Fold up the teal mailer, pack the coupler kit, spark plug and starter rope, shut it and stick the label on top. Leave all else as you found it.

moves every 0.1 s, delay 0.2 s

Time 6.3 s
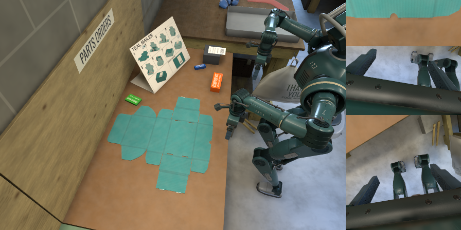C550 R615716503500600500541500591110e646673571 L568732419499600500542501591110e619664364

hold
R500497500 L500497500
R500490500e500491500 L500490500e500491500
R500482500e500482500 L500482500e500482500
R500476500e500476500 L500476500e500477500
R500476500e500477500 L500476500e500477500
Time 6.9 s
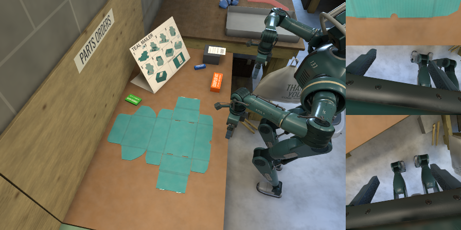C550 R615713503500600500541500591110e647672571 L568729419499600500542501591110e619662364

R500478500e500478500 L500478500e500477500
R500485500e500483500 L500485500e499481500
hold
hold
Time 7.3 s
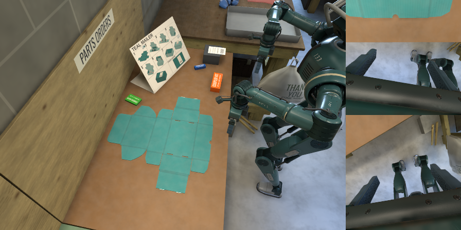C550 R615704503500600500541500591110e646662571 L568719419499600500542501591110e619653364

hold
hold
hold
hold
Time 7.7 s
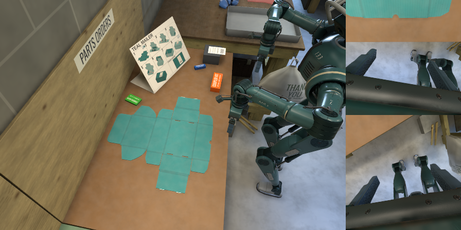C550 R615703503500600500541500591110e646660571 L568719419499600500542501591110e619650364

B501502501
B503505502
B505508503
B506512503
B508515504
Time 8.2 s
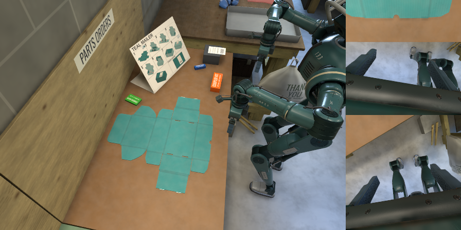C550 R614703502499600500541500591110e645660571 L568718418499600500542501591110e619650364

B510518506
B511521507
B513524508
B514527509
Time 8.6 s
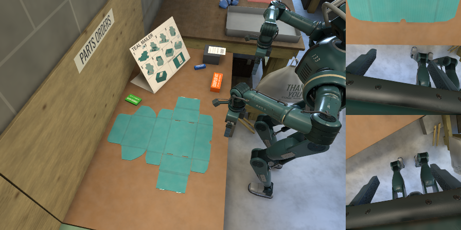C550 R609703497499600500540500592110e639660566 L563718412499600500540501591110e615650359

B515529509
L500500500 B517532510
B518534511
B519536512
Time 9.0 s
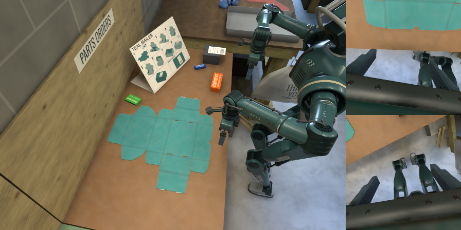C550 R598703487500600500538500593110e627660557 L555718401499600500538501592110e608650349

B520537512
B520538512
B520539512
B521540513
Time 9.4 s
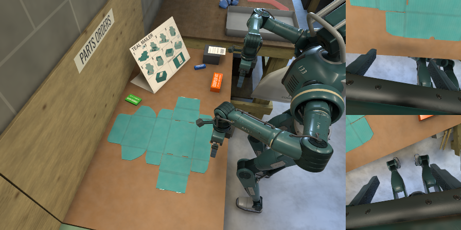C550 R584703474500600500535500594110e611660544 L544718386499600500535501594110e599650336

B522541513
B522541513
B522541513
B521540513
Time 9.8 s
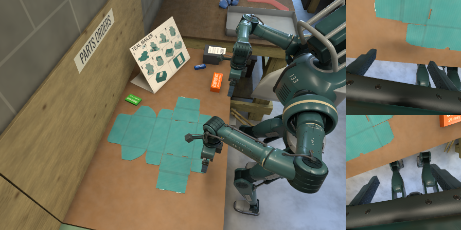C550 R570703458500600500531500595110e593660529 L533718369499600500532501595110e589650321

B521540513
B521540513
B520538513
B519537512
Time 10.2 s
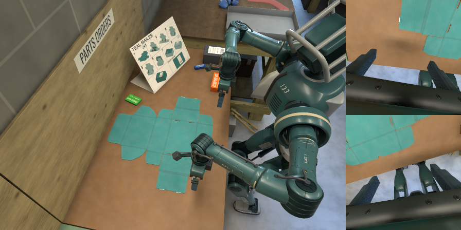C550 R555703441499600500527500596110e576660513 L521718351499600500528501596110e579650305

B518535511
B518533510
B517530510
B515528509
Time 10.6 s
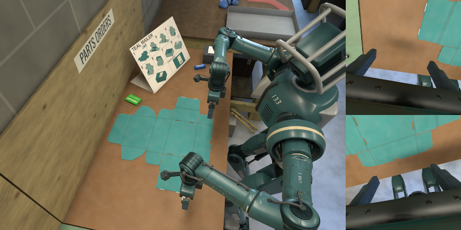C550 R542703425500600500524500597110e561660498 L512718334499600500525501597110e572650290

B513526509
B512524508
B511520507
B510517505
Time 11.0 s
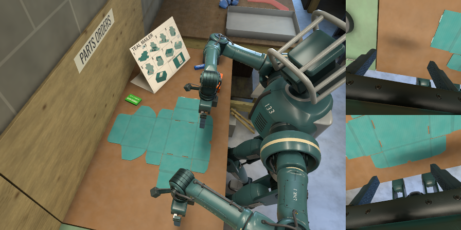C550 R533703413500600500521500598110e549660486 L505718320499600500522501598110e566650278

B508514504
B506510503
B503507502
B502504501
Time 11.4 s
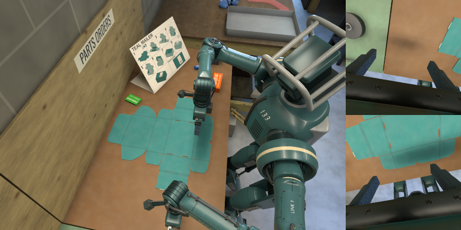C550 R527703405500600500520500598110e542660478 L500718312499600500520501598110e562650271

hold
hold
hold
hold
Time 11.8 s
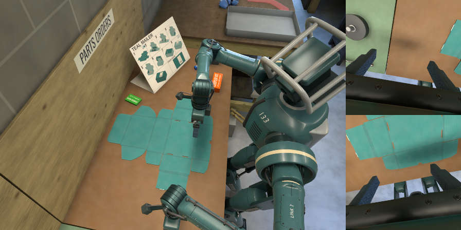C550 R525703403500600500519500598110e540660476 L499718310499600500520501598110e561650269

hold
hold
R501500499
R503500497498501498500
R505501493495502497500e501501503
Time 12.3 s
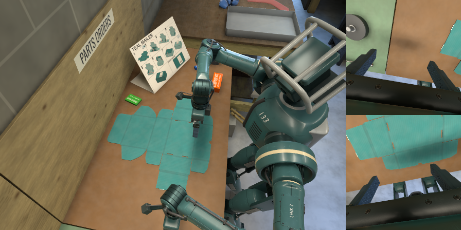C550 R525703403500600500519500598110e540660476 L499718310499600499520501598110e561650269

R507501490493503495500e501502504
R511500487491504493500e501502504
R513499483488506491500e501504504
R515498479486507489500e502505507
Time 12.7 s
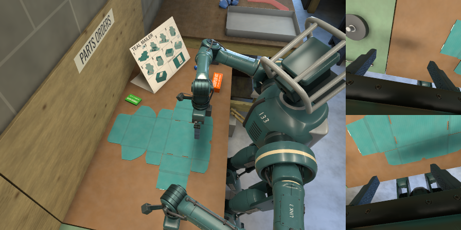C550 R528703399505600493523506597110e540660477 L499718310499600499520501598110e561650269

R517495476484508487500e502506507
R519490473482510485500e502506507
R519485471480513482500e503506509
R518479470479515479500e503508509
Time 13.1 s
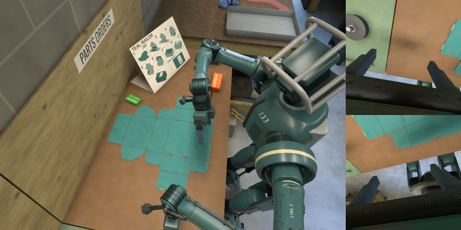C550 R535702391519594471535521591110e541662479 L499718310499600500520501598110e561650269

R515474470479517477500e504508511
R510467471478519474500e504509510
R504461472477521471500e505511512
R496456476478523469500e505513512
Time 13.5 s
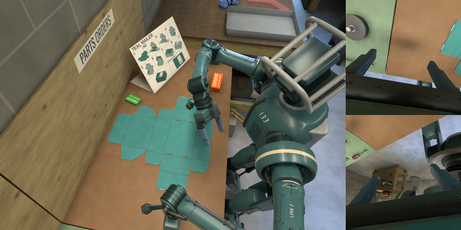C550 R542692378535572440562530572110e542665483 L499718310499600500520501598110e561650269

R487452479478525466500e506511513
R477451485478526463500e507512514
R465453492478527460500e507511512
R454458501479528458500e508511513
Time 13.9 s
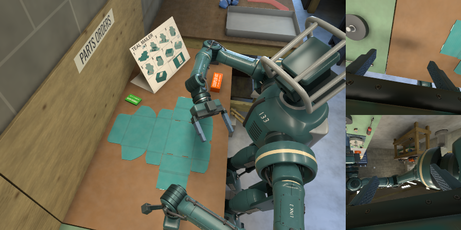C550 R539673368534531411592510538110e544669488 L499718310499600500520501598110e561650269

R445466510480529456500e508513514
R437477519481530454500e509514514
R432490528482530452500
R431506535484530451500
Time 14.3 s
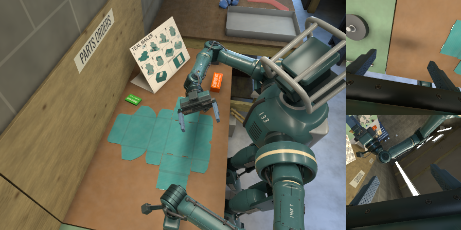C550 R519657369500492400590457504110e547673493 L499718310499600500520501598110e561650269

R434520542485531451500
R438534549485531450500e510511511
R444543556484531450500e510512510
R452550561484532450500e510508510
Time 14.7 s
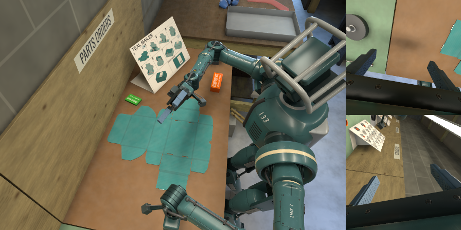C550 R491661384449489414537408490110e551677499 L499718310499600500520501598110e561650269

R461552567482534450500
R473554570480536451500
R484552571479537454500
R497551568480537457500
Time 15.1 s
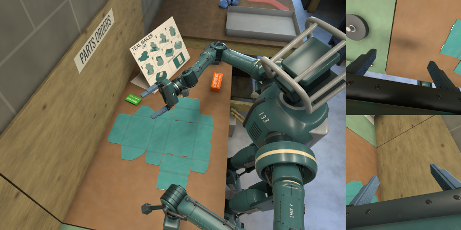C550 R472681410419522445465407514110e556681503 L499718310499600500520501598110e561650269

R508548563482537460500
R519544558484537462500
R527539551486535465500
R533534545488534468500
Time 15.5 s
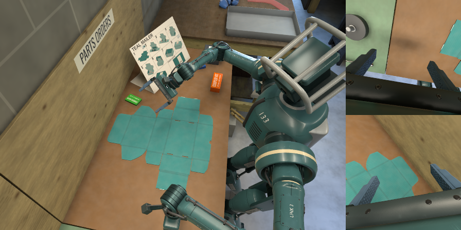C550 R472702438425561477440450562110e560683507 L499718310499600500520501598110e561650269

R536529540490532470500
R538523534492529472500
R538518530494527474500
R538514525495526476500
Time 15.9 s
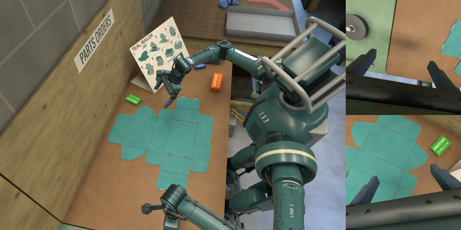C550 R485716456453588494463487592110e564684510 L499718310499600500520501598110e561650269

R534511521496524479500
R528508517498521483500
R522505513499517487500
R518503510499514489500
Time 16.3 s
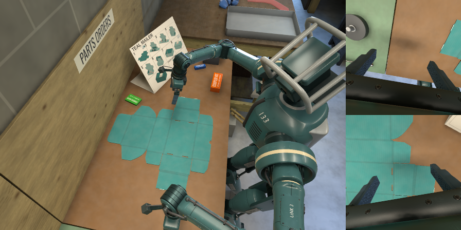C550 R500722466483599499497500600110e568684513 L499718310499600500520501598110e561650269

R514503508499512491500
R510502506500508494500
R506501504500505497500
R503500502500502498500
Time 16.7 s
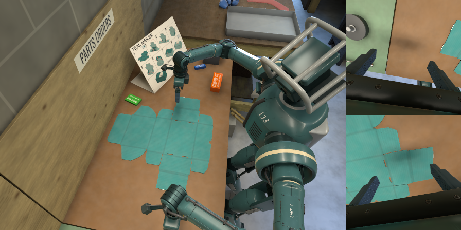C550 R507723470498600500517501599110e569684514 L499718310499600500520501598110e561650269

R501500500
R500500499500500500500
hold
hold
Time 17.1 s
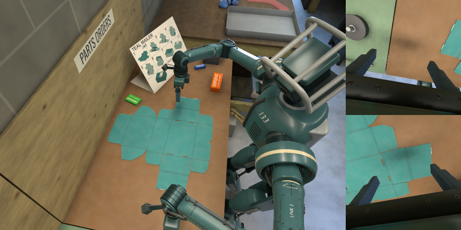C550 R509723471500600500520500598110e570684514 L499718310499600500520501598110e561650269

hold
L500500499500499500500
L500501497501497500500
L500501494502495500500
L501502492503493501500e508509494
L501504491503491501500e510510493
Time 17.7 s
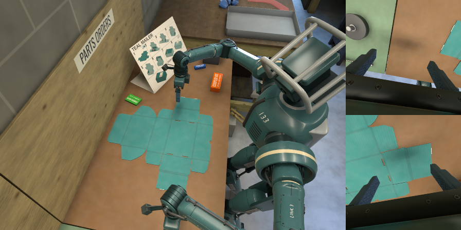C550 R509723471500600500520500598110e570684514 L499718309499600500518500598110e562651268

L501505491504490500500e510515492
L501507492505489500500e509520492
L502509493507487500500e510523492
L502511496508487499500e510527492
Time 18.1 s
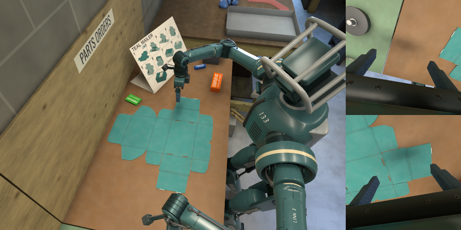C550 R509723471500600500520500598110e570684514 L500720306498600505506495600110e565656266

L500513500508487499500e507528494
L499515506508488498500e502531496
L497516512509488497500e500534498
Re500502499 L496516518510489497500e495536500
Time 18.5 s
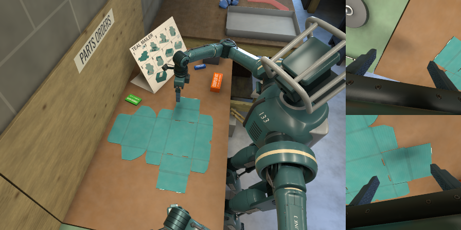C550 R509723471500600500520500598110e570684514 L500724304497599515487484598110e569667262

L494516525510491496500e490538505
L491515533510494496500e483537509
L490511539509495496500e480533512
L490509545508497496500e475531516
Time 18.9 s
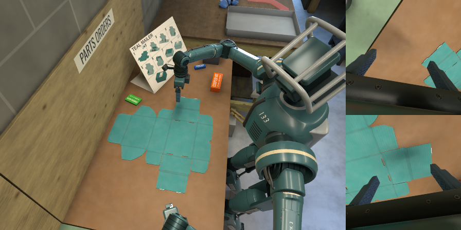C550 R509724471500600500520500598110e570685514 L499731311498596529471472592110e567682263

L489505549506499496500e471525519
L490503552504503497500e466520523
L494501553501508498500e463516527
L497499552499513499500e462511530
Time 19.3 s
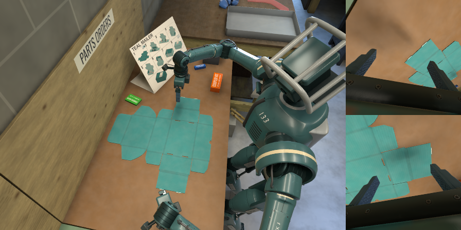C550 R509723471500600500520500598110e570685514 L494735329502592540465464586110e557695269

L498497550496515500500e461503532
L499494548494515502500e462497533
L499492543493514503500e465493533
L499490539492514504500e468489533
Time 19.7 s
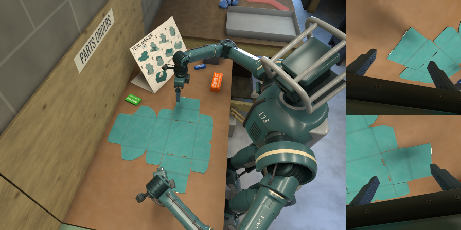C550 R509723471500600500520500598110e570685514 L492735351511592537479466592110e541699282

L499489533491513505500e471484532
L500488529490512506500e475482530
L500489524490510506500e479482528
L499489521491509506500e482481526
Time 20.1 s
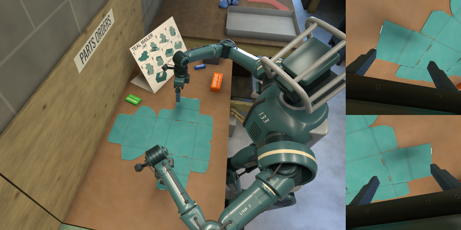C550 R509723471500600500520500598110e570685514 L491731368512597523500477597110e527695295

L498490516491507506500e486483522
L499491512492506506500e489484519
L499492509494505505500e492487515
L499494507496503503500e495488509
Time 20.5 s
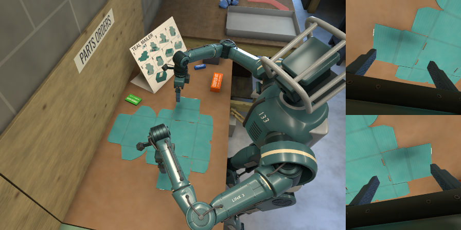C550 R509724471500600500520500598110e570685514 L491726377505600508514492599110e519687306

L499497504497502502500
hold
hold
hold
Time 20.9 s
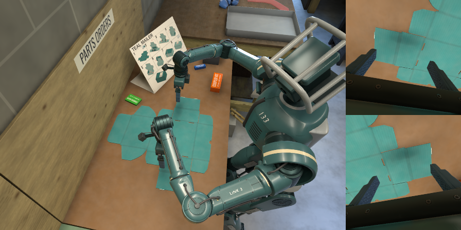C550 R509723471500600500520500598110e570685514 L490724380500600500519500598110e516682311

R495507502500500500460 L495507501500500500460
R490514504500500500460 L489514501500500500460
R487518505500500500460 L486517501500500500460
R487517505500500500460 L486517501500500500460
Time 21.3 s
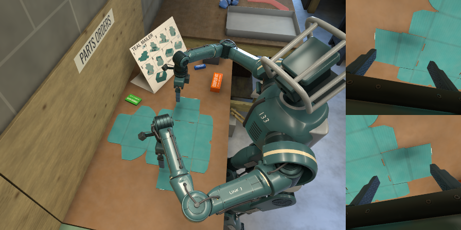C550 R508724471500600500520500598104e569685514 L490724380500600500520500598106e516683311

R487517504500500500460 L487517501500500500460
R487518504501500500460 L487518501500500500460
R487518504501500501460 L486518501501500500460
R487517505500500501460 L486518501501500500460
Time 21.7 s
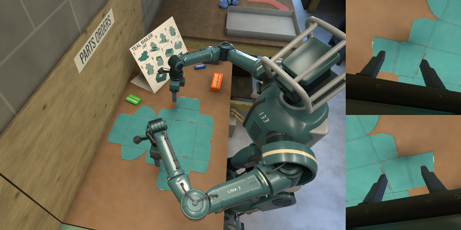C550 R503732473500600500520500598068e567688512 L484732381500600500520500598070e516686313

R488517505500500500460 L487517501500500501460
R488518505500500500460 L487517501500500501460
R489519504 L488518501500500500465
R490520503 L489519501
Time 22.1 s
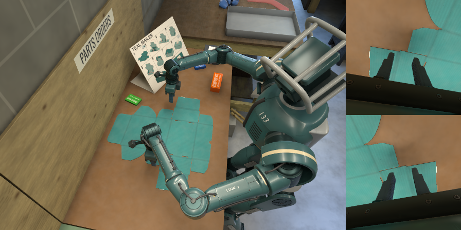C550 R497739475500600500520500598032e565690509 L478739381500600500520500598034e516689316

R492520503 L492520501
R495520502 L495521501
R498521501 L498521500
R500522500 L499521500
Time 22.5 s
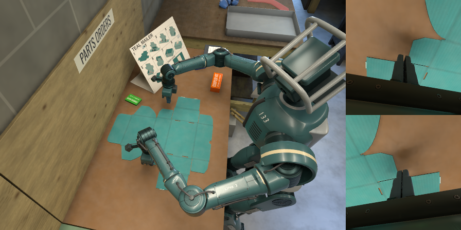C550 R493747476500600500520500598000e563694507 L474747382501600500520500598000e516692319

R500518500 L500518500
R500513500 L500513500
R499507500 L500507500
hold
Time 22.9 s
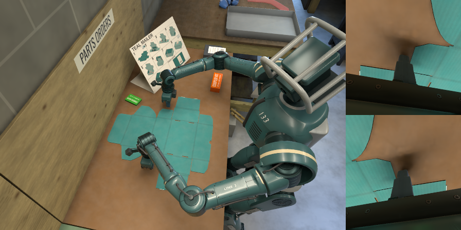C550 R493756477500600500520500598000e563697506 L473756381501600500520500598000e516696320

hold
hold
R500502500 L500502500e499497499
R500503500e500498501 L500503500
hold
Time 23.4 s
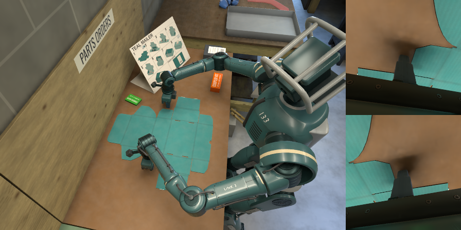C550 R493757477500600500520500598000e563698505 L473757381500600500520500598000e516697320

R500504500
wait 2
R500502497 L501502503
R499500494 L501500506
R498500491 L502500509
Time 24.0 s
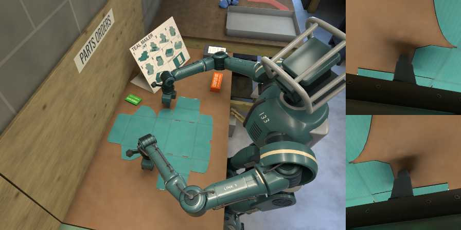C550 R493757477500600500520500598000e563697505 L473757381500600500520500598000e516696320

R498500492 L502500508
R499500495 L501500505
hold
hold
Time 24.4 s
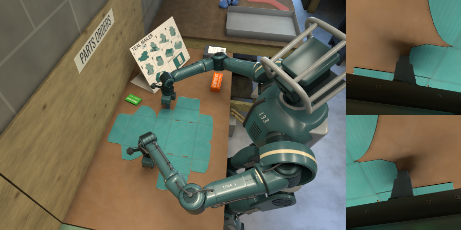C550 R492757474500600500520500598000e562697504 L474757384500600500520500598000e516696322

L501500503501500500500
R499496497 L501495503
R499488497 L501488504
R499482495 L501481506
R499480493 L502479508
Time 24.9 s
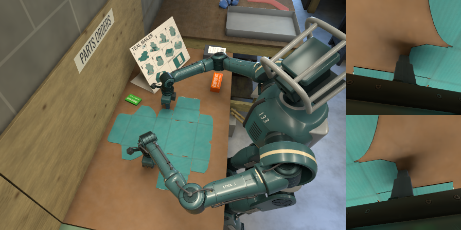C550 R492757474500600501520499598000e561697504 L474757384500600499519501598000e516696322

R498480490 L502480511
R497480487 L503482513
R496483481497499501500 L504483519503500500500
R494486472492499502500 L506486528508500499500
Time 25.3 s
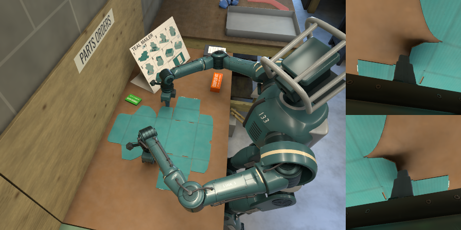C550 R492750472500600501520499598000e560695505 L474749386500600499519501598000e515693323

R492493463488500502500 L508493537512501498500
R491503460486500502500 L508503540513501497500
R491508463486500503500 L507508537514500497500e501510511
R492513466486500504500 L507512535514500497500
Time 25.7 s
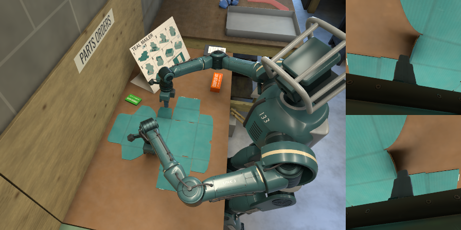C550 R490743462498600492520508598000e558694502 L477743396501600508520492598000e514692327

R494520471488500503500 L507520530512500498500
R495526477492500502500e499514492 L505526524509500498500
R497523485496500501500 L503523515
R498513493 L501512507
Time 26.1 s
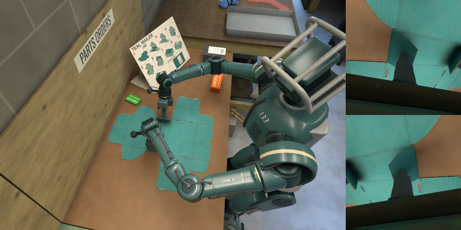C550 R487749448495596473519527594000e557700498 L479749411505596526519473594000e515697331

hold
hold
hold
R502486509502500499500 L498486490498500501500
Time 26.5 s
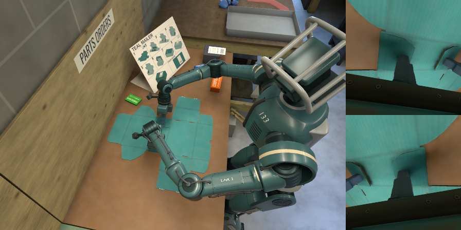C550 R486755444494595470519531593000e556703496 L480754415506595530519469593000e516701334

R504473519506500499500 L496473480495500501500
R507471530511500498500 L493472469490500502500
R511480535513500497500 L496481464486500503500
R526490528511500497500 L512491464488500502500
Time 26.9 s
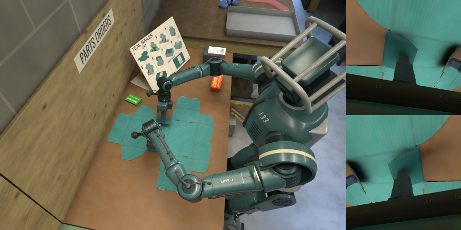C550 R487749448494596474519527594000e557700498 L479749411505596527519473594000e515698331

R542498516507500498500 L533498469493500501500e504496468
R551502508505500499500 L544502472496500500500
R551502507504500499500e532496525 L544502473496500500500
R551503507503500499500 L544503473496500500500
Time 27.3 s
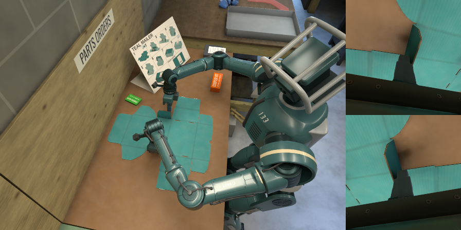C550 R497744459497599488519512597000e562696506 L484744397502599512520488597000e515694322

R552503507503500498500 L545503472496500500500
R553502507503500498500 L546503472496500500500
R551502507503500498500 L544503473496500500500
R551503507503500499500 L544503473496500500500
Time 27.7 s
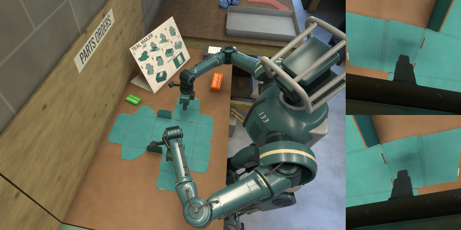C550 R518745462498600494520507598000e576694516 L503745385501600507520493598000e520695308

R549507506504500499500 L542507474496500500500
R538520505 L533520480e512507484
R523533503501500498500 L520533489e510511491
R511531502 L509531495499500499500
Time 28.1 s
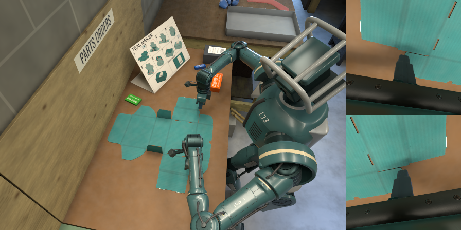C550 R539747465499600499520501598000e591692522 L521746374499600501519499598000e525696298

R503519501 L503518498
R500508500 L501508500
hold
R500503499500500500500
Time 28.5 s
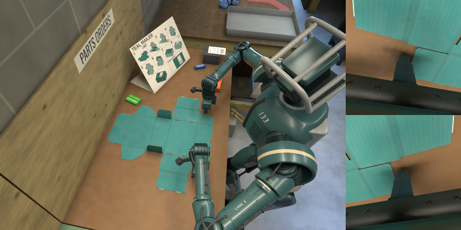C550 R545758466500600500520500598000e596694523 L526757371500600500519500598000e528700296

hold
hold
R499502497 L500501503
R498501494 L501500506
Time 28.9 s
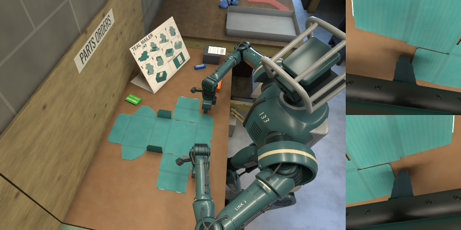C550 R545758466499600500520500598000e596694523 L526757371500600500519500598000e528700296

R498501490 L501499509
R498501490 L501499508
L500500505
R499501496
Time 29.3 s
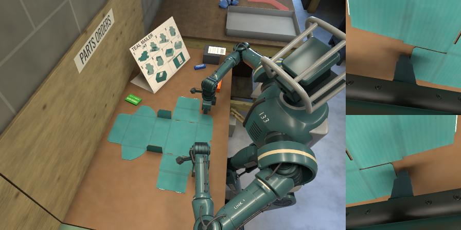C550 R545758465500600501520499598000e594695522 L527757373500600500520500598000e527700298

hold
L500500502
R499500496 L500499502
R499493496 L501492503
R499486496 L501484505
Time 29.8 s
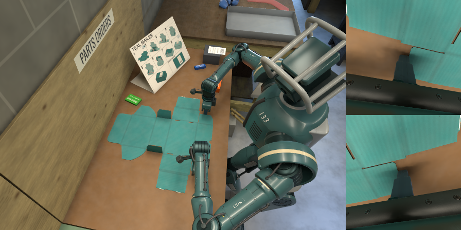C550 R545758464500600501520499598000e593696522 L527757374500600499519501598000e527701299

R499481495 L502480508
R498480492 L502480510
R498480488 L502481511
R497481485e486496497 L503482514
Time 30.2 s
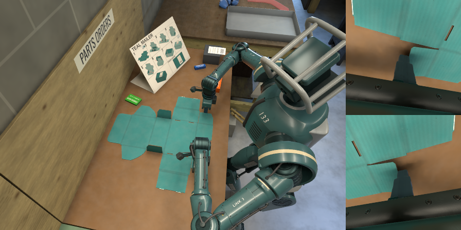C550 R545752463500600501520499598000e592695522 L527751375500600499519501598000e525699300

R495485476494499501500 L505485523506501499500
R492489467490499502500 L507489532510500498500
R491498460486500503500 L508498539513500497500
R491505462486500503500 L508506540514500497500
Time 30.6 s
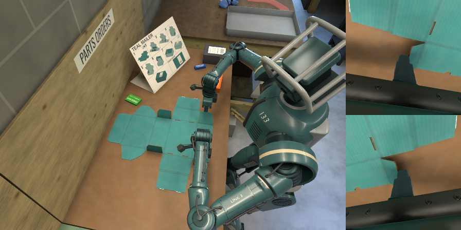C550 R543744456499600497519503598000e588693521 L528743382500600504519496598000e522697305

R492510465486500503500 L507511537514500497500
R493515468487500503500 L507516532513500497500e504516506
R494523474490500502500 L506523526510500498500e505517505
R496526482494500502500 L504525519507500499500e505515505
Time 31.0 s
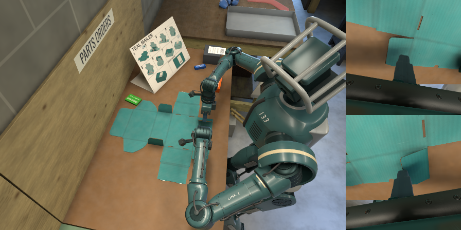C550 R540747441496597478519523595000e583698518 L531746398505597522519477596000e522702310

R498518489497500501500 L502518511e504511503
R500507496
L500501500
hold
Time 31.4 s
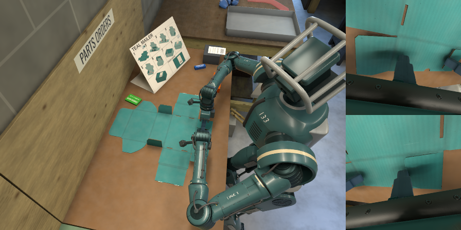C550 R539754434493595470518531593000e582704515 L533755404506595530518469593000e523708313

R501503501500500499540 L499498498500500500540
R502493506501500499540 L497486490497500501540
R504483513503500499540 L495473481494500501540
R504477520506500499540 L494472471490500502540
R505477523509498499540 L494480464487502503534
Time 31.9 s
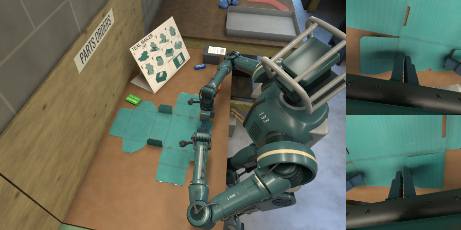C550 R539753435494595470518530594010e582704515 L532753403506596529519470594009e523707312

R501474516507488502540 L498490465489513504500
R495471505503476507540 L505497471494524503500
R488473497500470509500e491486501 L510501476497530502500
R483480493499469509500 L513501480499531502500
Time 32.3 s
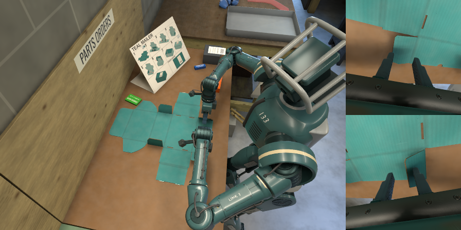C550 R540743443495598479512521597046e583697518 L530744390503599514526485595045e522699307

R475489489499469509500 L517502485499531503500
R470496487499468510500 L520503490498531503500
R468501486499468510500 L523504494498531502500
R469505486499469510500 L524504496498531502500e495498509
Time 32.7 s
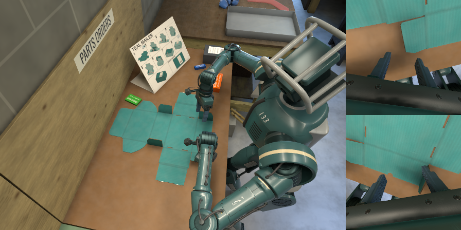C550 R533734440492597476467520592077e578694517 L536744381504599510565490576052e524697301

R472511487499470510500 L523505499498530502500
R474517490499469510500 L521505502498530503500
R475522492498469510500 L518506507499531502500
R478526493498470510500 L513507511499530502500
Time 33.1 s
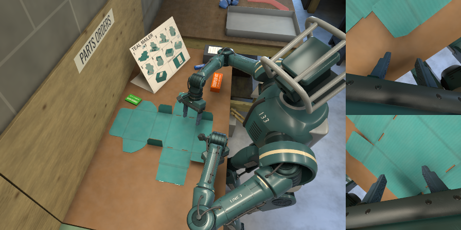C550 R521736434491595470428514567077e570696511 L545746379504600505591495540052e522696305

R481535494499473509500 L508508517498530502500
R485539495500478508500 L504507520498529503500
R492534497500487505500 L502505514499518501500
R497524499 L501502505500507500500
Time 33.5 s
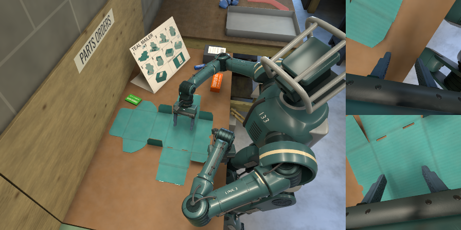C550 R511748431492593464405504530077e566701507 L551749384501600501600499497052e518698316

R499512500
hold
hold
hold
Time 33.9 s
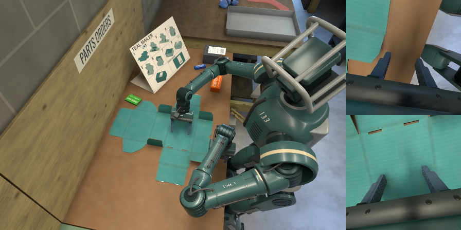C550 R509756430492593463402499519077e566705505 L552750387500600500598500480052e517698321

hold
hold
L498500501
hold
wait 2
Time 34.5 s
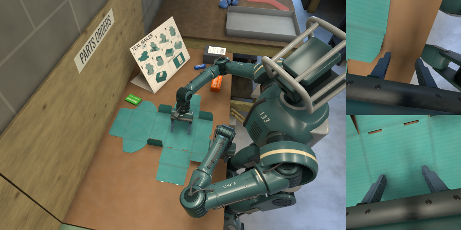C550 R509756430492593463402500519077e566705505 L552750387500600500598500480052e517698321

R501497506e502494505 L498492505
R501486514501502500500 L498486511500501500500
R501489521500502500500 L499496519
R503502523500502500500 L501510522500502500500
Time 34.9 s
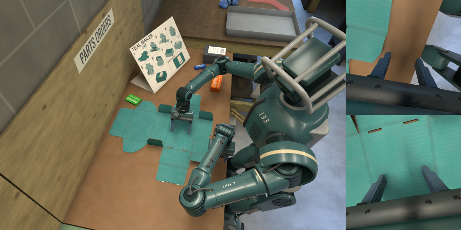C550 R509755431493593464402500519077e566704505 L551748389500600500598500480052e517698322

R502515516 L500512515
R500517506 L499505506
R500511500
hold
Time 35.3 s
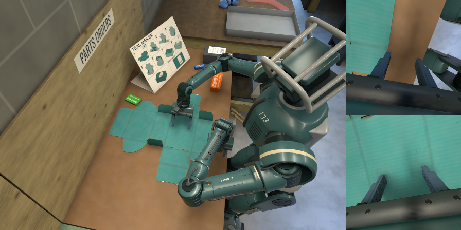C550 R510756439492593463402500521076e571703509 L551750396500600500598500478052e516699329

hold
L491495484500500500460
L482490469500500500460
L472491465500500500460
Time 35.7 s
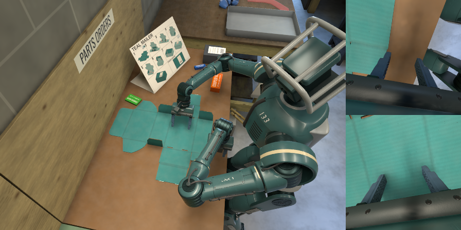C550 R510756439492593463402500521077e571703509 L551750395500600500598500478052e516699329

L468495472500500500460
L461500482e508486466
L458505491
L463515500
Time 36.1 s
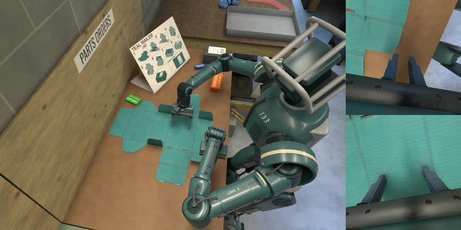C550 R510756439492593463402500521077e571703509 L540746382500600500598500478018e518694312

L472520507
L487510513500500500500
L498494518
L503484520502500500500
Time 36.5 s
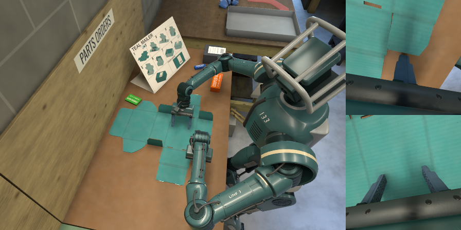C550 R510756439492593463402500521077e571703509 L526752382500600500598500478000e520693307

L505482526505500499500
L507485533509500498500
L508490540513500497500
L509501542515499496500
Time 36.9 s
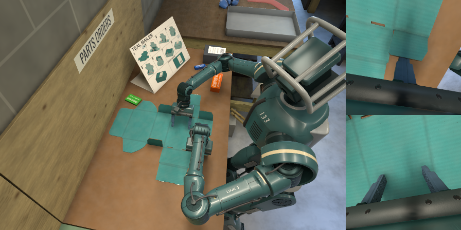C550 R510756439492593463402500521077e571703509 L528746391501600504598500478000e517692313

L508513540515499496500
L508524535513500497500
L505530526509500498500e505520507
L503521514505500499500
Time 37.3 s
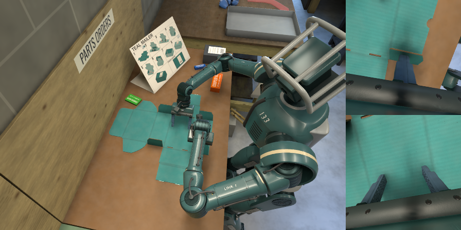C550 R510756439492593463402500521077e571703509 L531748408505597524598500479000e517697319

hold
hold
hold
hold
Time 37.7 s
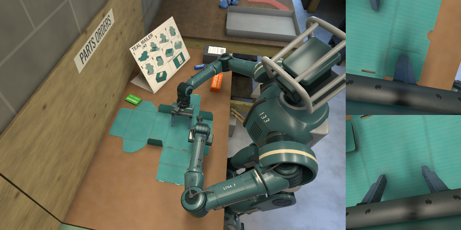C550 R510756439492593463402500521077e571703509 L533754413506595530598500479000e518702322

L497487491497500500540
L495474480494500501540
L491472470490500503540
L492480462486500503540
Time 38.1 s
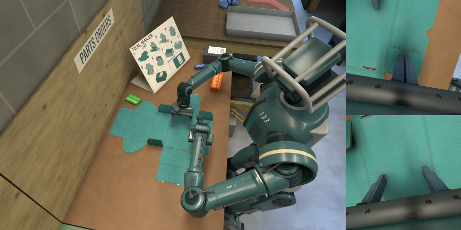C550 R510756439492593463402500521077e571703509 L532751410506596528598500479006e518701321

L504491456487500502532
L519499456491501501500
L535506467492501501500
L545509485493500501500
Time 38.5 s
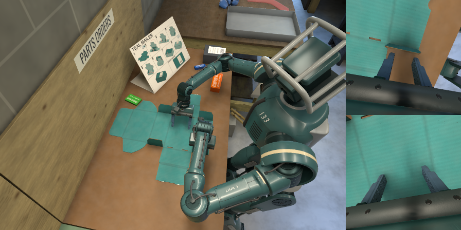C550 R510756439492593463402500521077e571703509 L533744394503599512598500479042e517693315

L541514510493500501500
L529515526493500501500
L515511522495500501500
hold
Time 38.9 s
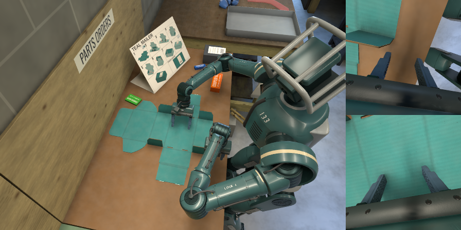C550 R510756439492593464402500521077e571703509 L549748392501600503598500478052e517696319

L499501501
hold
L498500501
L494500501
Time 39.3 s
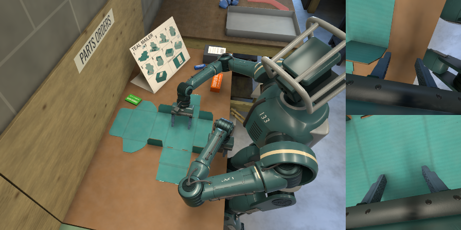C550 R510756439492593463402500521077e571703509 L552750396500600500598500479052e516699330

L489500502
L489497503501500503500
L489492503502500508500
L483486505504500516500e494483508
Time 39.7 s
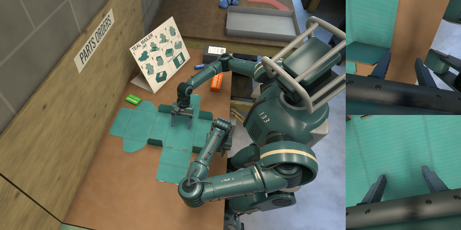C550 R509756439491593463402500522077e571703509 L550749396500600500598500478051e516698329

L476482506505500522500
L468482508506500525500
L465487509506500525500
L463493510506500524500
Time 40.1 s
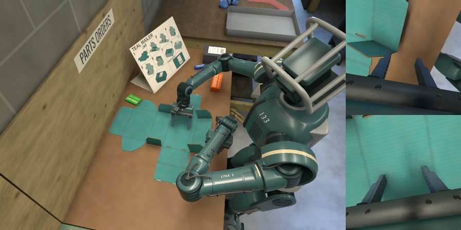C550 R509756439491593463402499522076e571703509 L543743397477597505595524479051e514693332

L462497511505500523500
L463494512505500519500
L468490515504500513500
L479492522505500501500
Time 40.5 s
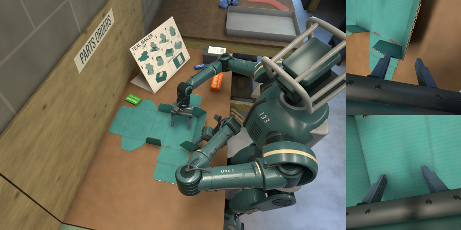C550 R509756439491593463402499522076e571703509 L529739401446583512581555482052e512687335

L491497530506500490500
L497502532505501482500
L499504532505503478500
L499503531506503476500e501505498
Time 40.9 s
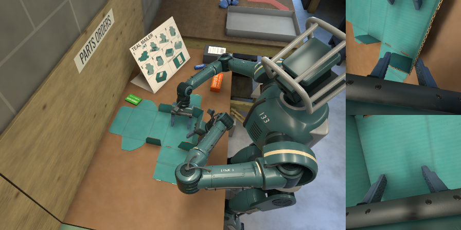C550 R509756439491593463402499522076e571703509 L522737410449584517583554485052e512686336

L499502528506502477500
L499500520504502485500
hold
hold
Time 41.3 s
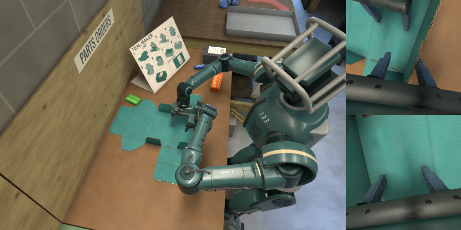C550 R509756439491593463402500522076e571703509 L522738422479595524595525484052e513688336

L499500501501499500500
hold
L499501501500500499460
L502503500499501494460
L506504500498502488460
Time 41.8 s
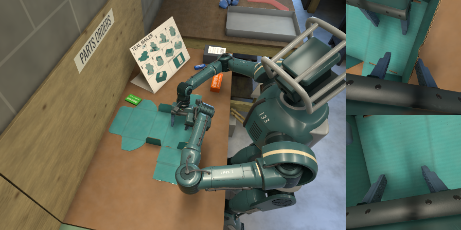C550 R509756439491593463402499522076e571703509 L522738423481595525596523484052e513689337

L507504500497503484460
L507504501497503485500
L504503501498502490500
hold
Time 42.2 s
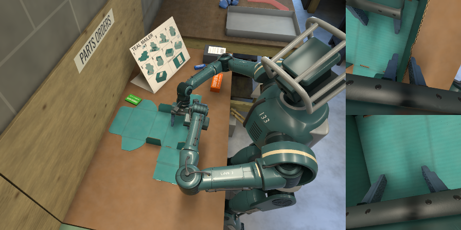C550 R509756439491593463402499522076e571703509 L525739423499598522598506480018e513690336

L499504500
R503509499 L500506499499500500500
R503500499 L501507499
R503491499
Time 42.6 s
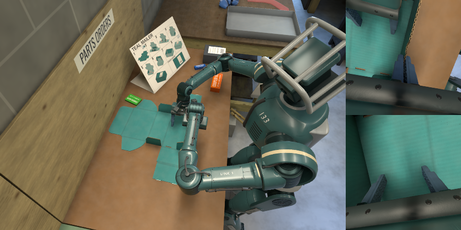C550 R509756439491593463402499522076e571703509 L525740423504598521597501477003e513692337

R501489499
hold
hold
hold
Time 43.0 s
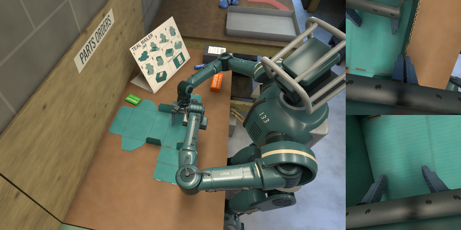C550 R510753439492593464402500522077e571702510 L525740423504598521597502477002e513692337

R481495509502500500460
R462492519506500500460
R452494525510500500460
R453499528514501500460e469486479
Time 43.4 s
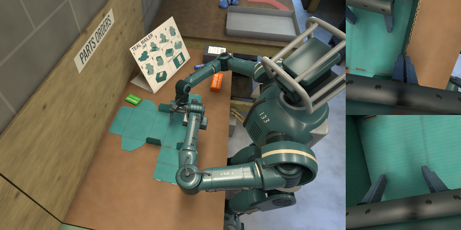C550 R505751441492594466402499522071e569701509 L525740423503598521597502477002e513692337

R454501529516501500460e470485477
R452501530516501500460e468485472
R453501529516501500460
R455501528515501501500
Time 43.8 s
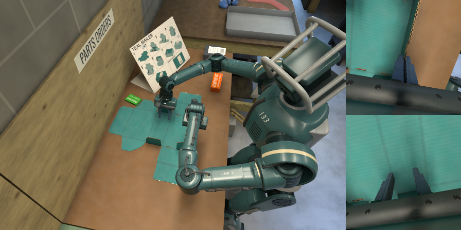C550 R485751452492599485402495522035e557696500 L525740423504598521597502477002e513691337

R472501517510500501500
R488500508
R498500502
hold
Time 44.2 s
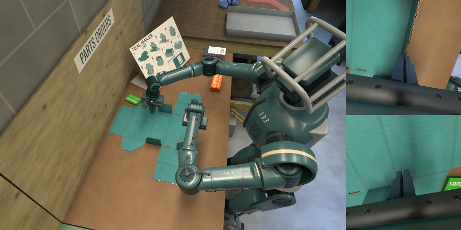C550 R471751461492600501403492521000e546692488 L525740423504598521597501477002e513691337

hold
hold
R500502501
hold
R499502501
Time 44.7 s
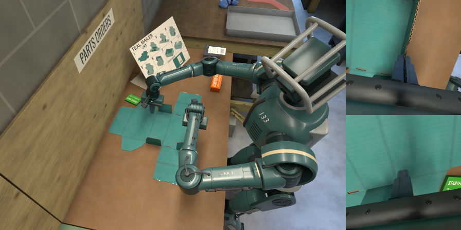C550 R471751461491600502403491521000e546692488 L525740423504598521597502477002e513691337

R499501500
hold
hold
R503501510499501496500
R506501520498502491500
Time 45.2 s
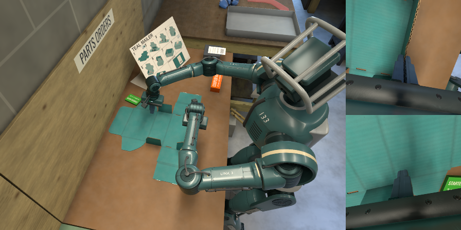C550 R471751461491600502403491521000e546692488 L525740423504598521597502477002e513691337

R508500525497503489500
R508500522498502490500
R508499513499501494500
R509499503
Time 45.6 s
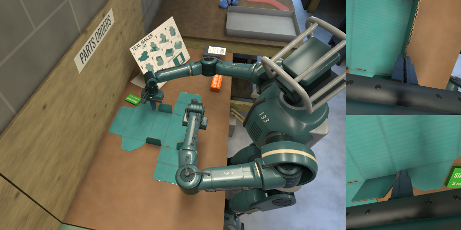C550 R473751469503600499403503524000e545691487 L525740423504598521597502477002e513691337

R508498499 L501507499
R507496499
R509488498501500503500
R512480497502500507500
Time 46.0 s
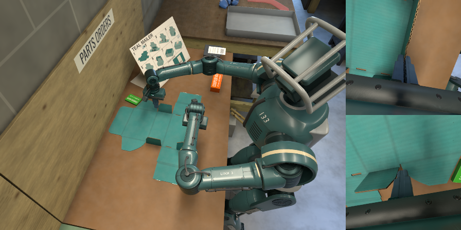C550 R477750471506600499403506525000e547691489 L525740423504598521597502477002e513691337

R517477495502500509500e521491530
R520478494502500509500
R522482493502500509500
R525485492502500510500
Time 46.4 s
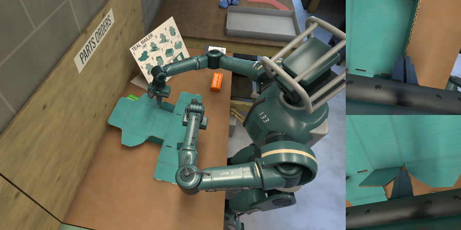C550 R482742470495600502403495525000e553689498 L526740423505598521597501476002e513691337

R528490492502500510500
R528494492502499509500
R529498492503499509500
R529501491502500508500
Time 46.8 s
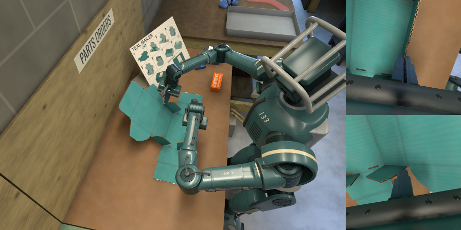C550 R492736467479598505405479525000e563687508 L526740423505598521597501476002e513691337

R530507491501500504500
R528511492500500499500
R522512494497500488500
R516510495495500480500
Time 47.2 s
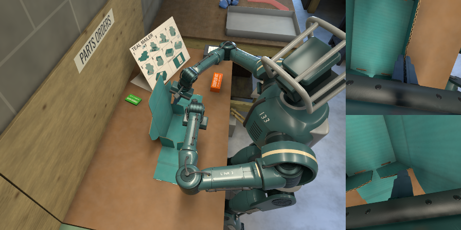C550 R503735464469595508408468524000e571688515 L526740423504598521597501476002e513691337

R509508496496499484500
hold
R503506499499500497500
hold
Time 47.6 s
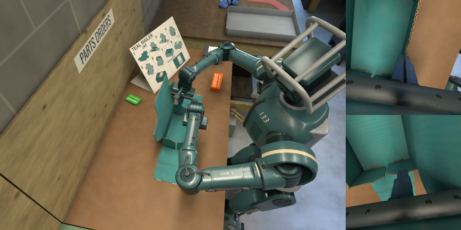C550 R508737462486599504404485524000e570688514 L526740423505598521597501476002e513691337

R502506499499500497540
R504506499498500494540
R506506498497500490540
R505505499497500488540
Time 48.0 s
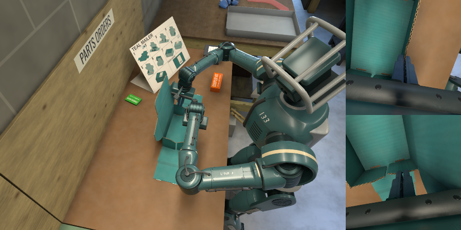C550 R509737462487599503404486525008e570688514 L526740423504598521597501476002e513691337

R504506499497500489532
R505507499498500492500
R507508498
R508509498
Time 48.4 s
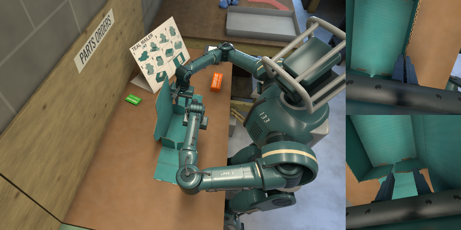C550 R511736462499600500403500525044e568688512 L526740423504598521597501476002e513691337

R508509498500499498500
R508508498
R508508498e502498502
R505509497500500499500e501499501
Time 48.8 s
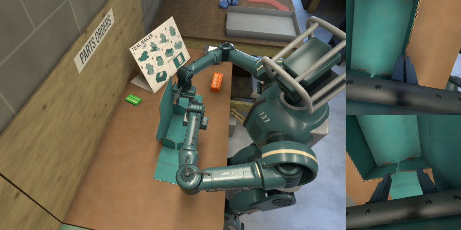C550 R514737461500600500403500525054e569688513 L526740423504598521597501476002e513691337

R504510495500500499500
hold
R503510496499499497500
hold
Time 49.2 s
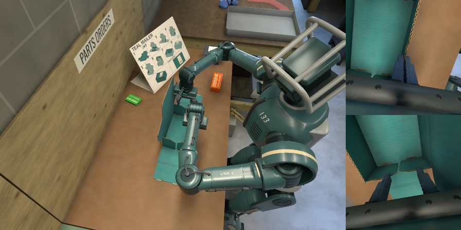C550 R515737461497600501403497526055e570688514 L526740423505598521597501476002e513692337

hold
L499507499499497499518
hold
hold
hold
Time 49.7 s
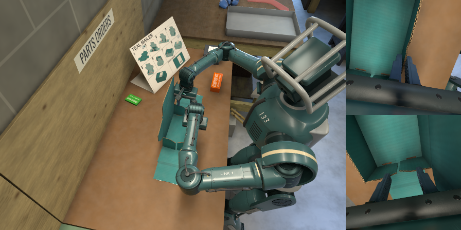C550 R515737460498600501403497526055e569688513 L526741423505598521597500477013e513692337

L499490497499498500500
L497472492499495500500
L493467479498487499500
L489479461497477498500
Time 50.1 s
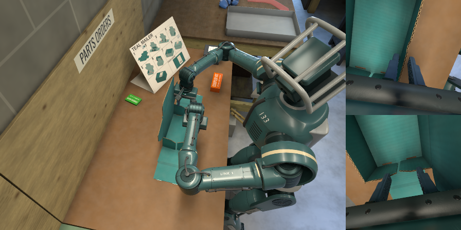C550 R515737460498600501403498526055e570688513 L525739422504598520598500480020e513692337

L485494449496470497500
L484499445495468497500
L483500446495468497500e511495452
L481502448495468497500e513493455
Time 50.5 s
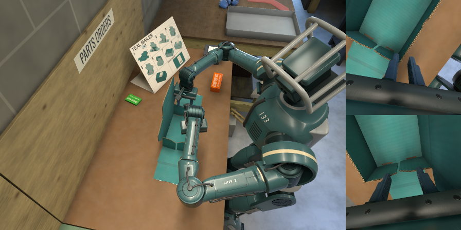C550 R515737460498600501403498526055e570688513 L521731405500599517599497515020e513687324

L483503460496475498500
L491502480498487499500
R503510497
hold
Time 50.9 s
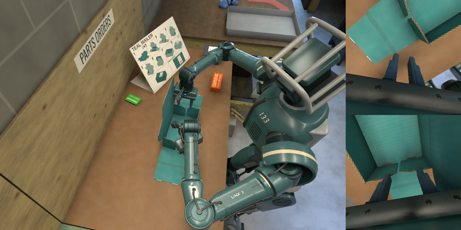C550 R515737460498600501403498526054e569688513 L514731386498599512585496552020e519685306

hold
hold
L487506483498487499480
L474512466496474498500
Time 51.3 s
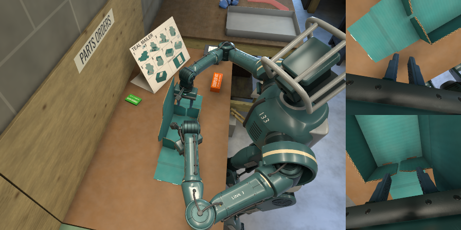C550 R515737460498600501403498526055e569688513 L514731386498599511585496553020e519685305

L465519458495468497500
L463522461496468497500
L462524463496469497500
L464527466496470498500
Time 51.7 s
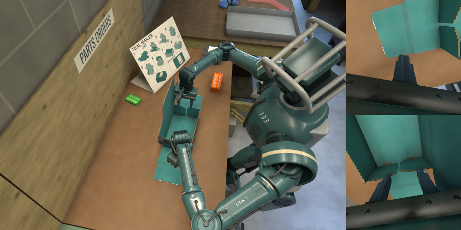C550 R515737460498600501403498526055e569688513 L504737373498600506561497579000e523686298

L473537475497478499500
L485544486498487499500
L494537494
L498521499e500504502
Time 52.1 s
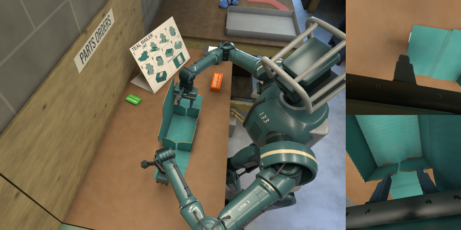C550 R515737460498600501403498526055e569688513 L491750360500600501528499596000e526690294

L499509500500500501500
hold
hold
L500501503
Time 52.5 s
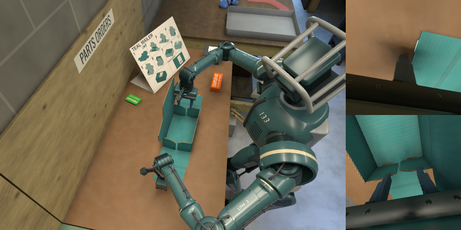C550 R515737460498600501403498526055e569688513 L490757359500600500525500597000e527693294

L500500506
L501500509
R502510498499499498500 L502500508
hold
L501500503
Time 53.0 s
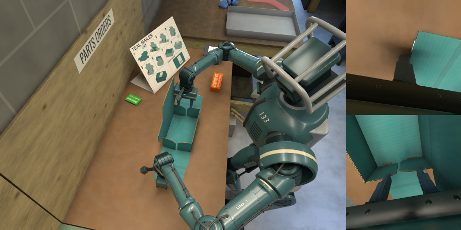C550 R515737460498600501403498526055e569688513 L490757361500600500525500597000e526693295

hold
hold
L501490504
L501479505
L502474508
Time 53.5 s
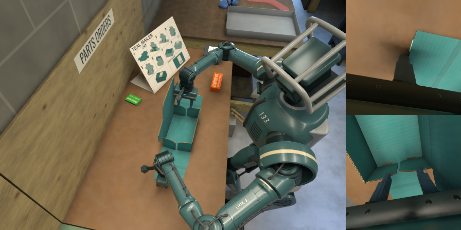C550 R515737460498600501403498526054e570688513 L491757362500600500525500597000e526693296

L503475511
L504476514503501499500
L504478517506501498500
L505483519510500497500
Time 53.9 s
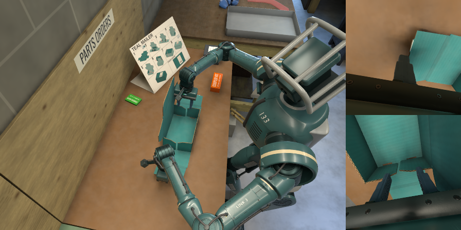C550 R515737460498600501403498526054e570688513 L491747364500600500525500597000e525690296

L505488522513500497500
L506495524514500497500
L506502526514501496500
L506512525512501496500
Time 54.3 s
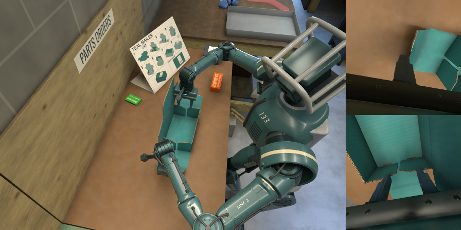C550 R515737460498600501403497526054e570688513 L493740371503599514525486596000e524689296

L505517521510500497500
L504513514
L502505506503500500500
L500502502501500500500
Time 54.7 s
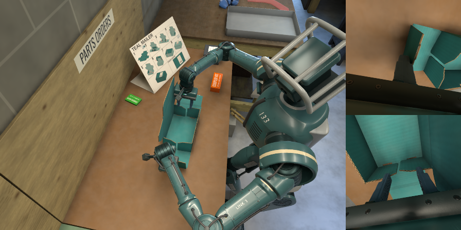C550 R515737460498600501403498526054e570688513 L495745380508595529524470592000e525694297

hold
hold
L500493503505500499540
L501485506510500497540e504496492
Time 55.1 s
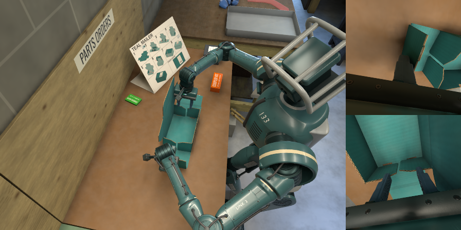C550 R515737460498600501403498526054e570688513 L496745381508595530524469592000e526695297

L502482511512500496540
L504484516512500497540
L505488521513500497540
L506492524512500497540
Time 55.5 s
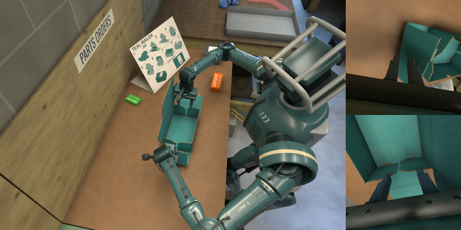C550 R515737460497600501403497526055e570688513 L497739384511590542523456587022e527694295

L506497526510500497532
L507501528508500497500
L508502531
L508503533499500500500
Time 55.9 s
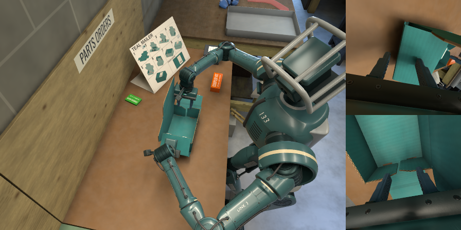C550 R515737460498600501403497526054e570688513 L499736393515582556521442579059e527697296

L508506534494500502500
L508509531492500502500
L505507520
hold
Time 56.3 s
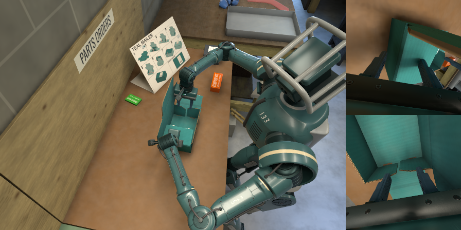C550 R515737460497600501403497526055e569688513 L503738407514583554521444580068e522699306

hold
L500501500499500500500
hold
hold
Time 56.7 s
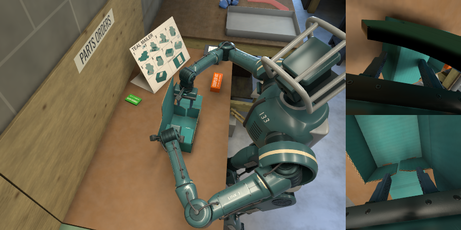C550 R515737460497600501403497525055e570688513 L504739411514584552521446582068e520699311

L499507502494499504462
L498513503489498508500e492491514
L496516502486497510500
L494516499487497510500
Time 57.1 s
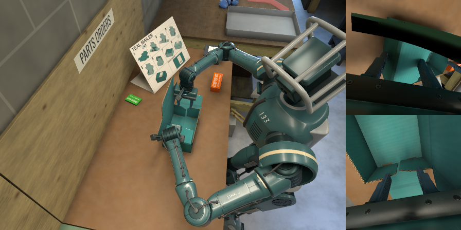C550 R515737460497600501403497525055e570688513 L504740411510588547522452585060e520699312

L494517498487498511500
L494517497487498511500
L495517500487498511500
L495514500487499511500
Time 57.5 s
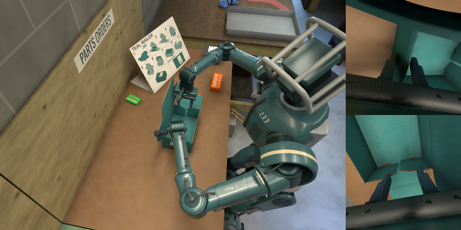C550 R515737460497600501403497525055e570688513 L502746410494595529525473593031e516695318

L495512500487499511500
L495512499487499511500
L496509499491499507500
hold
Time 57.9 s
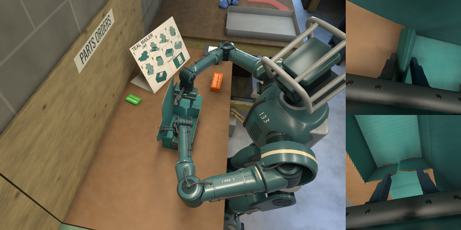C550 R515737460497600500403497525055e570688513 L500751410479597512526494596031e514694327

hold
hold
L498501496500500500469
L497500494
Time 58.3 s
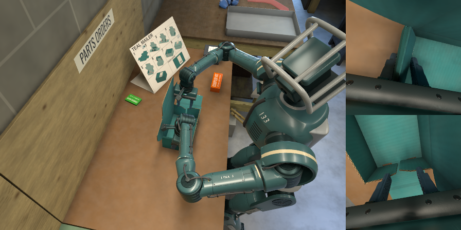C550 R515737460497600500403497525055e570688513 L500752410475597507525500597031e514694331

L497499493
L497498495
L498498497
hold
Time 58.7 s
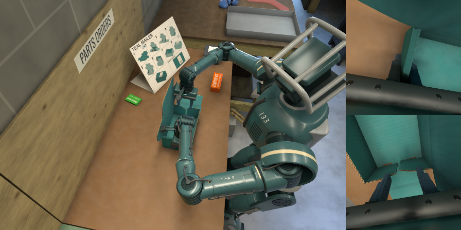C550 R515737460497600501403497525055e570688513 L499752408475596507525500597010e514694329

hold
hold
hold
hold
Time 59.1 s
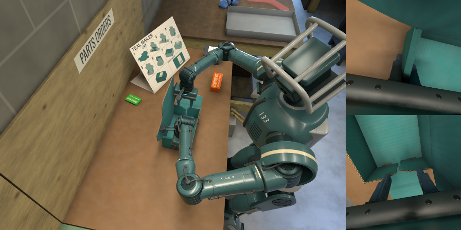C550 R515737460497600500403497525055e570688513 L499752408474596506525501597008e514693329

hold
L499499500501500499508
L499504500
L499510499
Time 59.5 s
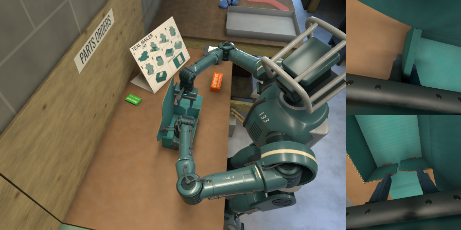C550 R515737460497600500403497525055e570688513 L499752408474596506526501597008e514693329

L499515499500500500508e501504500
L499520499
L500521499
L500524499
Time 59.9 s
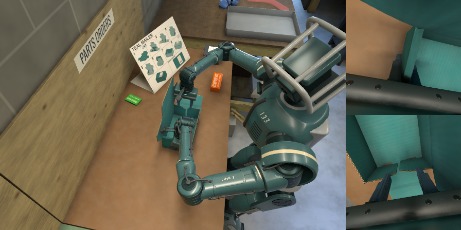C550 R515737460497600500403497525055e570688513 L499754408474596506526500597009e514694329

L500524499
hold
hold
R506495505500506496460 L499519500
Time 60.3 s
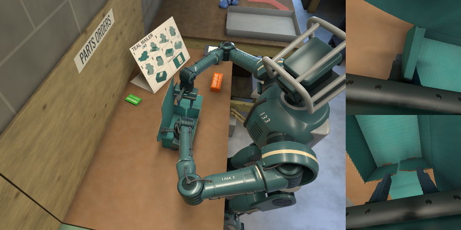C550 R515737460497600500403497525055e569688513 L499755408475597506526500597009e514694330

R510482512500513497460 L499515500
R512481522499522499460 L499512499
R514490528499528499460 L499509500
R515498531500531499466 L499508500
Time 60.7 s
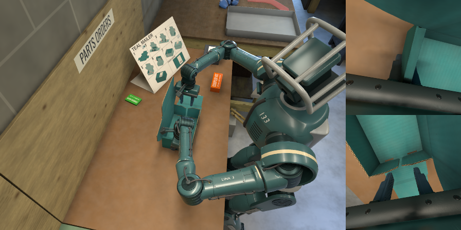C550 R518733463498600501407498537039e571686515 L499755408476597506526500597009e514694329

R513502532500532499500
R511506532500532499500
R509509534500532500500
R507513533500531500500
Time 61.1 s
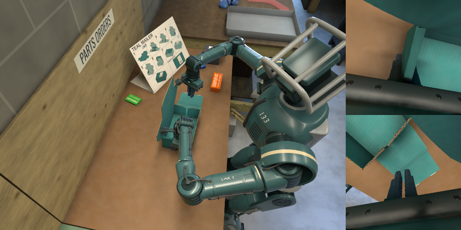C550 R524732476500600500433500574003e583685521 L499755408476597506526500597009e514694329

R506515534500532500500
R506517535500532500500
R505518536500532500500
R504519534500531500500
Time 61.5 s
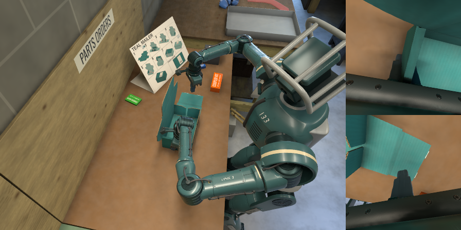C550 R527737490500600500473500596000e593684524 L499755408476597506526500597009e514694329

R504524533500530500500
R503535525500523500500
R502543517501514500500e503504500
R500536508501507500500
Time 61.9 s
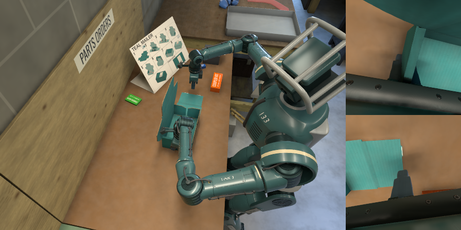C550 R529746504500600500516500599000e601684526 L499755408476597506526500597009e514694329

R499520503
R499508500
R500504500
hold
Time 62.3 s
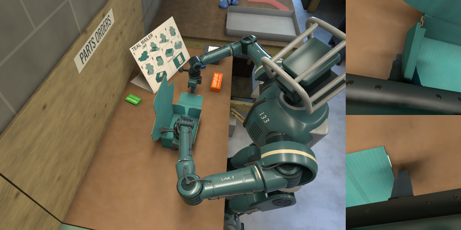C550 R529758507499600501526500597000e601686525 L499755408476597506526500597009e514694329

hold
L499512500
L498514500
L498517500
L498520500
L499522500501499501509
L499523499
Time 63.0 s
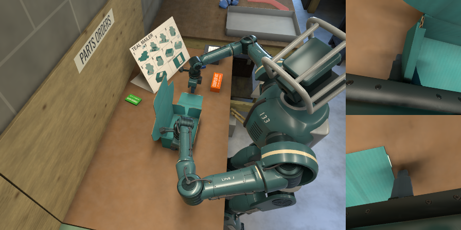C550 R529758507499600501526500597000e601686525 L499755408476597506526500597009e514695329

L499525499500500501500
L499527499
hold
R498502501500500500500 L498502501500500500500
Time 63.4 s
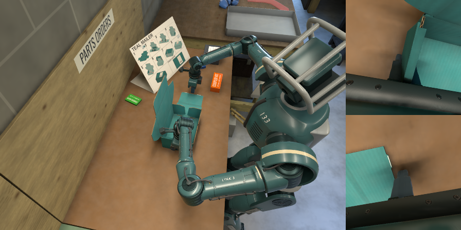C550 R529758507499600501526500597000e601686525 L499755408476597507526500597009e514695329

hold
R498502501
R498502501500500500500
hold
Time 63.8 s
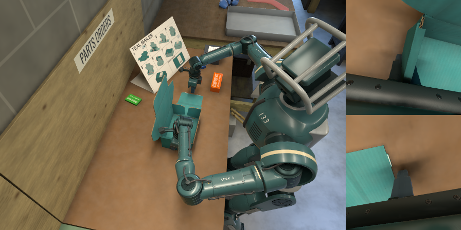C550 R529758507499600501526500597000e602686526 L499754408477597506526500597009e514695330

hold
L500508500
L500513500
L500518500
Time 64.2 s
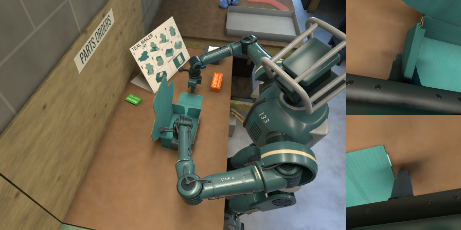C550 R529758507499600500526500597000e601686525 L499754408477597506526500597009e514695330

L500522500500500500500
L500524500
hold
hold
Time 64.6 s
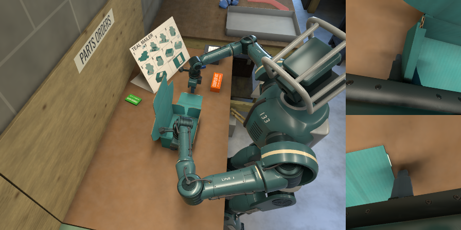C550 R529758507499600501526500597000e601686525 L499755408477597506526500597010e514695330

L499522500501500501510
L499522500501500501504
hold
hold
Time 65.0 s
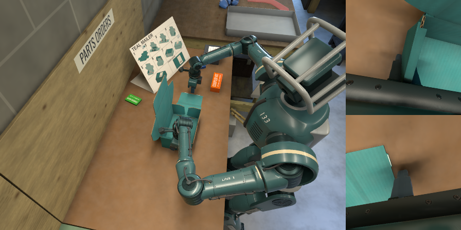C550 R529758507499600501526500597000e601686525 L499755408478597506526500597012e515696330

hold
hold
hold
hold
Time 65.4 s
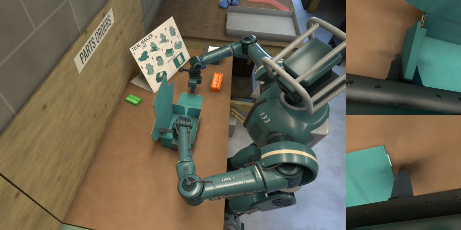C550 R529758507499600501526500597000e601686525 L499755408479597507526498597014e515696330

hold
hold
hold
L498522498499500503497
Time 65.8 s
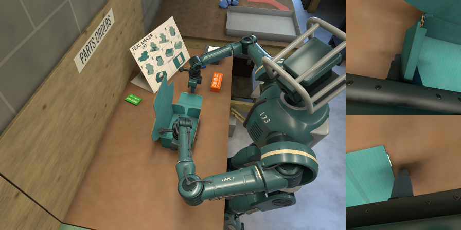C550 R529758507499600501526500597000e601686525 L499755408479597507526498597014e515696330

hold
L498523498499500502496
hold
hold
L498523500500499502497
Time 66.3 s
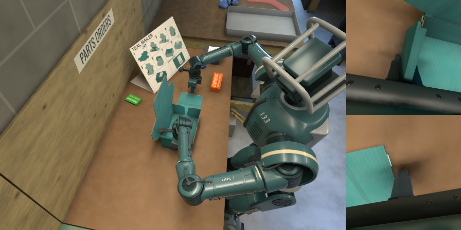C550 R529758507498600501526500597000e601686525 L499756408479597507526499597013e515696330

hold
hold
R497485494500493499540 L498523500501500502500
R496470487500486499540
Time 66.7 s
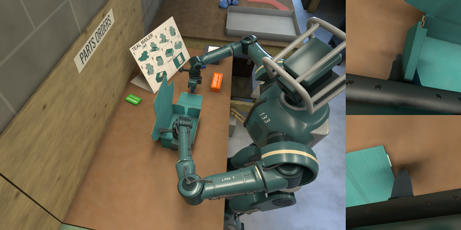C550 R529758507498600501526500597000e601686525 L499756408479598506526500597009e515696330

R495469480500479500540
R494477475500473500540
R494481472500470499540
R493482472500471499540
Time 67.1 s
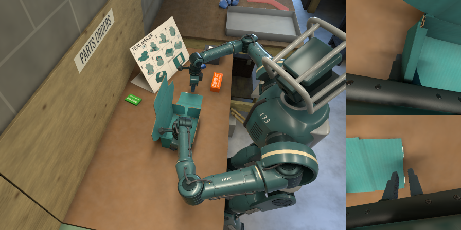C550 R528747501498600501503499600026e601685526 L499756408479598506526500597009e515696330

R493482472500471499533
R493483473500471499500
R492484472500471499500e479496495
R491487471499471499500
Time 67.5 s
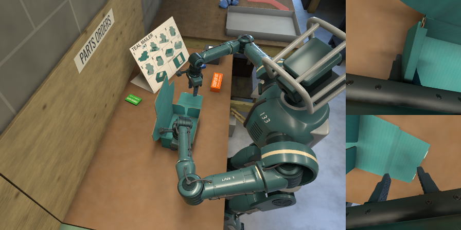C550 R527738488499600501461499592062e595685525 L499756408479598506526500597009e515696330

R489490470499471499500
R487494469500471499500
R484498468500471499500
R483502468500471499500
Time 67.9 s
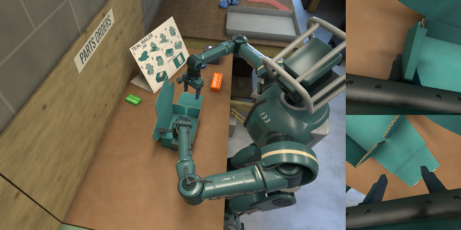C550 R524733476499600500426499568072e586684522 L499756408479598506526500597009e515696330

R483509469500473499500
R485515473500477499500
R490518484499486500500
R495516495499495500500
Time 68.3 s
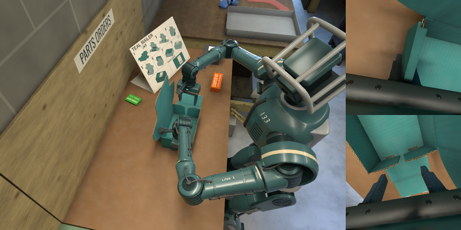C550 R518734462500600501406500533072e573686516 L499756408479598506526500597009e515696330

R497510501
hold
R499510501
hold
R499510501500501499483
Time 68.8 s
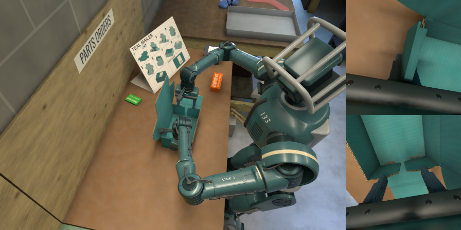C550 R517736460499600500403499525071e570688513 L499756408479598506526500597009e515696330

R499511501
R499512501
R498511501
R498511501
R498511501
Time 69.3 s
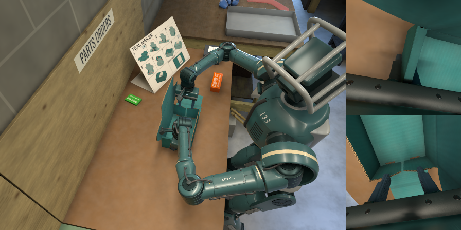C550 R517737459499600500403499525055e570688513 L499756408479598506526500597009e515696330

hold
hold
L498524501
L498525501
L498526500
L498527500
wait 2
R499505502 L498524500
R499498502 L498520500
R500492502 L498517500
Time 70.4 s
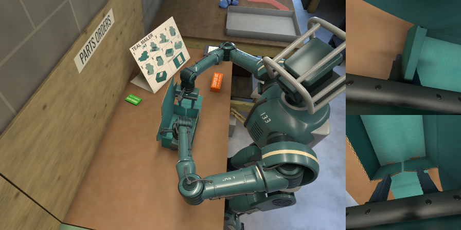C550 R517737459499600500403499526055e570688513 L499756408479598506526500597009e515696330

R501487502 L498514500
R500491502500500500500 L498513500
hold
hold
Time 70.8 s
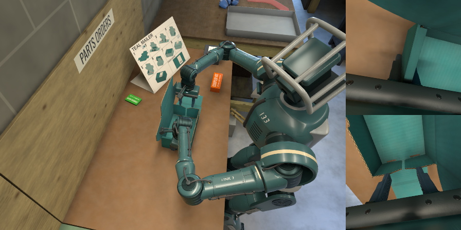C550 R517733460499600500403499526054e570687514 L499756408479598506526500597009e515696330

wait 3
R498502500
hold
R498502500
hold
hold
R504499513500512500460e510494507
R510497525500524500460
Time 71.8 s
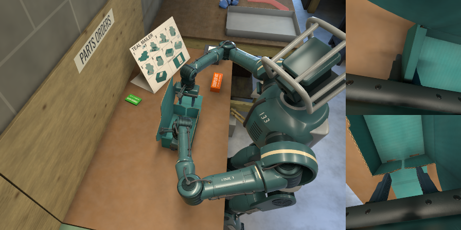C550 R517733460500600500403500526054e570687514 L499755408479598506526500597009e515696330

R513497532500530500460
R512500531500529500460
R510503530500529499467
R508506530500529499500
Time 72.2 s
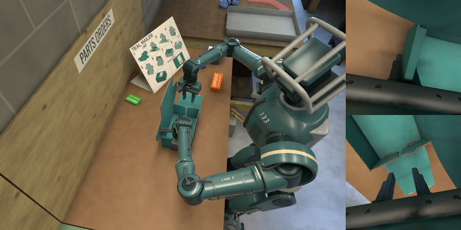C550 R521732468499600500414499551033e577685518 L499755408479598506526500597009e515696330

R507509530500529500500
R506511531500529500500
R505513531500529500500
R504515531500530500500
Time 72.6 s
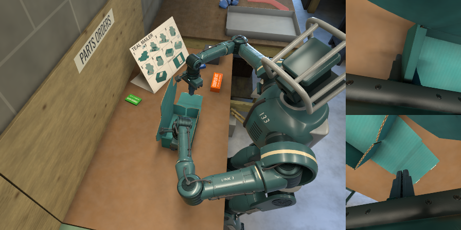C550 R525734481500600500443500582000e588684523 L499755408479598506526500597009e515696330

R503515530500529500500
R503516530500529500500
R503519530500529500500
R504523530500528500500
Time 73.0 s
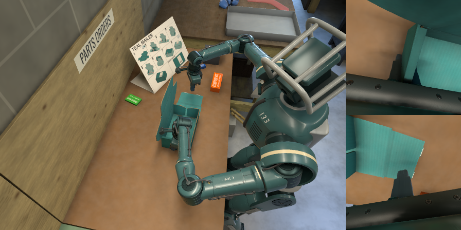C550 R527739494500600500483500598000e596684525 L499755408479598506526500597009e515696330

R502533523500521499500
R501541514501513499500e499505499
R500535506501506500500
R499520502
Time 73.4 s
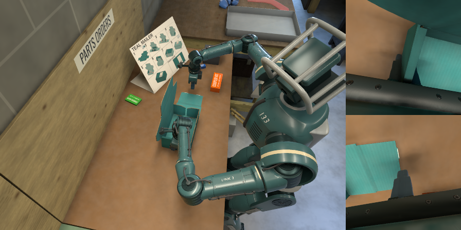C550 R528749505500600500521500598000e601685526 L499755408479598506526500597009e515696330

R499508500
R499506500
hold
hold
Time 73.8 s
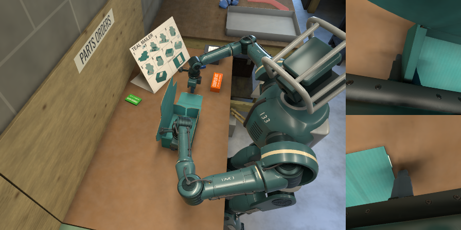C550 R529758507500600501526499597000e600686525 L499755408479598506526500597009e515696330

R498505497
R497503495
R496503492
R496503489
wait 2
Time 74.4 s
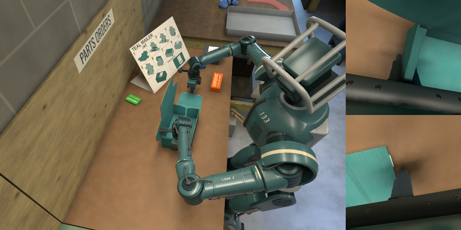C550 R528758506500600501526499596000e600687525 L499755408479598506526500597009e515696330

R498503497
hold
R498502497
R498493496
R498483495
R497476493
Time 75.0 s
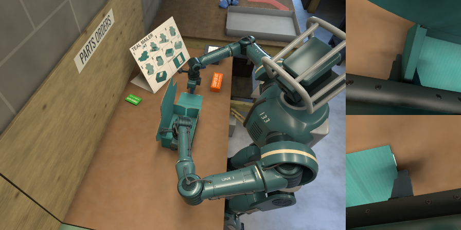C550 R528758505500600501526499597000e599687525 L499755408479598506526500597009e515696330

R496475489498499500500
R495476485496499501500
R494478482494499502500
R493484480490500502500
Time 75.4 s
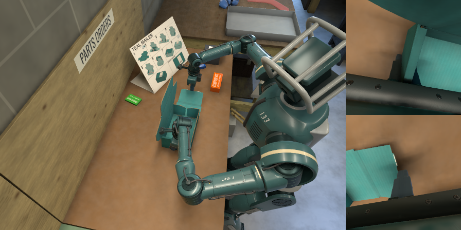C550 R528748503500600501526500597000e599685525 L499755408479598506526500597009e515696330

R493489479487500503500
R492496476486499504500
R491503474486499504500
R492512476488500503500
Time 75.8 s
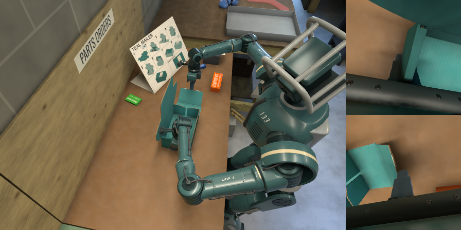C550 R526741495496599487526514596000e600684526 L499755408479598506526500597009e515696330

R493517479490500503500
R495513486494500502500
R497508492
R498508496
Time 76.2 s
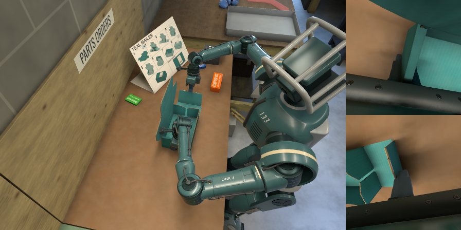C550 R523745487492596472525529592000e600686525 L499755408479598506526500597009e515696330

hold
hold
hold
R498493498495500501540
R497485495490500502540
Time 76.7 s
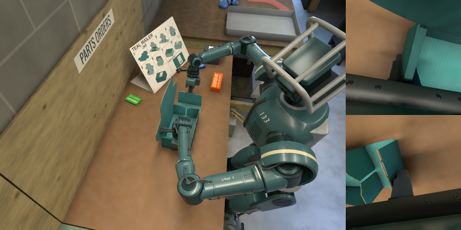C550 R523746485492595471525530592000e599687525 L499755408479598506526500597009e515696330

R495482489487500503540
R494485484487500504540
R493489480487500504540
R492493477488500503538
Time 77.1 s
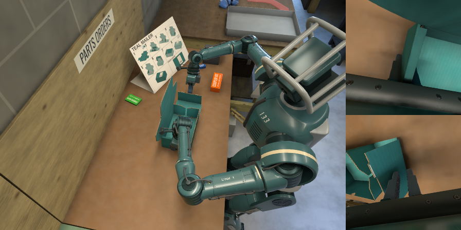C550 R522741483489591460524541588021e601686525 L499755408479598506526500597009e515696330

R491498474490500502500
R491501473492500502500
R490503470e486504497
R489504467500500500500
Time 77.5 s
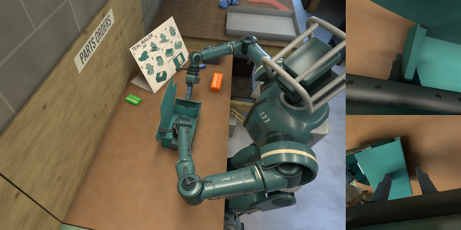C550 R520738474485583446521556580057e600687525 L499755408479598506526500597009e515696330

R489507466505500498500
R490509470508500498500
R494507481506500498500
hold
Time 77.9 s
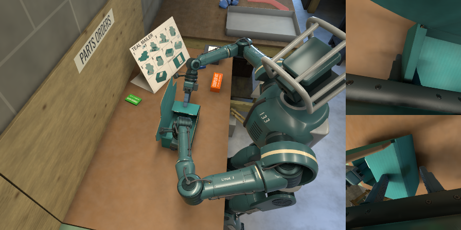C550 R516739461485582445521557579068e593689523 L499755408479598506526500597009e515696330

R499502500
hold
R498503500501500500462
R497508499507501500500
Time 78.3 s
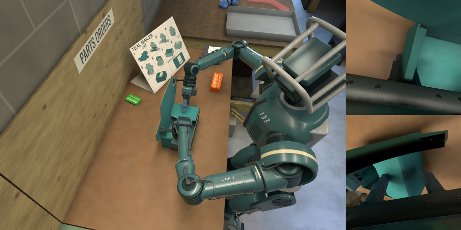C550 R515740456486585449522553582068e588691522 L499755408479598506526500597009e515696330

R495513499513502501500
R495515502516503502500
R496516504517503502500
R496517504517502502500
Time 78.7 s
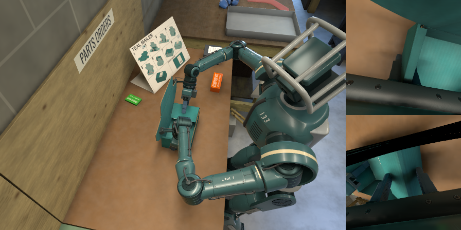C550 R514742455485589457523545586049e586691521 L499755408479598506526500597009e515696330

R495518503516502503500
R495517503516502503500
R496515503516501503500
R496514504517501502500
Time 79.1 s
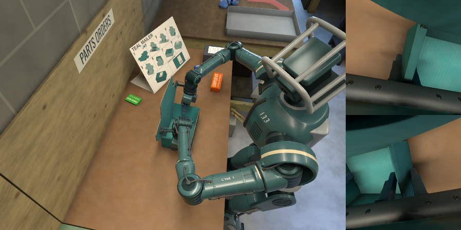C550 R513748457480596481525524594031e581691519 L499755408479598506526500597009e515696330

R496513504516501502500e481502489
R496509503511501501500
R498505502
hold
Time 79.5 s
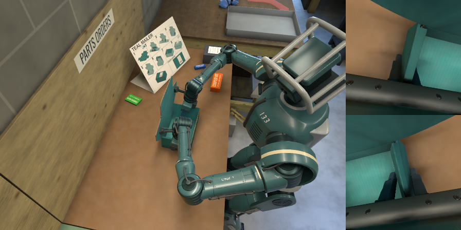C550 R512753458475597503525504597031e574693515 L499755408479598506526500597009e515696330

hold
R500502504500500500470
R500501506
R501500508
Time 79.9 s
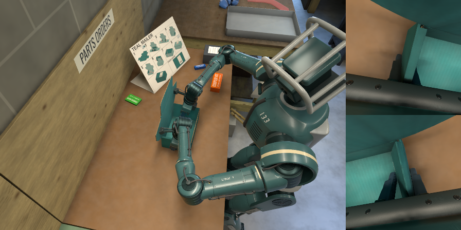C550 R512753458475597507526500597030e572693514 L499755408479598506526500597009e515696330

R500499505
R499500503
R499500502
hold
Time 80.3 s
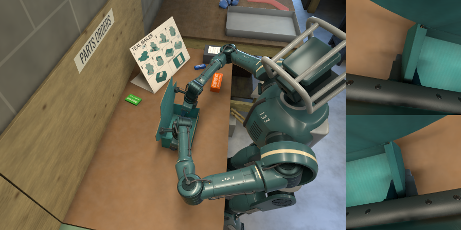C550 R512753460475596507526500597009e574693515 L499755408479598506526500597009e515696330

hold
hold
hold
R499506502500500500508
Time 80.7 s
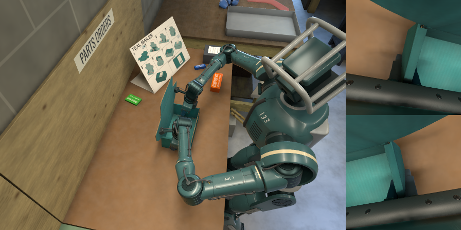C550 R512753460475596507526500597009e574693515 L499755408479598506526500597009e515696330

R499512502
R499516502
R500521502500500499508
R500525502
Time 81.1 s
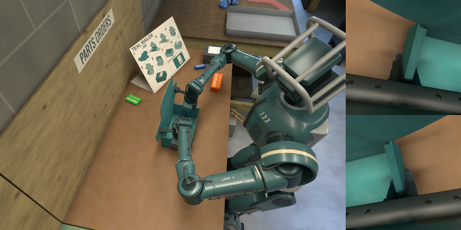C550 R512754460474596507526500597010e574693515 L499755408479598506526500597009e515696330

R500528502
R500527502
hold
hold
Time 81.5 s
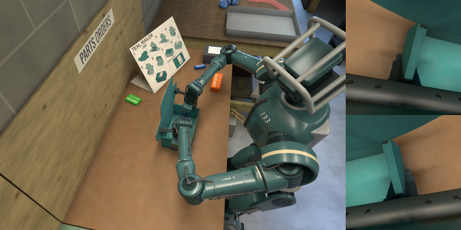C550 R512755460475597507526500597010e574694515 L499755408479598506526500597009e515696330

hold
hold
hold
R499526502500500501527 L498514500501500503527
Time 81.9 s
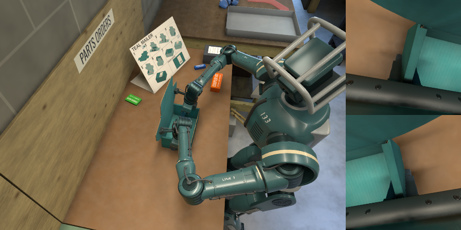C550 R513755460476597507526500597010e574694514 L499755408479598506526500597009e515696330

hold
hold
hold
hold
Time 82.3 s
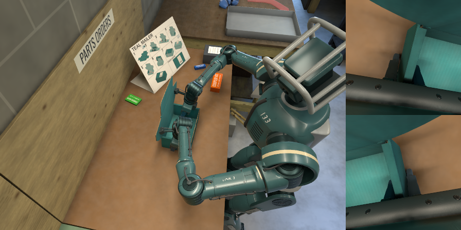C550 R513755460476597506525501597020e574694515 L499755408479597506526499597024e515696330

hold
R498522504 L499511499
R498504504 L499492499
R498482504 L499469499e496482497
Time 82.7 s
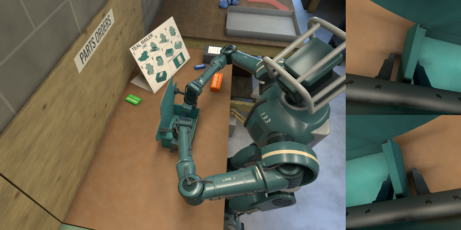C550 R513756460476597505525501597037e574694515 L499755408478597507526499597036e515696330

R497460502 L499449498e494470495
R501447501501499502500 L502445491500500500500e496472491
R504448505501496501500 L505459475499500496500e500480479
R505452508501494500500 L506472464498500493500
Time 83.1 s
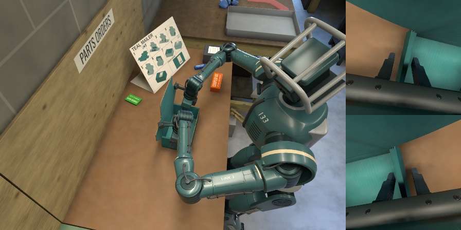C550 R512745461476597506526500597037e574691516 L499741407477597506526500597036e513689329

R505471506501495499500 L505487472
R502490502
L501502499
L500502500499500499500
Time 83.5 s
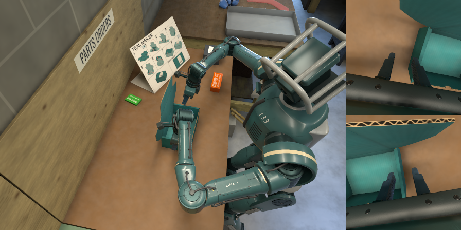C550 R514728463475597506519499598037e576683518 L501730396483598505526500597036e514683319

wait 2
R500501500
hold
R501500500 L501502500
hold
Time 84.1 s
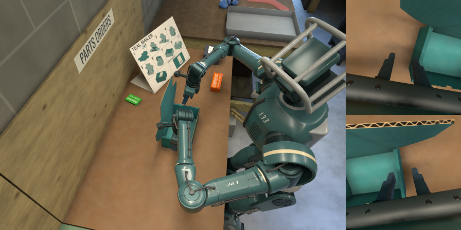C550 R514729463476597506519499598037e576683518 L501731396484599504526500597036e514683319

R501500500
hold
hold
hold
R507483509500493499540e512488507 L504498477499500496500
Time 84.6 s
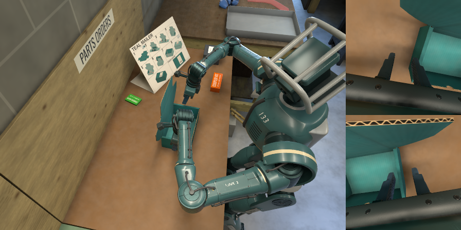C550 R515728463476597506519499598037e576683518 L501731396484599504526500597036e514683319

R514465519501486498540 L508495454498500491500
R519455524502482497540 L511494442498500489500
R520457525502481497540 L511494447498500490500
R520459527501480496539 L507497466498500493500
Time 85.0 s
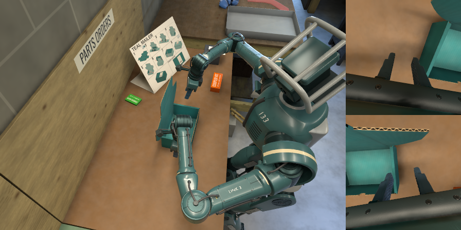C550 R518719468477597504507497600050e581679520 L503730384492600502526500597036e516683311

R521460528501480496500
R522464530502479496500
R525469532502477496500
R529482535503475496500
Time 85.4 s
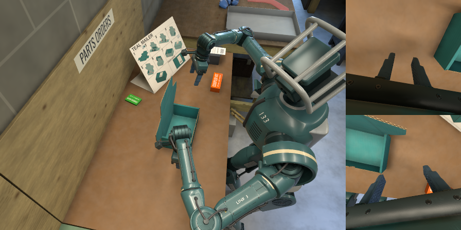C550 R527702480481598500478496597086e592673524 L506728373500600501526499597036e522682299

R533496538503474496500
R533512537502476495500 L500500500
R532523535502477495500
R529531531502479496500
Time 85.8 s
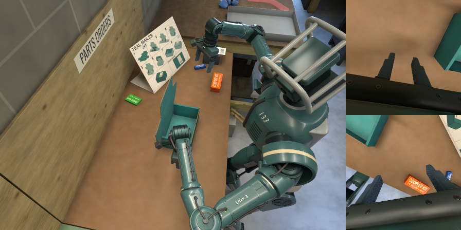C550 R539696495487599498445494583094e606672527 L506728373500600501526499597036e522682299

R528534530502480497500
R528535530502481497500
R527535530502481497500 L500500500
R527535530502481497500e531500492
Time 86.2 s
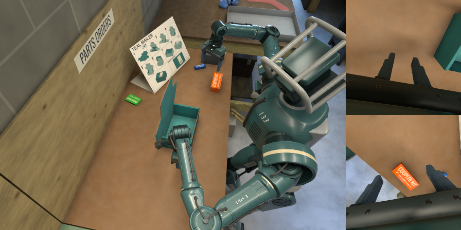C550 R551709508493600497422496563094e625673526 L506728373500600501526499597036e522682299

R528535530502480497500
R528535530502480497500
R526533528502482497500
R516520518502489499500
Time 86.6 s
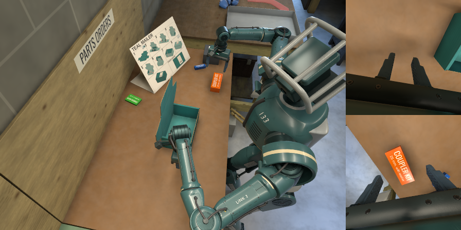C550 R563724521498600498408499539094e638672522 L506728373500600501526499597036e522682299

R506508507
hold
hold
hold
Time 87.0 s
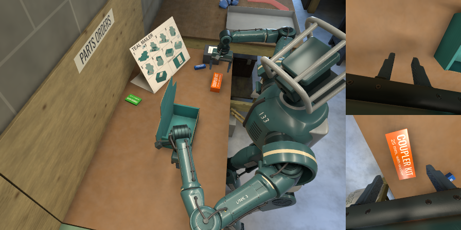C550 R568731527500600500403499526094e644671520 L506728373500600501526499597036e522682299

hold
hold
R500499500 L500499500
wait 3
R498514498500499500500
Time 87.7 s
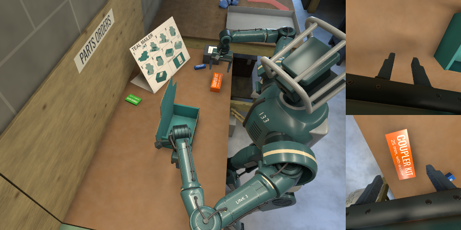C550 R568731527500600501404500526094e644671520 L506728373500600501526499597036e522682299

R497529496500498500500
R497537495500497500500
R498535496
R499534498500499500500
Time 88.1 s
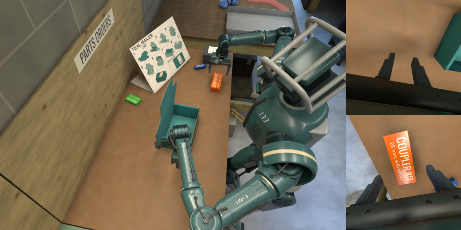C550 R567739526500600500403500524094e642671520 L506728373500600501526499597036e522682299

R500533499500499500500
R500524500
R500513500
R500505500
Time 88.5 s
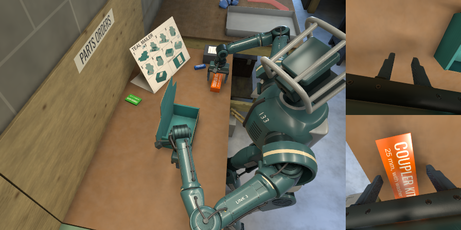C550 R567753525500600500403500522094e638671522 L506728373500600501526500597036e522682299

hold
R500500500
hold
R500500500500500500460
R500500500500500500460
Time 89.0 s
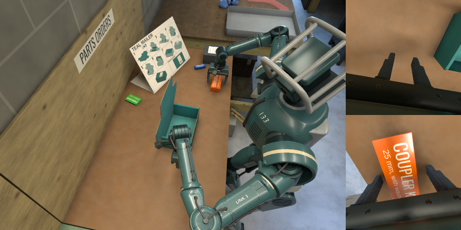C550 R567755525500600500403500522094e637671522 L506728373500600501526499597036e522682299

R500500500500500500461
hold
hold
hold
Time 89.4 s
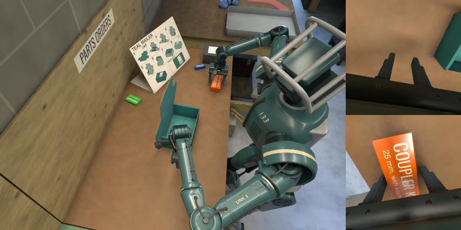C550 R567755525500600500403500522068e637671522 L506728373500600501526499597036e522682299

hold
hold
R499496500
R499477499
R496458495
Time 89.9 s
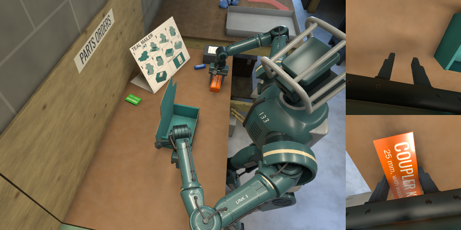C550 R567755525500600500403500522057e637671522 L506728373500600501526500597036e522682299

R485457483
R473469470
R465480463
R463484460500501499500
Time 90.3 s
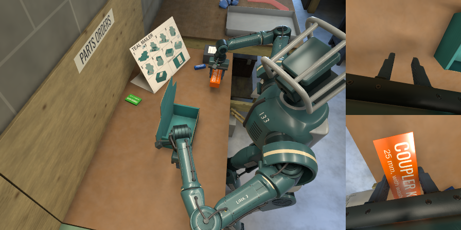C550 R563740521499600501403499522056e639671522 L506728373500600501526500597036e522682299

R463485459
R463486459
R464488457
R466489455499501501500e448505500
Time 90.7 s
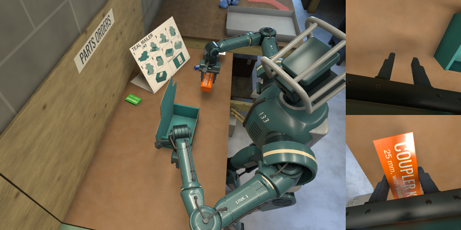C550 R548734504501600501403500524057e622675526 L506728373500600501526500597036e522682299

R469491454e449501496
R470493453
R472496451500500500500
R474497451500501500500
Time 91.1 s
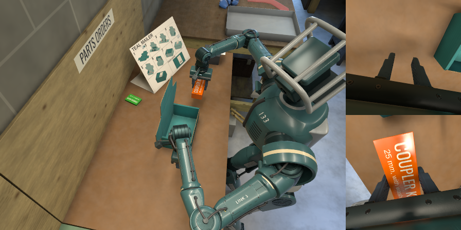C550 R534729484500600500403500524057e601677526 L506728373500600501526500597036e522682299

R475498449
R476499448e450502476
R476500448e451501471
R476500448500501500500e453500468
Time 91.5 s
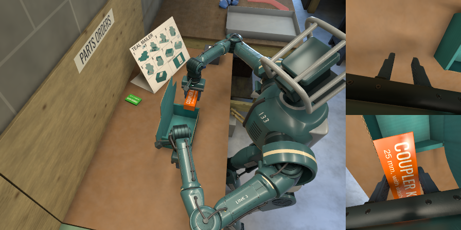C550 R523728463500600501403500525057e578680519 L506728373500600501526500597036e522682299

R477500449e457499466
R478499453
R486499469
R495499488
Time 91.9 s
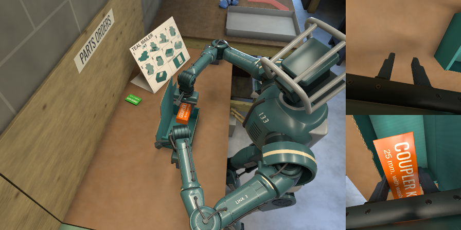C550 R514729442501600501404500526056e558680506 L506728373500600500526500597036e522683299

hold
hold
hold
hold
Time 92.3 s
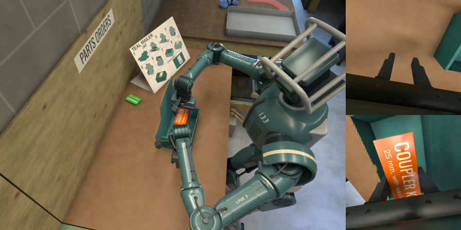C550 R512728436500600501404500526056e552680500 L506728373500600501526500597036e522682299

R500515501
R500530501
R500538501
R500537501
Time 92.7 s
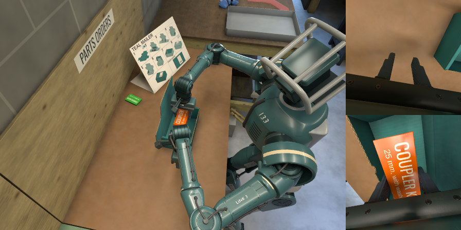C550 R512733436500600501403500526056e553681500 L506728373500600501526499597036e522683299

R501537500
R501535500
R500526500
R500516500
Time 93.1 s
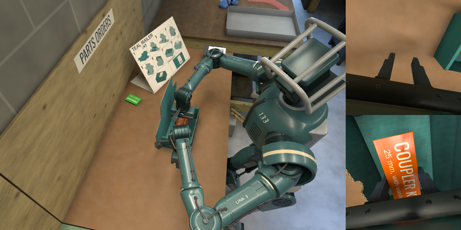C550 R512749436500600501403500526056e554689499 L506728373500600501526499597036e522683299

R500506499
hold
hold
R501503500500500499512
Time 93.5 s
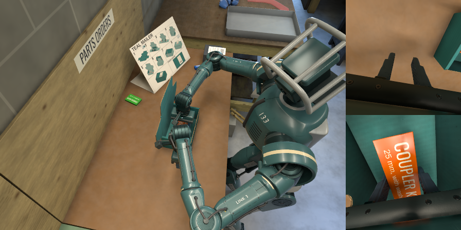C550 R512754436500600501404499526056e554692499 L506728373500600501526500597036e522682299

hold
hold
hold
R500496500
R499477500
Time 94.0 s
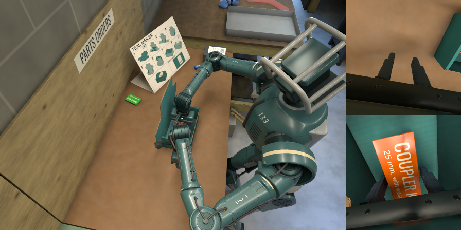C550 R512755436500600501404500526068e554693499 L506728373500600501526499597036e522683299

R500456501e499477505
R503447506500502501500e503472510
R507452515500504500500
R514469531500507500500
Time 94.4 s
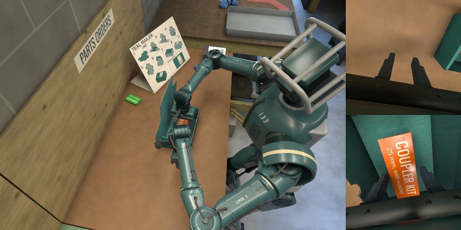C550 R512746436500600501403500526068e554688500 L506728373500600501526499597036e522682299

R520484544500511500500 L500500500
R524496551500513499500
R523500550500512499500
R523501551500512500500
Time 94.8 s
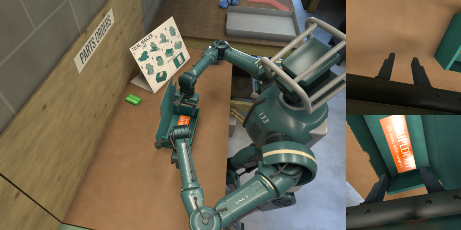C550 R517731448499600501407499536068e562681509 L506728372500600501526499597036e522682299

R523500552500512500500
R522500552500512500500
R520501552500512499500
R518501552500513499500
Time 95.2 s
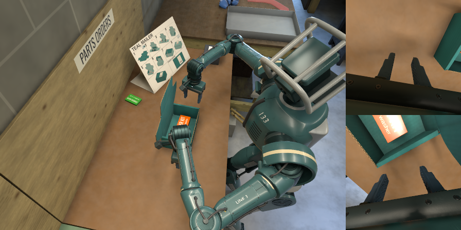C550 R526731470499600500415499552068e582681521 L506728373500600501526499597036e522682299

R517501553501513500500
R516502554501512500500
R514502554500512500500
R511502554500512500500
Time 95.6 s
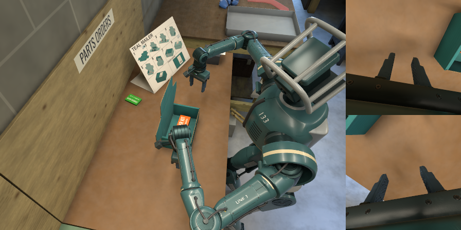C550 R534732492500600500425500567068e602679526 L506728373500600501526499597036e522682299

R510502554500512500500
R510503555501513500500
R510503555501513500500
R509503555501512500500
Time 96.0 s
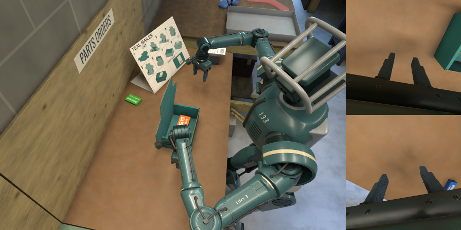C550 R539733515500600499438500579068e614677527 L506728373500600501526499597036e522682299

R509503555500512500500
R509503555500512500500
R509503555501512500500
R508503554501512500500
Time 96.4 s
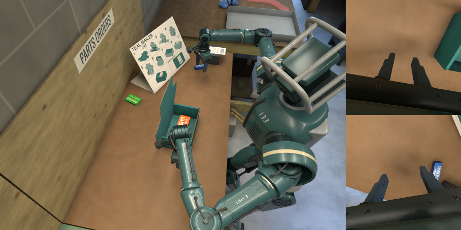C550 R542734538500600500453500589068e617676527 L506728373500600501526499597036e522682299

R508503551501512500500e486500501
R505502533501508500500
R501500512
hold
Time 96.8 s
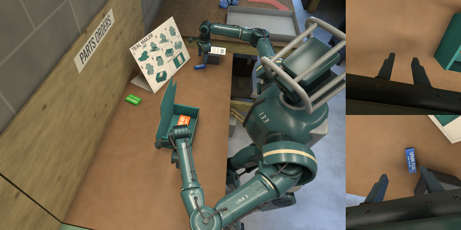C550 R546735561500600499470501595068e614677527 L506728373500600501526499597036e522682299

hold
hold
hold
R497513500500499500491
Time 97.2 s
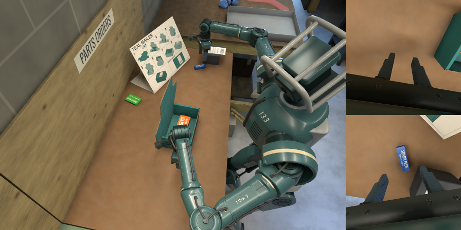C550 R546735564500600500472500596068e612677527 L506728373500600501526500597036e522682299

R495526500
R493533501
R494532501
R496531500
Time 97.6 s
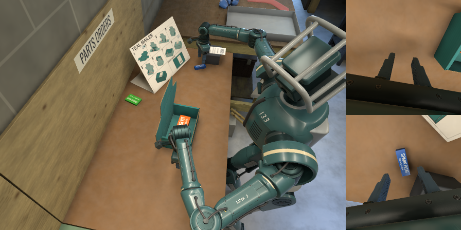C550 R545742564500600500471500596059e611678527 L506728373500600501526499597036e522682299

R498529500
R499522501
R499513501
R500505500e498498501
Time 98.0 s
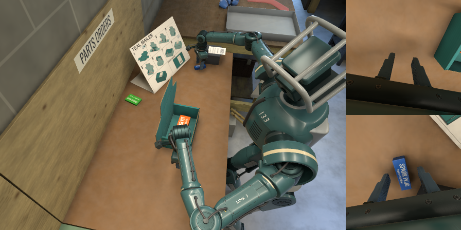C550 R543755564500600500471500596059e607682526 L506728373500600501526499597036e522682299

hold
R500499500
hold
R500500500500500500460
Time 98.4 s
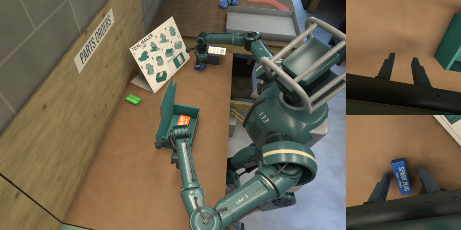C550 R543757564500600500471500596059e606682526 L506728372500600501526499597036e522682299

R500500500500499500460
R500500500500499500461
R500500500500500500500
hold
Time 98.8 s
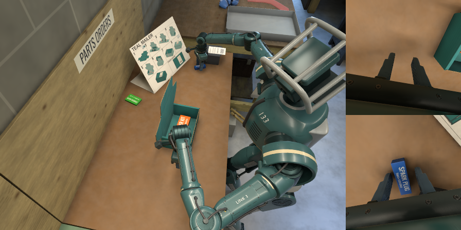C550 R543757564500600500471500596044e606682526 L506728373500600501526499597036e522682299

hold
hold
hold
R500497500500500500495
R500477500
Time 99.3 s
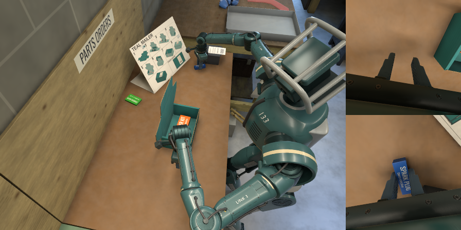C550 R543757564500600500471500596023e606682526 L506728373500600501526499597036e522682299

R500455500
R500443499
R499446494
R495461478500502500500
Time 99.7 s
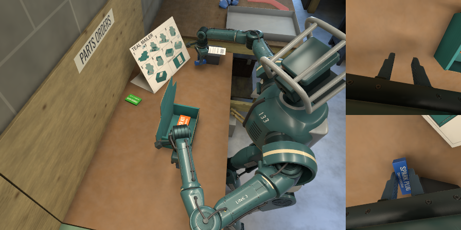C550 R543745564500600501471499596023e608679527 L506728373500600501526500597036e522682299

R490478460500505500500
R487491449499506499500
R485498445499506499500
R485501443499507500500
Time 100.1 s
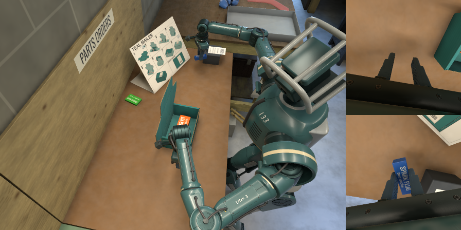C550 R541730553500600501475499597023e612676527 L506728373500600501526500597036e522682299

R486501443499507500500
R486501444499506500500
R485501444499506500500e484500500
R485501444499507500500e480499500
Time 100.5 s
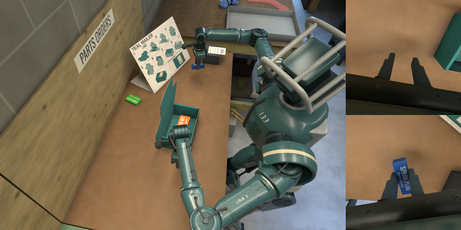C550 R535730530500600501485499599023e612677527 L506728373500600501526500597036e522682299

R485501444499507500500
R486501445500506500500
R486500444500506500500
R486500444500506500500
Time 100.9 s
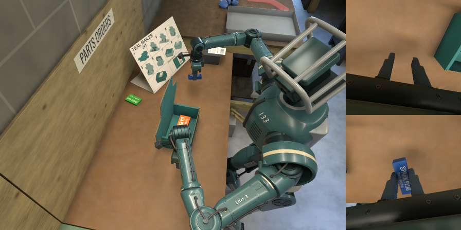C550 R529730507500600500494500600023e604677527 L506728373500600501526500597036e522682299

R485500444499507500500
R485500445499507500500e460502488
R486500446500507500500e460501486
R486500445500506500500e459501483
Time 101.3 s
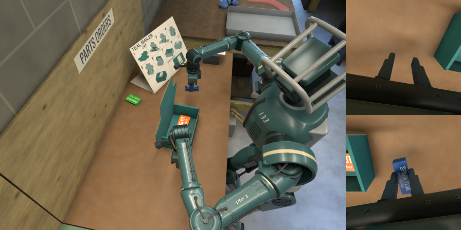C550 R523730483500600500504500600023e590679524 L506728373500600501526500597036e522682299

R486501445500506500500
R485500445499506500500
R485500444499507500500
R485500444500507500500
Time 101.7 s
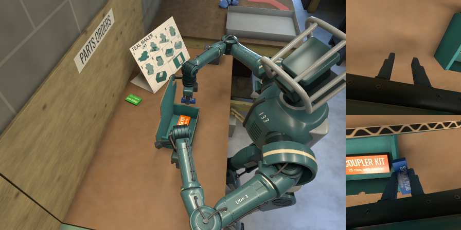C550 R518731460500600501513499599023e572680516 L506728373500600501526500597036e522682299

R486500445500506500500
R486500446500506501500e464499461
R486500449499506501500e469497462
R491500467e481500474
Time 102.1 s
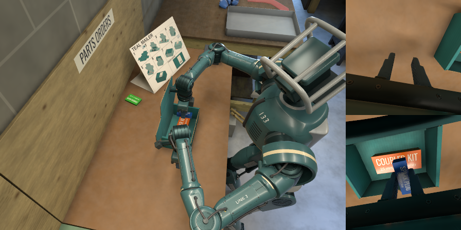C550 R512731437501600501522499598023e555682502 L506728373500600501526500597036e522682299

R497500488e494501491
hold
R501500501500500500500
hold
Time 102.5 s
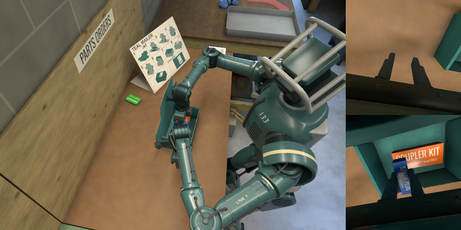C550 R509731425500600500526500597023e546681491 L506728373500600501526500597036e522682299

hold
R500514501
R500528501
R500536500
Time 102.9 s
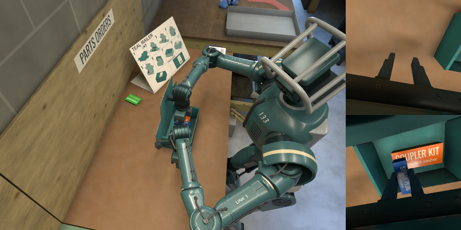C550 R510731425500600500526500597023e546681491 L506728373500600501526499597036e522682299

R500534500
R500526500
R500517500
R500507500
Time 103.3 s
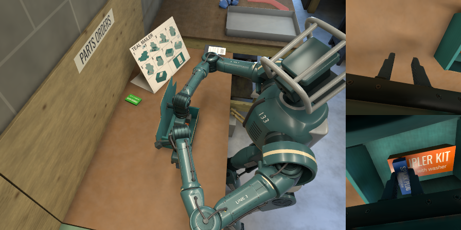C550 R510745425500600500526500597023e547688491 L506728373500600501526499597036e522682299

R500505500
hold
hold
R500505500500500500512
hold
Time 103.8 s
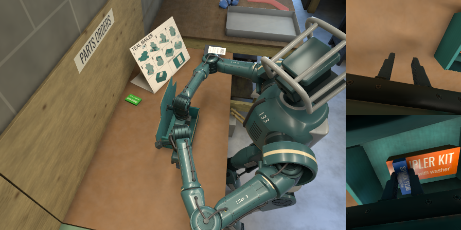C550 R510747425500600500526500597023e548690491 L506728373500600501526500597036e522682299

hold
hold
R500499500
R500482500
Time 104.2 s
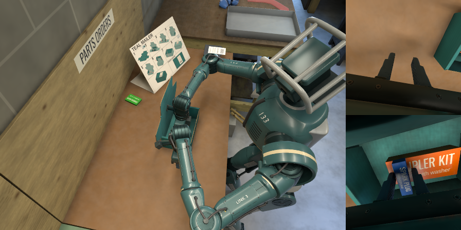C550 R510748425500600500526500597035e548690491 L506728373500600501526500597036e522682299

R500462501500502500500e498479503
R502454506502509502500
R504460511503515503500
R503477509502512502500
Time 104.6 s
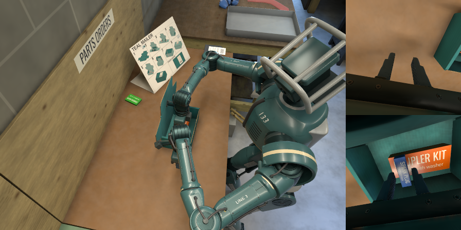C550 R509738426499600500528500596035e547686492 L506728373500600501526499597036e522682299

R501492504501505501500
hold
hold
R503494508502511502540
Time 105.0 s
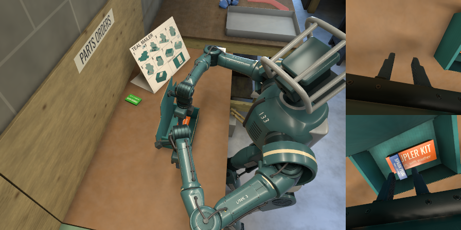C550 R511729429496600503541499591035e548681494 L506728373500600501526499597036e522682299

R506489517504523505540
R508486522505528506540
R508486522505528506540
R508486522505528506500e508486511
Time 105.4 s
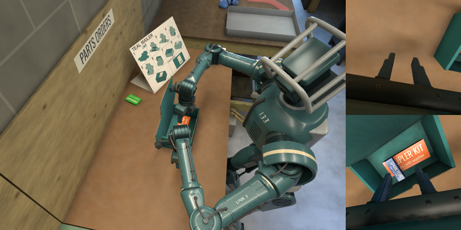C550 R512727433493599508559498581055e549679496 L506728373500600501526499597036e522682299

R508487520505527506500e508477509
R505492513503518504500e505482505
hold
hold
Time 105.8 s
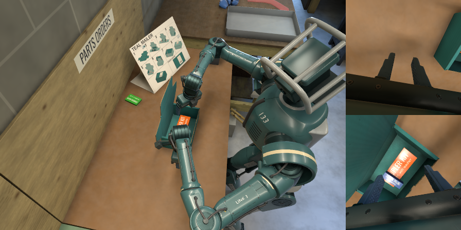C550 R515721442489598518585500552090e553673500 L506728373500600501526499597036e522683299

R500500500
hold
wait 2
B500498503
B498494513
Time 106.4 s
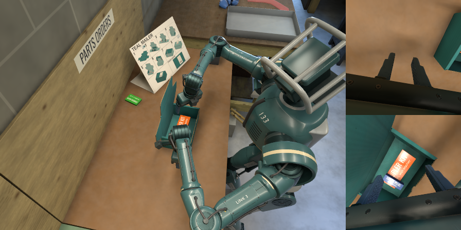C550 R515721442489598518586500550090e554672501 L506728373500600501526499597036e522682299

B497487527
B495480541
B494474552
B493469562
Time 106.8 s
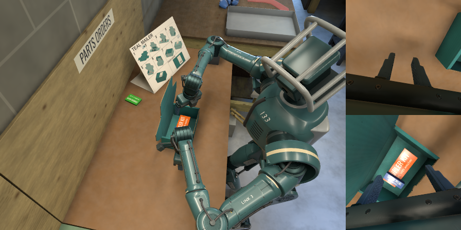C550 R514721440488598518584500555090e551672501 L509728370500600501521499598036e526682298

B493466568
B493464572
B493464571
B493466568
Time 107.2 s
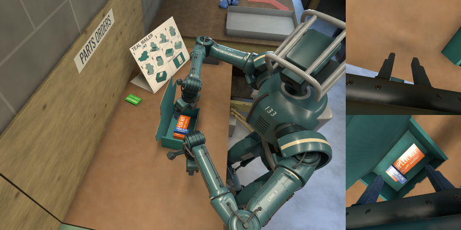C550 R512721434485598515572500569090e537672501 L519728364500600501502499600036e548682296

B494469563
B495474553
B496480542
B497486529
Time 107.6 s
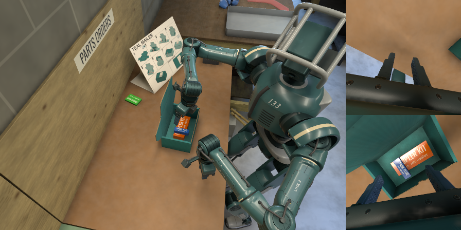C550 R510721427483598512558500582090e522672497 L531728360499600500483499599036e573682299

B498493514
hold
hold
hold
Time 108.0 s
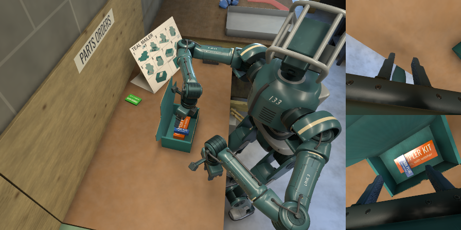C550 R510721425482598511552500586090e515672495 L535728359499600500476499597036e584682302

hold
hold
R502486516
R503472532e511481532
R504468543e518474543
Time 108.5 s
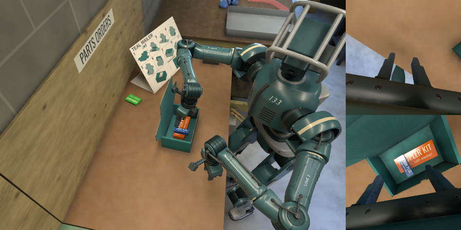C550 R510721425482598511552500586090e515672495 L535728359499600500476500597036e584682302

R505471546
R505473547
R504472548
R505472549
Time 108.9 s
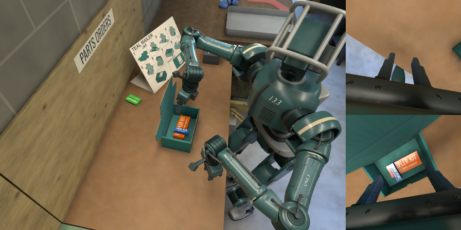C550 R511709440482598510552501586090e522664510 L535728359500600500476499597036e584683302

R505472549
R505472549
R504473547
R504476543
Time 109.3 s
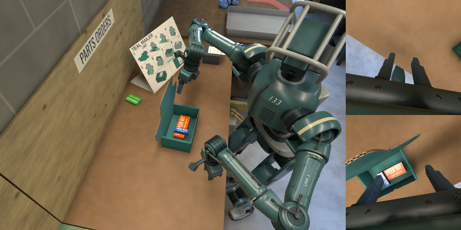C550 R513697461482598510552501585090e534663528 L535728359499600500476499597036e584683302

R503479538e528497521
R502481533e528493519
R500485530500500500500e526493515
R499488528e523495512
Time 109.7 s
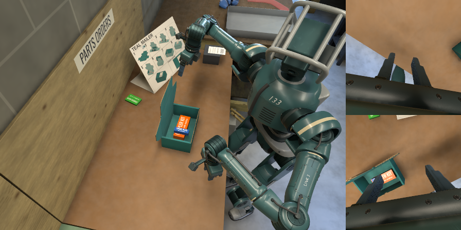C550 R514687479482598511552500586090e546664539 L535728359499600500476499597036e584682302

R498489525e521494510
R490494525500500500500e516499508
R476504527
R464517523
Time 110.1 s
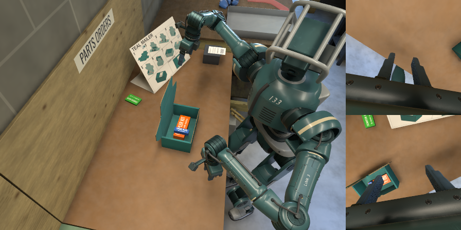C550 R514681491482598511552500585090e556661545 L535728359499600500476499597036e584682302

R459528511
R458534500
R458536494
R458537493
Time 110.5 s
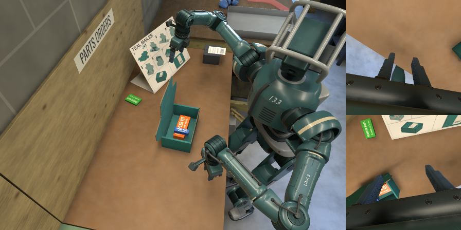C550 R501687500482598510552500585090e557663546 L535728359499600500476500597036e584682302

R458537492e479489485
R458536492
R457536491
R458537491
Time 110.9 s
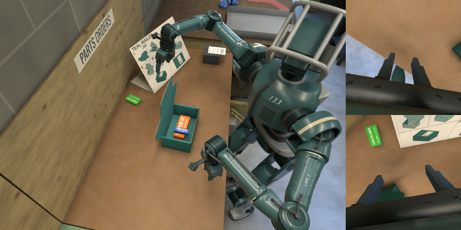C550 R484702497483598511552499586090e550660541 L535728359499600500476500597036e584682302

R458537491
R458537492
R458537491
R458537491500501500500e469511464
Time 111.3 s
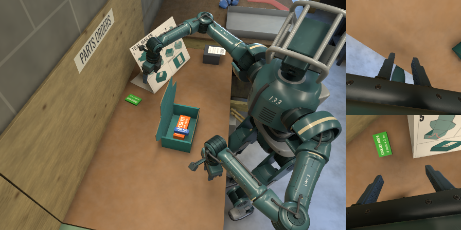C550 R466717494483598511552499586090e538658531 L535728359499600500476500597036e584682302

R458537491e470514460
R465531492500500501500
R482517494
hold
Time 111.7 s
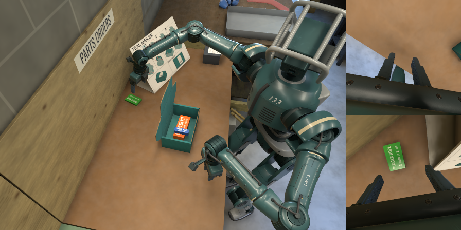C550 R449732491483598511552499585090e525663516 L535728359499600500476500597036e584682302

R500500498
hold
R497508500
R493524502
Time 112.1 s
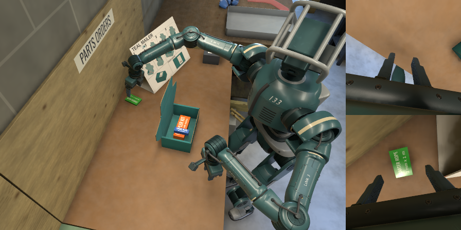C550 R445737490482598511552499585090e522665512 L535728359499600500476500597036e584682302

R489538503
R489544504500499500500
R492537504
R496523502
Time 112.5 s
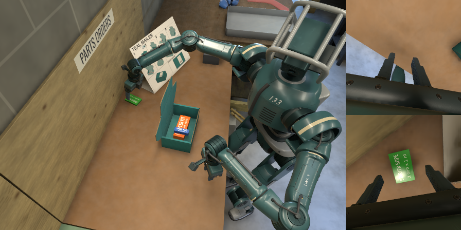C550 R442745490483598511552500585090e520671508 L535728359499600500476499597036e584682302

R498510501
hold
R500501499
hold
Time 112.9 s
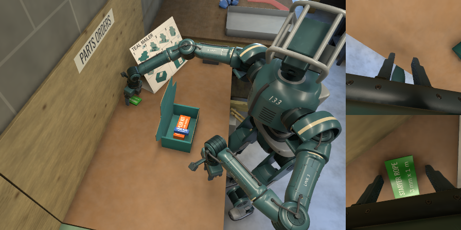C550 R440756491483598511551500586090e518678504 L535728359499600500476500597036e584682302

R500500500
R500500500500500500460
hold
hold
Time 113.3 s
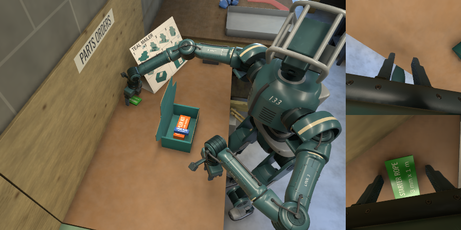C550 R440757491482598511551500586090e518678504 L535728359499600500476499597036e584682302

hold
hold
hold
hold
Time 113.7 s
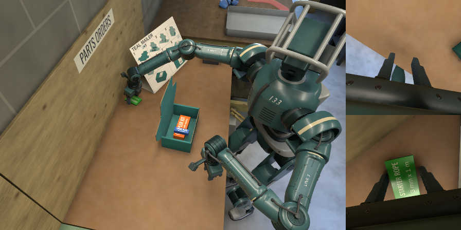C550 R440757491482598511551500586062e518678504 L535728359499600500476499597036e584682302

hold
R500490500
R501469500e503479508 Le500501500
R508455501e509469518
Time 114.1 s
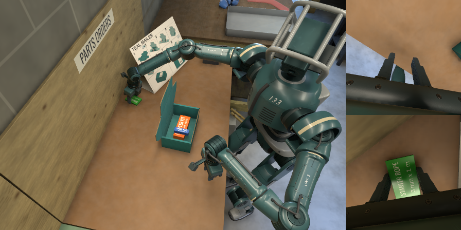C550 R440757491482598511551500586054e518678504 L535728359499600500476499597036e584682302

R523456504500499500500e517469532
R536464507500498499500e525472540
R543470508499498499500e530484544
R546472508499498499500e534494544
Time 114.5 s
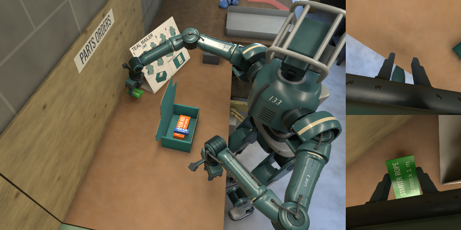C550 R446740492481598511550500586054e522668512 L535728359500600500476499597036e584683302

R546472509500498499500
R545472509500498499500
R546472508500498499500
R546473508500498499500
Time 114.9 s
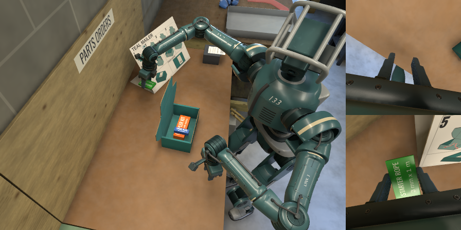C550 R464727496481598510548500588054e536663530 L535728359500600500476499597036e584683302

R546472508500498500500
R545473509500498499500
R545473509500498499500
R546473509500497499500
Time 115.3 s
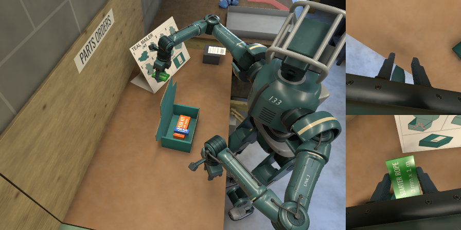C550 R483716500480598509545501589054e550666542 L535728359500600500476499597036e584683302

R546472509
R546472509501498499500
R545472509501498499500
R540476508500498499500
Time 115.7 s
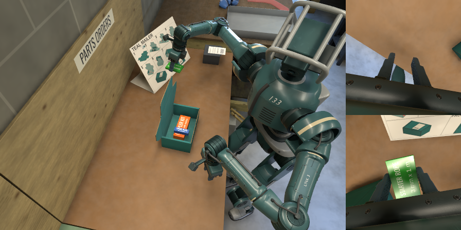C550 R502704504480598508542501591054e563674549 L535728359500600500476499597036e584683302

R530483505500498499500
R520490503e509501503
R516491502e510492503
R516491501e512489504
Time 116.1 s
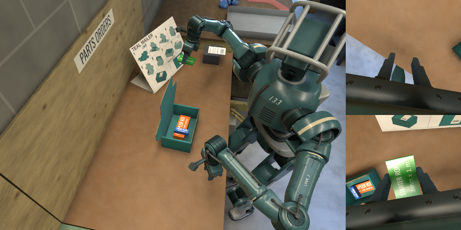C550 R517695507480598508540500592054e571679552 L535728359499600500476499597036e584683302

R516491501501499500500e513490503 Le500499499
R518495492501498500500e507493502
R521500477500497500500e497495500
R516509464500497500500e485494496
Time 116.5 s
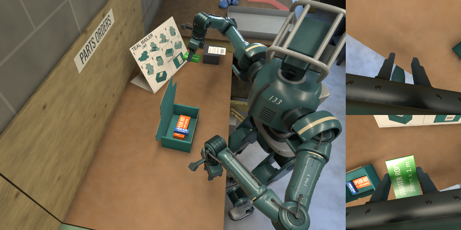C550 R524692507481598508538500592054e576676553 L535728359499600500476499597036e584682302

R503520458500497499500
R492527455499497499500
R487529455499497500500
R486529456
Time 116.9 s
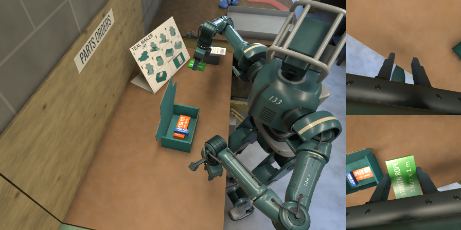C550 R528697492481598508535499594054e570673552 L535728359499600500476500597036e584682302

R486529457500498500500
R485530456499498500500
R485529456499498500500
R485529457500498501500
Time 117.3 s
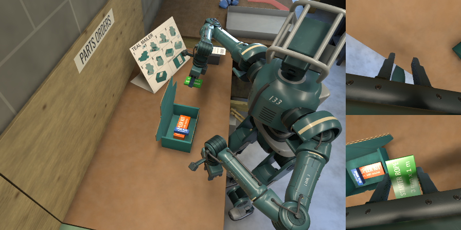C550 R523710473481598507531499595054e551672544 L535728359499600500476500597036e584682302

R485529457500498501500
R484530456499497501500
R485529457
R488523466500498500500e478509470
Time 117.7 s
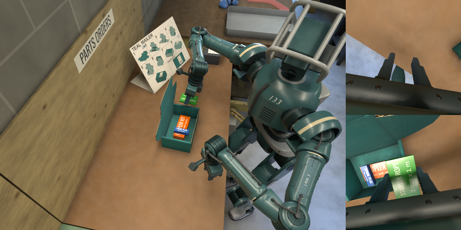C550 R517722455480598507529499596054e533675529 L535728359499600500476500597036e584682302

R494511483e489502483
hold
hold
hold
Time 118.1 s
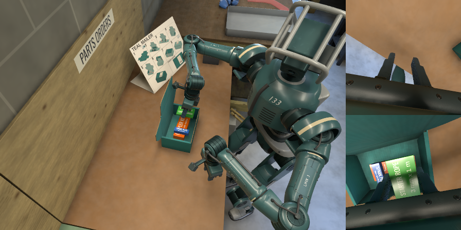C550 R514730444480598506526499596054e524679516 L535728359500600500476500597036e584682302

R499500500
R499503500
R499515500
R500528500
R500535500
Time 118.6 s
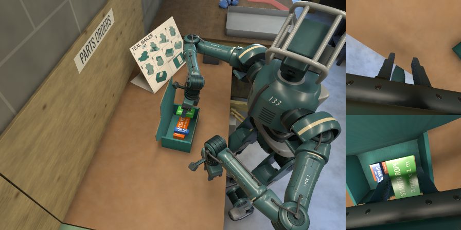C550 R514730444480598506526500596054e524679517 L535728359499600500476499597036e584683302

R500533501
R501526501
R500516500
R500508500
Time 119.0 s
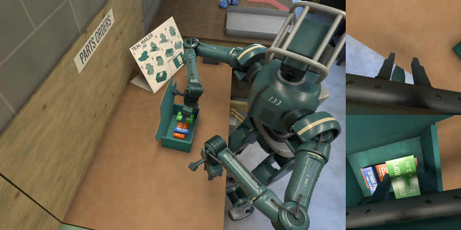C550 R514743444480598506526499596054e525685516 L535728359499600500476499597036e584683302

hold
hold
R500501500500500500512 L500500500500500500514
hold
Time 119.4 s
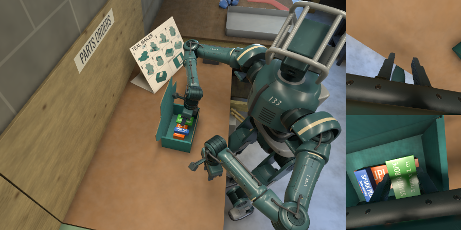C550 R514747444480598506526500596054e525687517 L535728359499600500476499597036e584683302

hold
hold
hold
hold
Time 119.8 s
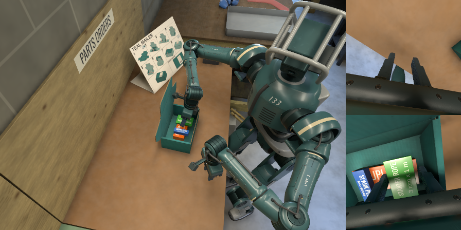C550 R514747444480598505526500596066e525687517 L535728359499600500476499597039e584683302

R500488500 L496496498500506501500
R500466499500499500500e498482500 L490489495501516502500
R500457499500492500500 L484485493502524502500
R502466498501479500500 L482488492502528503500
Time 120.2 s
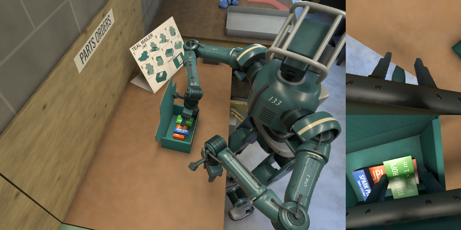C550 R514746444480598505526500596066e525687517 L535728359499600500479499598050e584682302

R503480499501470499500 L481491492502530503500
R502490498501468499500 L481492491501530503500
R503496498501468499500 L481492491501530504500
R503498498500467499500 L481492491502530504500
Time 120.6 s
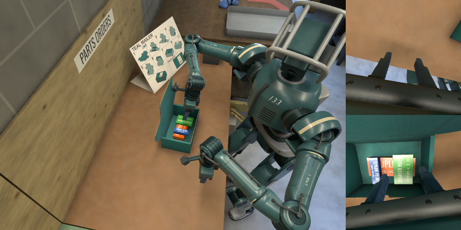C550 R514732443479598501501499600066e526679519 L528723355496600504517497598050e584680302

R503499499500468499500 L481492491502530503500
R503499498501467499500e505497508 L481492492501530503500
R504500498501467499500 L481492492501530504500
R504499498501468499500 L482492492502530504500
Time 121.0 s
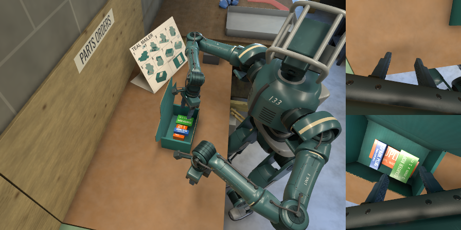C550 R515730443482598492456499590066e528679523 L520719351495600508557496582050e582680303

R504499499500468499500 L482492491502530504500e494494504
R503499499500468499500 L482492491501530503500
R503500499500467499500 L485494493501524503500
R504500499501467499500 L492497497501512502500
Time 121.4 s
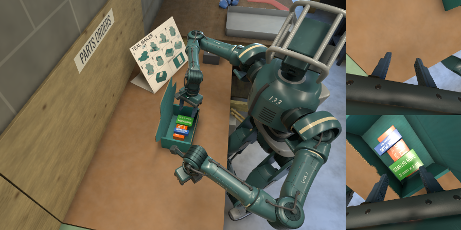C550 R517730442488598487420499560066e530678525 L512716348494599513587498550050e579678305

R504499499501468500500 L498499499500503501500
R504498499500468500500e500497501
R504499500500467499500e499496499
R504499500501467499500
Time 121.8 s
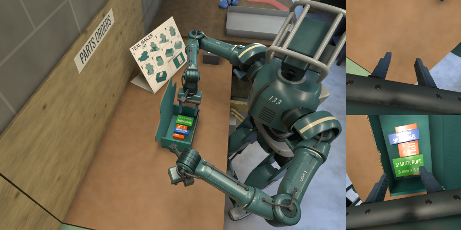C550 R519730442496599484401499516066e531679526 L508714346495599515595500530050e577677306

R504499500501474500500
R502499500500488500500
hold
R499500500500500500500
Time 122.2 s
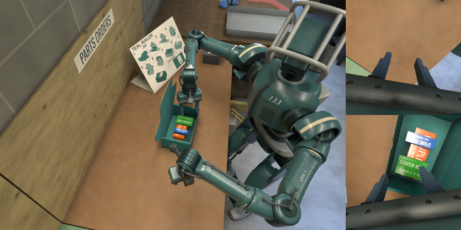C550 R520729442504599485404500473066e530678525 L508714346495599515595500530050e577677306

hold
R500501500
B499501497
B497503487
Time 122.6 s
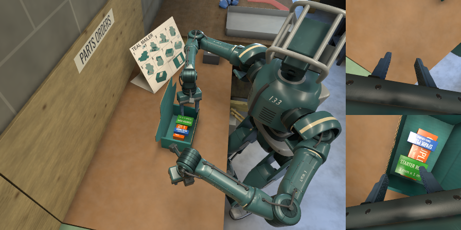C550 R520729442505599485405500470066e530678525 L508714346495599515595500530050e577677306

B493507473
L501500500 B489510459
B486513447
B484516437
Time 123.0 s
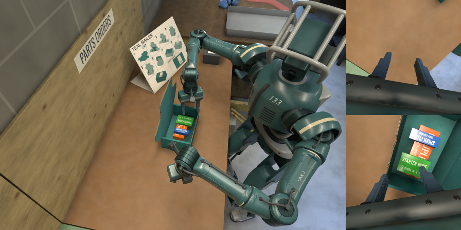C550 R522729444504599485404500474066e535678527 L507714349496599515596500527050e574677307

B483518430
B481519424
B481519424
B481519424
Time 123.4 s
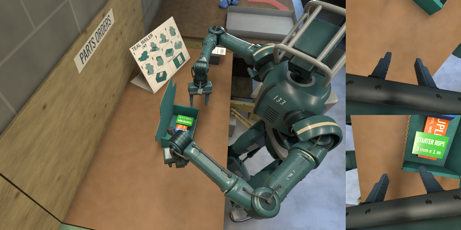C550 R535729457501599485400500491066e562678536 L503714366498599516600500509050e562677313

B482519427
B484517435
B486514445
B489510457
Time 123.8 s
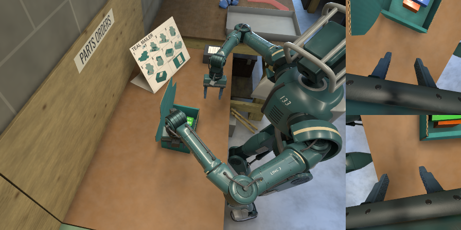C550 R554729469498599485401500513066e597678540 L503714387502599516599500487050e549677322

B493507470
B497504484
hold
hold
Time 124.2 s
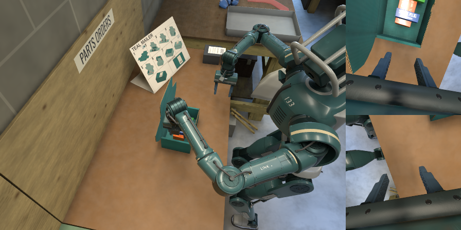C550 R566729474496599485403500526066e619678539 L505714400504599515597500474050e541677329

hold
hold
R488485505500500500484 L500482500
R475471511 L498466500
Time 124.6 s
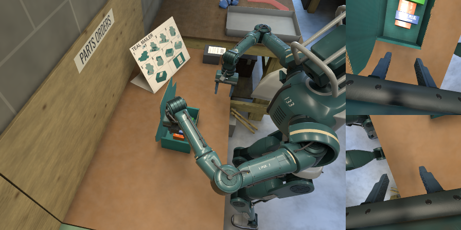C550 R567729474496599485404500527066e620678539 L505714401504599515596500473050e541677330

R466465515 L489464500
R463467517 L479475499
R460469516 L468487499
R459471515 L460495499
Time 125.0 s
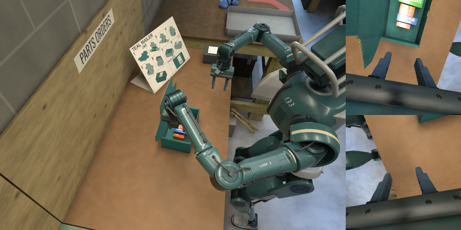C550 R558720478496599485404500527050e616675538 L503704401504599515596500473050e540673332

R457473512e472486484 L456500499
R455476508e472485482 L458501499
R453481502500500501500 L474500499
R450485497
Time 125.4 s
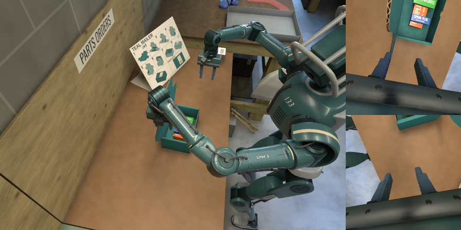C550 R541707484496599485404501527050e606670532 L488700400505599515596499473050e538669343

R449492491
R449496487
R449500484
R452501484
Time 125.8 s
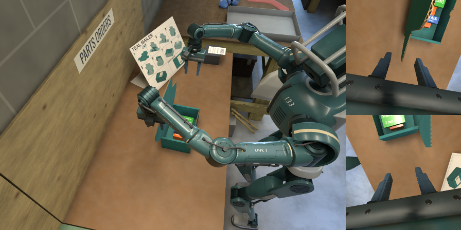C550 R521701483496599484404501527050e591666520 L481700400505599515596500473050e537667349

R470501490
R489501496
L500500501
hold
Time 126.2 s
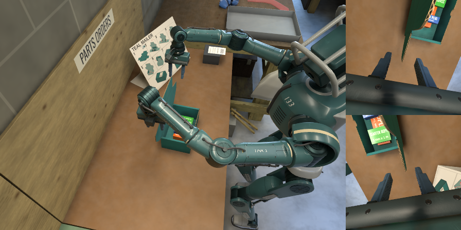C550 R503701477497599485404501526050e577664502 L481700399504599515596500473050e537667349

R499501500
hold
R500500500
R500502500 L500502500
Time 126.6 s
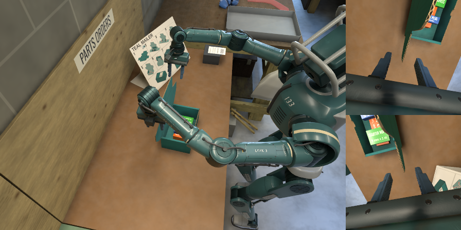C550 R503701477496599485404500527050e577664502 L481700400504599515596500473050e537667349

R498515496 L501515500
R496529492500499500500e498511499 L501530501
R496538491 L501538502500499500500
R498536494 L501535504
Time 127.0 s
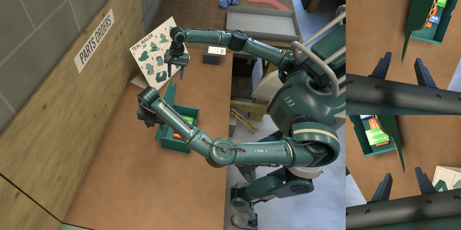C550 R503703476496599485404500527050e577665502 L481703400504599515596500473050e537668348

R500523497 L501521503
L501508501
hold
L500500500
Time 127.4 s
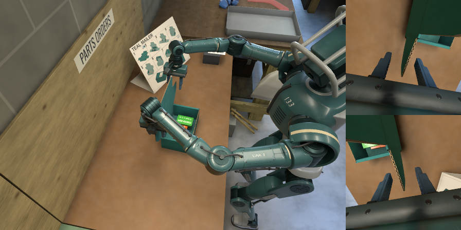C550 R502717474496599485403500526050e576671502 L482716401504599515597500474050e537676346

R499500500500500500460 L500500500500500500460e499496500
R499500500500500500460 L500499500500500500460
R500500500500500500460 L500499500500500500460
R501500500500500500465 L500500500500500500460
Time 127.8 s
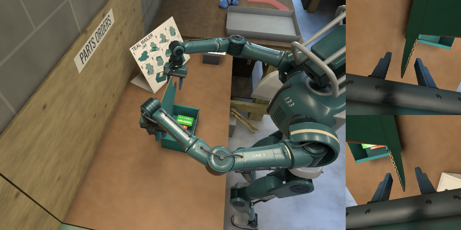C550 R501717473496599485403500526045e576671502 L482716401504599515597500474049e537676346

hold
R500500500
L500500500
hold
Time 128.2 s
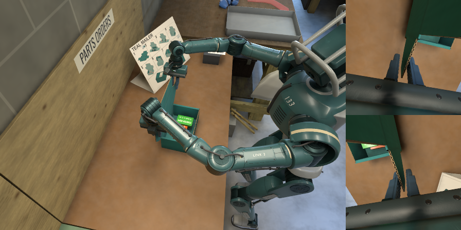C550 R502717473496599485403500526009e576671502 L482716401504599515597500474012e537675346

hold
hold
R501500500500502500500 L501500500500498500500
R504500498500512500500 L505500499500489500500
R508500496500522500500 L509500499500478500500
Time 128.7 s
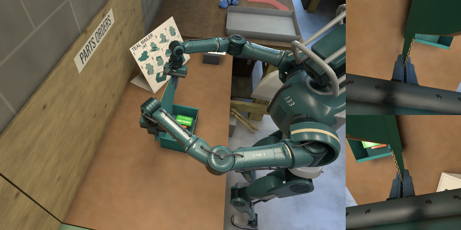C550 R502716473496599485403500526002e576671502 L482716401504599515597500474002e537675346

R511500494500528500500 L512500499500472499500
R511500493500529499500 L513500501500471499500
R510500492500529499500 L513500502500471499500
R509500491500529499500e505496507 L513501503500472499500e501499489
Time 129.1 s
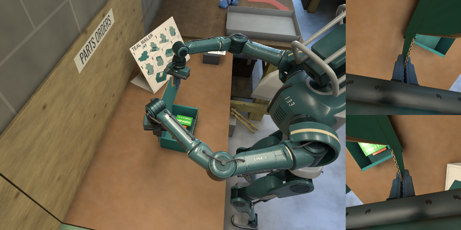C550 R504716472491599487413499550002e579671507 L485716400499599516600501500002e538677340

R508500490500530499500 L512501504500471499500
R507500490500529499500 L512501505500471499500
R505500490500529499500 L511501507500471499500
R504500489500529499500 L510501508500471499500
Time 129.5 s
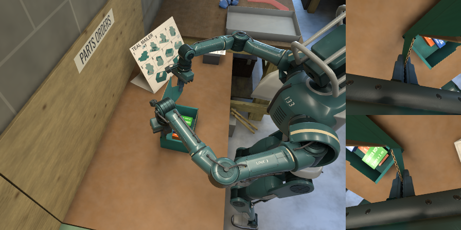C550 R508716469487599491441499581002e582670510 L490716401493599514591501540002e539677335

R503500489500530499500 L509501509500471499500
R502501488500529500500e496494493 L509501509500472499500
R503502488500528503500 L510503508502473502500
R505504488501527507500 L511505508503473506500
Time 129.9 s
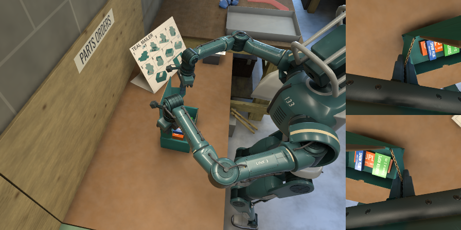C550 R510716464484599497479500598002e581670509 L494716405488599510567500574002e539677336

R506507489501525512500 L513507507505475510500e503502489
R508509490502523516500 L513510505507478514500e504505487
R510513492504515521500 L514514501509485519500
R512516496506507524500 L513518497509493523500
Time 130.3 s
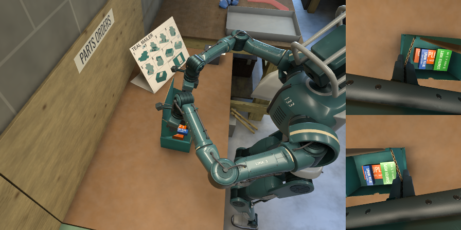C550 R512718459474596505517499599002e581668509 L498717408475596508534501594002e539678335

R513519498507503526500 L513520495508498525500
R512520499508502526500 L511522495508499525500
R509521499508502526500 L509523496508499526500
R507521500507501525500e497521496 L507522496508499524500e508518491
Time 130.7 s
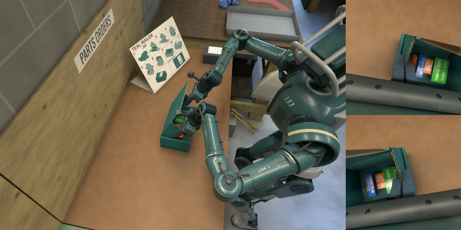C550 R517724456443581515529502596002e584671514 L504723409443581514522499597002e543684326

R505514500504501515500 L505515497505499515500e507517492
R501505501502501505500 Le504509496
hold
L500502498500500499500
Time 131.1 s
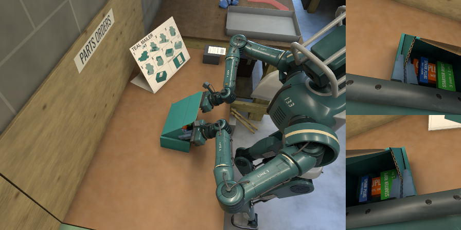C550 R520731455420556521528504596002e584679513 L507730408420556521523497597002e546693322

R500500502500501500528 L500502498500500499528
hold
hold
L499500500
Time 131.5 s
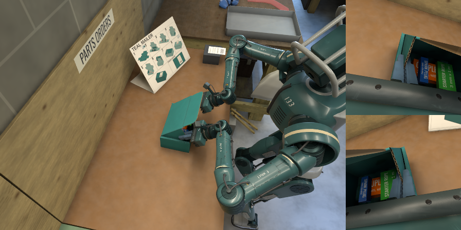C550 R520731455420556522528504596004e584679513 L507731408419556520522497597005e547693321

hold
hold
R502499499 L502498500
R511493497501499499500 L511492496499501500500
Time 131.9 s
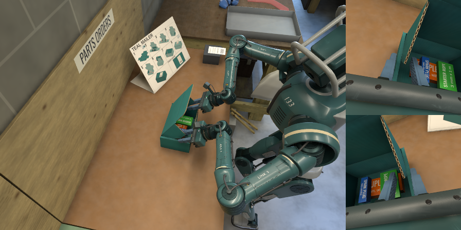C550 R520731455420556522529504596030e584679513 L507731407420556521522496597030e547693321

R522485495502498499500 L521485493498502501500
R528480494503498499500 L527481491498503501500
R526482494502498500500 L525482491498502501500
R515489496501499500500 L515489494498501500500
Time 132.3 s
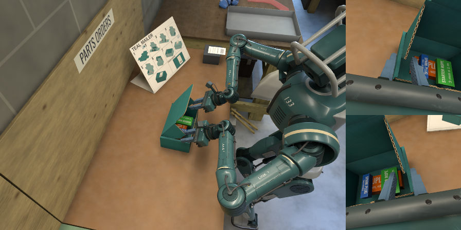C550 R525728454420556522528502596030e584677514 L511728406420556521524498597030e547692320

R505496499 L505496498
hold
R500500500
R500498499502498500526 L499500500500502500540
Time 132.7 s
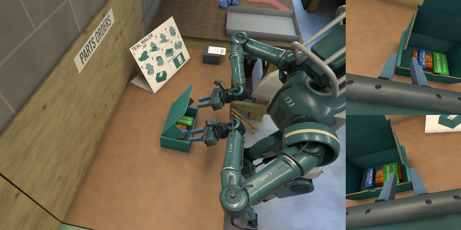C550 R532723453420556521526501597030e584675514 L519723404420556521526500597030e548691318

R500488495508489501500e502484502 L495498497497513498540
R499477490515480503500e504473503 L490495493494524497540
R500470487518475504500e509469507 L489493490493529496540
R500470487519474503500e512469508 L489494490493531495532
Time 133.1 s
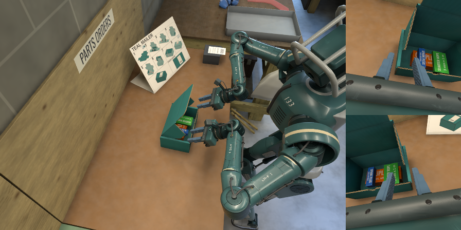C550 R532721452418554519520496598043e585673514 L517723403423558526533502594044e550689314

R500470488519474503500e515470508 L489494491494531495500
R500471487518474503500e518470509 L489495492494530496500
R500471487518474504500e521470510 L489497494493530496500
R500473488518476504500 L490500497493530496500
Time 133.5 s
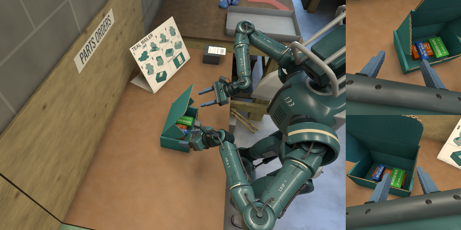C550 R532709447412547501485470594056e589660517 L513721399443566548569507572080e561679299

R498474489518475503500 L489503499493530496500
R496475489518475503500 L490507501493530496500
R492476490519474504500e522473503 L489509504493531496500
R489480491519474504500e519470497 L490511506493531496500
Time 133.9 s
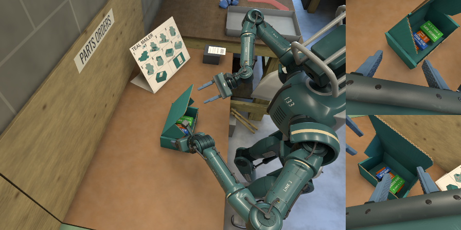C550 R532698441413545481457445572056e598648521 L508721397471575560593508536085e561675299

R485482492519474503500e517467491 L490513507493531496500
R484484493518474503500e514464483 L490512507493530496500
R489489495511483503500e509474485 L493508504496520498500
R496494498e504488493
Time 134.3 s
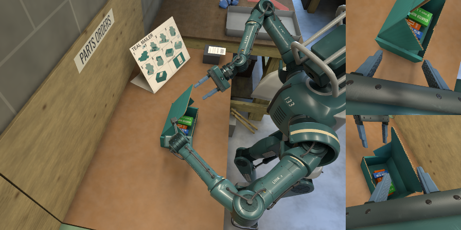C550 R527689438421548463440427534056e606636520 L503725399503582558600503491085e551677310

R501499499501499500500e500498499
Re500500501
hold
hold
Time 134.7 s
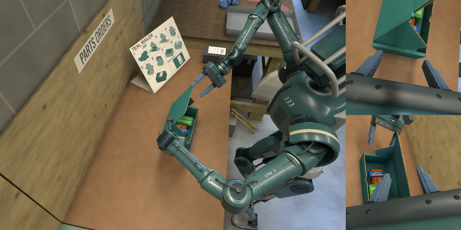C550 R525686437426551456438423517056e608629516 L502727400514583553596500474085e547678317

hold
hold
R496513494502500505500 L500512509
R491524488503499509500 L500523516
R482526485501500507500 L500527514
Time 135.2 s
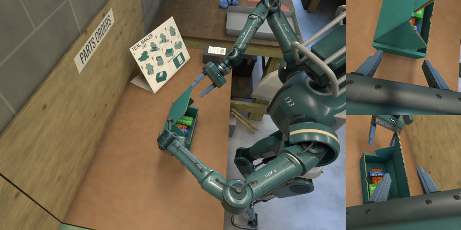C550 R525686437426551456438423517056e608629516 L502727400514584553597500474085e547678317

R476519486500500504500 L500521506499499500500
R484509490 L501511500
R494503496 L501504500500500500500
hold
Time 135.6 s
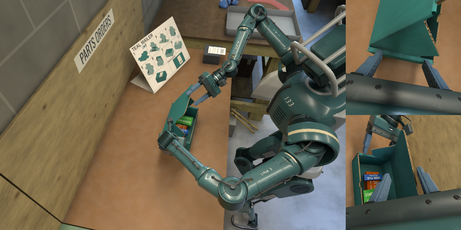C550 R518695431421545457445418515056e596642516 L502736405514584553597500474085e545682321

L501503500
R500501500500500500460
R500500500500500500460
R500500500500500499460
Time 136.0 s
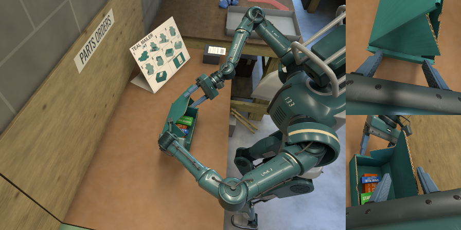C550 R517696430421544457446417515056e594643515 L502736405514584553597500475085e545683320

R500500500500500499460
hold
R500502500500500500500
hold
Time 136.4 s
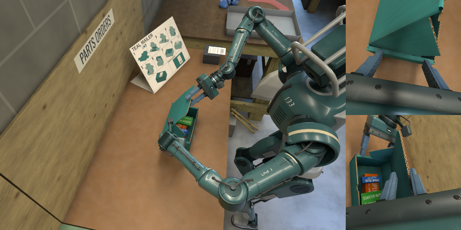C550 R517695430422544457445418515023e594643515 L502736405514584553597500475085e545683320

R498500501
hold
R499497500
R500498500500500503500
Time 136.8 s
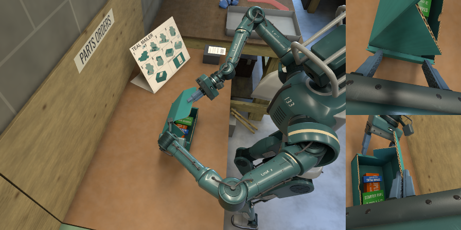C550 R517697430422546457444418514003e594643515 L502736405514584553597500475085e545683320

R502501500503500511500
R505505499505500520500
R506508499506500524500e490542510
R505508499506500524500 Le499497501
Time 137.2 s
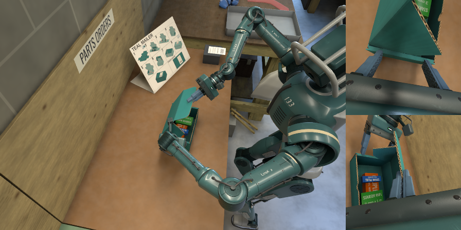C550 R517697430420543458448416513002e594645516 L502736405514583553597500475085e545683321

R504509499507500524500
R503510499507500524500
R501511499507499524500
R500511500507500524500e492533495
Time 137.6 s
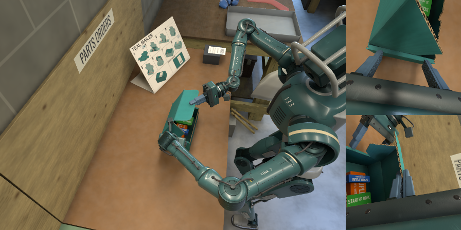C550 R519701429410518460478403506002e589662518 L502736405514584553597500474085e545682321

R499511500507500523500
R497511500507500523500
R495512501507500523500
R495511501506500521500e493523488
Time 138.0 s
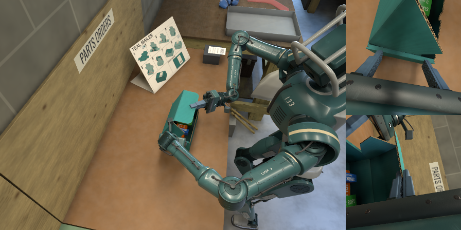C550 R520705429409490460512401497002e586676517 L502737405514584553597500475085e545681321

R496507501504500513500
R498503500
hold
hold
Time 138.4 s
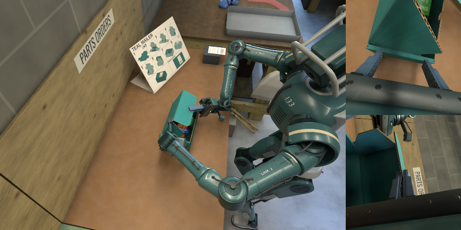C550 R518709430415467458540409490002e584685513 L502737405514584553597500475085e545682321

Re504508503
Re512521509
Re519534511
Re522537510
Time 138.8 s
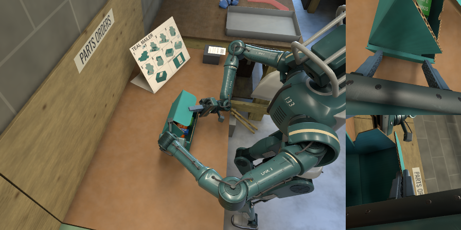C550 R518709430415468458540409490002e585686513 L502737405514584553597500475085e545682321

R500502499e522537507
Re522536504
Re523536501
Re524536498
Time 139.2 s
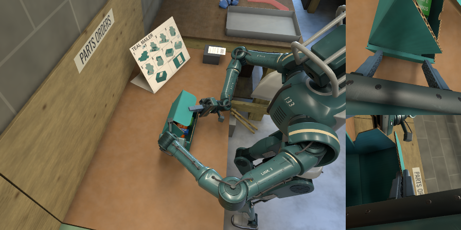C550 R518709430415467459540409490002e593700518 L502737405514584553597500475085e545682321

Re523535494
Re523534492
Re523534489
R500502498e523534485
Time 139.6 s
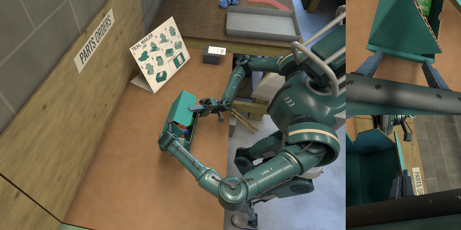C550 R518709430415467459540409490002e603715517 L502737405514584553597500475085e545682321

R500501498501500500500e523533482
Re523531479
R500501498e523531476
Re522529473
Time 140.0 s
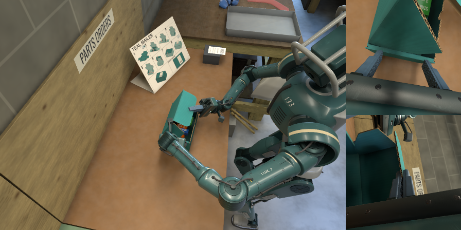C550 R518709430415467459540409490002e612728512 L502737405514584553597500474085e545682321

R500501497e521527469
Re520524468
Re518521468
Re514517471
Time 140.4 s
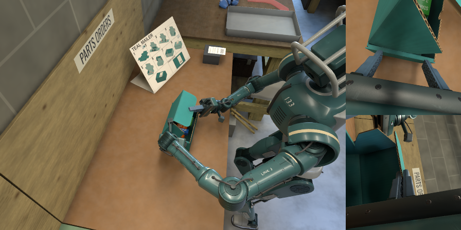C550 R518709430415468459540409490002e621740502 L502737405514584553597500474085e545682321

Re510511477
Re507508483
R499501498500499500500e504505487
R499502498500499500540e503504490 L500501501500500500473
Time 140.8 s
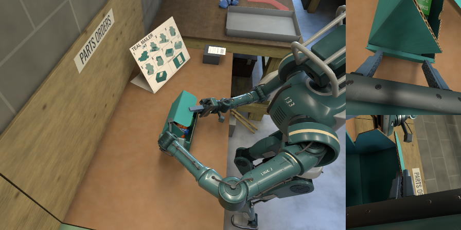C550 R518709430415468459540409490002e628746491 L502737404514584553597500474085e545682321

R498504499
R497506498498500494500
R496507500495500483500
R497512502493500475500
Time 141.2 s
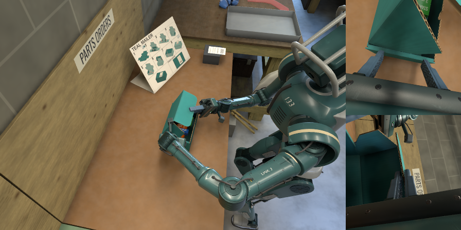C550 R518710430415468459540409490012e629748486 L502737405514584553597500474076e545682321

R499520503493501471500
R501521501493500471500
R502518500493500471500
R504516500493500472500
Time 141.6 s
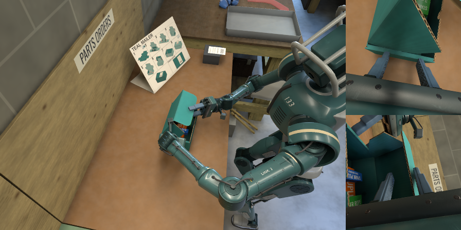C550 R517714430409490461511401498043e618736505 L502737405514584553597500474058e545682321

R506514499494500474500
R510510498495500480500
R516503495
R527499497499500496500 L499492497499500500500
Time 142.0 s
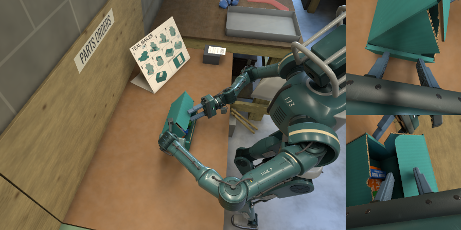C550 R519720429411522460472404508043e609725513 L502737405514584553597501474058e545682321

R538498503500499498500 L498476491497500500500
R537498517499500495500 L499462489493500502500
R527500534498500491500 L502457494487500503500
R516502546497501488500 L504457499483500504500e494467514
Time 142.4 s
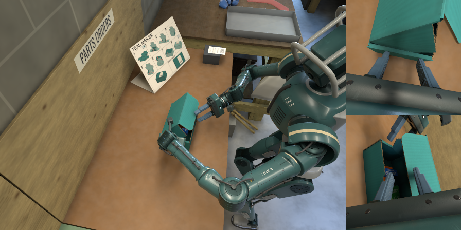C550 R530721429414531459463408509042e613725516 L502733403514585551597500474058e545680320

R511502552497501487500 L505456501482500505500e494464518
R503503549496501483500 L505456500482500505500e495464521
R491505545495501477500 L505457499482500505500e496466524
R479506538494501473500 L503467500486500503500e498474520
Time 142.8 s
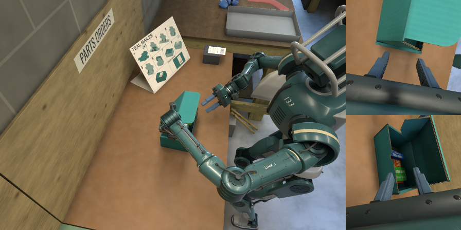C550 R539722446419542459449415513042e625713530 L503715401508594532597500475058e544667324

R472506530493502471500 L501483500492501502500
R470506520493501470500
R470506514493501470500 L500501499500500500500
R470504508493501471500 L500501500
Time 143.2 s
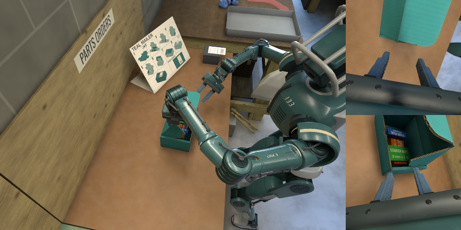C550 R531725463438565456423440519042e622699536 L504701402503599513597500475058e543656331

R470504503494502470500
R473510495495501474500
R478522486496501481500
R485528486498501488500
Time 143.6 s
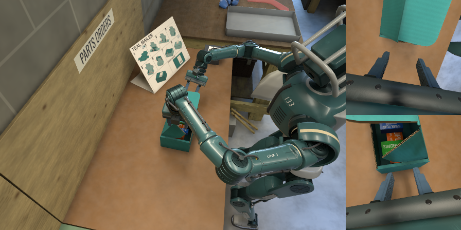C550 R518727467470581450405480524042e602696527 L504701401503599513597500475058e543656331

R493524493
R498516499
hold
hold
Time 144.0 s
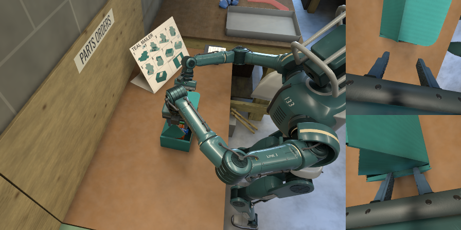C550 R512736462487584447403500525042e591698516 L504701401503599513597500475058e543657331

hold
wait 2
L498500500
hold
L498501501
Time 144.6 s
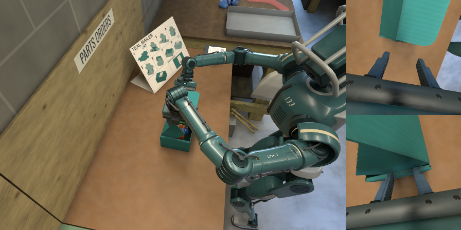C550 R512736462486583447403500525042e591698516 L505701401503599513597500475058e543657331

hold
hold
L501487508499500500500
L503476519497500500500
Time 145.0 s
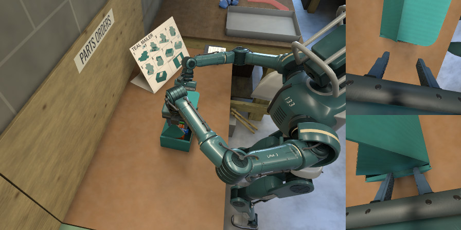C550 R512736462486583446403500525042e591698516 L504701401503599514597500475058e543657331

L506481533496501501500
L508494542494500502500
L509501548493500502500e497490550
L508503548494500502500e499493551
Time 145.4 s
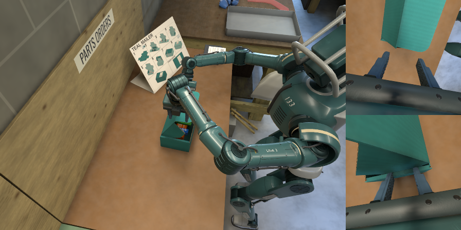C550 R512736462486583447403500525042e591698516 L506694408503599510597500474058e541653339

L506513539496500501500e500500540
L505525526497500501500
L505530513
L506529504
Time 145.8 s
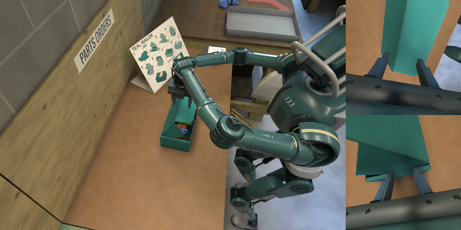C550 R512736462486583446403500525042e591698516 L509696427501600502597500474058e540651359

L503527499500500500500
L502528499
L499529500
L498529500500500501500e498510498
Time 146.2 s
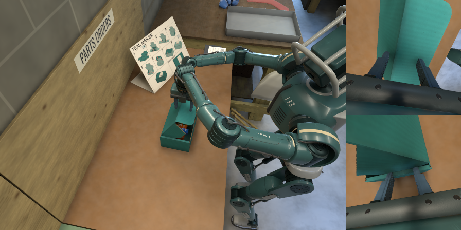C550 R512736462486583447403500525042e591698516 L512708430500600500597500474058e539656360

L498528500501500503500e498508496
L498528500502500507500e498507493
L501526499503500512500
L505523497504500516500
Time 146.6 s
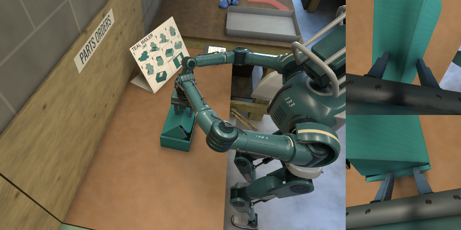C550 R512736462486583447403500525042e591698516 L512719430498600501597502474058e538660359

L507520497505500518500
R500505502 L507519497504500515500
R503491510 L507516497500500501500
R507477521 L506512497495500485500
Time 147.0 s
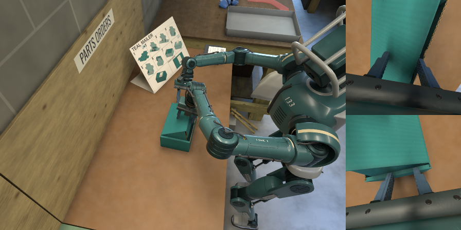C550 R512736462486583447403500525042e591698516 L514727430477597506594524475059e538661353

R516477533504502505500e524486527 L504509498493500477500
R526491542508504509500 L503511498493500475500
R532500546511505510500 L501512499493500475500
R532501545510505510500 L500513499493500475500
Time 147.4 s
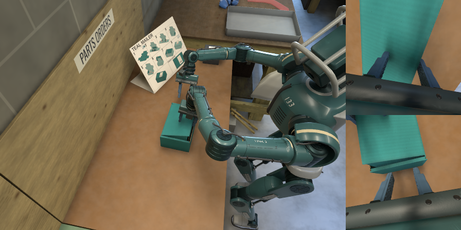C550 R515729470484584449403497526042e595695522 L516732429487599503596513474060e537664355

R531500544510504510500 L500511500495500483507e501512521
R532500545511504510500 L500505500
R533499545511504510500
R532500545510504510500
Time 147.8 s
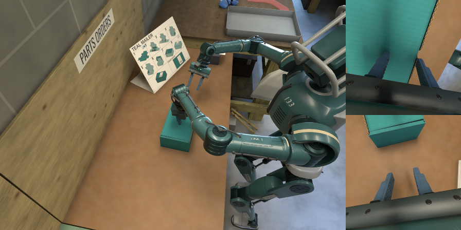C550 R528729489467587464408478531042e617692536 L516734429517598496595482474057e537670363

R532500545510504510500
R532499545510504510500 L500505500500500498500
R531498545510505511500
R531499545510505511500
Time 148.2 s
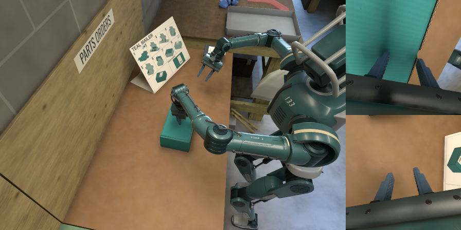C550 R542729508452585479414459532042e641686542 L517734429517598495595482475058e537669364

R532499546511504510500
R532498546511504510500
R532498545510505510500e541471484
R532498545510505510500
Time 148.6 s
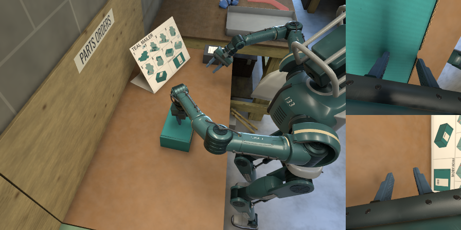C550 R556728527438578495425441530042e664673541 L516734429517598496595482475058e537670364

R532497545510505511500
R532497545510504511500
R533497546510504510500
R532497546510505510500
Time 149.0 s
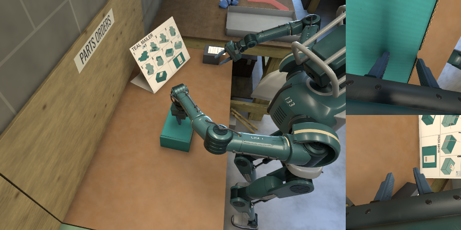C550 R569727546426567511437427525042e679662534 L516734429517598496595482475058e537670364

R533497545510505511500
R533496545511505511500
R533496546511505510500
R531496543510504510500
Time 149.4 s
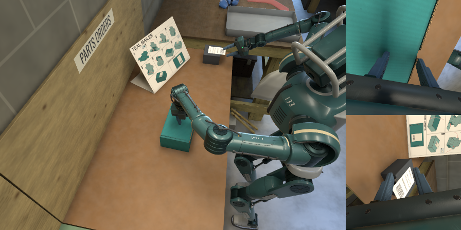C550 R583726565418552524451415517042e687655528 L516734429517598496595482475058e537670364

R520498527506503506500
R507500510
hold
hold
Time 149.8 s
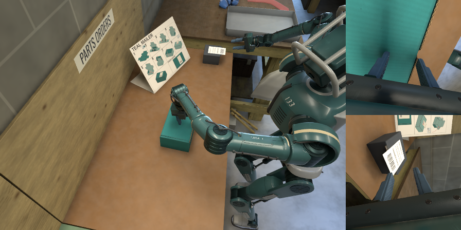C550 R596724582414537535463407507042e690656526 L517734429517598496595482475058e537670364

hold
hold
R497501500
hold
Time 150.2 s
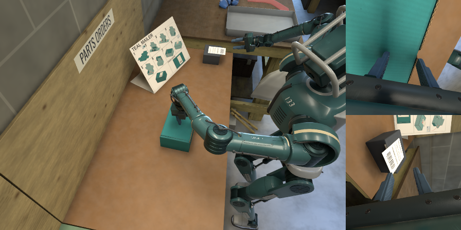C550 R595724582414537535463407508042e690657526 L516734429517598496595482475058e537670364

hold
hold
R496513503501500505488 L500491500499500499460
R492525504502500511500 L497477499500500500460
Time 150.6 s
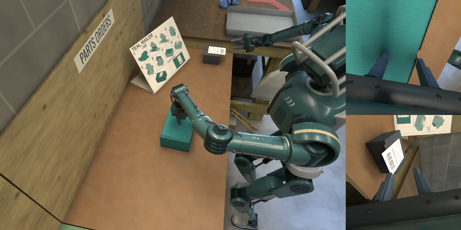C550 R595724582414537535463407508042e690657526 L516734429517598496595482475058e537670364

R488531505503500513500 L480468500501500504460
R488528505503500512500 L463469499503500509460
R481521506502500508500 L453472499503500512460e503484507
R475514506501500504500 L454475499503500512500e503486508
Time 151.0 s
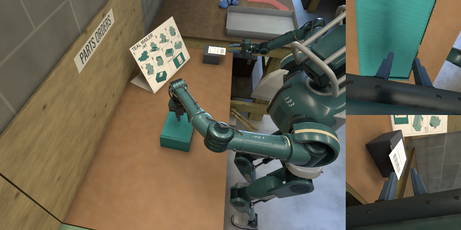C550 R591734583410523536477403505030e686666531 L511725429514599496596486475036e537666363

R481507504 L471483500502500508500
hold
R500500501500501500500
hold
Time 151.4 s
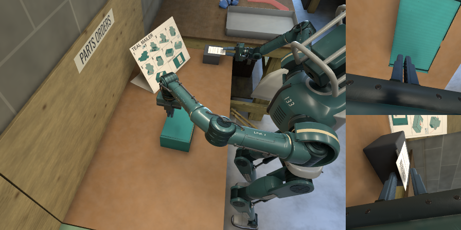C550 R583739585408517536483402503030e676673537 L496717428500600500597500475000e538661366

R500500500
hold
hold
hold
hold
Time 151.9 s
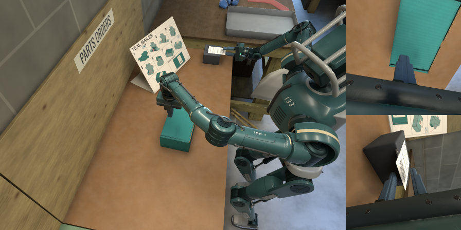C550 R583739585408517536483402503030e676673537 L496717428500600500597500475000e538661366

R501500500
R502500500 L501500500
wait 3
R500500500500500500470
hold
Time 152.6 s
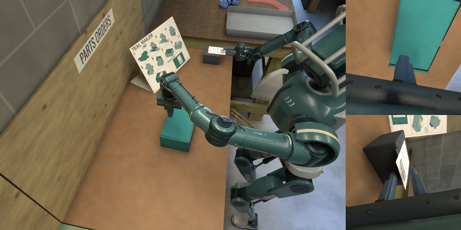C550 R584739585408517536483402503030e676673537 L497717428500600500597500475000e538661366

hold
hold
hold
hold
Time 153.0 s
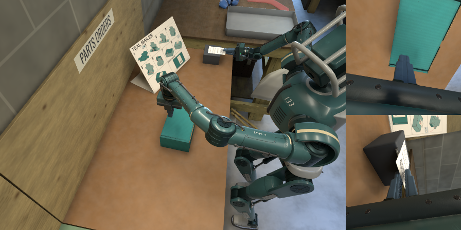C550 R584739585408517536483402503004e676673537 L497717428500600500597500475000e538661366

R503496500
R507484499
R511473498
R512470496
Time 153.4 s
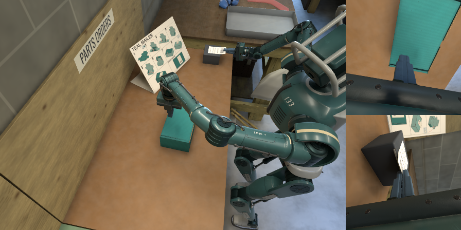C550 R584737585408517537483401504000e677672536 L496717428500600500597500475000e538661366

R504477486
R490488469
R478496455500500501500
R475499450
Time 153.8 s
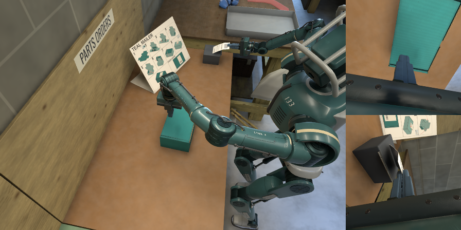C550 R587726581409517537483402504000e686667531 L497717428500600500597500475000e538661366

R475499450500500501500e496506503
R475499450e491507506
R475500450e484506510
R475499450501501500500e479506513
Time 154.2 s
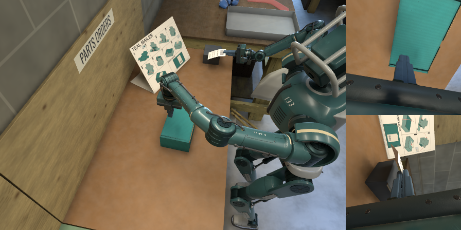C550 R577725560409516537484401504000e687669530 L497717428500600500597500475000e538661366

R475499450501501501500e473511515
R475499450
R476499451
R476499451
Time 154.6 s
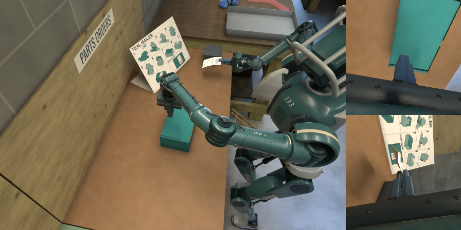C550 R567725539409515538485401503000e679672535 L497717428500600500597500475000e538661366

R475499449500501501500
R475499450
R475499450e434523504
R475499451
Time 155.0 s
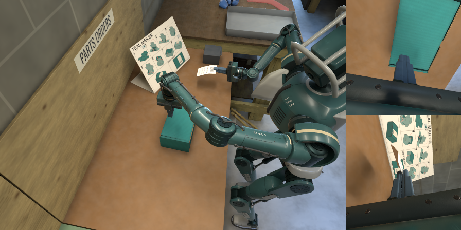C550 R558724518409514539486401503000e660680542 L497717428500600500597500475000e539661366

R475498451501500501500
R475499450
R475499450500501501500
R475499450
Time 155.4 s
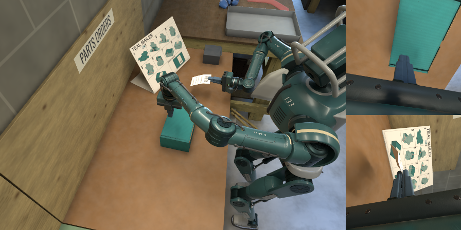C550 R548724497409513539487401503000e632690541 L497717428500600500597500475000e538661366

R475499450e443520464
R476498451e449517460
R476498451501500501500e454515458
R475499449e458515454
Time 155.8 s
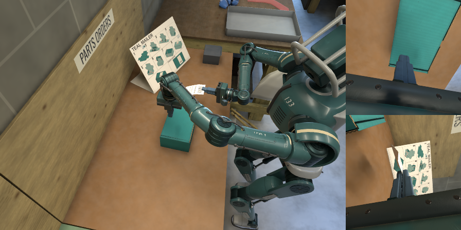C550 R537723476409512540488401503000e607700528 L497717428500600500597500475000e538661366

R475498450500501501500e462511453
R475498450e465506451
R475499450e470502451
R476499451500500501500e475500451
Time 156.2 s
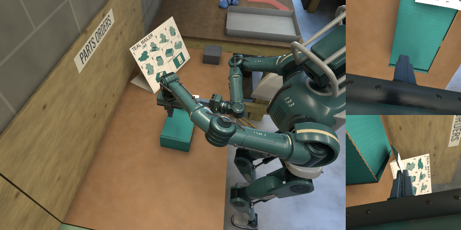C550 R527722455410511542489401503000e589706509 L497717428500600500597500475000e538661366

R481499461e482499461
R491499480e492500480
R498500496 L500500500
hold
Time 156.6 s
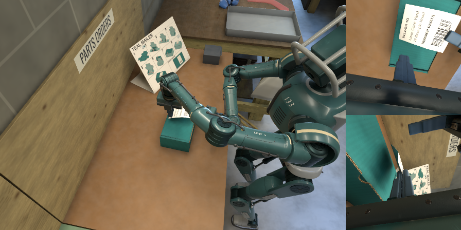C550 R519722437410510542490401503000e578706489 L496717428500600500597500475000e538661366

hold
R501511500
R501522500 L501502503
R502527500e508518497 L505512519
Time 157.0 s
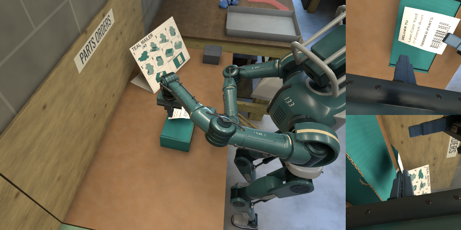C550 R519722437410510542490401503000e578707489 L497717428500600500597500475000e538661366

R502525499e510520497 L509525534
R501516500e508515498 L509538534
R500506500 L507544523
L503535510
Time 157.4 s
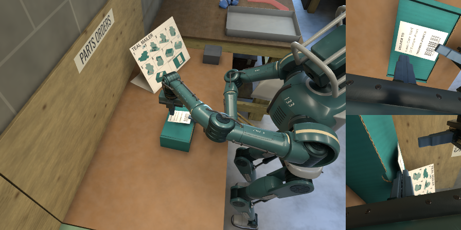C550 R520732437410510542490401503000e581713488 L499724437500600500597500474000e539664372

L500522503
L499509501
L500505500
hold
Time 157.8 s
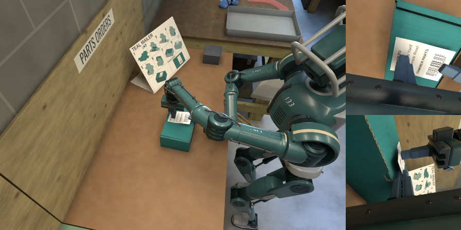C550 R520732437410510542491400503000e582714487 L500735441500600500597500475000e540672378

hold
R500502500500500499513
hold
hold
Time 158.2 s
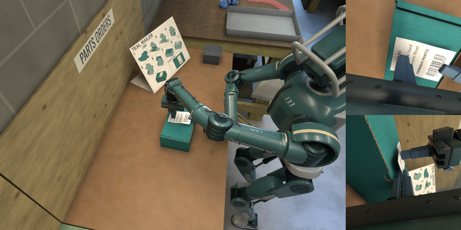C550 R520732437410510542491400503001e582714487 L500735441500600500597500475000e540672378

hold
R501506500
R502503499
R505501499
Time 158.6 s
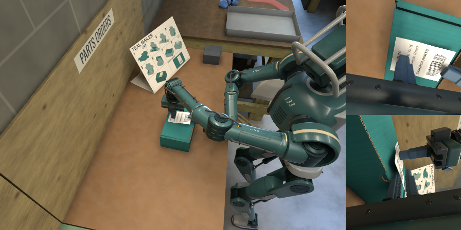C550 R520731437410509542491400503011e582714488 L500735441499600500597501475000e540672378

R512501498500497499500
R519501497500495499500 L500503500
R524502497500494499500 L502497499
R522498499500495500500 L506492498
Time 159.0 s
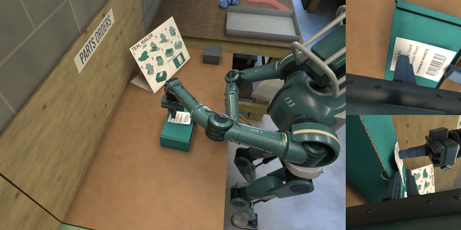C550 R523731436409510540490401503013e582714488 L500735441500600500597500475000e540672378

R520492508501496500500 L517491495e496487484
R518485519501497500500e504487525 L527496492
R515481525500498500500e504482529 L522507494
R513482526500498500500e506481529 L510514497
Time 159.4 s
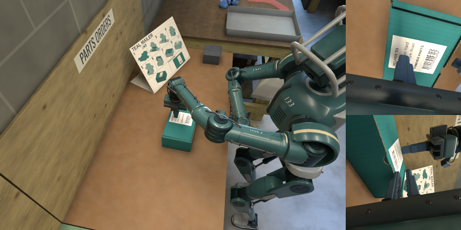C550 R532729438406510533490401502013e584714494 L505733440500600500597500474000e539670375

R513482526e508482528 L503511500
R513481526500499500500e510482527 L501504500
R512481526e512482527 L503497499
R511481526e513481527 L507491498
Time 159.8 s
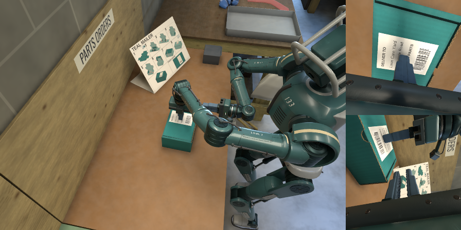C550 R538721449405510530489401501013e587707506 L509736439499600500597501475000e538669370

R511480526500500501500e515480526 L517490495
R510481524e516481525 L525497493
R506488516 L520507494
L510515497
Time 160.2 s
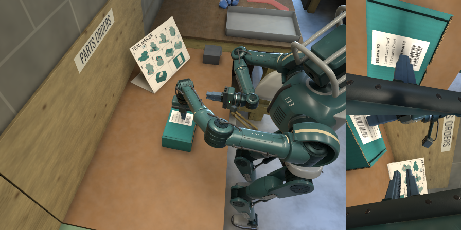C550 R542713460405510530490401501013e592698517 L514733438500600500597500474000e538667368

L502512499
R500500500 L500505500
hold
hold
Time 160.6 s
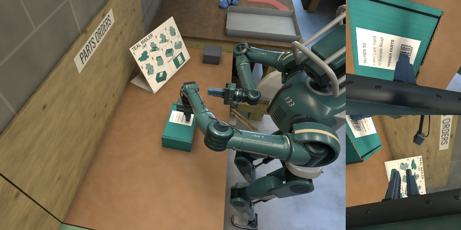C550 R544711462405510530490401501013e595695521 L518736437499600500597501474000e538667365

hold
hold
hold
R498500500
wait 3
R499500500500500500532 L499485494500500499540
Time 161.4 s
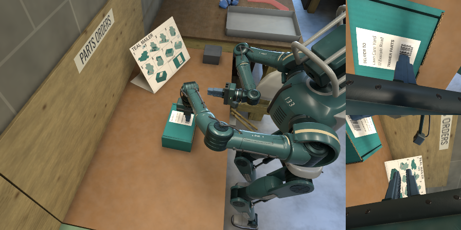C550 R543711463405510530490401501013e595695521 L518736437499600500597501474000e538667365

L499466486500500499540
R500500500 L498458472500500500540e501477471
L499466460500501500537e502480461
L497473453e504485455
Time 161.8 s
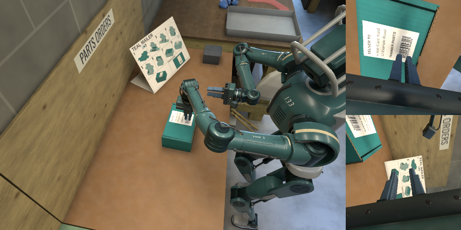C550 R543711463405510530490401501030e595695521 L518727433500600500597500474013e538664362

L497477455e506488457
L499486471
L500495489
hold
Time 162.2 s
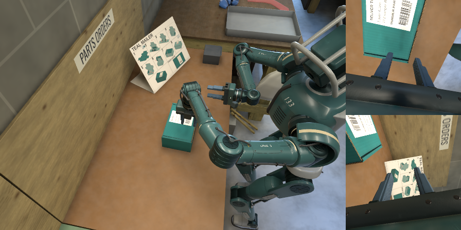C550 R543711462405510530490401501045e595696521 L517716415499600500597501474045e539657344

hold
hold
hold
hold
R501500499
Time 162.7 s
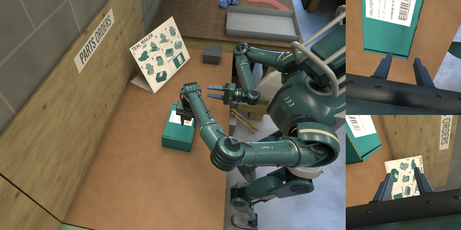C550 R543711463405510530490401501045e595695521 L517716414500600500597500474045e540657342

hold
hold
hold
hold
hold
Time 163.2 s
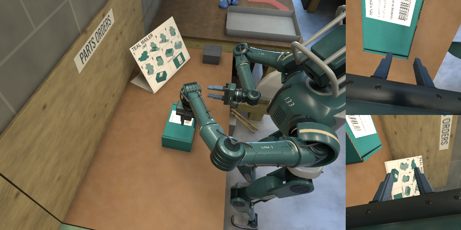C550 R543711462405510530490401501045e595696521 L517716414500600500597500474045e540657342

hold
hold
hold
hold
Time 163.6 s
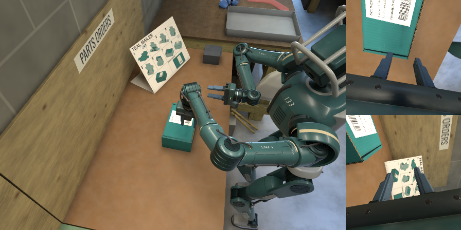C550 R543711462405510530490401501045e595696521 L517716414500600500597500474045e540657342

hold
hold
hold
hold
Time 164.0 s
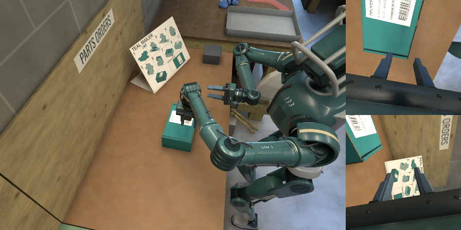C550 R543711462405510530490401501045e595696521 L517716414500600500597500474045e540657342

done
